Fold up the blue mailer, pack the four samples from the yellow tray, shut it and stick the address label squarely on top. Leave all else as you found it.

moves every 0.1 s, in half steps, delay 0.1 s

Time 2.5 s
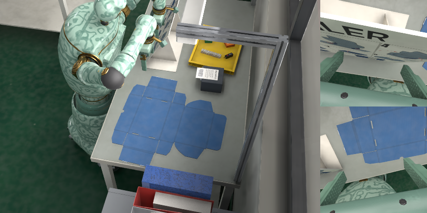C551 R482800561500600500475500403110e450761498 L495822638500600501475501403110e498777709

hold
R498494501 L498494501
R496484502e496488502 L498484501e487474502
R496470500499500498500e493474504 L496470500499500498500e479452504
R494456501e487460504 L496456500e475440504
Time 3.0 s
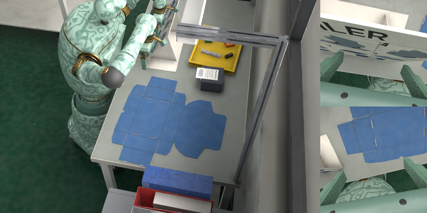C551 R481796562500600500475500403110e449758498 L495819638501600501475501403110e496772710

R494448501e484452508 L496448500e474438502
R498444501e482452509 L498444501e476438501
R500450500e486454507 L500450500e480446501
R500458500e487456506 L498456501e482450500
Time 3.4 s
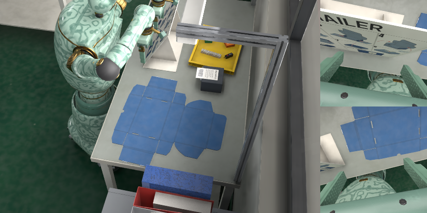C551 R481785562501600500475500403110e445748500 L494807638501600501475501403110e491759710

R498460501e487456506 L498458501e484450499
R498456501e486454507 L500456500e484448499
R500454500e486454507 L500456500e484448499
R500458500e487458506 L499458498e486452498
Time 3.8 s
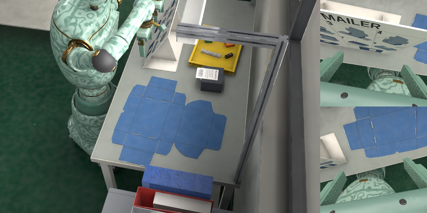C551 R481776562501600500475500403110e442738502 L494798638501600501475501403110e487748710

R500462500e489460505 L499460498e487456500
R500462500e489460505 L500460500e487456500
R500462500e491460504 L500462500e487456500
R502460499e491460504 L500462500e488454499
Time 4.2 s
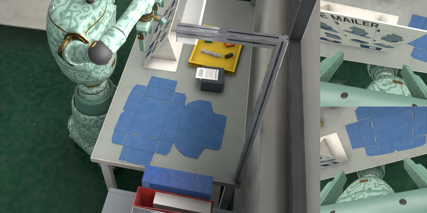C551 R481769562501600500475500403110e441732503 L495791638501600501475501403110e485741710

R502466499e491460504 L500464500e488454499
R502476499e495466503 L502474499e490460498
R500488500501500502500e498484501 Le495476498
R500498500e500496500
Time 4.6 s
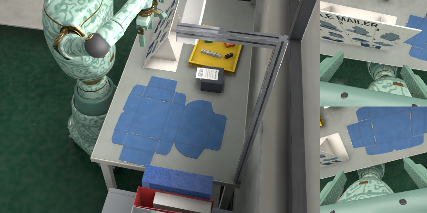C551 R481763562500600500475500403110e439723504 L495785638501600501475501403110e483730709

hold
L500496500
hold
hold
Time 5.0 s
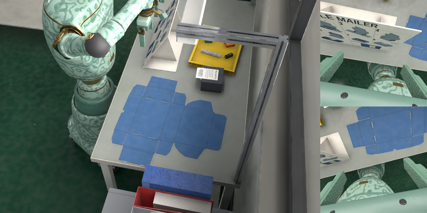C551 R481763562500600500475500403110e439723504 L495785638501600501475501403110e483730709

B499497500
R500498500 B496492500
B493485499
B490478498
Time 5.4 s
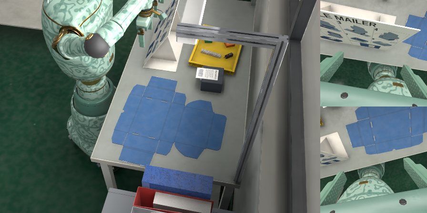C551 R480763560500600500475500403110e438723503 L494785636501600501475501403110e481730708

B488472498
B485467499
B483462498
B481458498
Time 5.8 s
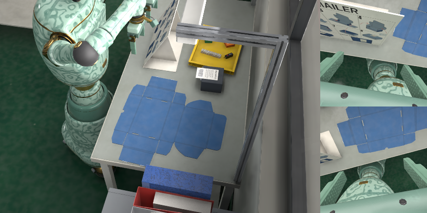C551 R470763547500600500475500403110e427723489 L484785623501600501474501403110e471730694

B480454498
B479452497
B478452497
B478452497
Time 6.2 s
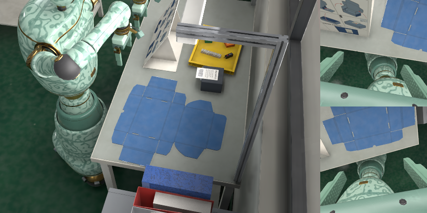C551 R455763529500600500474500403110e412723472 L470785605501600501474501404110e458730677

B480453498
B481456498
B482460498
B484464498
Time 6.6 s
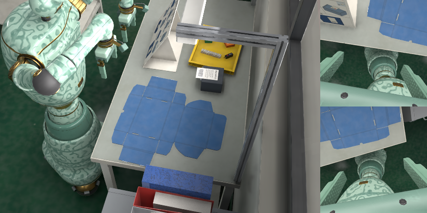C551 R442763512500600500473500404110e399723456 L457785588501600501473501404110e446730660

B486468498
B488474498
B491482499
B495489499
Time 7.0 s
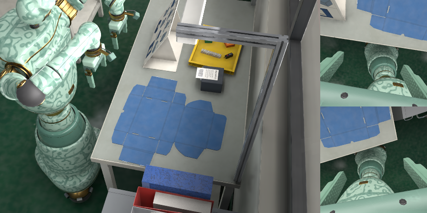C551 R433763502500600500473500404110e390723446 L449785578501600501473501404110e439730650

B498495500
hold
hold
hold
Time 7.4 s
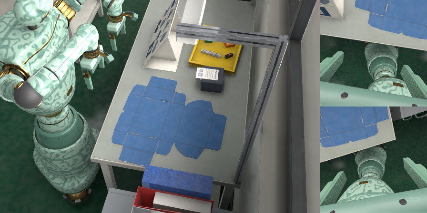C551 R433763501500600500473500404110e389723445 L448785578501600501473501404110e438730649

hold
L517542503498500501460
L536586505496500502460
L544606507494500501460
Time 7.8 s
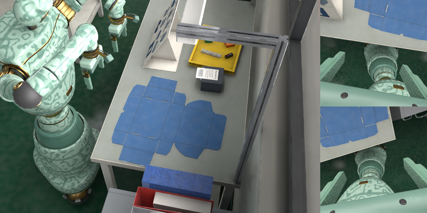C551 R433763501500600500473500404110e389723445 L452793578500600500473500404074e440736650

L546604506492500502466
L543602505494500501500
L543604505494498501500
L543604505493498499500
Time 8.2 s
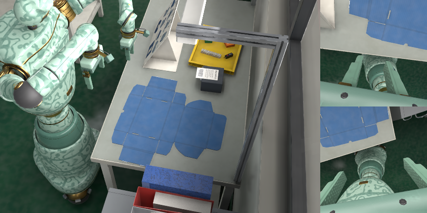C551 R433763501500600500473500404110e389723445 L461816579498600495473495404040e445751651

L544604507493500499500
L543604505493500499500
L540596505493500499500
L526562503
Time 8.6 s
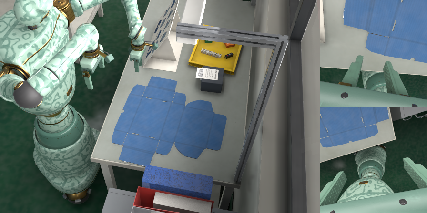C551 R433763501500600500473500404110e389723445 L470838580497600491473490404040e447764651

L510522502
hold
hold
hold
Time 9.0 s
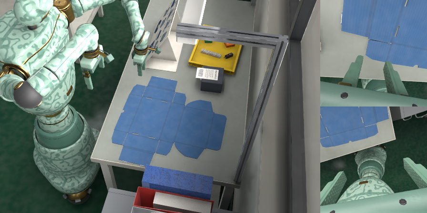C551 R433763501500600500473500404110e389723445 L471841580497599490473490404040e447766651

hold
hold
R497502504503502501500
R498504510505504502500
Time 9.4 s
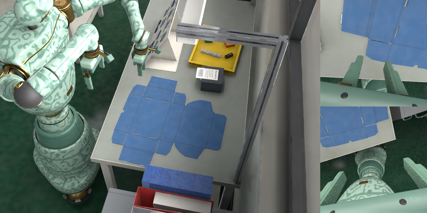C551 R433763502500600501472501404110e389723445 L471841580498599490473490404040e447766651

R500508518510506502500e504506498
R500512527515508504500e504506498
R496514533519512506500e507512496
R495516543524516508500e508516494
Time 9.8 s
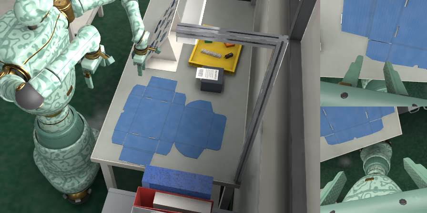C551 R433765507497599511466509406110e391725445 L471841580498599490473490404040e447766651

R492516551529522513500e510520493
R492514560533526517500e512524492
R491510567538530522500e512526492
R490502574542536526500e510530488
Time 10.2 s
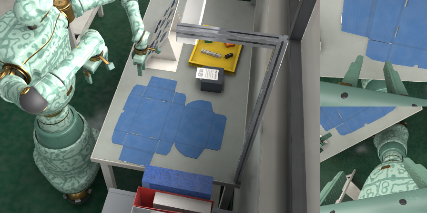C551 R432769519490593534448524418110e393730444 L471841580498599490473490404040e447766651

R489494581546544533500e513534489
R491484585548548543500e513536489
R495472583551552553500e512540487
R504460581554558563500e512544487
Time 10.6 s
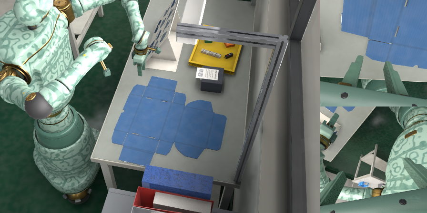C551 R430767535483576563421528446110e395734442 L471841580498599490473490404040e447766651

R514450573554562573500e509544487
R529444562554564585500e509548487
R545442549553564597500e509550487
R562446534554564607500e507552487
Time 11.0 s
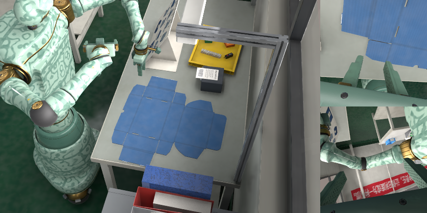C551 R436755550490531595403478497110e398745440 L471841580498599490473490404040e447766651

R581458515554564616500
R597476497554562623500
R606500479554560627500
R613528462554560632500
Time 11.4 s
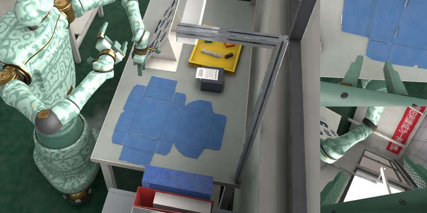C551 R456750551524497597460409507110e400756438 L471841580498599490473490404040e447766651

R617556444553562630500
R614582428552566626500
R600604414549566621500e495546494
R581624406546568615500e493540495
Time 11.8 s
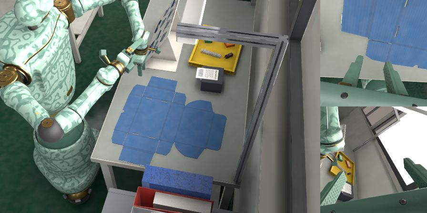C551 R479766536566506575544416468110e399766437 L471841580498599490473490404040e447766651

R555638403541570609500
R526646404536568603500
R498648411531566598500e493530495
R473644419526566592500e494530496
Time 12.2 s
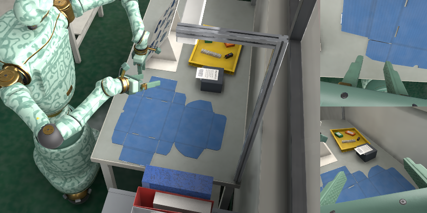C551 R487792519577540549562469428110e398771436 L471841580498599490473490404040e447766651

R451634428519562587500e492530497
R435620436513556581500e493524499
R423606444510552573500e493520499
R420590452504548567500e495518498
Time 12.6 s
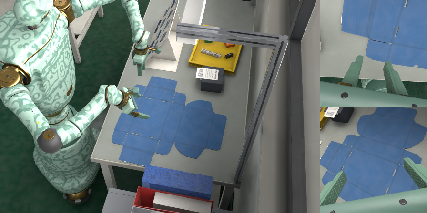C551 R474822503553581526524515404110e395779435 L471841580498599490473490404040e447766651

R421574459501542560500e496518500
R422560465498536555500e496516500
R428546471496530547500e496514500
R437536476495526540500e496512500
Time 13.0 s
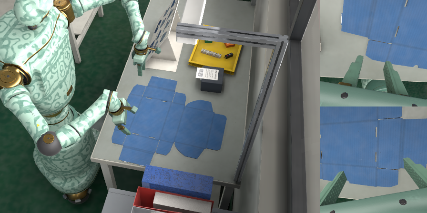C551 R458835496524596516491518402110e394782435 L471841580498599490473490404040e447766651

R445528480495522534500e498510501
R454520485495516527500e498508501
R464514487496510520500e497508499
R475506490497508513500e498504501
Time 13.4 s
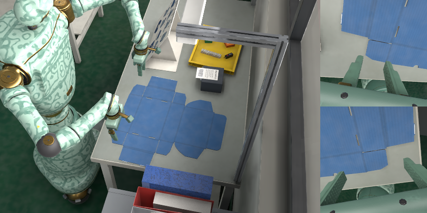C551 R448840492506599511476512404110e393784435 L471841580498599490473490404040e447766651

R487504496497504508500
hold
hold
hold
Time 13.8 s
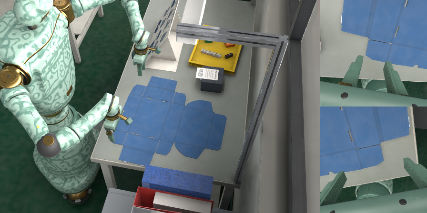C551 R446841492503599510473510404110e393784435 L471841580498599490473490404040e447766651

R497532499500500500460 L497536499
R497566499500500500460 L494572496
R499580498500500500460 L494586496
R502576499502500499466 L496582496500498500500
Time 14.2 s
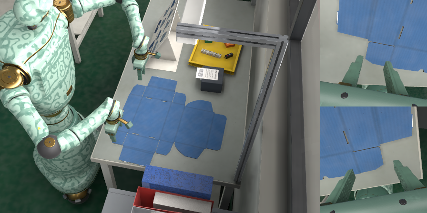C551 R446850492503599510473510404065e392788436 L470851580497599490473490404040e447770650

R500570500 L496576497
R497564499 L497566499
R498546501 L498548501
R498530501 L498530501
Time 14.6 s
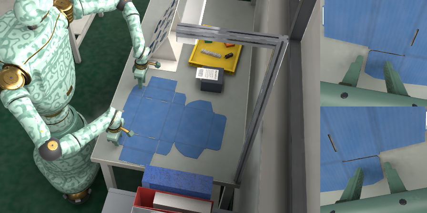C551 R446866491503599511473511404040e390798439 L469867579497599490473490404040e448780646

R498514501 L500514500
hold
R498512501501500502500
hold
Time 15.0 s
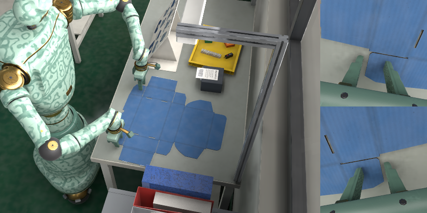C551 R446866492503599510473510404040e391798439 L469868580498600491473491404040e448780645

R498510501 L499508498
R499506507 L495504489
R501502515 L491502482
R504500521 L488502477
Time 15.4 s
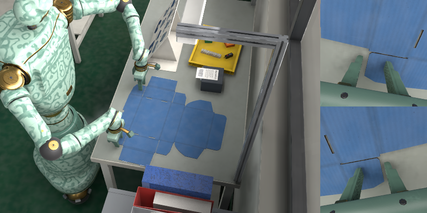C551 R447866492503600509473509404042e392798440 L469868578498600491473491404040e449780644

R504500521 L492502479
R505500515 L495500485
R503498514 L495498485
R503490514 L495490485
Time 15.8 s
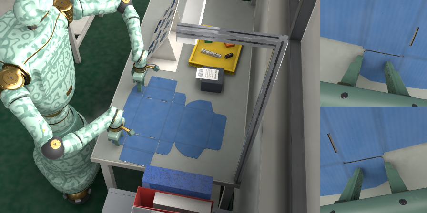C551 R447866494502600508473508404043e393798441 L468868577498600493473492404042e449780643

R503480514504500498500 L495480485
R502470517498500501500 L495472485502502499500
R501468520492500502500 L494468483508502498500
R504468521490500503500 L492468479510500497500
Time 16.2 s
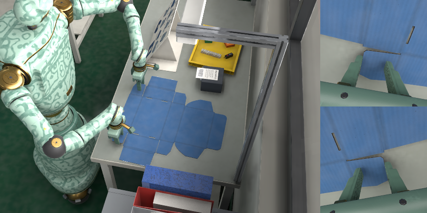C551 R447862494501600504473505404042e394796441 L468864577499600496473496404042e450778643

R504474518493500504500 L491474482508500498500
R500492504506500499500 L496492496495500503500
R495510489520500495500 L502510513480500505500
R491526478526500494500 L506526521474500506500
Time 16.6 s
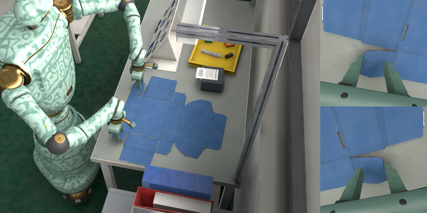C551 R447859494501600505473505404040e395794441 L468861576499600496473496404040e450776642

R491532473523500493500 L506532526476500505500
R496528487 L504528513486500503500
R500520504 L498520496
R504512516502500499500 L495512485498500501500
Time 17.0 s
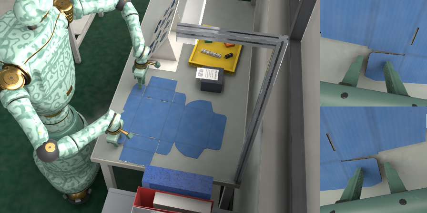C551 R446865492504599515474515405040e389798438 L469867579496599485473485405040e447781648

R504504518 L494504483e510496484
R504498518 L496498482e509496487
R504494512 L498494487
R503478514 L496478487
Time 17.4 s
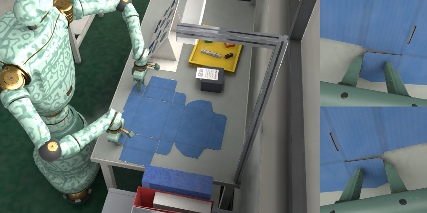C551 R447865494504599514473515405042e390799439 L468867577496599486473485405042e448780646

R501464515 L493464486
R495472512 L487472487
R486490507 L481492489
R472498503 L470500490
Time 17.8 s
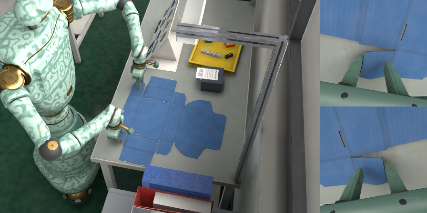C551 R446860495504599514474515405041e391796438 L467862575496599486473485405041e448778646

R460500500 L458500487
R449500496 L446500487
R446500495 L444500486
R449500496 L446500487
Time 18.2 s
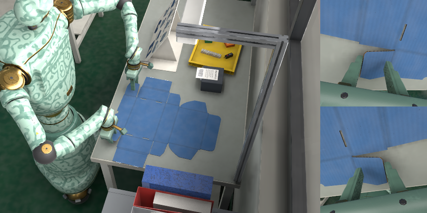C551 R437860493504599515474515405041e384796433 L457862574497599485473485405041e448778647

R454500498 L452500488
R466500499 L462502490
R476500501 L473502491
R487500502
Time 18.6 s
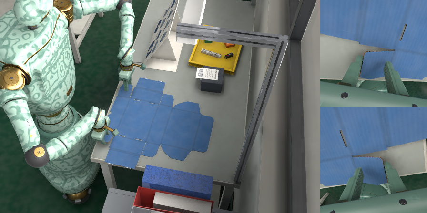C551 R430860492504599515474515405041e379795430 L450862572497599485473485405041e448779647

hold
hold
R501482515 L494482487
R504464527 L490464476
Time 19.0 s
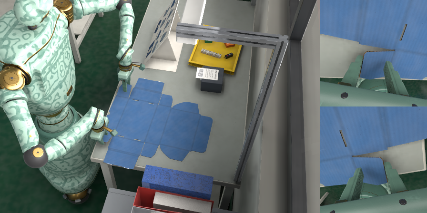C551 R429859492504599515474515405041e380795430 L450861571496599485473485405041e448778647

R510458538 L488458466
R512462543 L487462460
R513466549506500499500 L486464453496500502500
R513472554510500497500 L485470447490500503500
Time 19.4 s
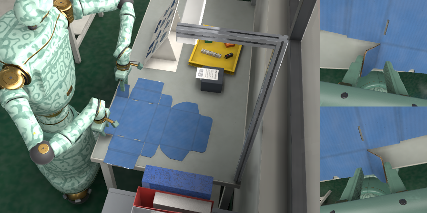C551 R432851501504599516474517405040e387792433 L447852563496599484474483405040e451775641

R515480557515500495500 L483480444485500505500
R516490559520500495500 L482492442480500505500
R514506555521500494500 L485504443479502506500
R513518549521500494500 L486518449479500506500
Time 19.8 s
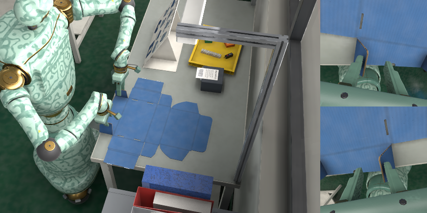C551 R435849513508596529474530408040e390796437 L444851551492596472474471408040e453778636

R510532542521500494500 L489532461478500504500
R507542532521502494500 L492542470478500504500
R504548521519502493500 L496548482482500504500
R501548511513500496500e468542507 L496550488486500503500
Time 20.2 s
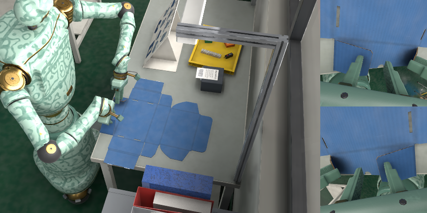C551 R437857520512590542475544414040e386804439 L442859544488590458476456413040e450787636

R499532503507500496500 L498532496
R499508498502500499500 L501506502
R496470484490500503500 L504472516510500497500
R493444468479500506500 L508444534521500494500e518438500
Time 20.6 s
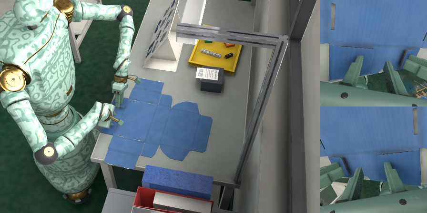C551 R437859520512590543476545414040e384806439 L442860545488590457475456414040e450788637

R486448449470500508500 L512446552530500492500
R481470436467500510500 L516470564534500492500
R485490434465500511500 L520492564536500491500
R498504438467500510500 L529504555534500492500
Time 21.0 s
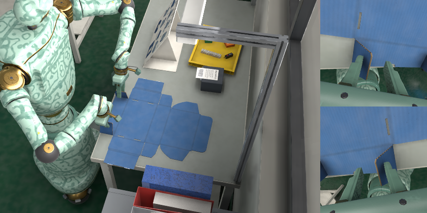C551 R434851508506597522474523406040e389796436 L445853556494597478473478406040e452776637

R527510442477500507500 L552508537524500495500
R556510446487500504500 L575510521512500496500
R574510447 L591510508505500497500
R581510448 L597510501
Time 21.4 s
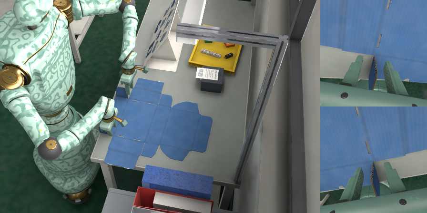C551 R444854496502599511473511404040e392793437 L460855561497599490473489404040e453775635

R581510448 L598508500
R581510448 L598506500
R584508449 L598506505
R585508446 L597508503
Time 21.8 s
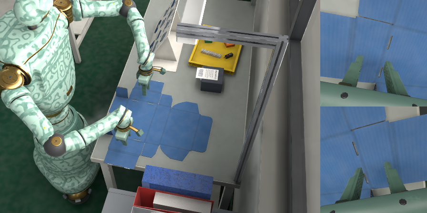C551 R461856485502599511473511404040e398793442 L481857561497599490473490404040e455777629

R585510446 L599510502
R580514449 L593514503499498498500
R558530464 L568528502
R532544479 L539544503
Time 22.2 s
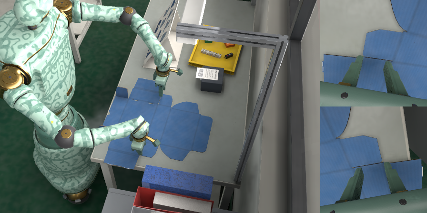C551 R477860475501599511473511404040e406794453 L500861562496599490474489404040e456782618

R513540491 L518540500
R504526498 L505528497
R501512502 L499512498
hold
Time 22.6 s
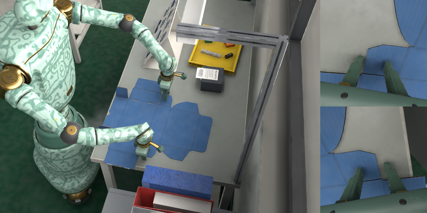C551 R479866474502599511473511404040e408796457 L502868561497599490473490404040e455787614

hold
hold
L500504500
L500506500
L500508500
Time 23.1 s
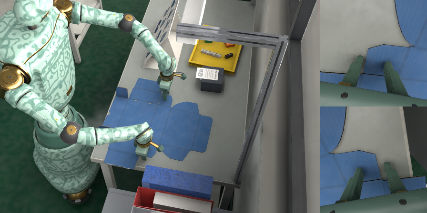C551 R479866474503599510473510404040e408796457 L502868562497599490474490404040e455787614

hold
hold
R504504512 L496504496
R506502521 L490502489
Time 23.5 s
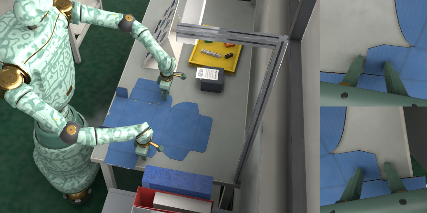C551 R479866474502600510473510404041e408796457 L502868561497600491473491404041e455787614

R508502525 L489502483
R505502520 L492502484
R503502514 L493500486
R503500514 L493498486
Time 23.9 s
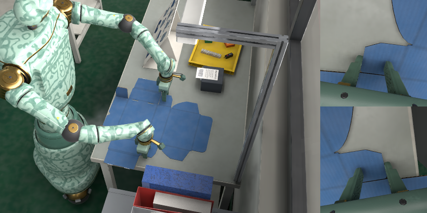C551 R480866476502600509472509404042e409796459 L501868560498600492474492404042e455786613

R503492514504498498500 L493490486
R504482516 L493482486
R504472516497500499500 L495472485502502499500
R503468519490500503500 L494468483510502497500
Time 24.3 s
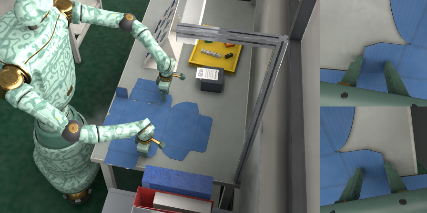C551 R480863477502600506473506404042e409795458 L501865560498600494473494404042e455784613

R504468521488500504500 L492468479512500496500e508470476
R505474520492500502500 L491476482508500498500
R500492504506500499500 L496492496495500503500
R495510489520500495500 L502510513480502505500
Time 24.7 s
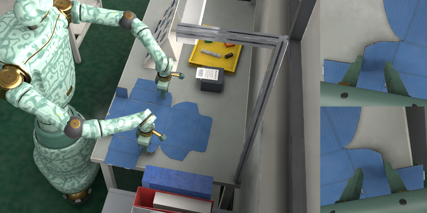C551 R481858478500600500473500404041e411792460 L500860558500600500473500404040e456780611

R491526478523500493500 L505526524476500505500
R492532475521500494500 L506532526478500504500
R496530487515500495500 L504530513486500503500
R500522504 L500522496
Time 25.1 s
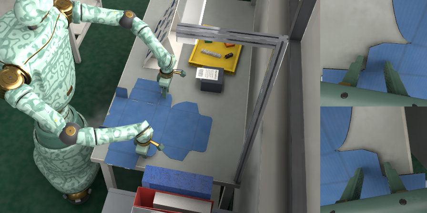C551 R480864474504599515473515405040e406796455 L501866563496599486473485405040e455786618

R504510516 L495510485498500501500
R504502518 L493502481
R504500516 L495498485
R503494514 L496494488
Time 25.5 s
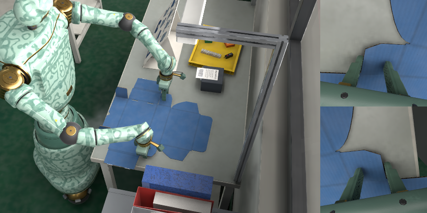C551 R480865476504599515473515405041e407797457 L500867560496599485473485405041e455787616

R503478514 L496478488
R504462516 L495462485
R505454524 L491454478
R508456530 L490456471
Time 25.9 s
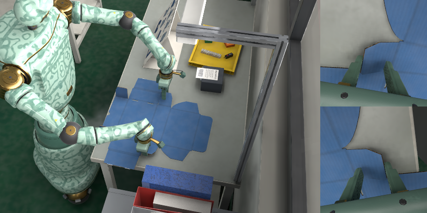C551 R481860478504599514473515405041e408795456 L500862559496599486474485405041e455784617

R510458538 L488458463
R512460546 L485460456
R513466549506500499500 L486464453495500503500
R513472554510500497500 L485470447490500503500
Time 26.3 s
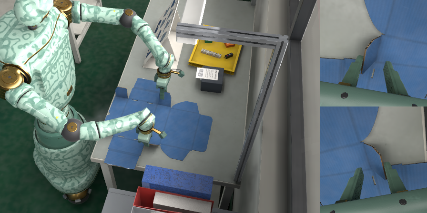C551 R483851487504599516473517405040e411791458 L498853550496599484474483405040e457779614

R515480557516500496500 L483480444484500504500e502496481
R516488559520500495500 L482490442480502505500
R515504557521500494500 L484504445480502505500
R514518551521500494500 L486518449479500506500
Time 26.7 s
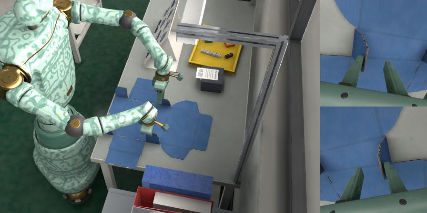C551 R487849499508595529474530408040e413792463 L494851538492596472474471408040e456780609

R510534542521500494500 L488532459478498504500
R506542530521500494500 L492542470478498504500
R504550521517500494500 L495550480482500504500
R502548513513502496500 L496548488486500503500
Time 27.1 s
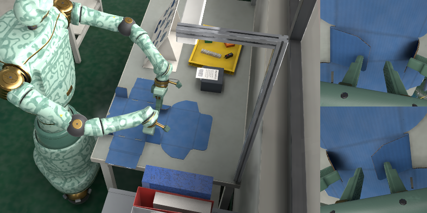C551 R489857506511590543476544413040e412798467 L492859530488590458476456413040e454789607

R500530504 L500530496
R499506498500500500500 L502506504500500500500
R495472485487500502500 L504472516512500496500
R490444467478500504500 L507444532521500494500
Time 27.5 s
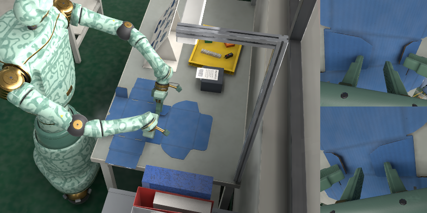C551 R488859506512590542476544414040e411799467 L492861531488590458476456413040e454790607

R486444449472500507500e505454466 L512444550530500492500
R480466436467500510500e506458472 L512466565532500493500
R474488435465500511500 L510490569534500492500
R464504446467500510500 L497506566534500492500e505468515
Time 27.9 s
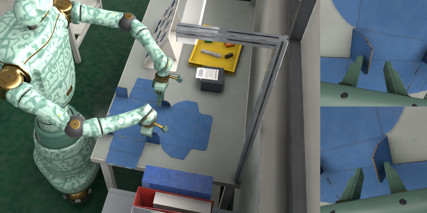C551 R484851494506598521473522406040e412792460 L495853543494597478474478406040e456781611

R440508465477500507500 L466508562524500495500e504472538
R417508477488500504500 L439508562513500498500e497480566
R411508466 L442510576
R420510446 L460512589
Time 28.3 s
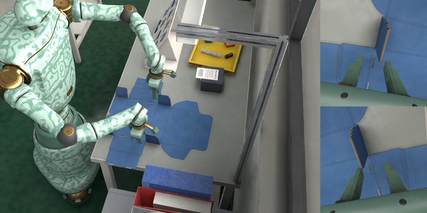C551 R470853486504599510473510404040e403792448 L486855557498599489473489404040e456776624

R427514429 L475514597
R432514422 L483514600
R436512420 L484514602
R437516424 L485518599502500499500
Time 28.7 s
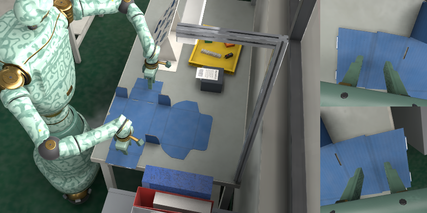C551 R455857471503599510473511404040e388793434 L482858578497599489473489404040e450777643

R452532444 L489532572
R471546465 L495546543
R488542486 L498542519
R496526497 L500528504
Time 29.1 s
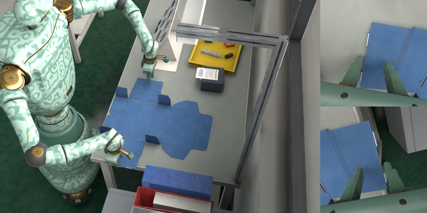C551 R448865462503599511473511404040e380795430 L481866589497599490473490404040e446780649

R498512501 L500512500
hold
hold
hold
hold
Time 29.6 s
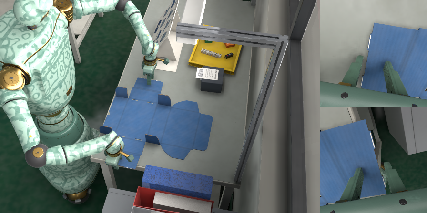C551 R448866462503599510473511404040e380796431 L481868589497599490473490404040e446781649

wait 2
R500498500
hold
R500498500
hold
R501498502500498500500 L497504499
R509498509500496500500 L491502496500498500500
R516498514500496500500 L485502487498496501500
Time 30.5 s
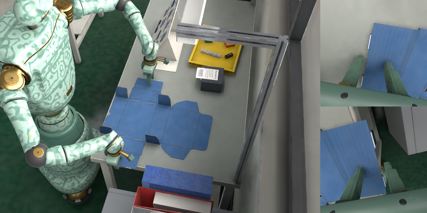C551 R449866463503599510474511404040e381796431 L480868589498600491474490404040e446781649

R513500518 L484502481498496501500
R507500519 L487502478
R504498516 L490502480
R504496516 L490500480
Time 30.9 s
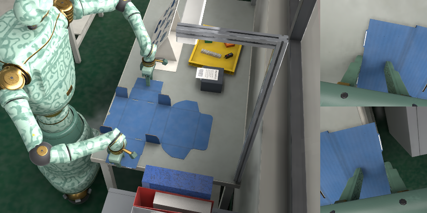C551 R451866465502600509475509404043e383796433 L479868587499600492475492403043e447781648

R504488516 L491492482
R503480519 L491482482495500503500
R504472521498500501500 L492472479501500502500e509482491
R504468521492500502500 L493466477508502498500e515474481
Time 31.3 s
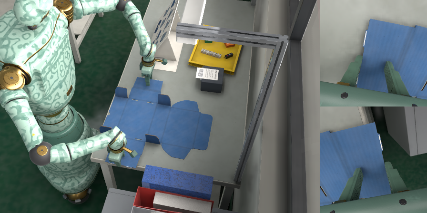C551 R451863465502600507475507403043e383795432 L479866587499600493476493403043e447780648

R505468524490500503500 L492466475510502497500
R505472524492500502500 L492470475508500498500
R504484521 L494482479
R503496514502500499500
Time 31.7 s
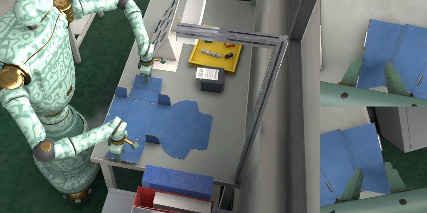C551 R451856467499600497475497403042e388791434 L478859585501600504476504403042e450774643

R501502511 L496500487496502502500
hold
hold
R496514496514500497500 L500512504484500504500
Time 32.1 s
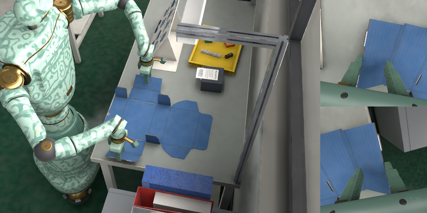C551 R451856467499600496475496403042e389791434 L478858584501600504476504403042e450774643

R493524481524500495500 L504522518474500506500
R491532473528500493500 L507530528472500507500
R491532473524500495500 L506530526476500505500
R495530485514500497500 L503528514486500503500
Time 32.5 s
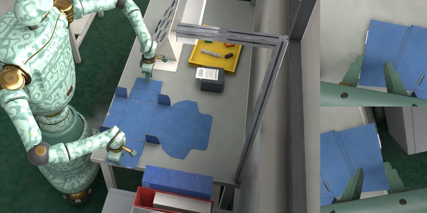C551 R450862462503599513476513404040e381795431 L479865589496599487476487404040e445779651

R500522504505500497500 L500520496
R504510516 L496512484
R503502519 L496502482
R503498514 L495500485
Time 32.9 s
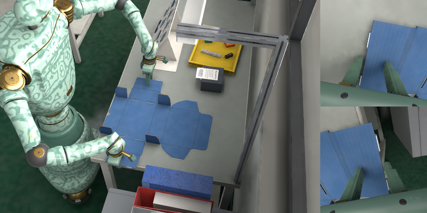C551 R450865464504599515476516404041e381796431 L479867587496599485476485404041e445781650

R504492512 L496494487
R504476512 L495478485
R504460516 L494460483
R504456522 L493454477
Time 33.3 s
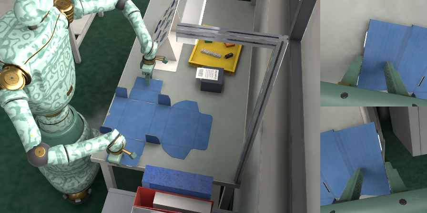C551 R451861465504599514476514404042e382794431 L479863586497599486476486404042e446779650

R506458530 L489456470
R508460538 L488458462
R510464547 L486462453
R513470554508500498500 L485470447492502502500
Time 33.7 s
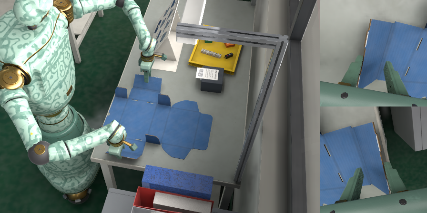C551 R452853470504599514476515404041e384792431 L477855581497599486476486404041e447775650

R515474557513500498500 L485474443487502504500
R514482560516500496500 L484482441482500504500
R512492561520500495500 L483492439480500505500
R512502556521502494500 L485500443480500505500
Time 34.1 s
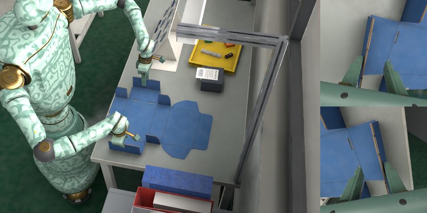C551 R455848484506597525476525406041e389792434 L474851568494597476476475406040e449776645

R513508549520502495500 L487508451480500505500e504514487
R510516542518500496500 L489516461482500504500
R508518534516500496500 L492518466484500504500
R504512521510500497500 L495510480
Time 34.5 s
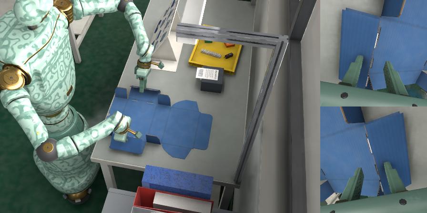C551 R458851493509593537477538410041e389797437 L472853559490593464477463410040e450779642

R498504501502500499500 L498504501497500499500
R489502461486500503500 L509502540513500496500
R480506429472500507530 L515506571528500493530
R486518445470500506500 L513516554528500493500
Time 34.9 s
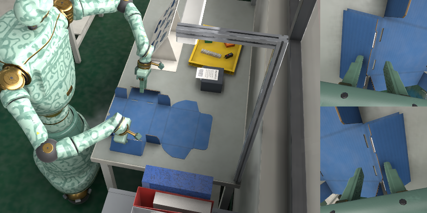C551 R456852486507596529476529407055e388795435 L473854566493596472476471407054e449778644

R494532479476500505500 L504532522524500495500
R499538498479500506500 L502540504522500496500
R500538500480500505500 L499540498521500496500
R499538503487500502500 L498540496514500497500
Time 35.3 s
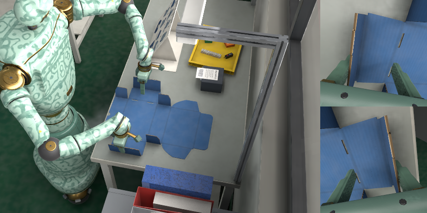C551 R455860483503599513475513404071e392796439 L474862568496599488475487404070e452779638

R499536507 L497536495
R503524514 L495524489
R504508518 L494508483
R503490514 L496490484
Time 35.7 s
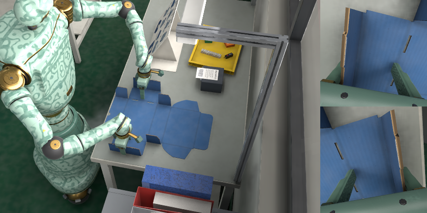C551 R456865485502600510475510404072e393798441 L473867567497600491476491403072e453781634

R502480513 L496480487
R503470514 L496470487
R502464517 L493464486
R504460521 L492460479
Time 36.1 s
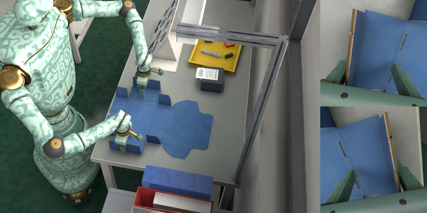C551 R456860485502600509475509404072e394796441 L473862566498600492476492403072e453778634

R505460524 L492458475
R506460530 L490460471
R506462535 L488462468
R509466540 L488466463
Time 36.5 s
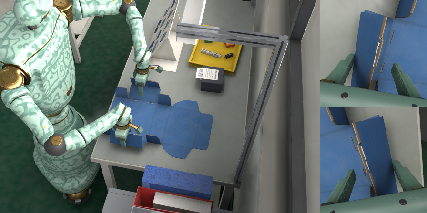C551 R457852490502600509475509404071e397792441 L472854561498600492476491403071e454774632

R510472542 L487472460
R511478544 L487478455
R511482544 L488482457
L492492475
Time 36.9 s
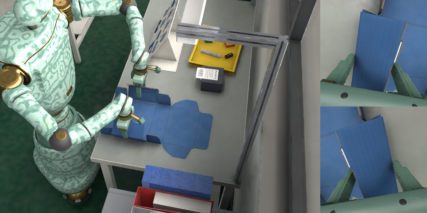C551 R459846498502600509475510404071e403789445 L470848553498600491476491403071e456771626

R501496502 L497496499
R490496467 L505498533
R482494437 L514496564
R476490416 L520488584
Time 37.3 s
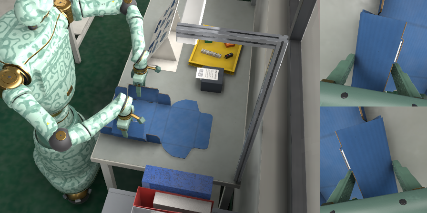C551 R458846492503599510475511404070e399789441 L472848559497599490476490404070e455771632

R478484415 L520484586
R486488445 L513488554
L504496521500500500500
hold
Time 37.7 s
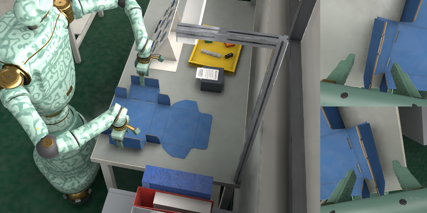C551 R455844480503599511475511404070e392787434 L475846571497599490475489404070e451770642

R500500500 L500500500
R497494499500498500500 L498494501500506500500
R494472501502484499500 L494472501500530496500
R491448504504468496540 L487448502499554494530e497474508
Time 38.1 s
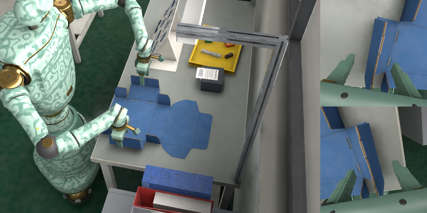C551 R454841480502599511480512403070e392786434 L474843571498599490467490406070e451769642

R487442513506462495500 L479444499499568494500
R484452521506460495500 L470454495499570494500
R484468535508460494500 L462474490499570494500
R484482548509460496500 L454492487501570493500
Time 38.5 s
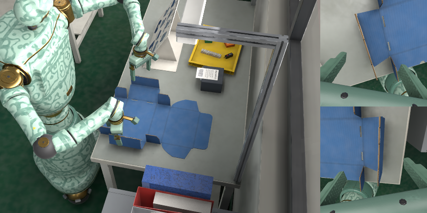C551 R451831485503598517509517402110e391783432 L469834570497599490425491435100e450765644

R483494560507460496500 L446504482500570491500
R483500564506460495500 L440510478498568492500
R480504568508458494500 L437512478499570494500
R480504568508458494500 L437514478499570494500
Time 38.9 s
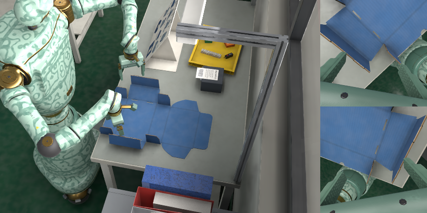C551 R448831498501597523539520410110e394786436 L456836566498600491402496481100e451768642

R482506567508460494500e519528529 L437514478499570494500
R481510570508458494500 L441514480499564494500
R481518579508452494500 L462508487500540496500
R479526589510444493500
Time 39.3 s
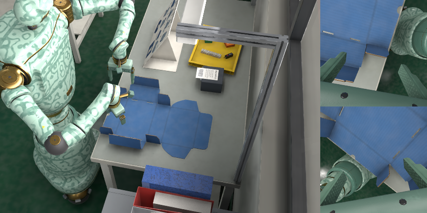C551 R444834514497596528567522429110e399792443 L445838562498600492403501524100e453772638

R479532593512442492500
R479536593511442490500 L500498500
R479536593511442490500
R480534586510446493500e517546570
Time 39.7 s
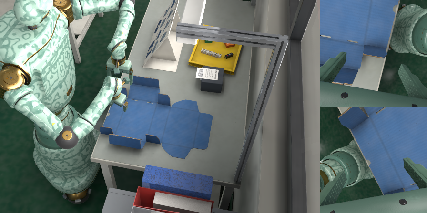C551 R440840531491594532590522461110e403798452 L445838562498600492403500525100e453772638

R487520555506466495500
R495506521
hold
hold
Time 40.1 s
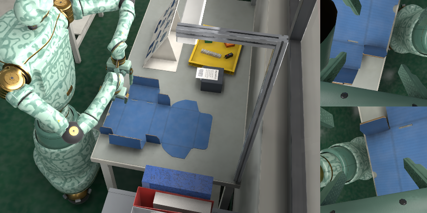C551 R438844541487594533596520482110e406805462 L445838562498600492403500525100e453772638

R499500498500500500500
R500500500
R497516499 L500520500
R495546498500498500500 L501554497500498500500
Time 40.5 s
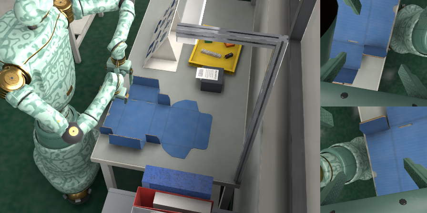C551 R438845541487594533596520482110e405805462 L445840562498600492403500525100e453773638

R494570496500496500500 L501580497500496500500
R492578497500496500500 L501588497500496500500
R493564499500496500500 L502566499500496500500
R496542500 L504532498
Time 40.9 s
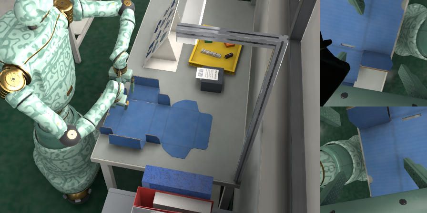C551 R437860540485593533597521485110e401813464 L445856561498600492402499522100e452783636

R497528499 L505506497
R499524498 L505498497
R499524498 L506500499
R497524499
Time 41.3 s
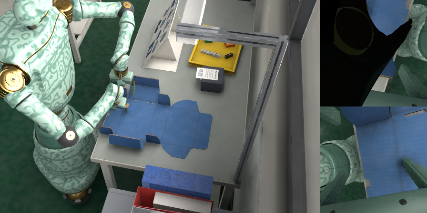C551 R437863540488594533597518485109e399815465 L446857561498600492402500522100e451783635

hold
hold
hold
hold
hold
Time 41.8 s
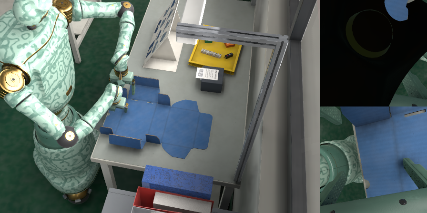C551 R437863540490594532597516485109e399815464 L446857561498600492402500522100e451784636

L504500500
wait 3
R499524498
hold
R497526499
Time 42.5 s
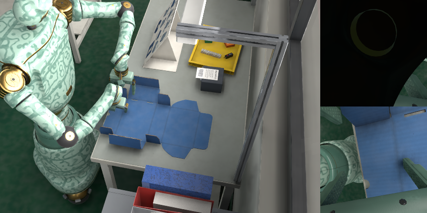C551 R437863540490594532598516485108e399815464 L447857561498600492402500522100e451784636

hold
hold
R497526499501500511500 L510500497
L516498496
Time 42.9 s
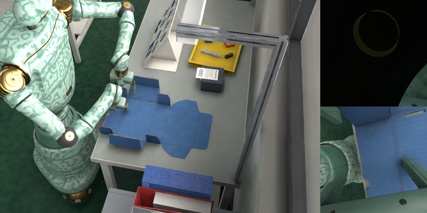C551 R437863540490594532598515484108e398816464 L447857561498600492402500522100e452784635

L519492497
L521486496
L525480496
L530476494
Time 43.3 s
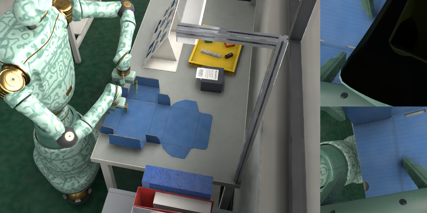C551 R437863540491594533598515484108e398816464 L450854560498600492402499522101e452782635

L538474492
R497524499 L545476491499500498500
L550480488
L553486489
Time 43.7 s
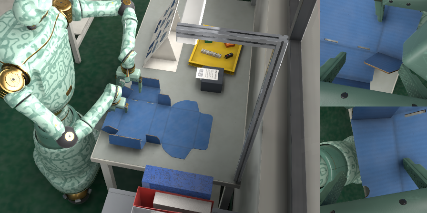C551 R437863540491594533598515484109e398816464 L458849558497600492402499522101e453779633

L553494489
L553500489
L551508490
L548514489
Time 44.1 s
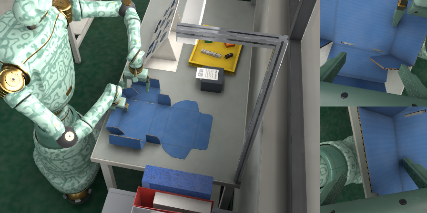C551 R437863540491594533598515484109e398816464 L467848556497600492402499522101e454778630

L543522492
L535526494
L521524496
hold
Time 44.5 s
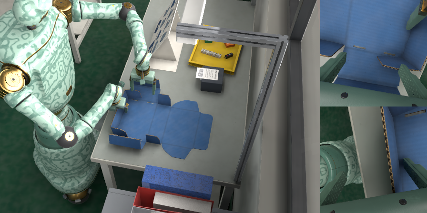C551 R437863540491594533598515484109e398816464 L474850555497600492402499522100e455780627

hold
L501514502
R499520498500500509500
R519498497498502501500
R542474495496506491491e514488506
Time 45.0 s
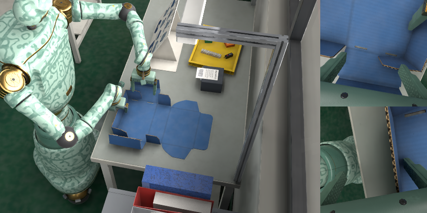C551 R438863540493595532598513484110e399815464 L474850555497600492402499522100e455780627

R555472493496508482500
R546482493496508479500
R526494494497506486500
R510498497
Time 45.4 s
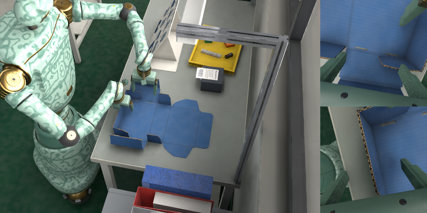C551 R448859538506595529598500478100e400814465 L474850555497600492402499522100e455780627

hold
R500500500500500500460
R500500500500500500460
R500500500500500500460
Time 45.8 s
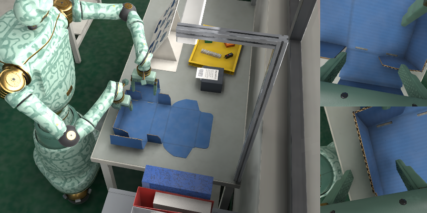C551 R448859538507595529598500478059e400814465 L474850555497600492402499522100e455780627

R498500501500500500460
R498500501500500500460
R500500500500500500481
hold
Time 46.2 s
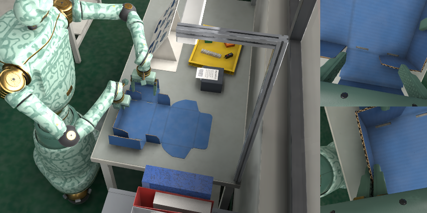C551 R448859538507595529598500478003e400814465 L474851555497600492402499522100e455780627

hold
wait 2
R500508500 L518482496499500498500
R500516500 L540460491
L568466484
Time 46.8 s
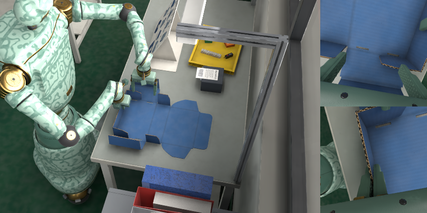C551 R448859538507595529598499478003e400814465 L477848554498600492402499522100e455778625

L584490480
L587512481
L575526485
L547548490
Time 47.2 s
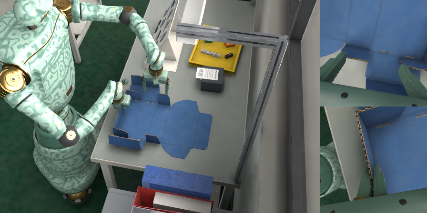C551 R448859538507595529598499478003e400814465 L493847550497600492402499522100e456780613

L521564496
L504546500
hold
L500502500499500498500
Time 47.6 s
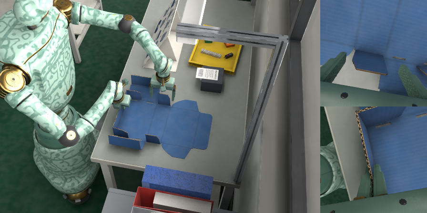C551 R448859538507595529598499478003e400814465 L497857550497600492402499522100e455785610

hold
L500502500
L486500503
L472500507e503490528
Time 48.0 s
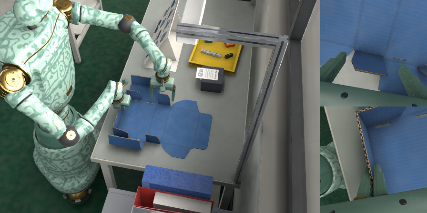C551 R448859538507595529598499478003e400814465 L497857550498600492402500522100e455785611

L475492508
L479486506
L475482504
L469480504
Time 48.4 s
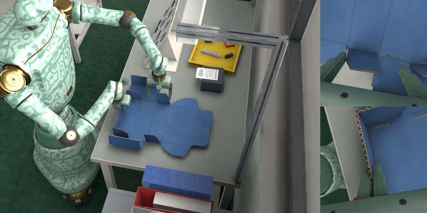C551 R448859538507595529598499478003e400814465 L492854551500600491402502522101e456782617

L463480507
L458480510502500504495
L453486510
L453492510500500504490
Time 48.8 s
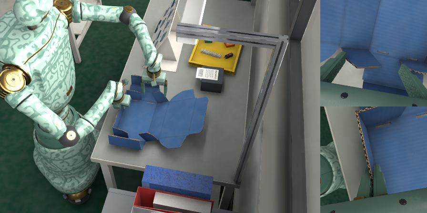C551 R448859538507595529598499478003e400814465 L485849553500600491402502522097e456779623

L457496508
L461504506500500504491
L465508506502500504500
L466512508502500504495
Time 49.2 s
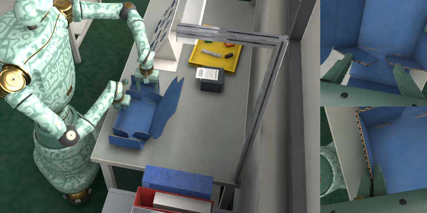C551 R448859538507595529598499478003e400814465 L477848554500600491402502521079e455778627

L468518507
L470522508
L480522505
R498518501499500503500 L492518502
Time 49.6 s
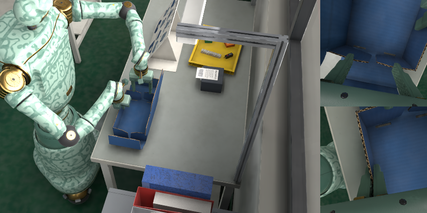C551 R448859538507595529598499478003e400814465 L471851556500600491402502521074e454780629

L496516502
hold
hold
R497508499 L500518500
R497498499499500503540 L502520499
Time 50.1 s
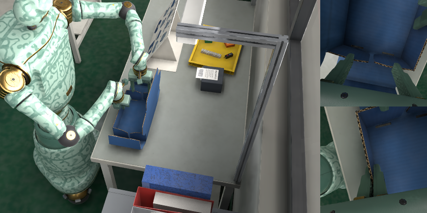C551 R448859538507595529598499478003e400814465 L471851556499600491402501521073e454780629

R497494499499500503540
R497484499501500502540
R500448487501500502512
R497410472499502503500
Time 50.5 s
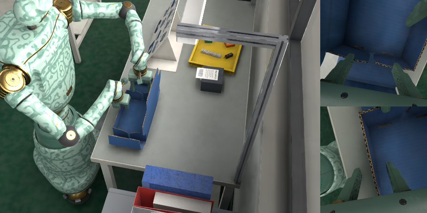C551 R447854537507595529598500478050e401812463 L471851556499600491402501521073e454780629

R496406460500514504500
R494430452500530509500
R494458447500546513500
R493478445499556516500
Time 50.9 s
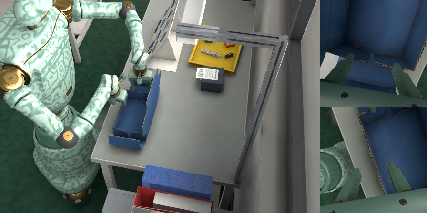C551 R445838528508596528591505459050e403801453 L471851556499600491402501521073e454780629

R492486444499562516500e482476460
R494488443499562516500e479478462
R494490443499562516500
R494490443500562518500
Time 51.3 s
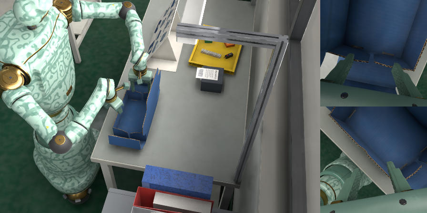C551 R443835516508597523562513423050e398795444 L471851556499600491402501521073e454780629

R494490443500562518500
R494488443497562517500
R494490443497562517500
R494490443499562516500
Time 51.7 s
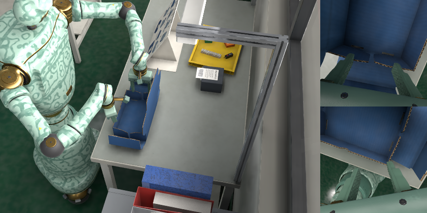C551 R442833504507598519519518403050e393788436 L471851556499600491402501521073e454780629

R494490443499562516500
R494490447499558516500
R496494466501536511500
R501498488500512504500
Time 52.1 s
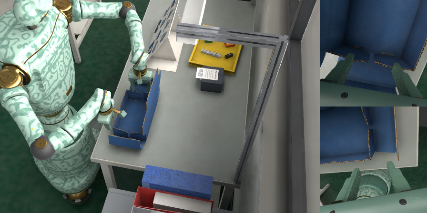C551 R440831493504598518479518404050e388783431 L471851556499600491402501521073e454780629

hold
hold
hold
R502502499500500500500
R508502476500500500480
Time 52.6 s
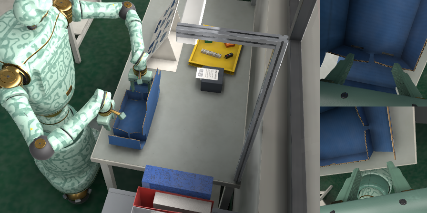C551 R440831493503598517479518404050e388783431 L471851556499600491402501521073e454780629

R519504430498500501500e471504483
R526506400496500502500
R528510390496500500500
R531530404496500500500
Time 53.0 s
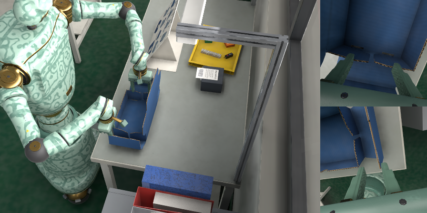C551 R444832478503599516479516404030e382783427 L471851556499600491402501521073e454780629

R532562430
R534584465498502501520
R533590499502500499500
R528568529512500496500
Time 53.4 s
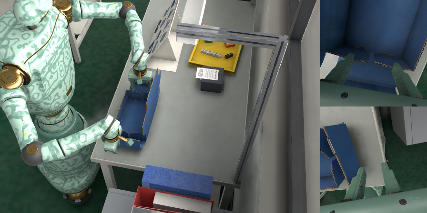C551 R449842466503599515478515404030e381788428 L471851556499600491402501521073e454780629

R522532549525500492500
R520502564533500490500
R520488571538500490500
R517488565537500493500
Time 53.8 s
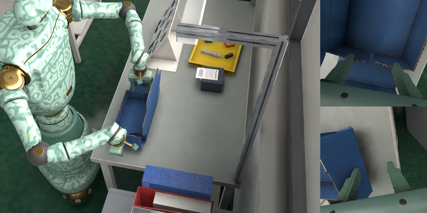C551 R454850476507594533480534408050e382796432 L471851556499600491402501521073e454780629

R512492550532502493500
R510494538528502493500
R510496533528500493500
R513498540521500494500
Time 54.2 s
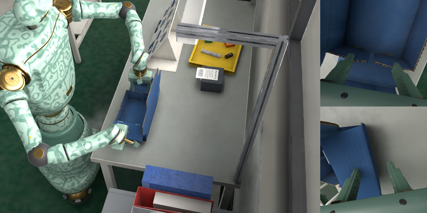C551 R457848486513583554481555419050e381800433 L471851555499600491402501521073e454780629

R520498548511502495500
R529496553495506494500
R533498548478510491500
R529502535467510492500
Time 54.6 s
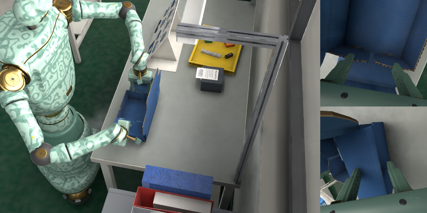C551 R461847496518581556482559421051e385802437 L471851555499600491402501521073e454780629

R521508516462508492500
R515512504462508492500
R512514501462506492500
R512516501463506489500
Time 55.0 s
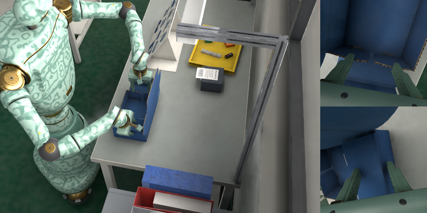C551 R465849499526591531480537409050e392799441 L471851555499600491402501521073e454780629

R512520501466506486500
R511522499467504483500
R511522499467504483500
R513522498470504479500
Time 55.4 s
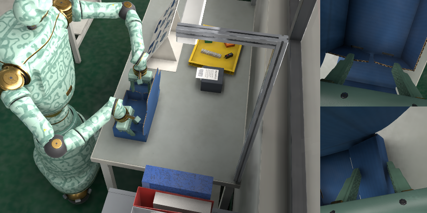C551 R467852500536593506479515403051e396801445 L471851555499600491402501521073e454780629

R513524498472502476500
R510526497479502477500
R504524494489500483500
R500522491496500491500
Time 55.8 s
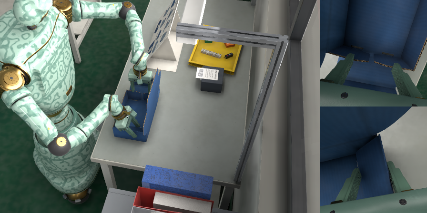C551 R468857499551585489478501402051e395805448 L471851555499600491402501521073e454780629

R499516489
R501510488500500500486
R500504487
R499500485500500500479
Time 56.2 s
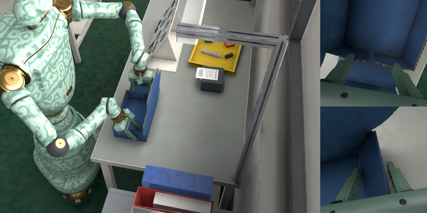C551 R468860497553584489478501402037e393806447 L471851555499600491402501521073e454780629

R498498483
R500496491500500500490
R500496491498502501490
R503498496500500500491
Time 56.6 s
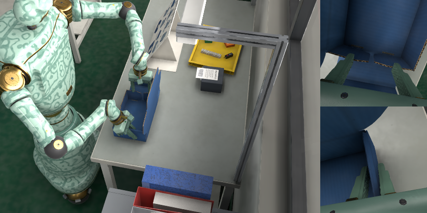C551 R467859495553584489478500402017e392805445 L471851556499600491402501522073e454780629

R503500496500500500492
R503498501500500500494
R503498501500500500494
R503500501502500499495
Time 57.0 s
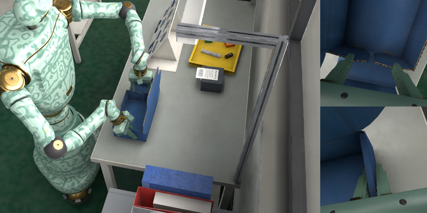C551 R467859494553584488478499402010e392805445 L471851556499600491402501521073e454780629

R502500504502500499495
R502498504502502499495
hold
hold
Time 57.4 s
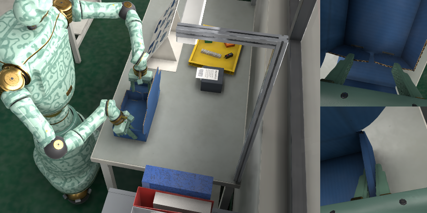C551 R467859494553584487478498402009e393805446 L471851556499600491402501521073e454780629

hold
hold
hold
R503508501 L489470505501498502477
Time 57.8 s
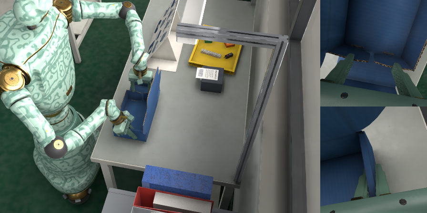C551 R467859494553584486478498402009e393805446 L471851556499600491402501521073e454780629

R502516499 L479426511502492504500
L479422517498470505500
R495504498500500500500 L481448525497446508500
L487470531498434510500
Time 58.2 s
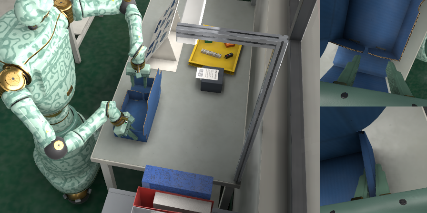C551 R468861494553584488478500403008e392806445 L467839558498600490400499506050e454771635

L489476537498430510480
L490482538496430511500
L494484541496432511500
L502490544501432511500
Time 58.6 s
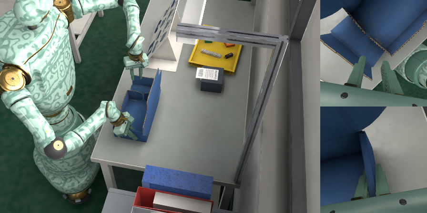C551 R468861494553584488478500402008e392806445 L465834566497599487410492456030e450767645

L507494546504432512500
L512498547501432511500
L516500550501432511500
L517502552503432510500
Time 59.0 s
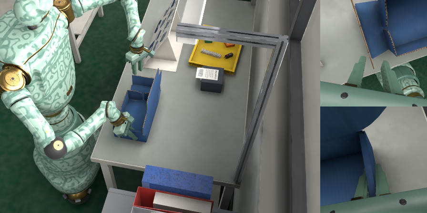C551 R468861494553584488478500402008e392806445 L467833576497599486444487418030e445765653

L517502547503436510500
L510502529501460506500
L504500509501486502500
hold
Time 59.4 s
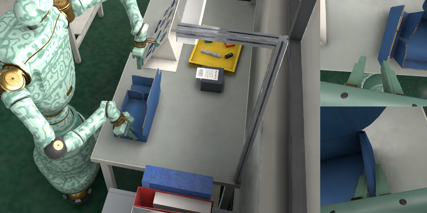C551 R468861494553584488478500402008e392806445 L470833584497599486478486404030e443764657

hold
hold
hold
L498500501
L496500500
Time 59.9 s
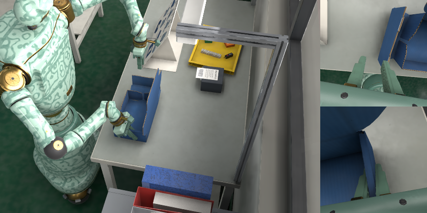C551 R468861494553584488478500402008e392806445 L470833584497599486478486403030e443764657

hold
hold
hold
L516528514
L531558527
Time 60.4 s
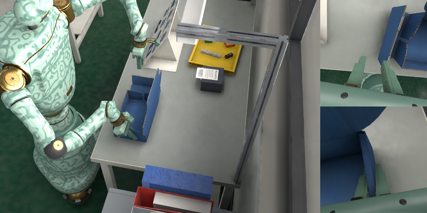C551 R468861494553584488478500402008e392806445 L470834584497599486478486404030e443765657

R500504500 L531578518
L522582496498498501520e515530477
L512564474492498502500e513528478
L503538461483500502500
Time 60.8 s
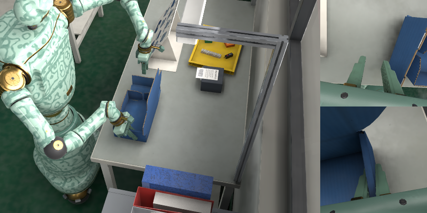C551 R468861494553584488478500402008e392806445 L475850586496599485479485404050e445772654

L496512451475500504500
L490494445470500504500
L488486441469500504500
L487486442468500507500
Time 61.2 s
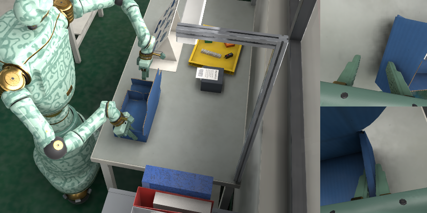C551 R468861494553584488478500402008e392806445 L474852576493594468479467408050e444776653

L491488451470500506500
L494492461471500505500
L492494466471500505500
L492494466473500504500
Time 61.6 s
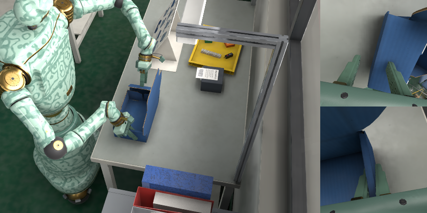C551 R468861494553584488478500403008e392806445 L472850566488585448481447417050e443781654

L496494455482498500500
L496496444495494494500
L502498441510492488500
L508500449522492482500
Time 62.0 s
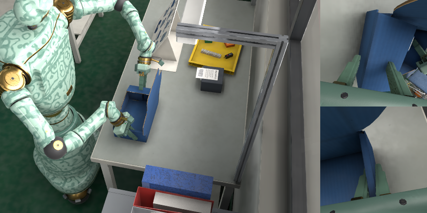C551 R468861494553584488478500403008e392806445 L471849556491580441482440422050e446783649

L508504467530492479500
L508510485531492478500e528470453
L508512494530492476500e525472452
L507514496530492476500
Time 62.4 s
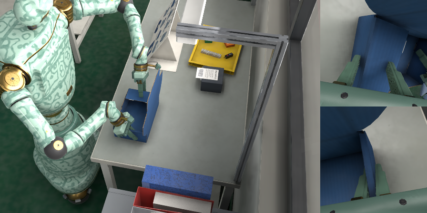C551 R468861494553584487477500403008e392806445 L473851550507591458479460411050e452776638

L507518496530494474500
L508520498526494471500
L510520497522494469500
L510520497522496469500
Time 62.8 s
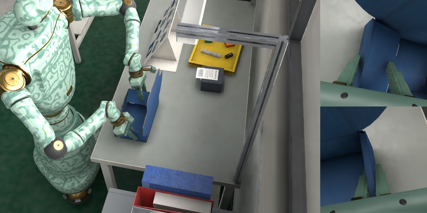C551 R468861494553584487477500403008e392806445 L474854549524594475478481404050e455775630

L511524499519496466500
L511526499513498467500
L506524504505498475500
L504520509502500486500
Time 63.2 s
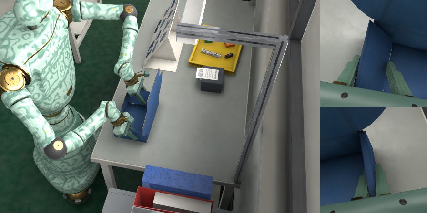C551 R468861494554584487477500403008e392806445 L477859548549586488478499403050e456780620

L503516510
L501512511501500497486
L502506513
L502500513500500500483
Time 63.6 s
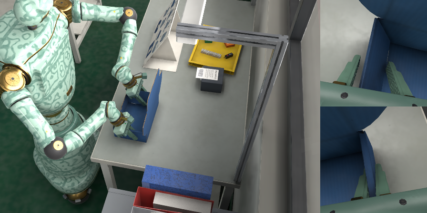C551 R468861494554584488478500403008e392806445 L477862550553584488478500403037e455782621

L503498514
L503496510500500500490
L503496510502498499490
L503496505500498500491
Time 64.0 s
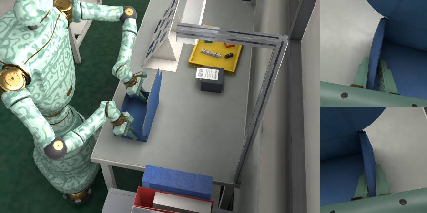C551 R468861494554584488478501403008e392806445 L477861552553584487477500403017e455782623

L502498504501500502492
L501498502500500500494
L501498502500500500494
L500498500500498500495
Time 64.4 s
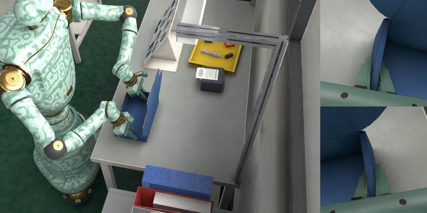C551 R468861494554584488478501403008e392806445 L478861553553584488477500403010e455781624

L500498500500498500495
L500498500497500499495
L500498500497500499500
hold
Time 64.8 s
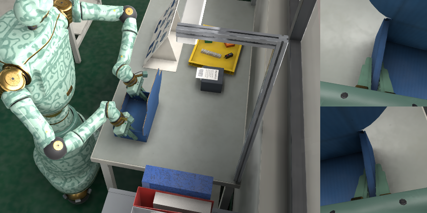C551 R468861494554584488478501403008e392806445 L478861553553584489477501403008e455781623

hold
hold
hold
R497498495495500503507 L501498502500498500507
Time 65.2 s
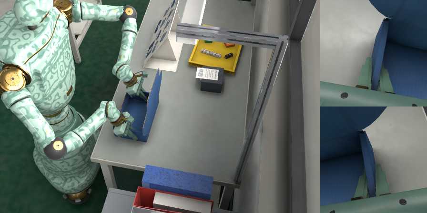C551 R468861494554584488478501403008e392806445 L478861553553584489477501403008e455781623

R496492493493500504500 L501502506504498498500
R496498493 L503508510
R496508493495500503500 L503516510
R497516490 L503520510
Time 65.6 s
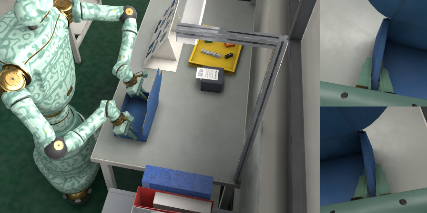C551 R468861494553584487478499403009e392806446 L478862553553584488477501403009e455782623

R497520490 L503526510
R497528490 L502532513e499512489
R497534490496500502507 L502538513505496502507
R496534488 L502536513
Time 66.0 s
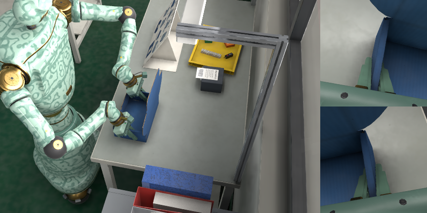C551 R468861494554583487478499403009e392807446 L478863553554583488477501403009e455782623

hold
R498528487495498503500 L504530512
hold
hold
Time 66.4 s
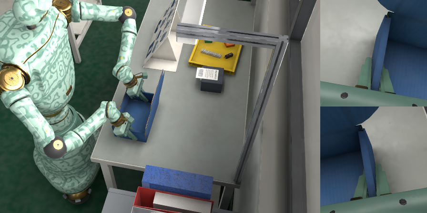C551 R467862494553584487478499402009e392807446 L478864553553584488477501403009e455782622

R498528487 L504532512
R498532487 L504534512
R498534487 L504536513
R498536487 L504538513
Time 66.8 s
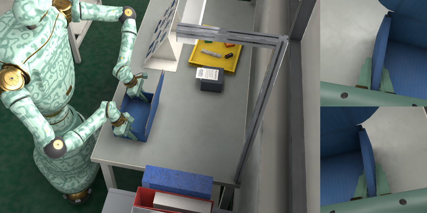C551 R467862494552584487478499402010e392807446 L477864553553584488477501403009e455782622

R500536487496500500507
L506536513
R500534487
L506534513504498496500
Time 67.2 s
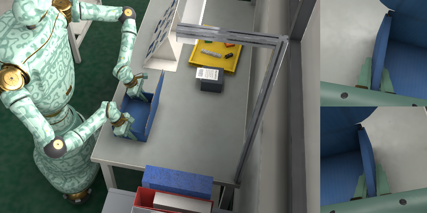C551 R467863494551585487478499403010e392807446 L477864553552585489477501403009e455783622

hold
hold
L506534513
L506536513
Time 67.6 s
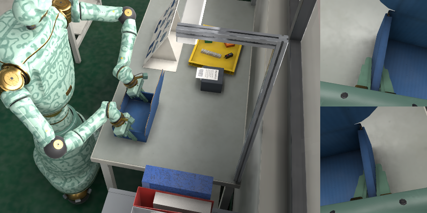C551 R467863494551585487478499403010e392807446 L477864553552585489477501403009e455783622

R500534487
L506538513
R500536487
L507538514
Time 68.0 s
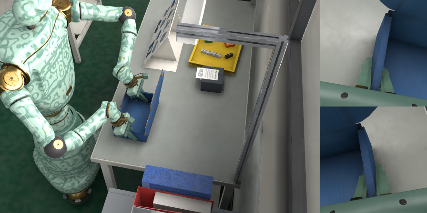C551 R467863494551585487478499403010e392807447 L477864553552585489477502403009e455783622

hold
hold
hold
hold
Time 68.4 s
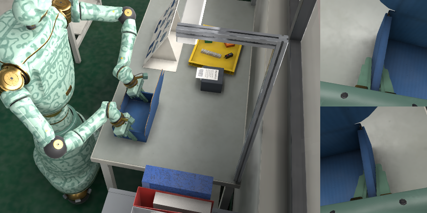C551 R467863494551585487478499403010e392807446 L477865553552585489477501403009e455783622

hold
hold
hold
hold
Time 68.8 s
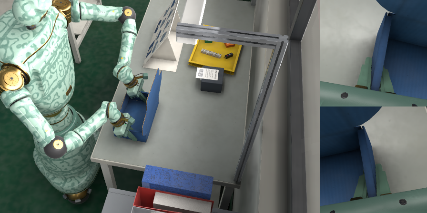C551 R467863494551585488478499403010e392807446 L477865553551585489477501403009e455783622

R503514492497500495490 L505516506500498496490
R504494498501500493500 L507496501497498495500
R505478506501508493500 L522480500497506495500
R505468515500516496500 L540468505498516496500
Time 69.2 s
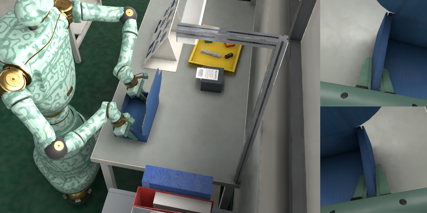C551 R468863494552585488477500403009e392807446 L478864553552584487476500403009e455783623

R504474527500526500500e529500537 L557476507500524500500e499466525
R507490532500532500500e534508550 L572490506498530501500e499472521
R509502536500536500500e533516562 L578502504498534501500e499482512
R505510538500534500500e529520564 L571510503499532498500e501490502
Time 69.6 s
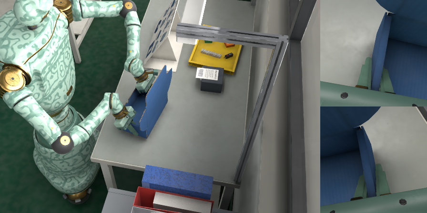C551 R469859500548584475453500412009e399809456 L494860554547584475452500412009e455776629

R504520530500522500500 L549518500499520498500
R500528518500510500500 L526524498499508498500
R498520510 L510516497497502499500
R496508506500500500500
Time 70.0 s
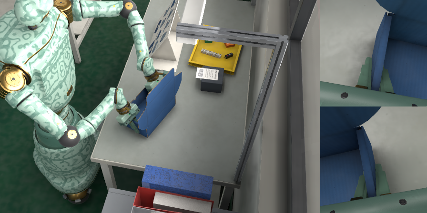C551 R470862504545584469443500418009e401812463 L501864555544584469442500418009e455776628

L499502498
hold
hold
L499504498
R499504503500498500525 L499506498499496498525
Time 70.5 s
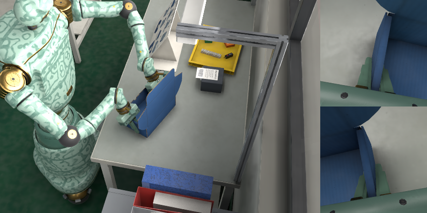C551 R470862504544584469443500418009e401812464 L501864555544584469442500418009e455777628

R499502503 L499502498
R498498501 L498498501
R500486500 L497486499
R497468504500500500500 L496468500500500500500
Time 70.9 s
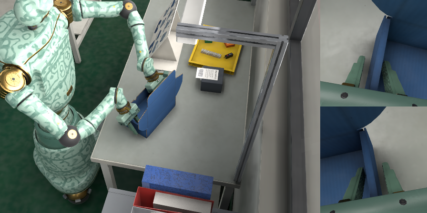C551 R470861505544584469443500418034e401812463 L501863554545584470443500418034e455776628

R479440515506500508500 L478440513504500509500
R462418526511500517500e514476493 L458420528512500519500
R452410524512500521500e519464488 L445412532515500521500
R451418509512500521500 L438420533515500521500
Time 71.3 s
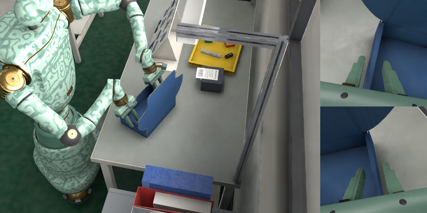C551 R463846509537590475443500418034e404807462 L494848559537590475443500418034e454763633

R455448464509500513500 L432450529e486446529
R464480419 L427482523504500507500
R468496395 L426498521
R468500391499500503500 L428502520
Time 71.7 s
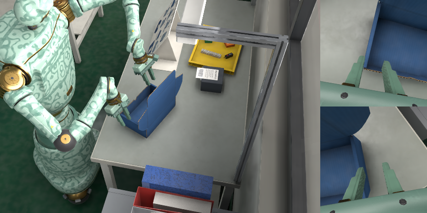C551 R456839498532593479444501417034e400804452 L482841564531592478443500418034e452756638

R468500391e424498428 L426504521
R470500399 L432502520
R480500436 L457500512
hold
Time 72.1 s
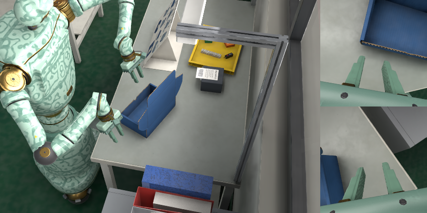C551 R449839476531593479444501417034e383802436 L467840568531592478444500417034e449756645

hold
hold
R500500500 L497500499
hold
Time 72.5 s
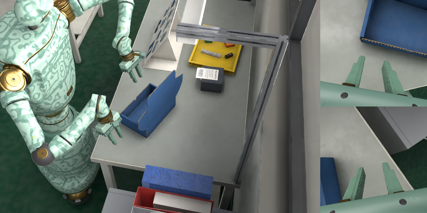C551 R449839476531593479444500417034e383802436 L467841568531593478444500417034e449756644

R500494500e501484497 L498494501e497506504
R498480501e502452490 L498480501e491518518
R498464501e503428487 L498464501e485524523
R498458501e501424493 L498460501e482524522
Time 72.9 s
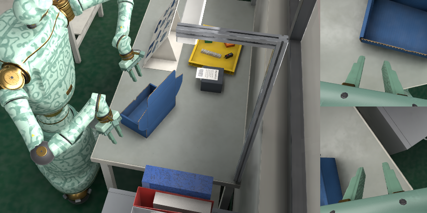C551 R449835476531593479444500417034e383793434 L466837568531593479444500417034e448759647

R499466498e500436496 L501468502e482526518
R499484498e500458496 L501484502e485536514
Re503482496 L501498502e488534508
R500500500
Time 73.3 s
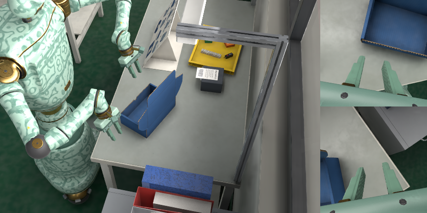C551 R449831476531593479444500417034e383784433 L467833568531593479444500417034e444765651

hold
hold
hold
B499502498
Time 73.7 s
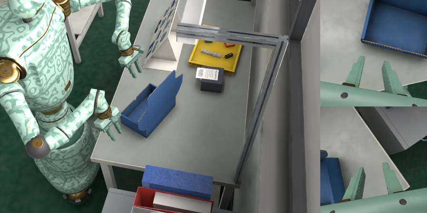C551 R449831476531593479444500417034e383784433 L467832568531593478444500417034e444765651

B499506492
B498512484
B497518477
B496524470
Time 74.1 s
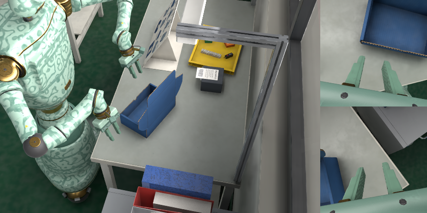C551 R446831476530593478440500420034e379784436 L468833568530593477440500420034e449765651

B495530463
B495535456
B494540450
B494544445
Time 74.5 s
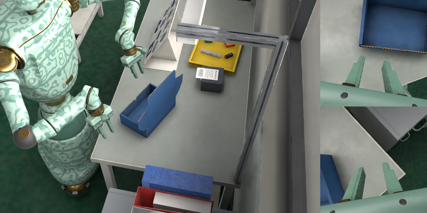C551 R437831479527593474431500428034e365784448 L470832567527593474431500428034e462765652

B494548440
B493550437
L500500500 B493553434
B493555431
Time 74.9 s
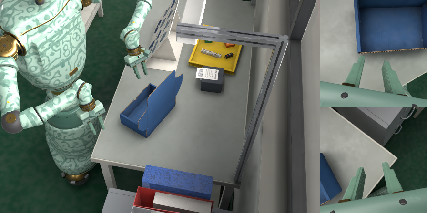C551 R427831483522593470420500440034e353784462 L473833566522593470420500440034e476765651

B493556430
B493556429
B493556430
B493556431
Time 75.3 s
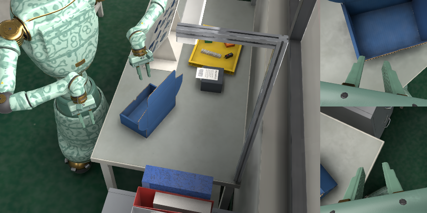C551 R413831493515593466408500461034e334784493 L477832562515593465408500460034e503765644

B493554433
B493551436
B494548439
B494545443
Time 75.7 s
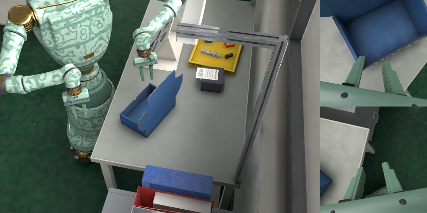C551 R404831504508593463402500479034e327784518 L480832559508593463402500479034e521765634

B494541449
B494537455
B495531461
B496526467
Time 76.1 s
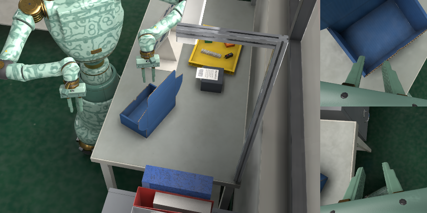C551 R399831512503593463400500491034e324784533 L482833557503593462400499491034e530765627

B497520475
B498514482
B499508490
hold
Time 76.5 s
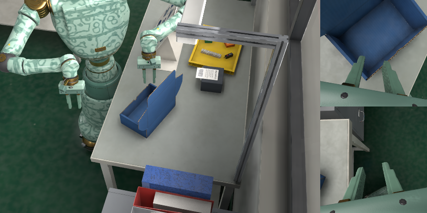C551 R397831516501593463400500498034e324784545 L482833555500593462400499498034e537765621

hold
hold
hold
L544502521504474512540
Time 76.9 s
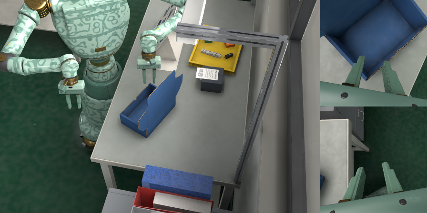C551 R396831516501593463400500498034e324784545 L482833555500593462400500498034e537765621

L587504539508446521500
L606506552508434525500
L603508554508434525500
L600506553509434522500
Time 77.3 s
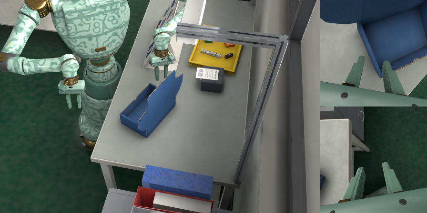C551 R397831516501593463400500498034e324784545 L502834565500595468412485456048e543764640

L598506554511434521500
L597506559510434520500
L596508562510434520500
L592506564509434518500
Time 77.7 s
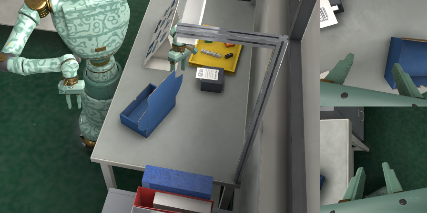C551 R396831516501593463400500498034e324784545 L523836577499597475447478418074e544762658

L589506563510432515500
L588506565512432514500
L588508568510432515500
L587508571509432513500
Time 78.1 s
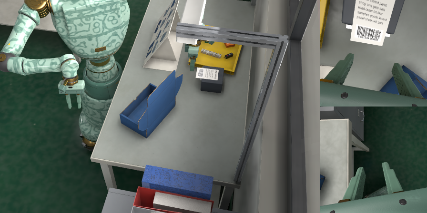C551 R396831516501593463400500498034e324784545 L542837591499598481495481402074e542760670

L584506574511432513500
L580506576510432511500
L579508577512432510500
L578506580511432508500
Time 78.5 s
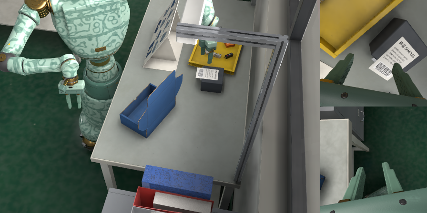C551 R396831516501593463400500498034e324784545 L560839607499599488546490412074e540758678

Re500500500 L577506582510432506500e490500525
L573508584510432506500e491502522
L571508585510430506500e495500516
L569508589511430504500e495498512
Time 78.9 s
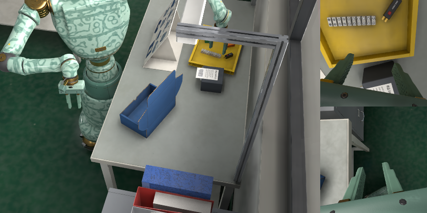C551 R396831516501593463400500498034e324784545 L576840625498600495584499445074e538758683

L567506590512432501500e497498508
L567506594512432501500e497500504
L565508595511430499500
L562508597511430499500
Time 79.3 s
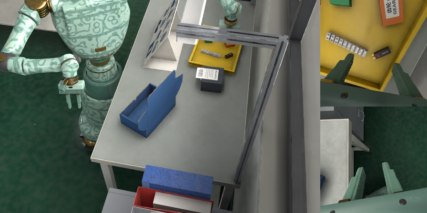C551 R396831516501593463400500498034e324784545 L588842642498600501599502488074e538758684

L557506592510436497500
L536502558507460496500
L512500521
L500500500
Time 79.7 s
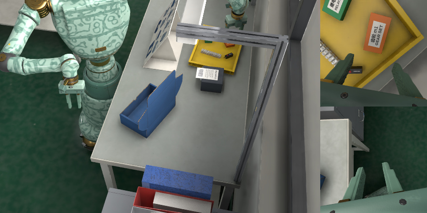C551 R396831516501593463400500498034e324784545 L598843657498600507597500526074e539759682

hold
hold
hold
L493532521
L487566540
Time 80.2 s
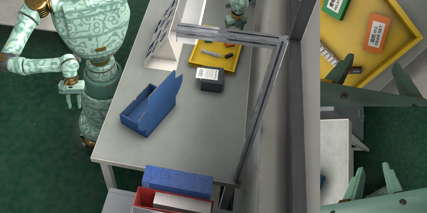C551 R396831516501593463400500498034e324784545 L598843657499600507597500525074e539759682

L487578545
L491570536
L495560521
L497550508
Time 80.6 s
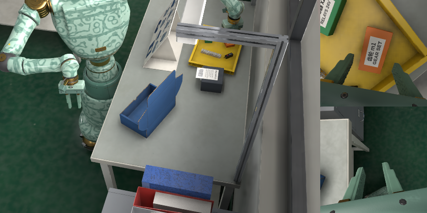C551 R396831516501593463400500498034e324784545 L595859666498600507597500525074e540762677

L501530502
hold
hold
L498498501500500500460
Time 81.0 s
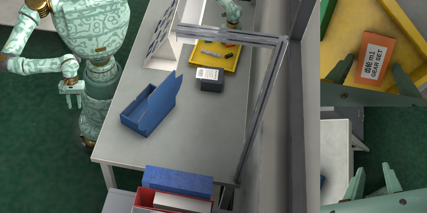C551 R396831516501593463400500498034e324784545 L595865666498600507597500525074e541764674

L498498501500500500460
L500498500500500500460
L500500500500500500490
L500500500500500500490
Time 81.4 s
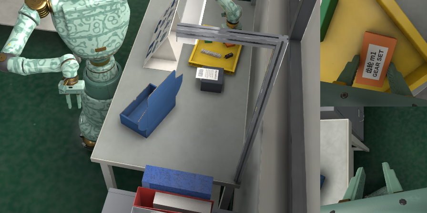C551 R396831516501593463400500498034e324784545 L595864666498600507597500525051e541764674

L498500501500500500490
hold
hold
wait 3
L497462499
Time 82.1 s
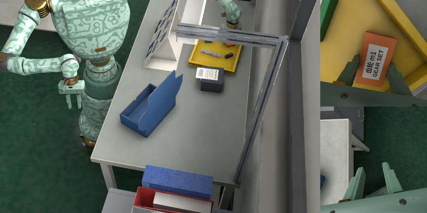C551 R396831516501593463400500498034e324784545 L595864666498600507597500525051e541764674

L493430495500504500500
L475426472498518501500
L454440443496532502500
L435458419498546501500
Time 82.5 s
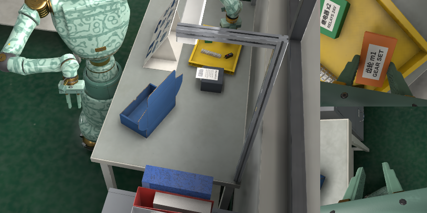C551 R396831516501593463400500498034e324784545 L590851660499600506599500513051e537757686

L421474405499556503500e490492521
L414482400497560504500e496500509
L411484401496560502500e501500497
L407484403496560502500e504500491
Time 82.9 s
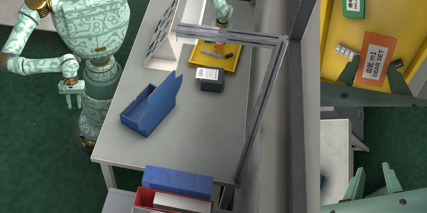C551 R396831516501593463400500498034e324784545 L573847640501600505596501471051e536756688

L406486406496560502500e510508479
L406486406496560502500
L403488408498560501500
L404486410498558501500
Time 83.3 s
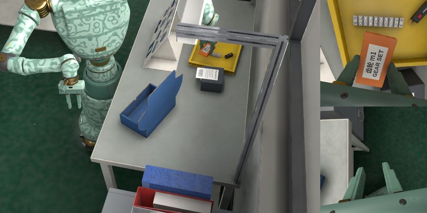C551 R396831516501593463400500498034e324784545 L553844620501600502574501433051e538757683

L404488410498556501500
L404488411498556501500
L402488410497556499500
L403490412497554499500
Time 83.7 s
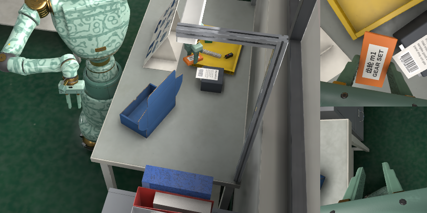C551 R396831516501593463400500498034e324784545 L533842601502600500540500408051e543762668

L404490411499552498500e511516396
L406490410499552498500
L407490408499552498500
L408492410499550498500
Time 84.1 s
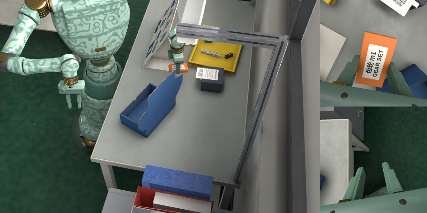C551 R396831516501593463400500498034e324784545 L512840581503600499502499400051e543766644

L407490408497550499500
L409492407497548499500
L410492404497546499500
L412492405499546498500
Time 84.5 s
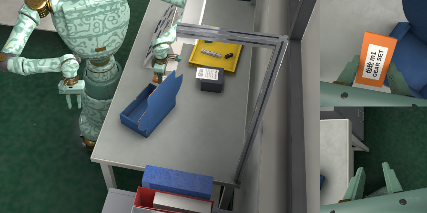C551 R396831516501593463400500498034e324784545 L493838561504600498466499406051e535769618

L412494405499544498500
L413494402496544497500
L416494399496542497500
L418494398496542497500
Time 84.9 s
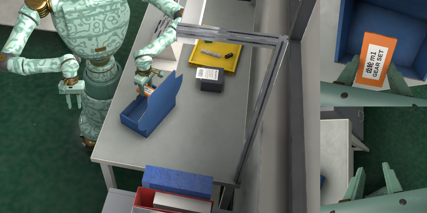C551 R396831516501593463400500498034e324784545 L474838540504600497438500422051e518770597

L424494406496538497500
L453496441497524499500
L483498479
hold
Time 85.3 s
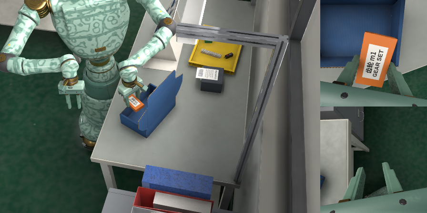C551 R396831516501593463400500498034e324784545 L463837527505600495424500435051e504772587

hold
L503500501
hold
hold
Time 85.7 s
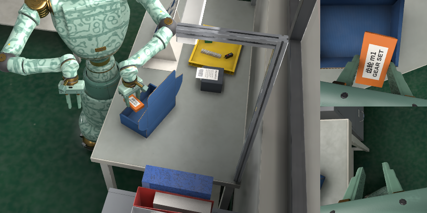C551 R396831516501593463400500498034e324784545 L463837527505600495424500435051e505772587

L503498501
hold
hold
hold
L519514488500486500500
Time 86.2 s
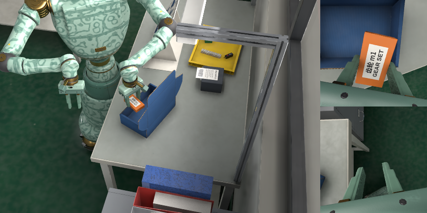C551 R396831516501593463400500498034e324784545 L464837527505600495424500434051e505772587

L538528477500474500500
L545538473500468500500
L541540475500470500500
L528558484498482501500
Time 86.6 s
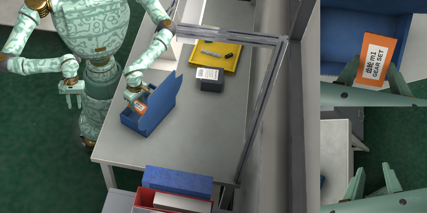C551 R396831516501593463400500498034e324784545 L471843522505600496438501422051e503775586

L513576491497494499500
L505582497
L502574499
L498560501
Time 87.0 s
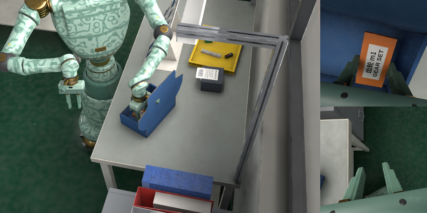C551 R396831516501593463400500498034e324784545 L474859521506600497442500419051e497784587

L498544501
L500524500
L500508500500500500510
L501506502498500501508
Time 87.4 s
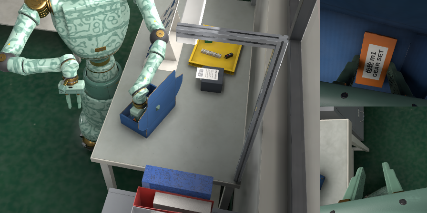C551 R396831516501593463400500498034e324784545 L474866521506600497442500419051e494787587

L500504500497500499500
hold
L498498501
hold
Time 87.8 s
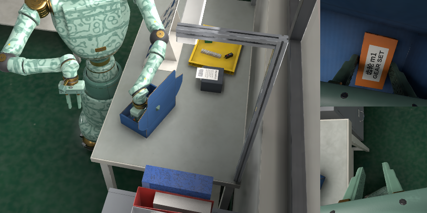C551 R396831516501593463400500498034e324784545 L474867521506600496442500419059e495788587

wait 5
L498498501
hold
hold
hold
L498458501
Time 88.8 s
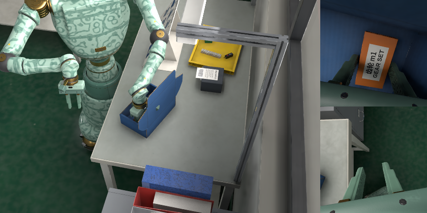C551 R396831516501593463400500498034e324784545 L473867521506600496442500419059e495788587

L499416503500500500485e537452497
L502386508
L504382522
L516398559503500501500
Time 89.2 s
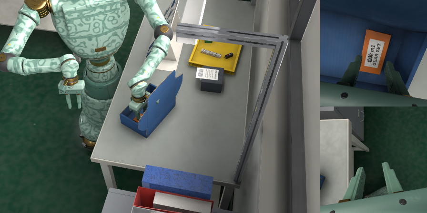C551 R396831516501593463400500498034e324784545 L473849522506600495442499419044e504776588

L529422595
L545438616
L553446619503498501500
L564454615
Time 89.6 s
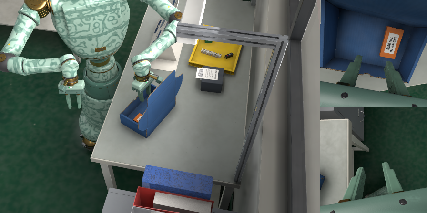C551 R396831516501593463400500498034e324784545 L481833541506600494442499419044e525767603

L573460611504496498500
L582466607
L589472603503496501500
L596478599503496501500
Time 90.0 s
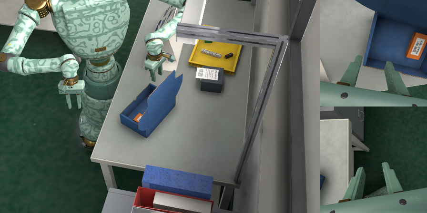C551 R396831516501593463400500498034e324784545 L497825563506600495444499417044e539762627

L599484596502496499500
L603492594502496499500
L603498594502494499500
L603506594502494499500
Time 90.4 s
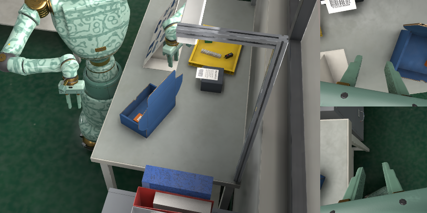C551 R396831516501593463400500498034e324784545 L518822583506600495446499416044e544760655

L601512595502494499500
L597518597502494499500
L592524599502494499500
L585532603499494498500
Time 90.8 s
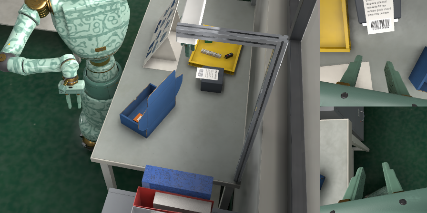C551 R396831516501593463400500498034e324784545 L536824600506600496449499414044e541758674

L578538607499494498500e462492586
L569542611502494499500e461496575
L558546612502494499500e459496570
L546552615499492498500e459494561
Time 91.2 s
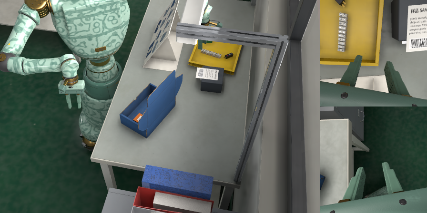C551 R396831516501593463400500498034e324784545 L555834626506600497453500411044e531756696

L535552610499494498500e460500554
L518532572
L504510525
hold
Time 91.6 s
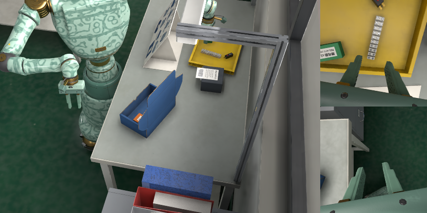C551 R396831516501593463400500498034e324784545 L561842645506600496456499410044e526756704

L501498497502498499500
hold
hold
L513534494
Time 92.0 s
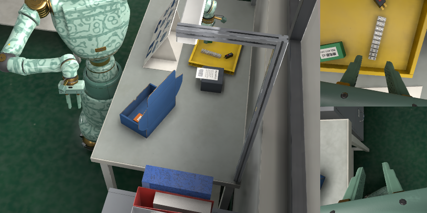C551 R396831516501593463400500498034e324784545 L561842644506600497457500410044e526756703

L526570485
L528582484
L522572487
L511560495
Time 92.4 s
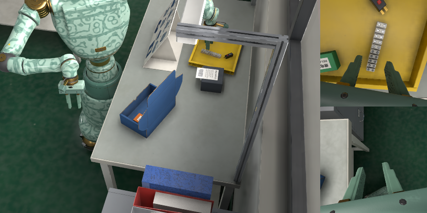C551 R397831516501593463400500498034e324784545 L566856642506600497457500410044e533759693

L504548498
L500528500
hold
L499500503
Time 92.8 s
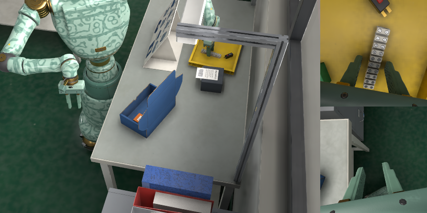C551 R397831516501593463400500498034e324784545 L566864641506600497457500410044e536760688

L501498502500500500460
L501500502500500500460
L500500500500500500464
hold
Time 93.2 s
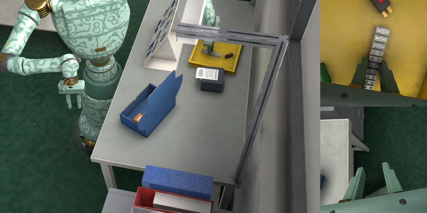C551 R396831516501593463400500498034e324784545 L567864641506600497457500410021e536760688

hold
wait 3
L499462498e487498527
L496426491e475496544
L484420459498506501500e487494522
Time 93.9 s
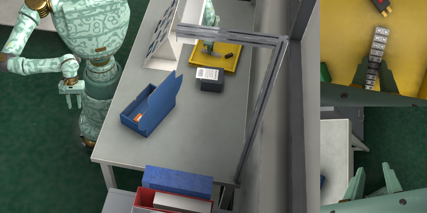C551 R397831516501593463400500498034e324784545 L567859641506600497457500410021e533759693

L471434423500510500500
L458444394501514502500
L446448384501516502500
L438442388500516500500
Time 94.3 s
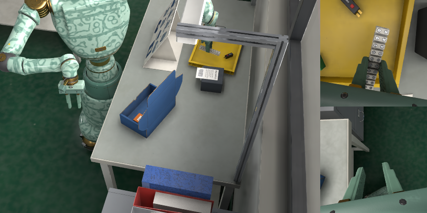C551 R396831516501593463400500498034e324784545 L560845624506600497450500413021e537759686

L430436396500516500500
L425432403500516500500
L422430407501514502500
L416430412501514502500
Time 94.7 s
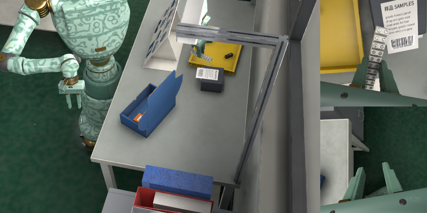C551 R396831516501593463400500498034e324784545 L545832602506600496440501420021e542759672

L413432416500514500500
L408434418498512501500e512482407
L404440420499510503500
L400448420500510500500
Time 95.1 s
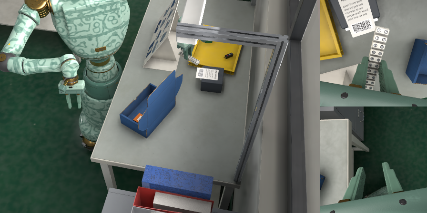C551 R396831516501593463400500498034e324784545 L526818583506600495433500425021e544756652

L395462418500512500500
L394478417500512500500
L392496418501508502500
L394518417499508503500
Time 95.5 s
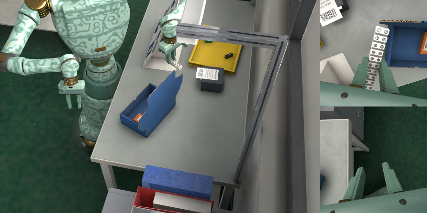C551 R396831516501593463400500498034e324784545 L504811566506600496428501431021e539752626

L398540417498506501500
L407564421498506501500
L416582426
L427594429496502502500
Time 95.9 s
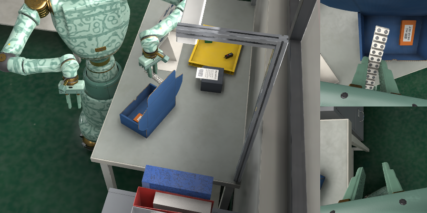C551 R396831516501593463400500498034e324784545 L482821549505600496425501434021e525757602

L439596436
L463564462
L489524487
hold
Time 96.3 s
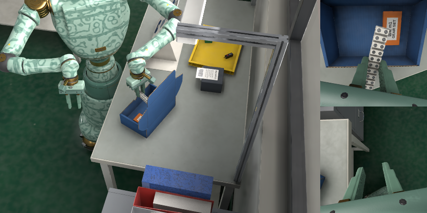C551 R396831516501593463400500498034e324784545 L471837538505600495424501435021e516766594

hold
hold
hold
hold
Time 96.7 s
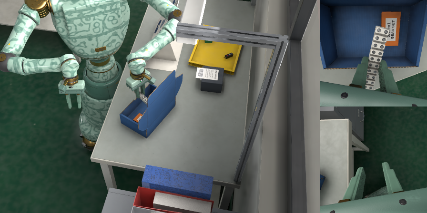C551 R396831516501593463400500498034e324784545 L472837538505600495424500435021e516766594

L501500502
hold
L500500500
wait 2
L517512489500488500500
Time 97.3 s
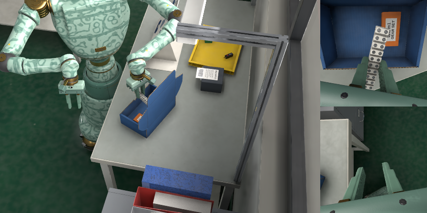C551 R396831516501593463400500498034e324784545 L472837538505600495424500435021e516766594

L536528478500474500500
L541536475500468500500
L536540478500470500500
L523558484497482499500
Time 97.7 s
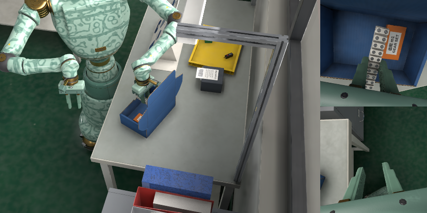C551 R396831516501593463400500498034e324784545 L479844533505600496439500420021e515770594

L512576492497492499500
L505580497
L502576499
L500562500
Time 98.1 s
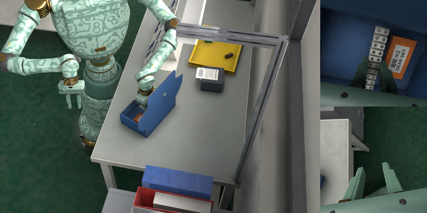C551 R396831516501593463400500498034e324784545 L481861532506600496442500418021e511780593

L500546500
L498522501
L498508501500500500510
L498510501500500500508
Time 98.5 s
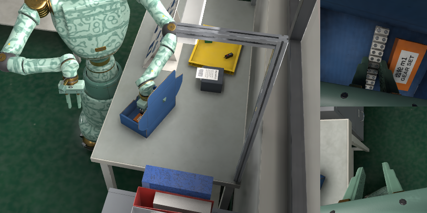C551 R396831516501593463400500498034e324784545 L481866532506600496442500418025e509783593

L498508501
hold
hold
hold
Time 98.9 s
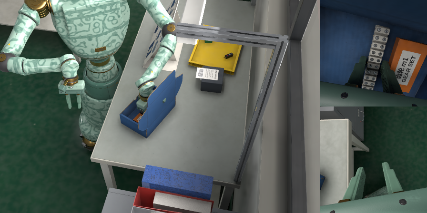C551 R396831516501593463400500498034e324784545 L481867532506600496442500419029e509784593

hold
L501458502
L502416504500500500511
L502390508
L508388521503498501500e539428512
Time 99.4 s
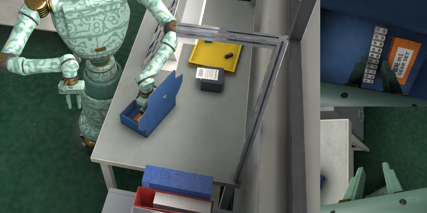C551 R396831516501593463400500498034e324784545 L481856532506600495442500418040e514776594

L529410555503488501500
L553442592503480501500
L569464611501474502500
L579476613503472501500
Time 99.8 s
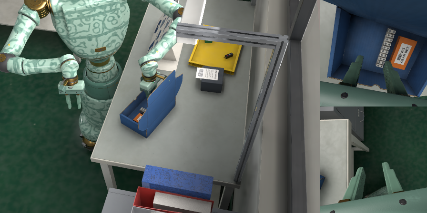C551 R396831516501593463400500498034e324784545 L489839545506600496451499413040e529765608

L584484610503472501500
L588488604503474501500
L593496601503474501500
L598500599503472501500
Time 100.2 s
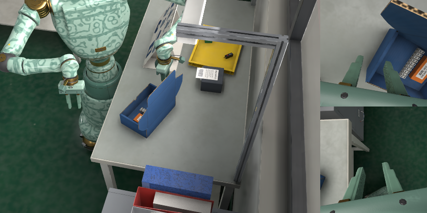C551 R396831516501593463400500498034e324784545 L507836568506600497469499405040e541762633

L601504595503472501500
L604506591502472499500
L605508589502472499500
L606510588502472499500
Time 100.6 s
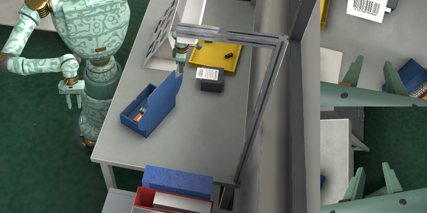C551 R396831516501593463400500498034e324784545 L529837587506600499489499401040e544761658

L607512585500472500500
L608512582500474500500
L608512582502474499500
L606512583501472497500
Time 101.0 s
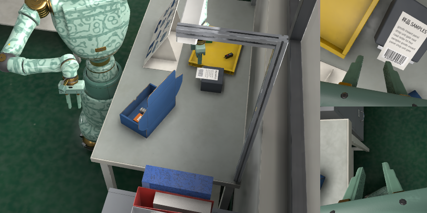C551 R396831516501593463400500498034e324784545 L552840605505600500509500400040e541760674

L607510585499472498500
L605508586499474498500
L604506587501474497500
L593504583501474497500
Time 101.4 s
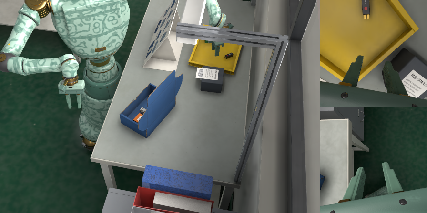C551 R396831516501593463400500498034e324784545 L575842623506600502529500404040e539759681

L558500554499482498500
L521498521
hold
hold
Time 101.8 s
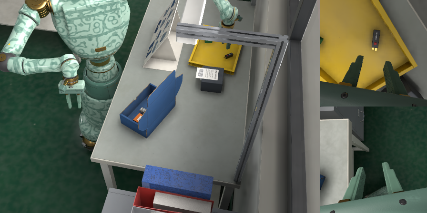C551 R396831516501593463400500498034e324784545 L585842633506600502538500408040e539758682

hold
hold
L511536504500492500500
L519572506500484500500
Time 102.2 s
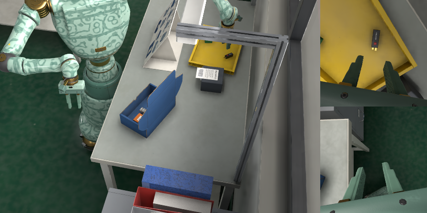C551 R396831516501593463400500498034e324784545 L586843632506600502539499408040e539759680

L521582507502484499500
L516572505500488500500
L509562504
L504550503499498498500
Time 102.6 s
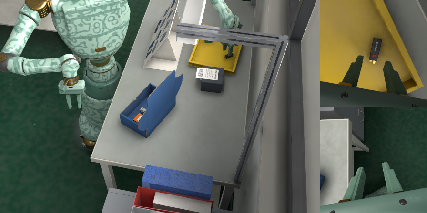C551 R397831516501593463400500498034e324784545 L589859634505600503548500412040e542763671

L500528500
hold
hold
L501498502500500500460
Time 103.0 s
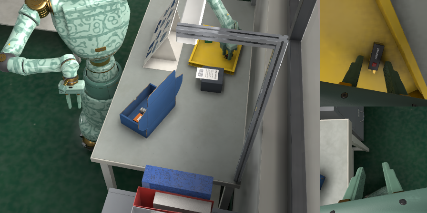C551 R396831516501593463400500498034e324784545 L589865634506600503548500412040e542765669

hold
hold
hold
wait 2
L498464501
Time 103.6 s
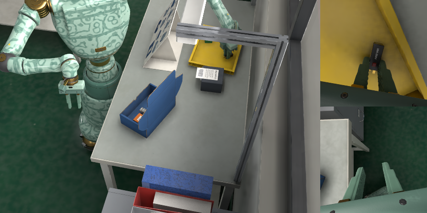C551 R396831516501593463400500498034e324784545 L590864634506600503548500412017e542765669

L496428496
L479416475500508500500
L462426450501520502500
L442442424501528502500
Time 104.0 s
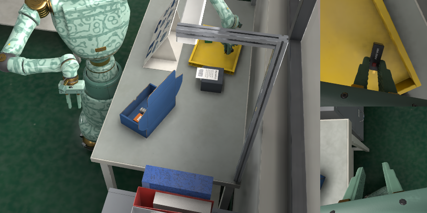C551 R396831516501593463400500498034e324784545 L587851630507600503544499410017e541760676

L426456410501534502500
L413464407501538502500
L408470410499538503500
L404476416499538503500
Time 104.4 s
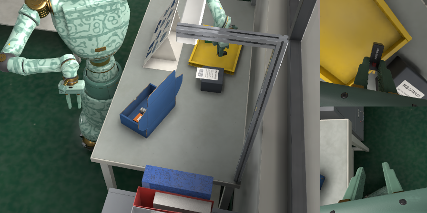C551 R396831516501593463400500498034e324784545 L571842612506600502521500402017e542760672

L397482419501538502500
L393486424501540502500
L392490427500540500500e509506446
L390494432498538501500e507502438
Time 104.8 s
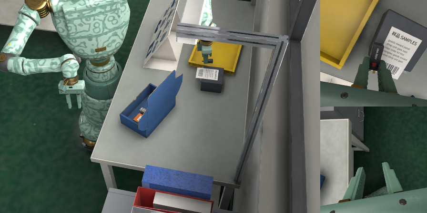C551 R396831516501593463400500498034e324784545 L549839595506600500492500400017e543762662

L389496435498538501500
L386500436501540502500
L386500438500538500500
L388500437500538500500
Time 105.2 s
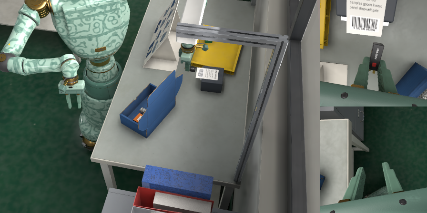C551 R396831516501593463400500498034e324784545 L525838581505600498464500407017e543764646

L387498435498538501500
L387498435498540501500
L389496435499540498500
L392494431499538498500
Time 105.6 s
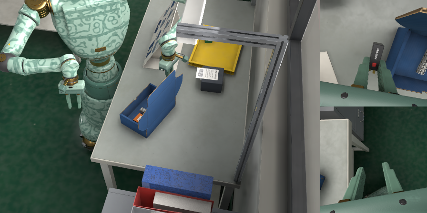C551 R396831516501593463400500498034e324784545 L501838567505600496439500421017e538767624

L400490434498536501500
L435492459498522501500
L478496487498508501500
hold
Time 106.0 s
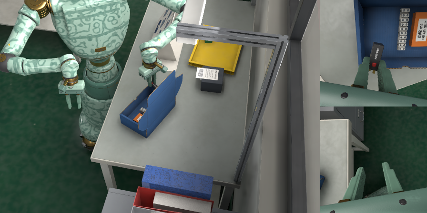C551 R396831516501593463400500498034e324784545 L484837556505600495424500435017e531767610

hold
hold
hold
L521514485500486500500
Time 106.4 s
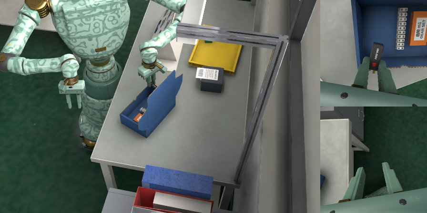C551 R396831516501593463400500498034e324784545 L484837556504600495424500435017e531768611

L543528470500472500500
L549534464500468500500
L546540466499470498500
L530558476499480498500
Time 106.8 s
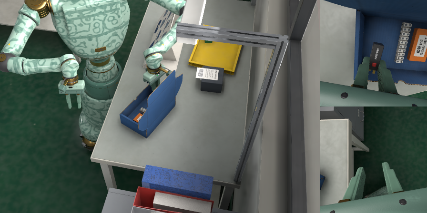C551 R396831516501593463400500498034e324784545 L493843550505600496437500422017e529771610

L516576487498490501500
L506580495e486538494
L502576499497500499500
L500562500
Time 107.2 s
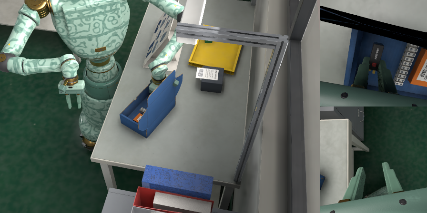C551 R396831516501593463400500498034e324784545 L496859547505600497443500418017e526779608

L498546501
L499524503
L499508503500500500510
L499508503500500500508
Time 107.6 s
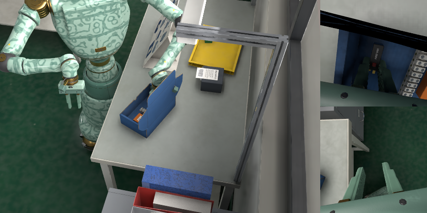C551 R396831516501593463400500498034e324784545 L496866547506600496443500418017e525782608

L500504500
hold
hold
hold
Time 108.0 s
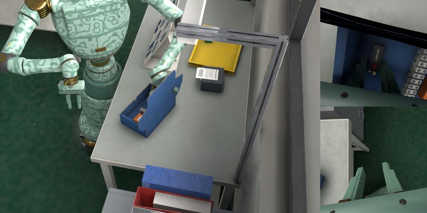C551 R396831516501593463400500498034e324784545 L496867547506600496443500418025e525783608

hold
L500460500
L499420503
L501392506
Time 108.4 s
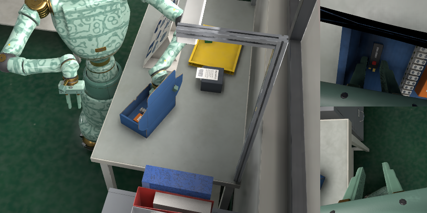C551 R396831516501593463400500498034e324784545 L496862547506600495443500418025e525781608

L508390516503496501528
L529408550503476501500
L554438585502456504500
L568462605502444504500
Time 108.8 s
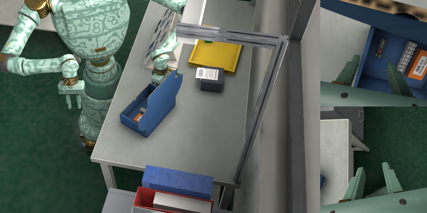C551 R396831516501593463400500498034e324784545 L502840556506600496457499410053e536767619

L573476611502442504500
L575484610502442504500
L579490608502442504500
L579496608504442503500
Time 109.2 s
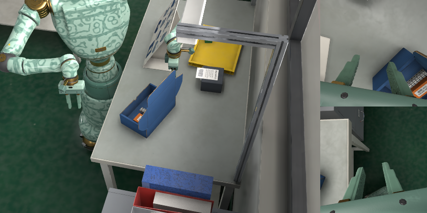C551 R396831516501593463400500498034e324784545 L518836579504600498497498400053e543763645

L579500610504440503500
L579504610504440503500
L579506608503442501500
L577508609503442501500
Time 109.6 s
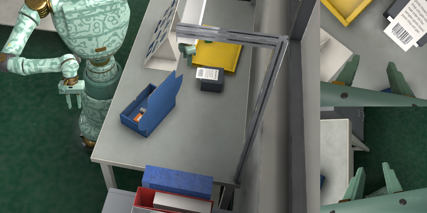C551 R396831516501593463400500498034e324784545 L535837602503600501540500408053e542760670

L575510610503442501500
L571512612503442501500
L567514612502442499500e462492581
L564514615502442499500e461494573
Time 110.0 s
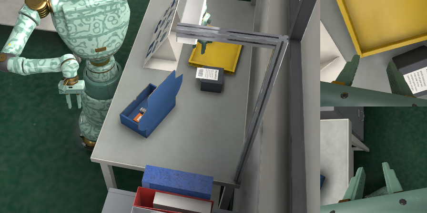C551 R396831516501593463400500498034e324784545 L551839625502600503575501433053e535757690

L558512616502444499500e458494568
L551510620504444498500
L545508623504444498500
L539504623504444498500e456488551
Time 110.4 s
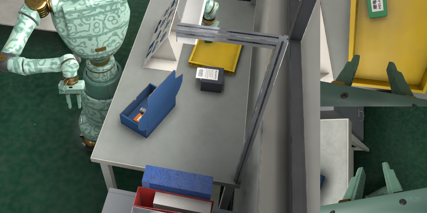C551 R396831516501593463400500498034e324784545 L562842651501600505595501470053e526755703

L532504618504448498500e458492546
L518502576502468499500
L507500528
L501500502
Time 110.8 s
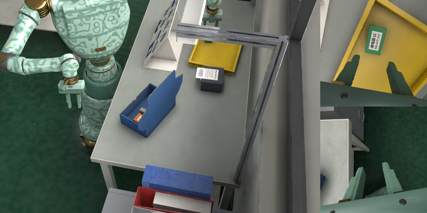C551 R396831516501593463400500498034e324784545 L566842667500600506600501494053e520754709

L499500498502500499500
hold
hold
L499536507500498500500
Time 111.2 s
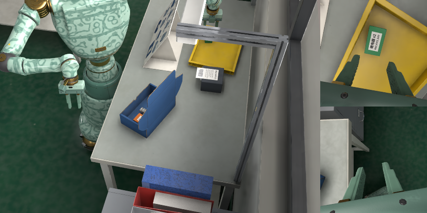C551 R396831516501593463400500498034e324784545 L566842667500600507600500494053e521754709

L500572513e515526486
L500582513
L500572509499498498500
L500560504
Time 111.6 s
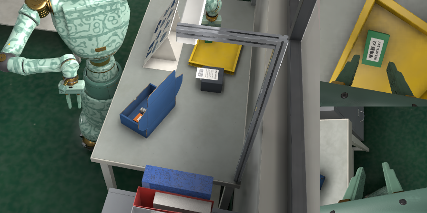C551 R397831516501593463400500498034e324784545 L566858670500600507600500496053e524759705

L499546503
L501526502
L500508500
hold
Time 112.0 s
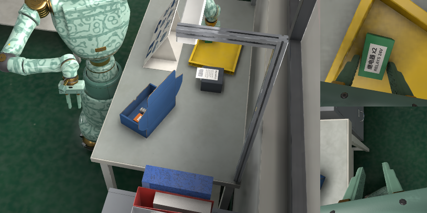C551 R396831516501593463400500498034e324784545 L566865670500600507600500496053e527760702

L500498500500500500460
L500498500500500500460
L500500500500500500460e497508504
L500500500500500500490e496506504
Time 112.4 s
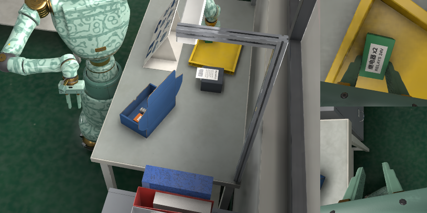C551 R396831516501593463400500498034e324784545 L566864670500600507600500496043e527761702

L499500503500500500490
L498500501500500500490
hold
hold
hold
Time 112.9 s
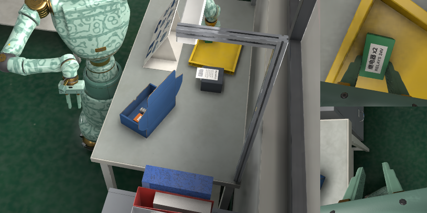C551 R396831516501593463400500498034e324784545 L566864670500600507600500496043e526761702

hold
L500462500
L496428493500504500500
L484424463498518501500e483480520
L474442426499534503500e504488496
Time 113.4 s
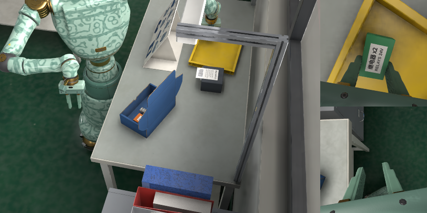C551 R396831516501593463400500498034e324784545 L566855669501600507600500493043e523757706

L464462397499548503500e521498476
L456474381499556503500e535502458
L449476376496560502500e537508453
L446476377496560502500e539508445
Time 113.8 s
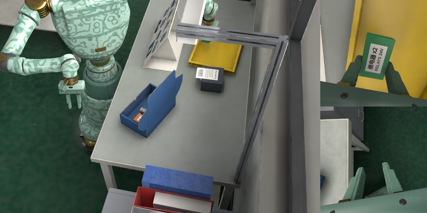C551 R396831516500593463400500498034e324784545 L558847646501600506591501458043e529757699

L442476379496560502500e541510435
L439474383498558501500e540508429
L436474385498558501500e539508420
L433474388498560501500
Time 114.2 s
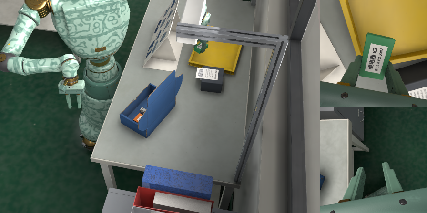C551 R396831516501593463400500498034e324784545 L545842621502600503564501423043e538759683

L427474389498562501500
L423476391496560500500
L421478394497560499500
L418480398497560499500
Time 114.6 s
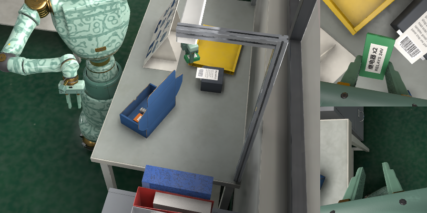C551 R396831516501593463400500498034e324784545 L530838597503600501524500403043e544761661

L413482398497560499500
L410486400497560499500e491498375
L407490403499560498500
L404494407498560496500
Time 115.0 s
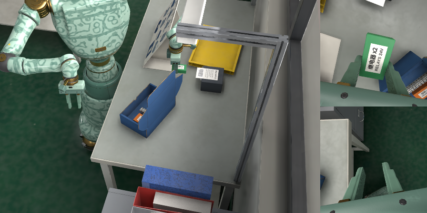C551 R396831516500593463400500498034e324784545 L511834575503600499480499402043e542761634

L400500411496560497500
L397506415496560497500
L396512418498558496500
L402514424498554496500
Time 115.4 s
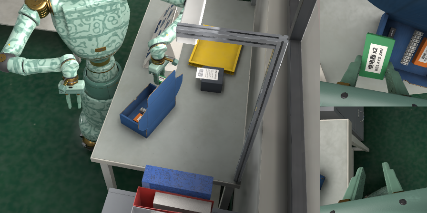C551 R396831516501593463400500498034e324784545 L489835556505600496439500421043e530763609

L438510453497534499500
L479502484
hold
hold
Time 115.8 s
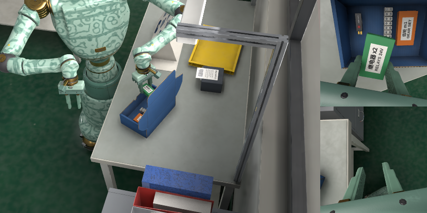C551 R396831516501593463400500498034e324784545 L478837548505600495424500435043e525765602

hold
hold
L511514495500486500500
L520528490500472500500
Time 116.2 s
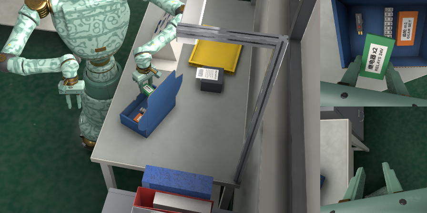C551 R396831516501593463400500498034e324784545 L479837548505600494425500434043e525766602

L521536489500468500500
L517538489500470500500
L513558494500480500500
L507578496
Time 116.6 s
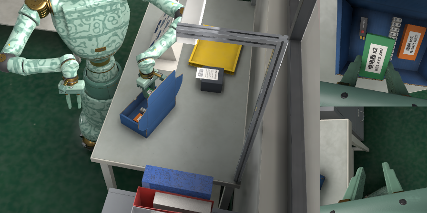C551 R396831516501593463400500498034e324784545 L482844546505600496440500420043e524769602

L504584498
L502574499
L500560500
L500544500
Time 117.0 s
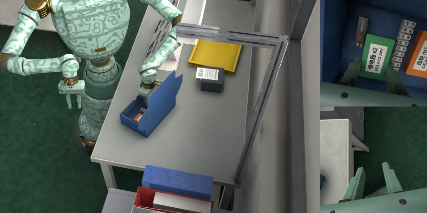C551 R396831516501593463400500498034e324784545 L483863545506600497442501418043e520780601

L500524500
L499508503500500500510
L499506503498500501508
L500502500
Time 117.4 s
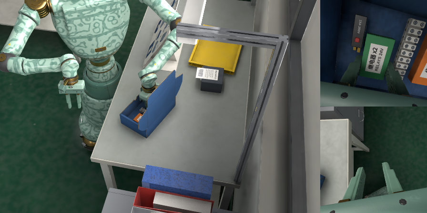C551 R396831516501593463400500498034e324784545 L483867545506600497442501418052e519782601

hold
L500498500499500498500
hold
L500498500
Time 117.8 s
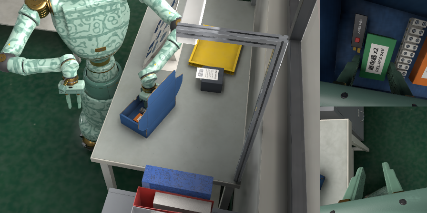C551 R396831516501593463400500498034e324784545 L483867545506600496442500418051e519782601

hold
hold
hold
L500472500
L500444500
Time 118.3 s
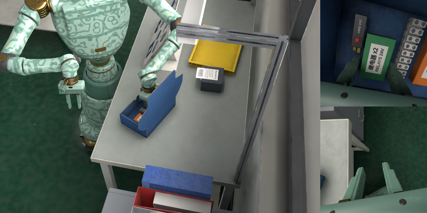C551 R396831516501593463400500498034e324784545 L483867545506600496442500418051e519782601

L498426501
L499422503
L499420503
L499426503
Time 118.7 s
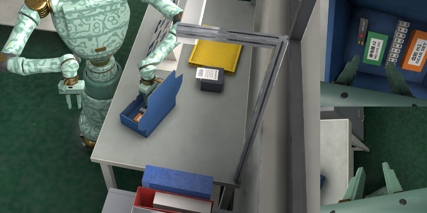C551 R396831516501593463400500498034e324784545 L483849545506600495442500418051e523772602

L499452503
L498482501
hold
hold
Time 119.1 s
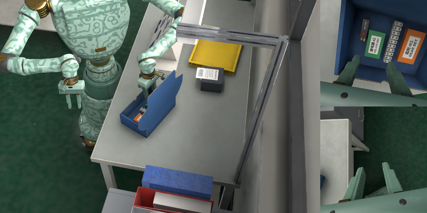C551 R396831516501593463400500498034e324784545 L483843545506600496442500418051e524769602

hold
B501497506
B502492517
B504487530
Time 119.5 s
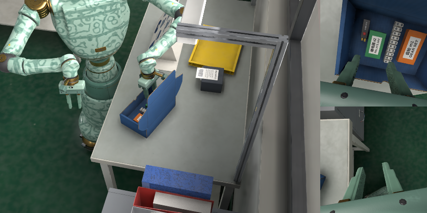C551 R398831515501593463400500497034e324784544 L484843546506600496443500418051e524769602

B506482541
B508477552
B510473561
B511470569
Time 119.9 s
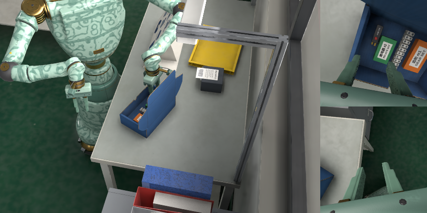C551 R410831509507593463402500481034e333784525 L491843553507600497457500410051e521769616

B512467574
B513466577
B513466578
B513466577
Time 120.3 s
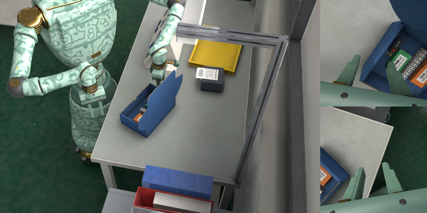C551 R427831504514593465407500463034e346784508 L497843563507600498476500403051e516769628

B512467575
B511469569
B510473561
B509477553
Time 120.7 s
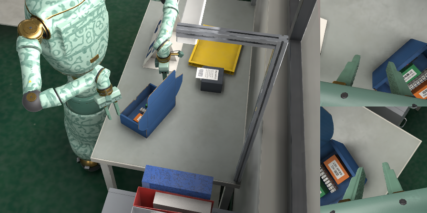C551 R448831502522593470419500442034e372784485 L503843576507600500499500400051e504769646

B507481542
B504486530
B502492518
hold
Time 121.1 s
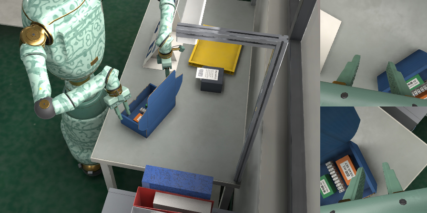C551 R456831503524593472424500434034e382784479 L504843582507600501509500400051e499769652

hold
hold
hold
R496500513506492508500 L477486476500526500483
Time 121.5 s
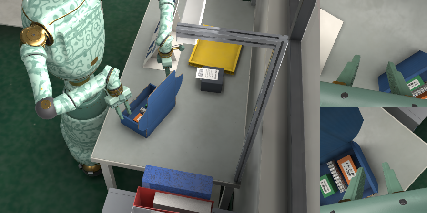C551 R457831503525593472425500434034e382784479 L504843582507600501509500400051e499769652

R494502528513482518500 L454476453500552500500
R494504532517480521500 L445470443499562498500
R494504532519480520500 L444470441499564498500
R493502530519478520500 L444470441499564498500
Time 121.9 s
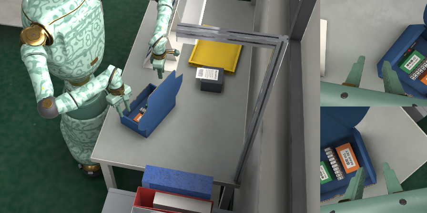C551 R455832510515598485434498425034e385783480 L494837571507600497467500406034e498767643

R493502530518480518500 L448472445499558498500
R495502521512488510500 L468482467499538498500
hold
L498498501
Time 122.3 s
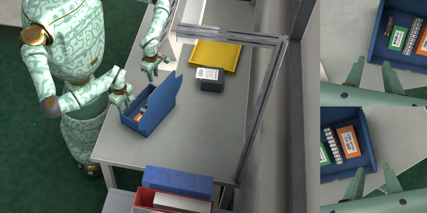C551 R455832514508600495442500418034e387783480 L487834563507600495441500419034e497767636

R500498500500500500500
hold
R501496497500496500500 L502496499497504499500
R505478488502476490500 L516478501490524498500
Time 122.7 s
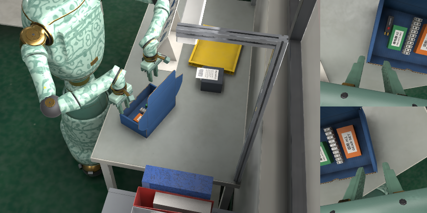C551 R455832513508600495443500418034e387783480 L487833563507600494441500419034e497767637

R509458478504454480500 L530458503480546496500
R508450471504444476500 L538448504475556495500
R510448470505444473500 L538448504472558494500
R512450470505442475500 L538450501473560495500
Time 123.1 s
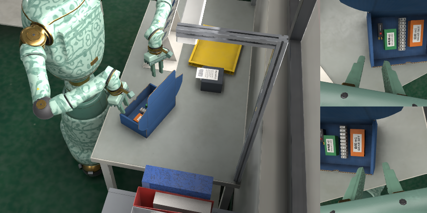C551 R457822508524597504478510403034e378783477 L494824563504597476415491448034e499768649

R512450470504442476500e463504494 L538450501473560495500
R514452471503442474500 L538450501472560494500
R516456470505442473500 L539452498472558494500
R522464469505442475500 L542462490475558495500
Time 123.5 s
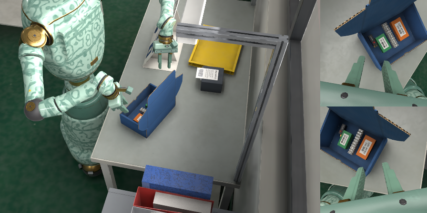C551 R460812501537591520522513403034e371783476 L502813563492590458401487491034e498770658

R530476465505442475500 L546476484475558495500
R539488465503440474500 L548488476472558494500
R543498465503440474500 L550496471472558494500
R547502463505442473500 L551500468474556493500
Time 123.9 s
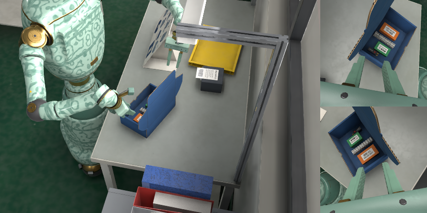C551 R466809495540583538559509419034e374785477 L511810559476583449405491530034e498774655

R545510464504446476500 L549508469477552494500
R529534477501466484500 L530536480484534495500
R510560493 L512562492
R497574499499498498500 L501574502
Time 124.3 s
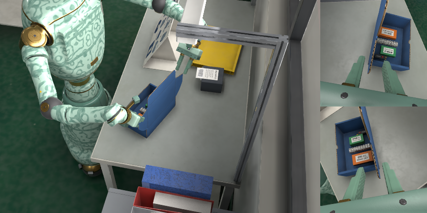C551 R474816489537576553581501442034e385789482 L520818554462576448419499559034e495779639

R497568499499500498466 L501568502501498497466
R499544498 L503544501
R499516498 L502516499
L499500503
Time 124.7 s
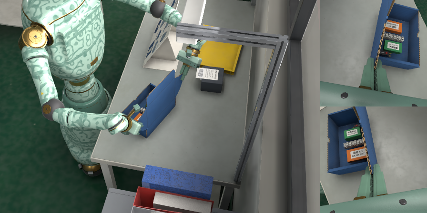C551 R474825488538576553582500442002e385793484 L520827554462577448419500559002e494783638

hold
hold
R498502501499500503500
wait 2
R492502506499520503500e472518498 L496500504500480500500
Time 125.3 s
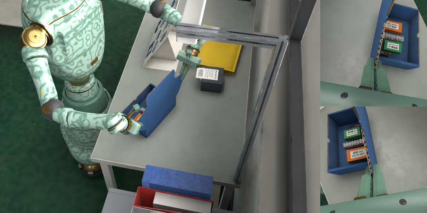C551 R474825488538576553581499442002e385794484 L519827554462577448419500558002e494783639

R486502512499542503500 L487500509502460499500
R480502519498556501500 L478502513502444499500
R480502523498562501500 L473502513501436502500
R482502527499568503500 L471502510501432502500
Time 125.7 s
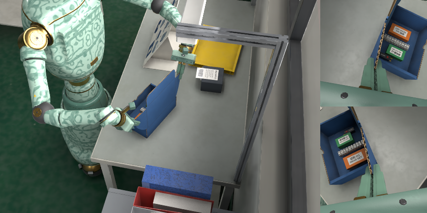C551 R471825492555576535554499416002e370799483 L516827556485577437403501524002e494787656

R486502529499572503500 L467504505504430503500
R490502530500572504500e478516509 L465504502504430503500
R493502530499570503500e503526519 L465506497504430503500
R499502530501568502500 L470506493502432504500
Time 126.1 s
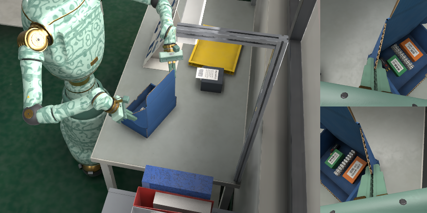C551 R468826498565576502504500400002e363803485 L509827556520576438404501471002e493788662

R503502528501566502500 L472508489503434505500
R506500526501566502500 L475508486503436505500
R509500522500562500500 L479508484502438504500
R509500518500554500500 L481508485502446504500
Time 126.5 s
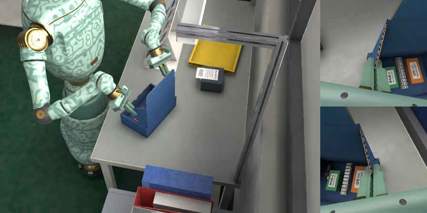C551 R469826504559576473458500409002e374811493 L504826554546576453428500430002e491793650

R507502514497546499500 L485510487500456500500
R497508513492528488500 L484518499493474490500
R484516513482510478500 L480526510485490479500
R474522515477502471500 L478534518479498470500
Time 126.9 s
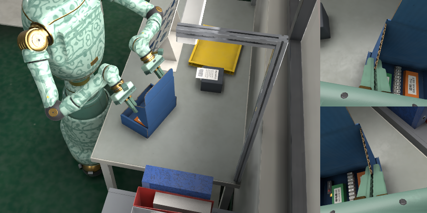C551 R469827507559568456440501420002e376816500 L500828553561567458444500417002e487799645

R472526516475502468500 L477538521478498469500
R474532515476502465500 L479542520477498467500e475538530
R476534514476502465500e452506502 L480544519477496467500e473534522
R479534512477502467500 L484544517479496468500e471534514
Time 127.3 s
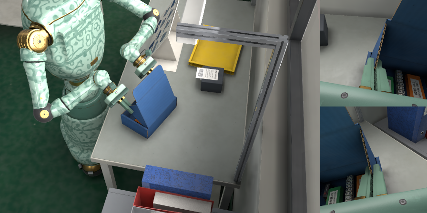C551 R464834511574540445440501420002e364818500 L495834556575538447443498418002e482807652

R483532511477500467500 L488542517480496470500e470534508
R487530509479500470500 L491540513482496473500e471532501
R488526508483500475500 L492536511485496479500e473528495
R492516506492500484500 L496524509492496488500
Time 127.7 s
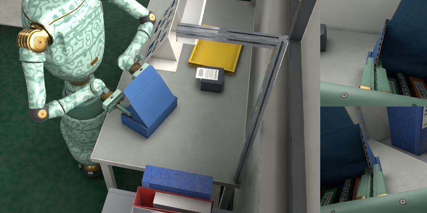C551 R461840513580512441440501420002e360821502 L493841558581511442442497419002e477813653

hold
L502508504
hold
L500500500500500500500
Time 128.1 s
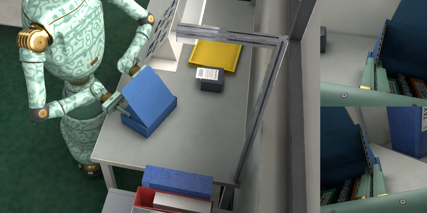C551 R461841513580510441440501420002e360821503 L492841558581509442442498419002e476813653

hold
hold
R498498501502500499500
L500498500500500500500
hold
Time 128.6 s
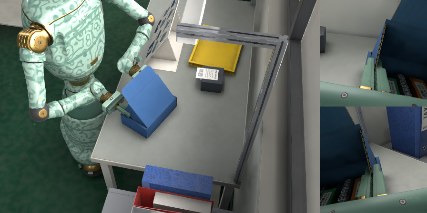C551 R461841513580510440440501420002e360821503 L492841558581509441441498419002e477813653

hold
hold
L500500500498500501522
R500498500
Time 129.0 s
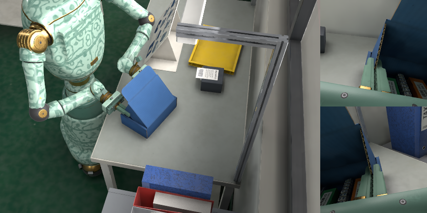C551 R461841513580511440440502420002e359821503 L492841558580510441441498419010e477813653

hold
L498500501499498498500
hold
L479498520511500513500
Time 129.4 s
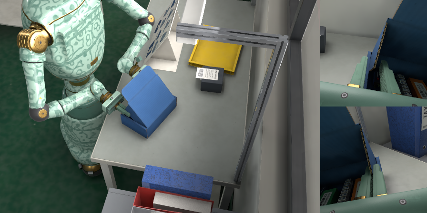C551 R461841513580511441440502420002e359821503 L492841558581509442442498419024e476813653

L449494550526504530500
L451484563536514540500e526466565
L481474552540524545500e554426563
L506466539540530549500e566398556
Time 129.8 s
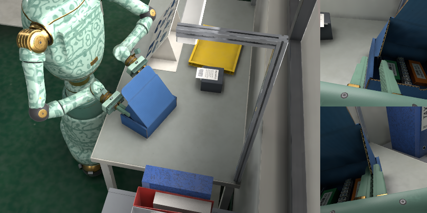C551 R461841513580511441440502420002e359821503 L485838569569543441435501424024e482806665

L513462531541532551540e563384547
L515454521538540537500
L518446509532552515500
L523444497527562500500
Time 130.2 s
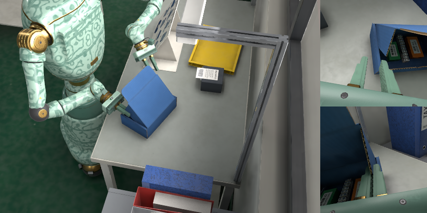C551 R461841513580511441440502420002e359821503 L488831574541571443418500442024e491788672

L530440488524566495500
L530438480523568493500
L527440478523568493500
L521442470522568491500
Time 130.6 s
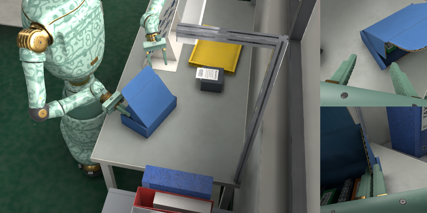C551 R461841513580511441440502420002e359821503 L495818570513582445401512495064e497766673

L511446459521566489500
L488456432522566487500
L464468402523566484500
L441486386521550488500
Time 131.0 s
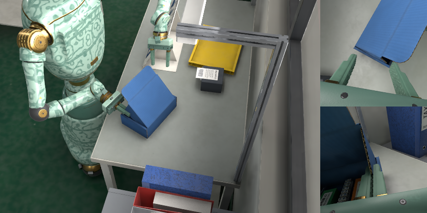C551 R461841513580511441440502420002e359821503 L493809556496590457412517544064e499758652

L425502385516526492500
L439508419511508495500
L471504465
hold
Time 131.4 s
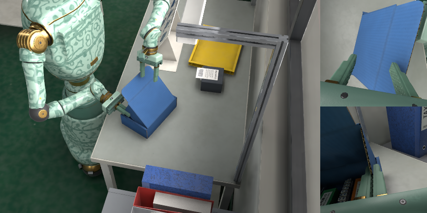C551 R461841513580511441440502420002e359821503 L482810539495594466419516556064e496756630

hold
L500500500
hold
L496502502
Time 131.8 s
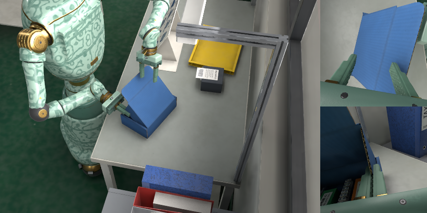C551 R461841513580511441440502420002e359821503 L482810539495594466419516556064e496756630

L492508506
L485516510
L478526513
L477536516
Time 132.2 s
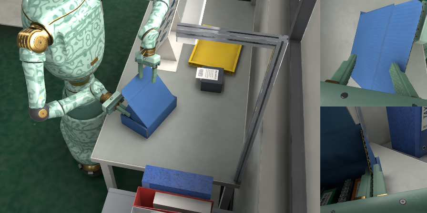C551 R461841513580510441440502420002e359821503 L479813541496594465419517556064e496757631

L480544514499500498500
L489548510498500496500
R500498500 L501546502498498496500
L509544496498498496500e498520496
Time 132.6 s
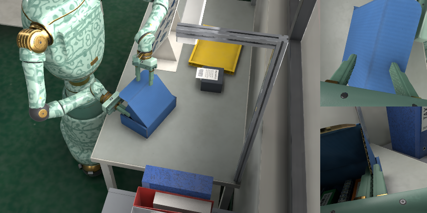C551 R461841513580509441440502420002e359821503 L477821543497593464418518555064e497762632

L517538489495498494500
L521530488494498492500
L514518493
L504506498
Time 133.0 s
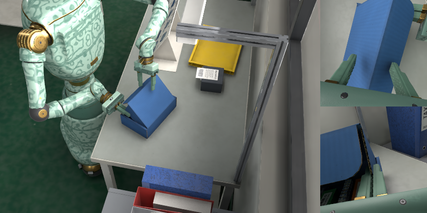C551 R461841513580510440440502420002e359821503 L480827541500592462418522553064e496765632

L494494505
L487484511
L487478511
L489480510
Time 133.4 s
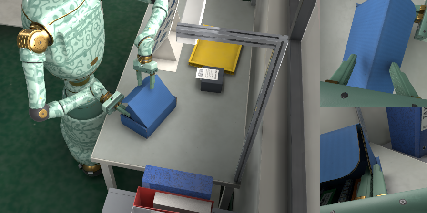C551 R461841513580510440440502420002e359821503 L478824542501592461419523553064e497763633

L494488505
hold
hold
R500498500500500500522
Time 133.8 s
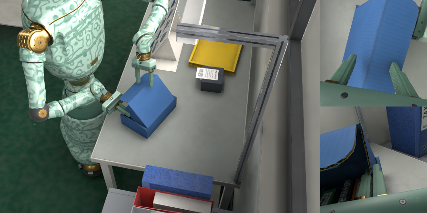C551 R461841513580511441440502420002e359821503 L477822543501592461419523553064e497762633

hold
hold
hold
R498500501
R476496514507500510500
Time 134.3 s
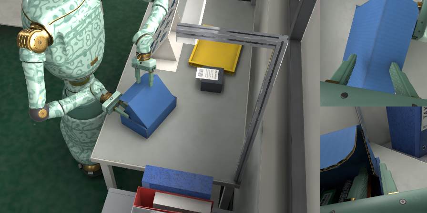C551 R461841513580511441440502420024e359821503 L477822543501592461419523553064e497762633

R438490533520500526500
R424490518534498537500e445480480 L498502501
R436492483546496539500e452454453 L499504503
R461498457554494540500e465436435 L498508501
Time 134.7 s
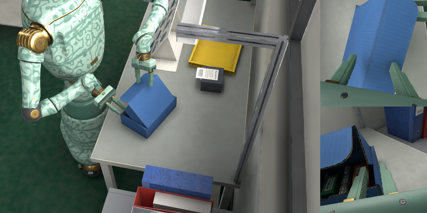C551 R448839515575542448440507420024e349816498 L477823543501592461419523553064e497762633

R479502450554494540500e482424428 L499508503502498499500
R509508442552492541500 L497508504
R545518429549490545500 L496508504
R574526420548488543500 L496512504
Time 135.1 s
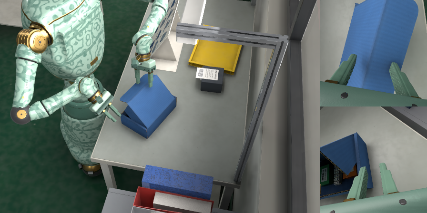C551 R449842502559577475441519421024e351802485 L476824544502592462418523553064e497763633

R590526420547488541500 L497512504
R590526429542488535500 L496510504
R588526438535488530500 L496510504
R587528459529490526500 L496510504
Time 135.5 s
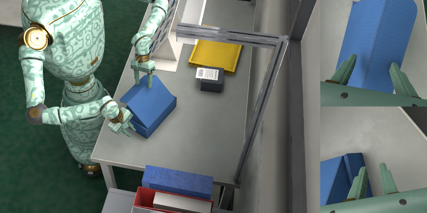C551 R468848487537593506442528423024e375798484 L475827544501592462418523553064e497764634

R589526503525490523500 L496508502
R587522544520492521540 L498504501
R577514573510494515540 L498502501
R566508583504498509540
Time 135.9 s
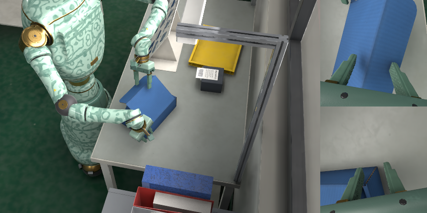C551 R486853494522595523443532424065e402795495 L475828545501592462418523553064e497765634

R557506583503498505535
R546504575
R521502556
R499502534500500500500
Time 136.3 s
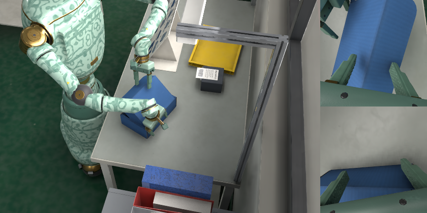C551 R495854509519595524443531424100e413794505 L475828545501592462418523553064e497765634

R492502515
hold
R499500503
hold
L502502499
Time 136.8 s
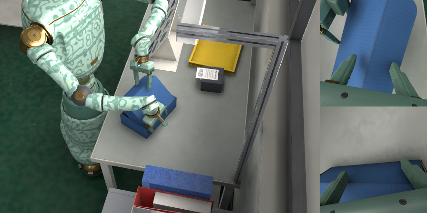C551 R495854511519595525443531424100e412795504 L475828545501593462418523553064e497765634

L505512497
L510524493
L512530492
L513528491
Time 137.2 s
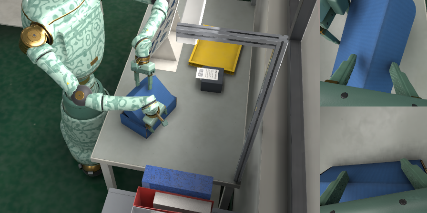C551 R495854511519595525443531424100e412795504 L476831544501593462418523553064e496768633

L513526491
L511526490
L507524492
L504524496
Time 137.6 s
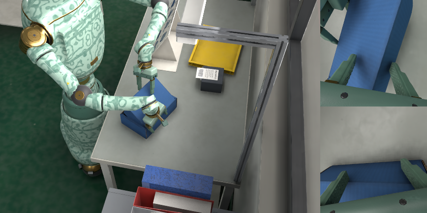C551 R495854511519595525443531424100e412795504 L478836542501593462418522553064e495771632

L500526500
L496526502
L491528504
L490530507
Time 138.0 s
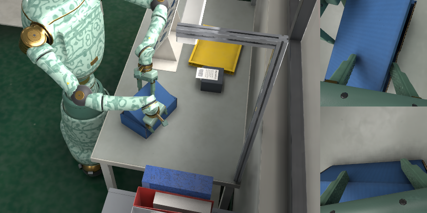C551 R495854511519595525443531424100e412795504 L478841543501592462418523553065e495774632

hold
hold
hold
L494504501509504513500
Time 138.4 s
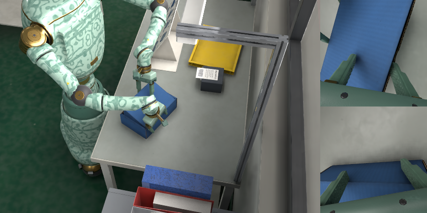C551 R495854511519595525443531424100e412795504 L477843543502592461419524553065e495775632

L489502501517510525500
L489504501522512531500
L490510503522512531500
L495510503521512528500
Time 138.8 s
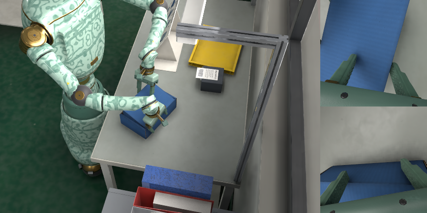C551 R495854511519595525443531424100e412795504 L476844544487595472419507559064e494775629

L496512502519510524500
L498514501514508520500
L498516501510506515500
hold
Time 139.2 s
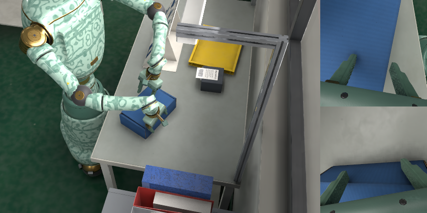C551 R495854511519595525443531424100e412795504 L475847544467594487425483564064e490778621

L498506501
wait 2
L498504501
hold
L498506501
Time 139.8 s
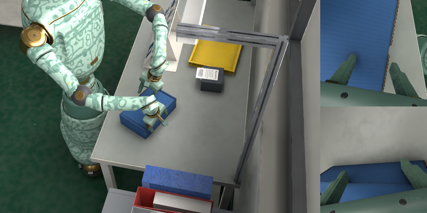C551 R495854511519595525443531424100e412795504 L475848544466593488426481564064e490778621

hold
hold
R502494490500500500460 L498464501
R502482481498500501460 L496430502
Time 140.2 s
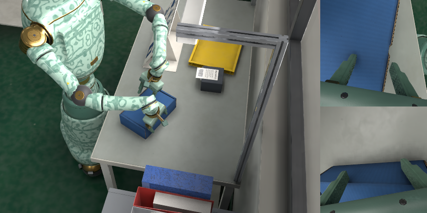C551 R495854511519595525443531424100e412795504 L475848544466593488426481564064e490778621

R488454475496500504460 L498442501
R472428476494500505476 L496478502
R471412477492500506500
R478408482494500505500
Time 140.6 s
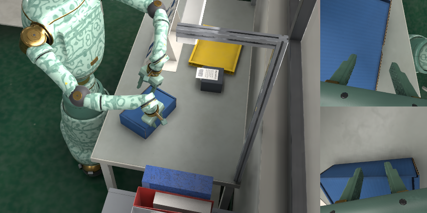C551 R491843506517596521442527423040e409790498 L475838544466593488426481564064e491773622

R487406491
R495410498
R498440501
hold
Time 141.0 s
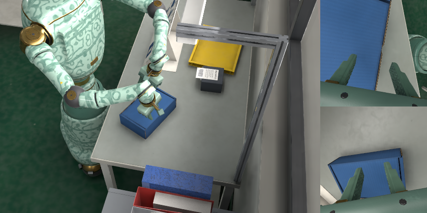C551 R489824504515597519442525422040e409782493 L475838544466593488426481564064e491773622

hold
hold
R500498500 L500498500
hold
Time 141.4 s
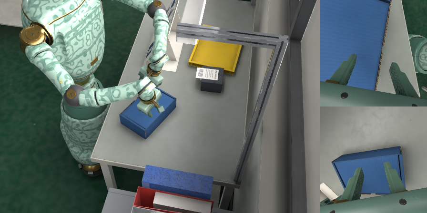C551 R489823504515597519442524422040e409782494 L475838544466593489426481564064e491773622

B498498502
B491491506
B483482510
B477476513
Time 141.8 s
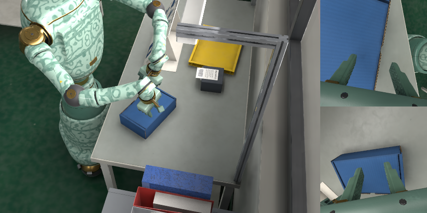C551 R487823505514597520443524422040e406782493 L472838545465593488425480563064e486773622

R493496499 B476475514
B481479512
B489488507
hold
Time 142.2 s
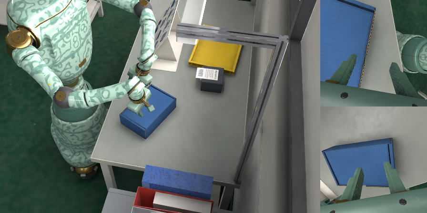C551 R478823505514597520446525420040e399782490 L462838544466593487423481561064e475773623

hold
hold
hold
hold
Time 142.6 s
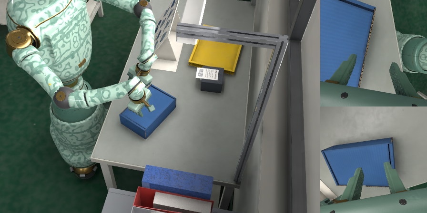C551 R478823505514597520446524420040e399782490 L462838544466593487423481561064e474773623

hold
L504498509503498496460
L529494544511488477460
L555486584520476454460
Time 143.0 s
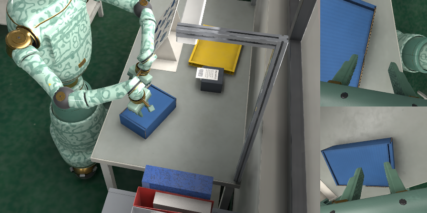C551 R478823505514597520446524420040e399782490 L464838548473596489419484557028e476771625

L572482600521470443486
L579484597520470441500
L583484586519470439500
L590484578516468438500
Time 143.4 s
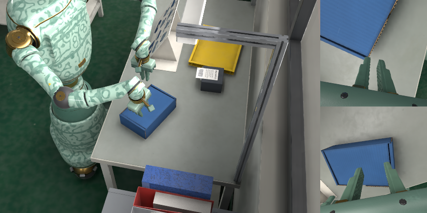C551 R478823505514597520446524420040e399782490 L481834568517599500409516538014e480757636

L595484569512468438500
L600482562508470436500
L605482550507472434500
L610482541505474433500
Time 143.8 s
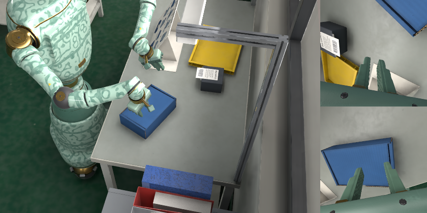C551 R478823505514597520446524420040e399782490 L502831580558581514419555520014e479751636

L616482531501476430500e496526475
L620480525499480431500e498554483
L624482516497482430500e496576487
L621482509494486434500e491580478
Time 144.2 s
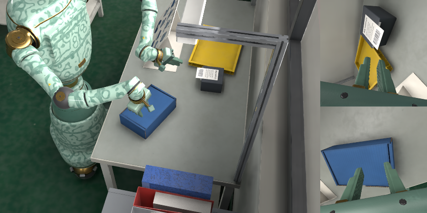C551 R478823505514597520446524420040e399782490 L528827585586545524452587508014e479761632

L576488505496492457500e491552482
hold
hold
L498498501501502497500
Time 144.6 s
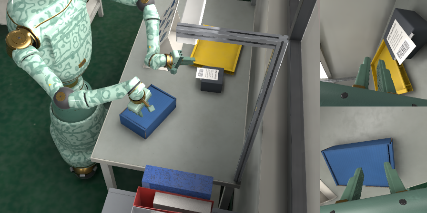C551 R478823505514597520446524420040e399782490 L537826585592529526469595505014e478768630

hold
hold
L498532505500500500532
L496566509
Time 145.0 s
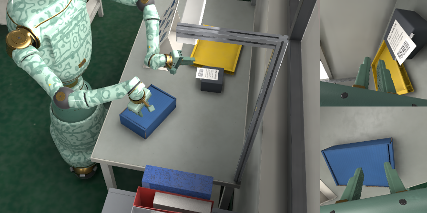C551 R478823505514597520446524420040e399782490 L538828586592528526470595506032e477769629

L494582510e485566496
L498576510
L512558510
L525538505
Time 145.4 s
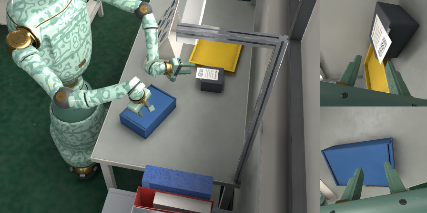C551 R478823505514597520446524420040e399782490 L538844588592528526470595506046e474782627

L538518504498502501500
L544506503e491516496
L530500501e494512501
hold
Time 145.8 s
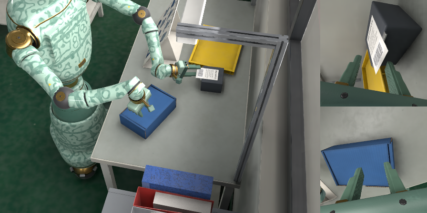C551 R478823505514597520446524420040e399782490 L546847588592528526469595506046e472784626

hold
hold
hold
L500498500500500500460
L500498500500500500460
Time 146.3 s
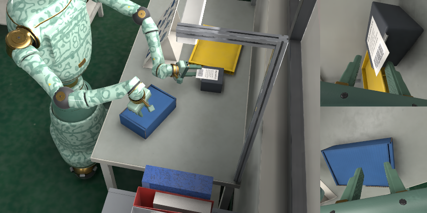C551 R478823505514597520446524420040e399782490 L546846588592528525469595506045e472785626

L498498501500500500468
hold
hold
hold
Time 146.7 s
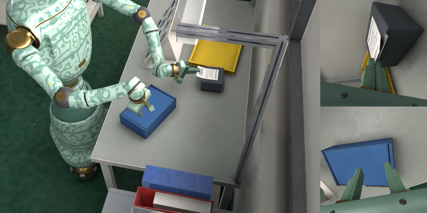C551 R478823505514597520446524420040e399782490 L546846588592528525469595506000e472785626

hold
hold
hold
L496498502
hold
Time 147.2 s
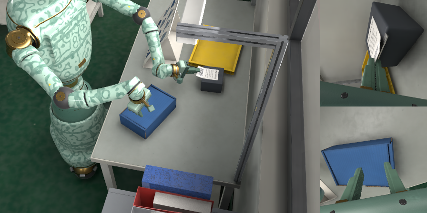C551 R478823505514597520446524420040e399782490 L546846588593528525469595506000e472785626

hold
hold
L500486500
L500474500
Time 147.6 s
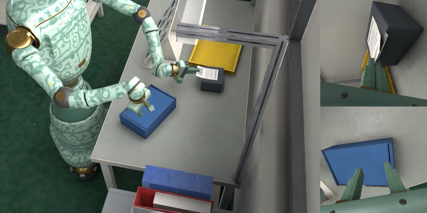C551 R478823505514597520446524420040e399782490 L546845588592528525469595506000e472784627

L496458502
L492448502
L487440497
L479440495e515462517
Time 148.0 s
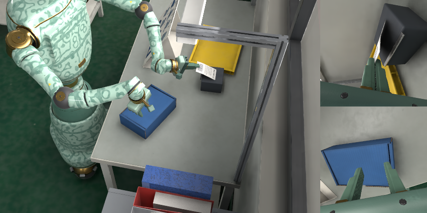C551 R478823505514597520446524420040e399782490 L544835588592529525469595506000e476778631

L460442487
L445450478
L461470484
L486488494
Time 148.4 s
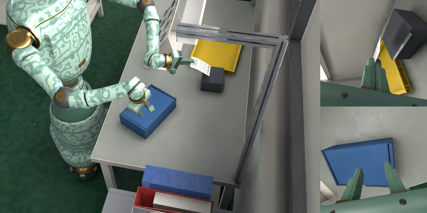C551 R478823505514597520446524420040e399782490 L536826585593529525469595505000e478773634

hold
hold
R489504501494472496489 L457494472502508504500
R480508501489446492500 L415488442504516507500e496496484
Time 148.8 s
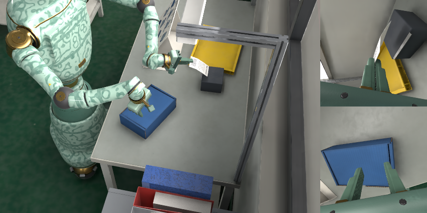C551 R477823505513597520452523416029e398782490 L533825583593529524468595507000e478773633

R476510501487434491500 L397480428504520507500e494494474
R479510502487434491500 L400474429504520507500e493496472
R479512502487434493500 L400474429504520507500e490496462
R479512502487434493500 L400476429504520507500e487498455
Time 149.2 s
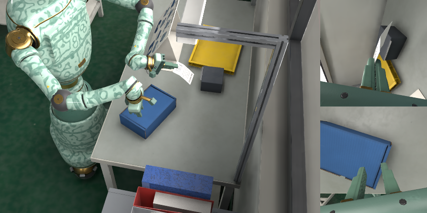C551 R473826505511598516499516401029e395786489 L511821568593534510464592514000e476772627

R479512502487432493500 L399478427504520507500
R479512502488432495500 L398484430504522507500
R479512502489432496500 L398494430504522507500
R479512502489434496500 L401506431503520505500
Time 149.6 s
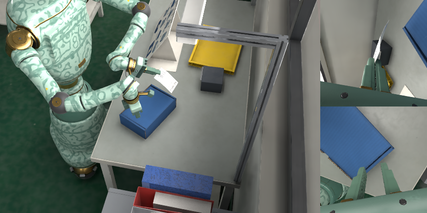C551 R468829505508599512548507412029e393789489 L489817553592539497462590522000e471774616

R479510502489434496500 L402522428503520505500
R479510502490438498500 L407534435503520505500
R487506502493460499500 L442524460502514504500
L480508487
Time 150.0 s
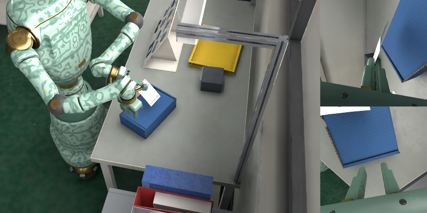C551 R464831505506599508579500439029e391791488 L471822540589543486463588529000e463779605

hold
hold
hold
L498498501
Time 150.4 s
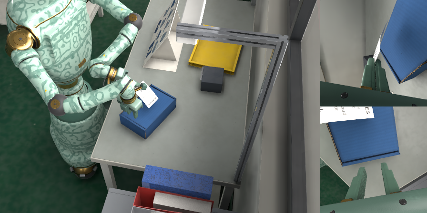C551 R465831506506599508580500440029e391791488 L471823540589543485462588529000e463778605

R498500501
R496500502
hold
hold
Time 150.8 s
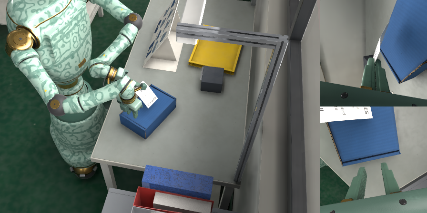C551 R464831506506599508580500439029e391791488 L471822540589543485462588529000e463778605

hold
L516530487e494500492
L529556477500502500500e487508487
L521554480e488512490
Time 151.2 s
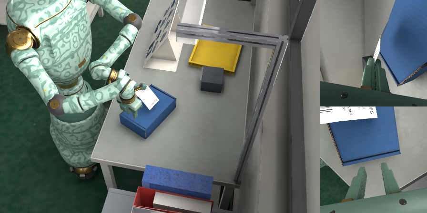C551 R464831506506599508580500439029e391791488 L475828538589543485463588529000e462779603

L506538495
L496532504
R504498504 L489532510
R529504523 L486536512
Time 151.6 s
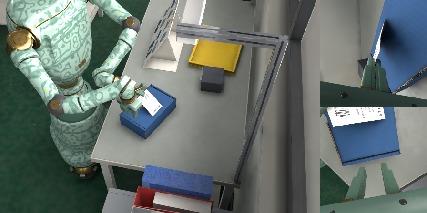C551 R465831506506599508580500439029e391791488 L475836538589543485463588529000e460783603

R558510549500502500500 L487540511
R568520569 L491538509
R563526572 L492534506
R537518547 L495520503
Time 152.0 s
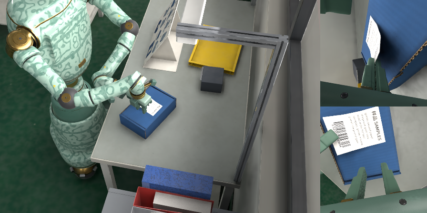C551 R477835518505600508579501439029e403791500 L473844539589543484463588529000e458788603

hold
hold
hold
hold
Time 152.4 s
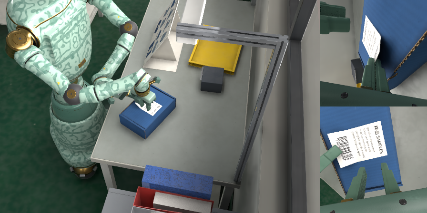C551 R479836520506600508579500439029e404791502 L472845539589543484463588529000e457788603

hold
R519516524
R535534547
R534546546
R521546528
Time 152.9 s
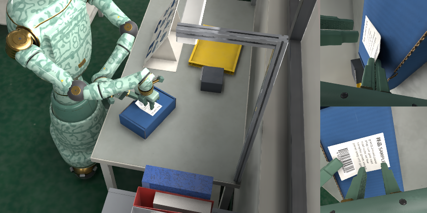C551 R484842527506600508579501439029e409791510 L472845539589543484463588529000e457788603

R508540512
R503528505
R499514503
R499510503
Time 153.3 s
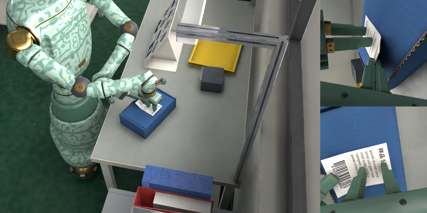C551 R485847528506600508579500439029e410792514 L472845539589543485463588529000e457788603

hold
hold
L497500499500500500514
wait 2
R498510501502500499500
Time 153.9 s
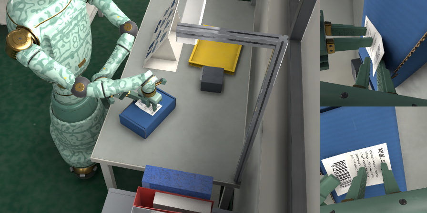C551 R485847528506600507579500439028e410792514 L472845539589543485463588529014e457788603

L487498509
L470496524e503508510
L457484535
L453464539
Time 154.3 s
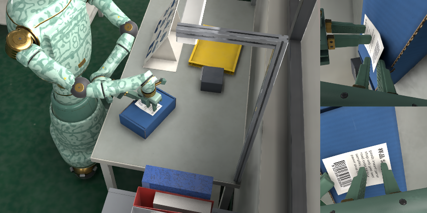C551 R485847528507599508579500439028e410792513 L468844543589543484463588529014e458790605

L465462529
L484478513
hold
hold
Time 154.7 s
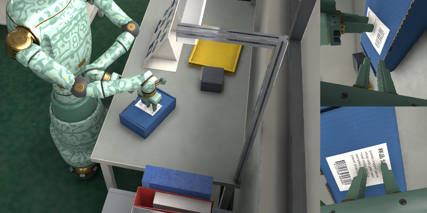C551 R485847528507599508579499439028e410792513 L461839547589543484462588529014e459793608

hold
hold
hold
L502500499
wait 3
R481486516
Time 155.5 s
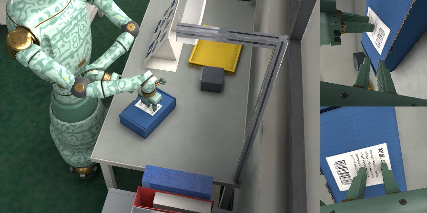C551 R485847528507599508579500439028e410792513 L462839547589543484463588529014e458793608

R463470529
R461480529
R469506522
R482524513
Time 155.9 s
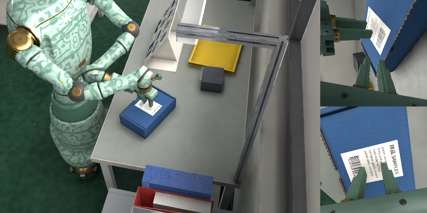C551 R480844533507599508579499439029e406795509 L462839547589543484463588529014e459793608

R494528505
R497520504
hold
hold
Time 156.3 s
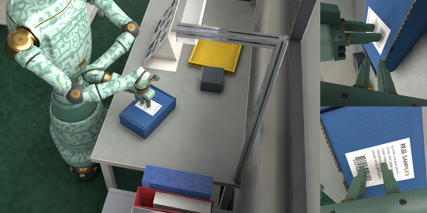C551 R478848534507599508579499439029e404798509 L462839547589543484463588529014e459793608

hold
R498468496 L513474518506500508516
R497428486 L527448536513500518500e549448531
R485414465e492472462 L537446547515500521500e559416533
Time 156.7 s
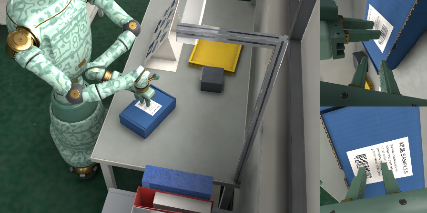C551 R478841533507599508579500439029e405795507 L465834551586549486457584533030e464788611

R465426444 L538458550515500521500e554412536
R454436431 L542466553517500521500e547432550
R455440428 L543470555517500521500
R455442428 L543472555514498520500
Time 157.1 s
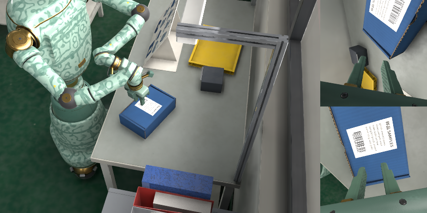C551 R471828522507599508579499439029e400792498 L472827560579561492447574542030e472776618

R455446433 L541474551513498518500
R471464456 L525482532510500511500
hold
hold
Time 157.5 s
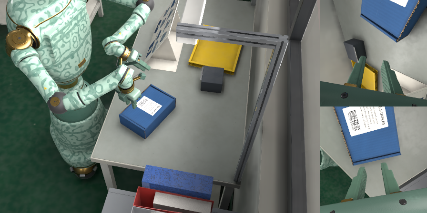C551 R464820511507599508579500439029e393786487 L479823569572569497440564547030e477770631

hold
R497498499
hold
hold
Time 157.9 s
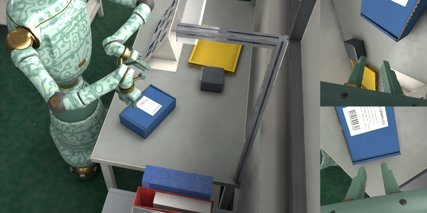C551 R464820511506599508579500439029e393786487 L479823569572569498440564547030e477770630

hold
hold
hold
hold
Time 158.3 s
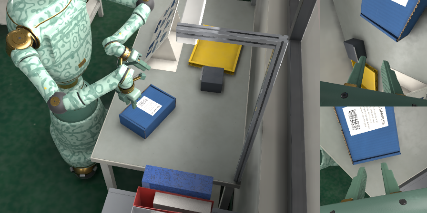C551 R464820511506599508579500439029e393786487 L479823569572569498440564547030e477770630

hold
hold
hold
hold
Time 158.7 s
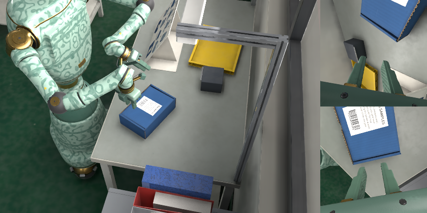C551 R464820511506599508579500439029e393786487 L479823569572569498440564547030e477770630

done
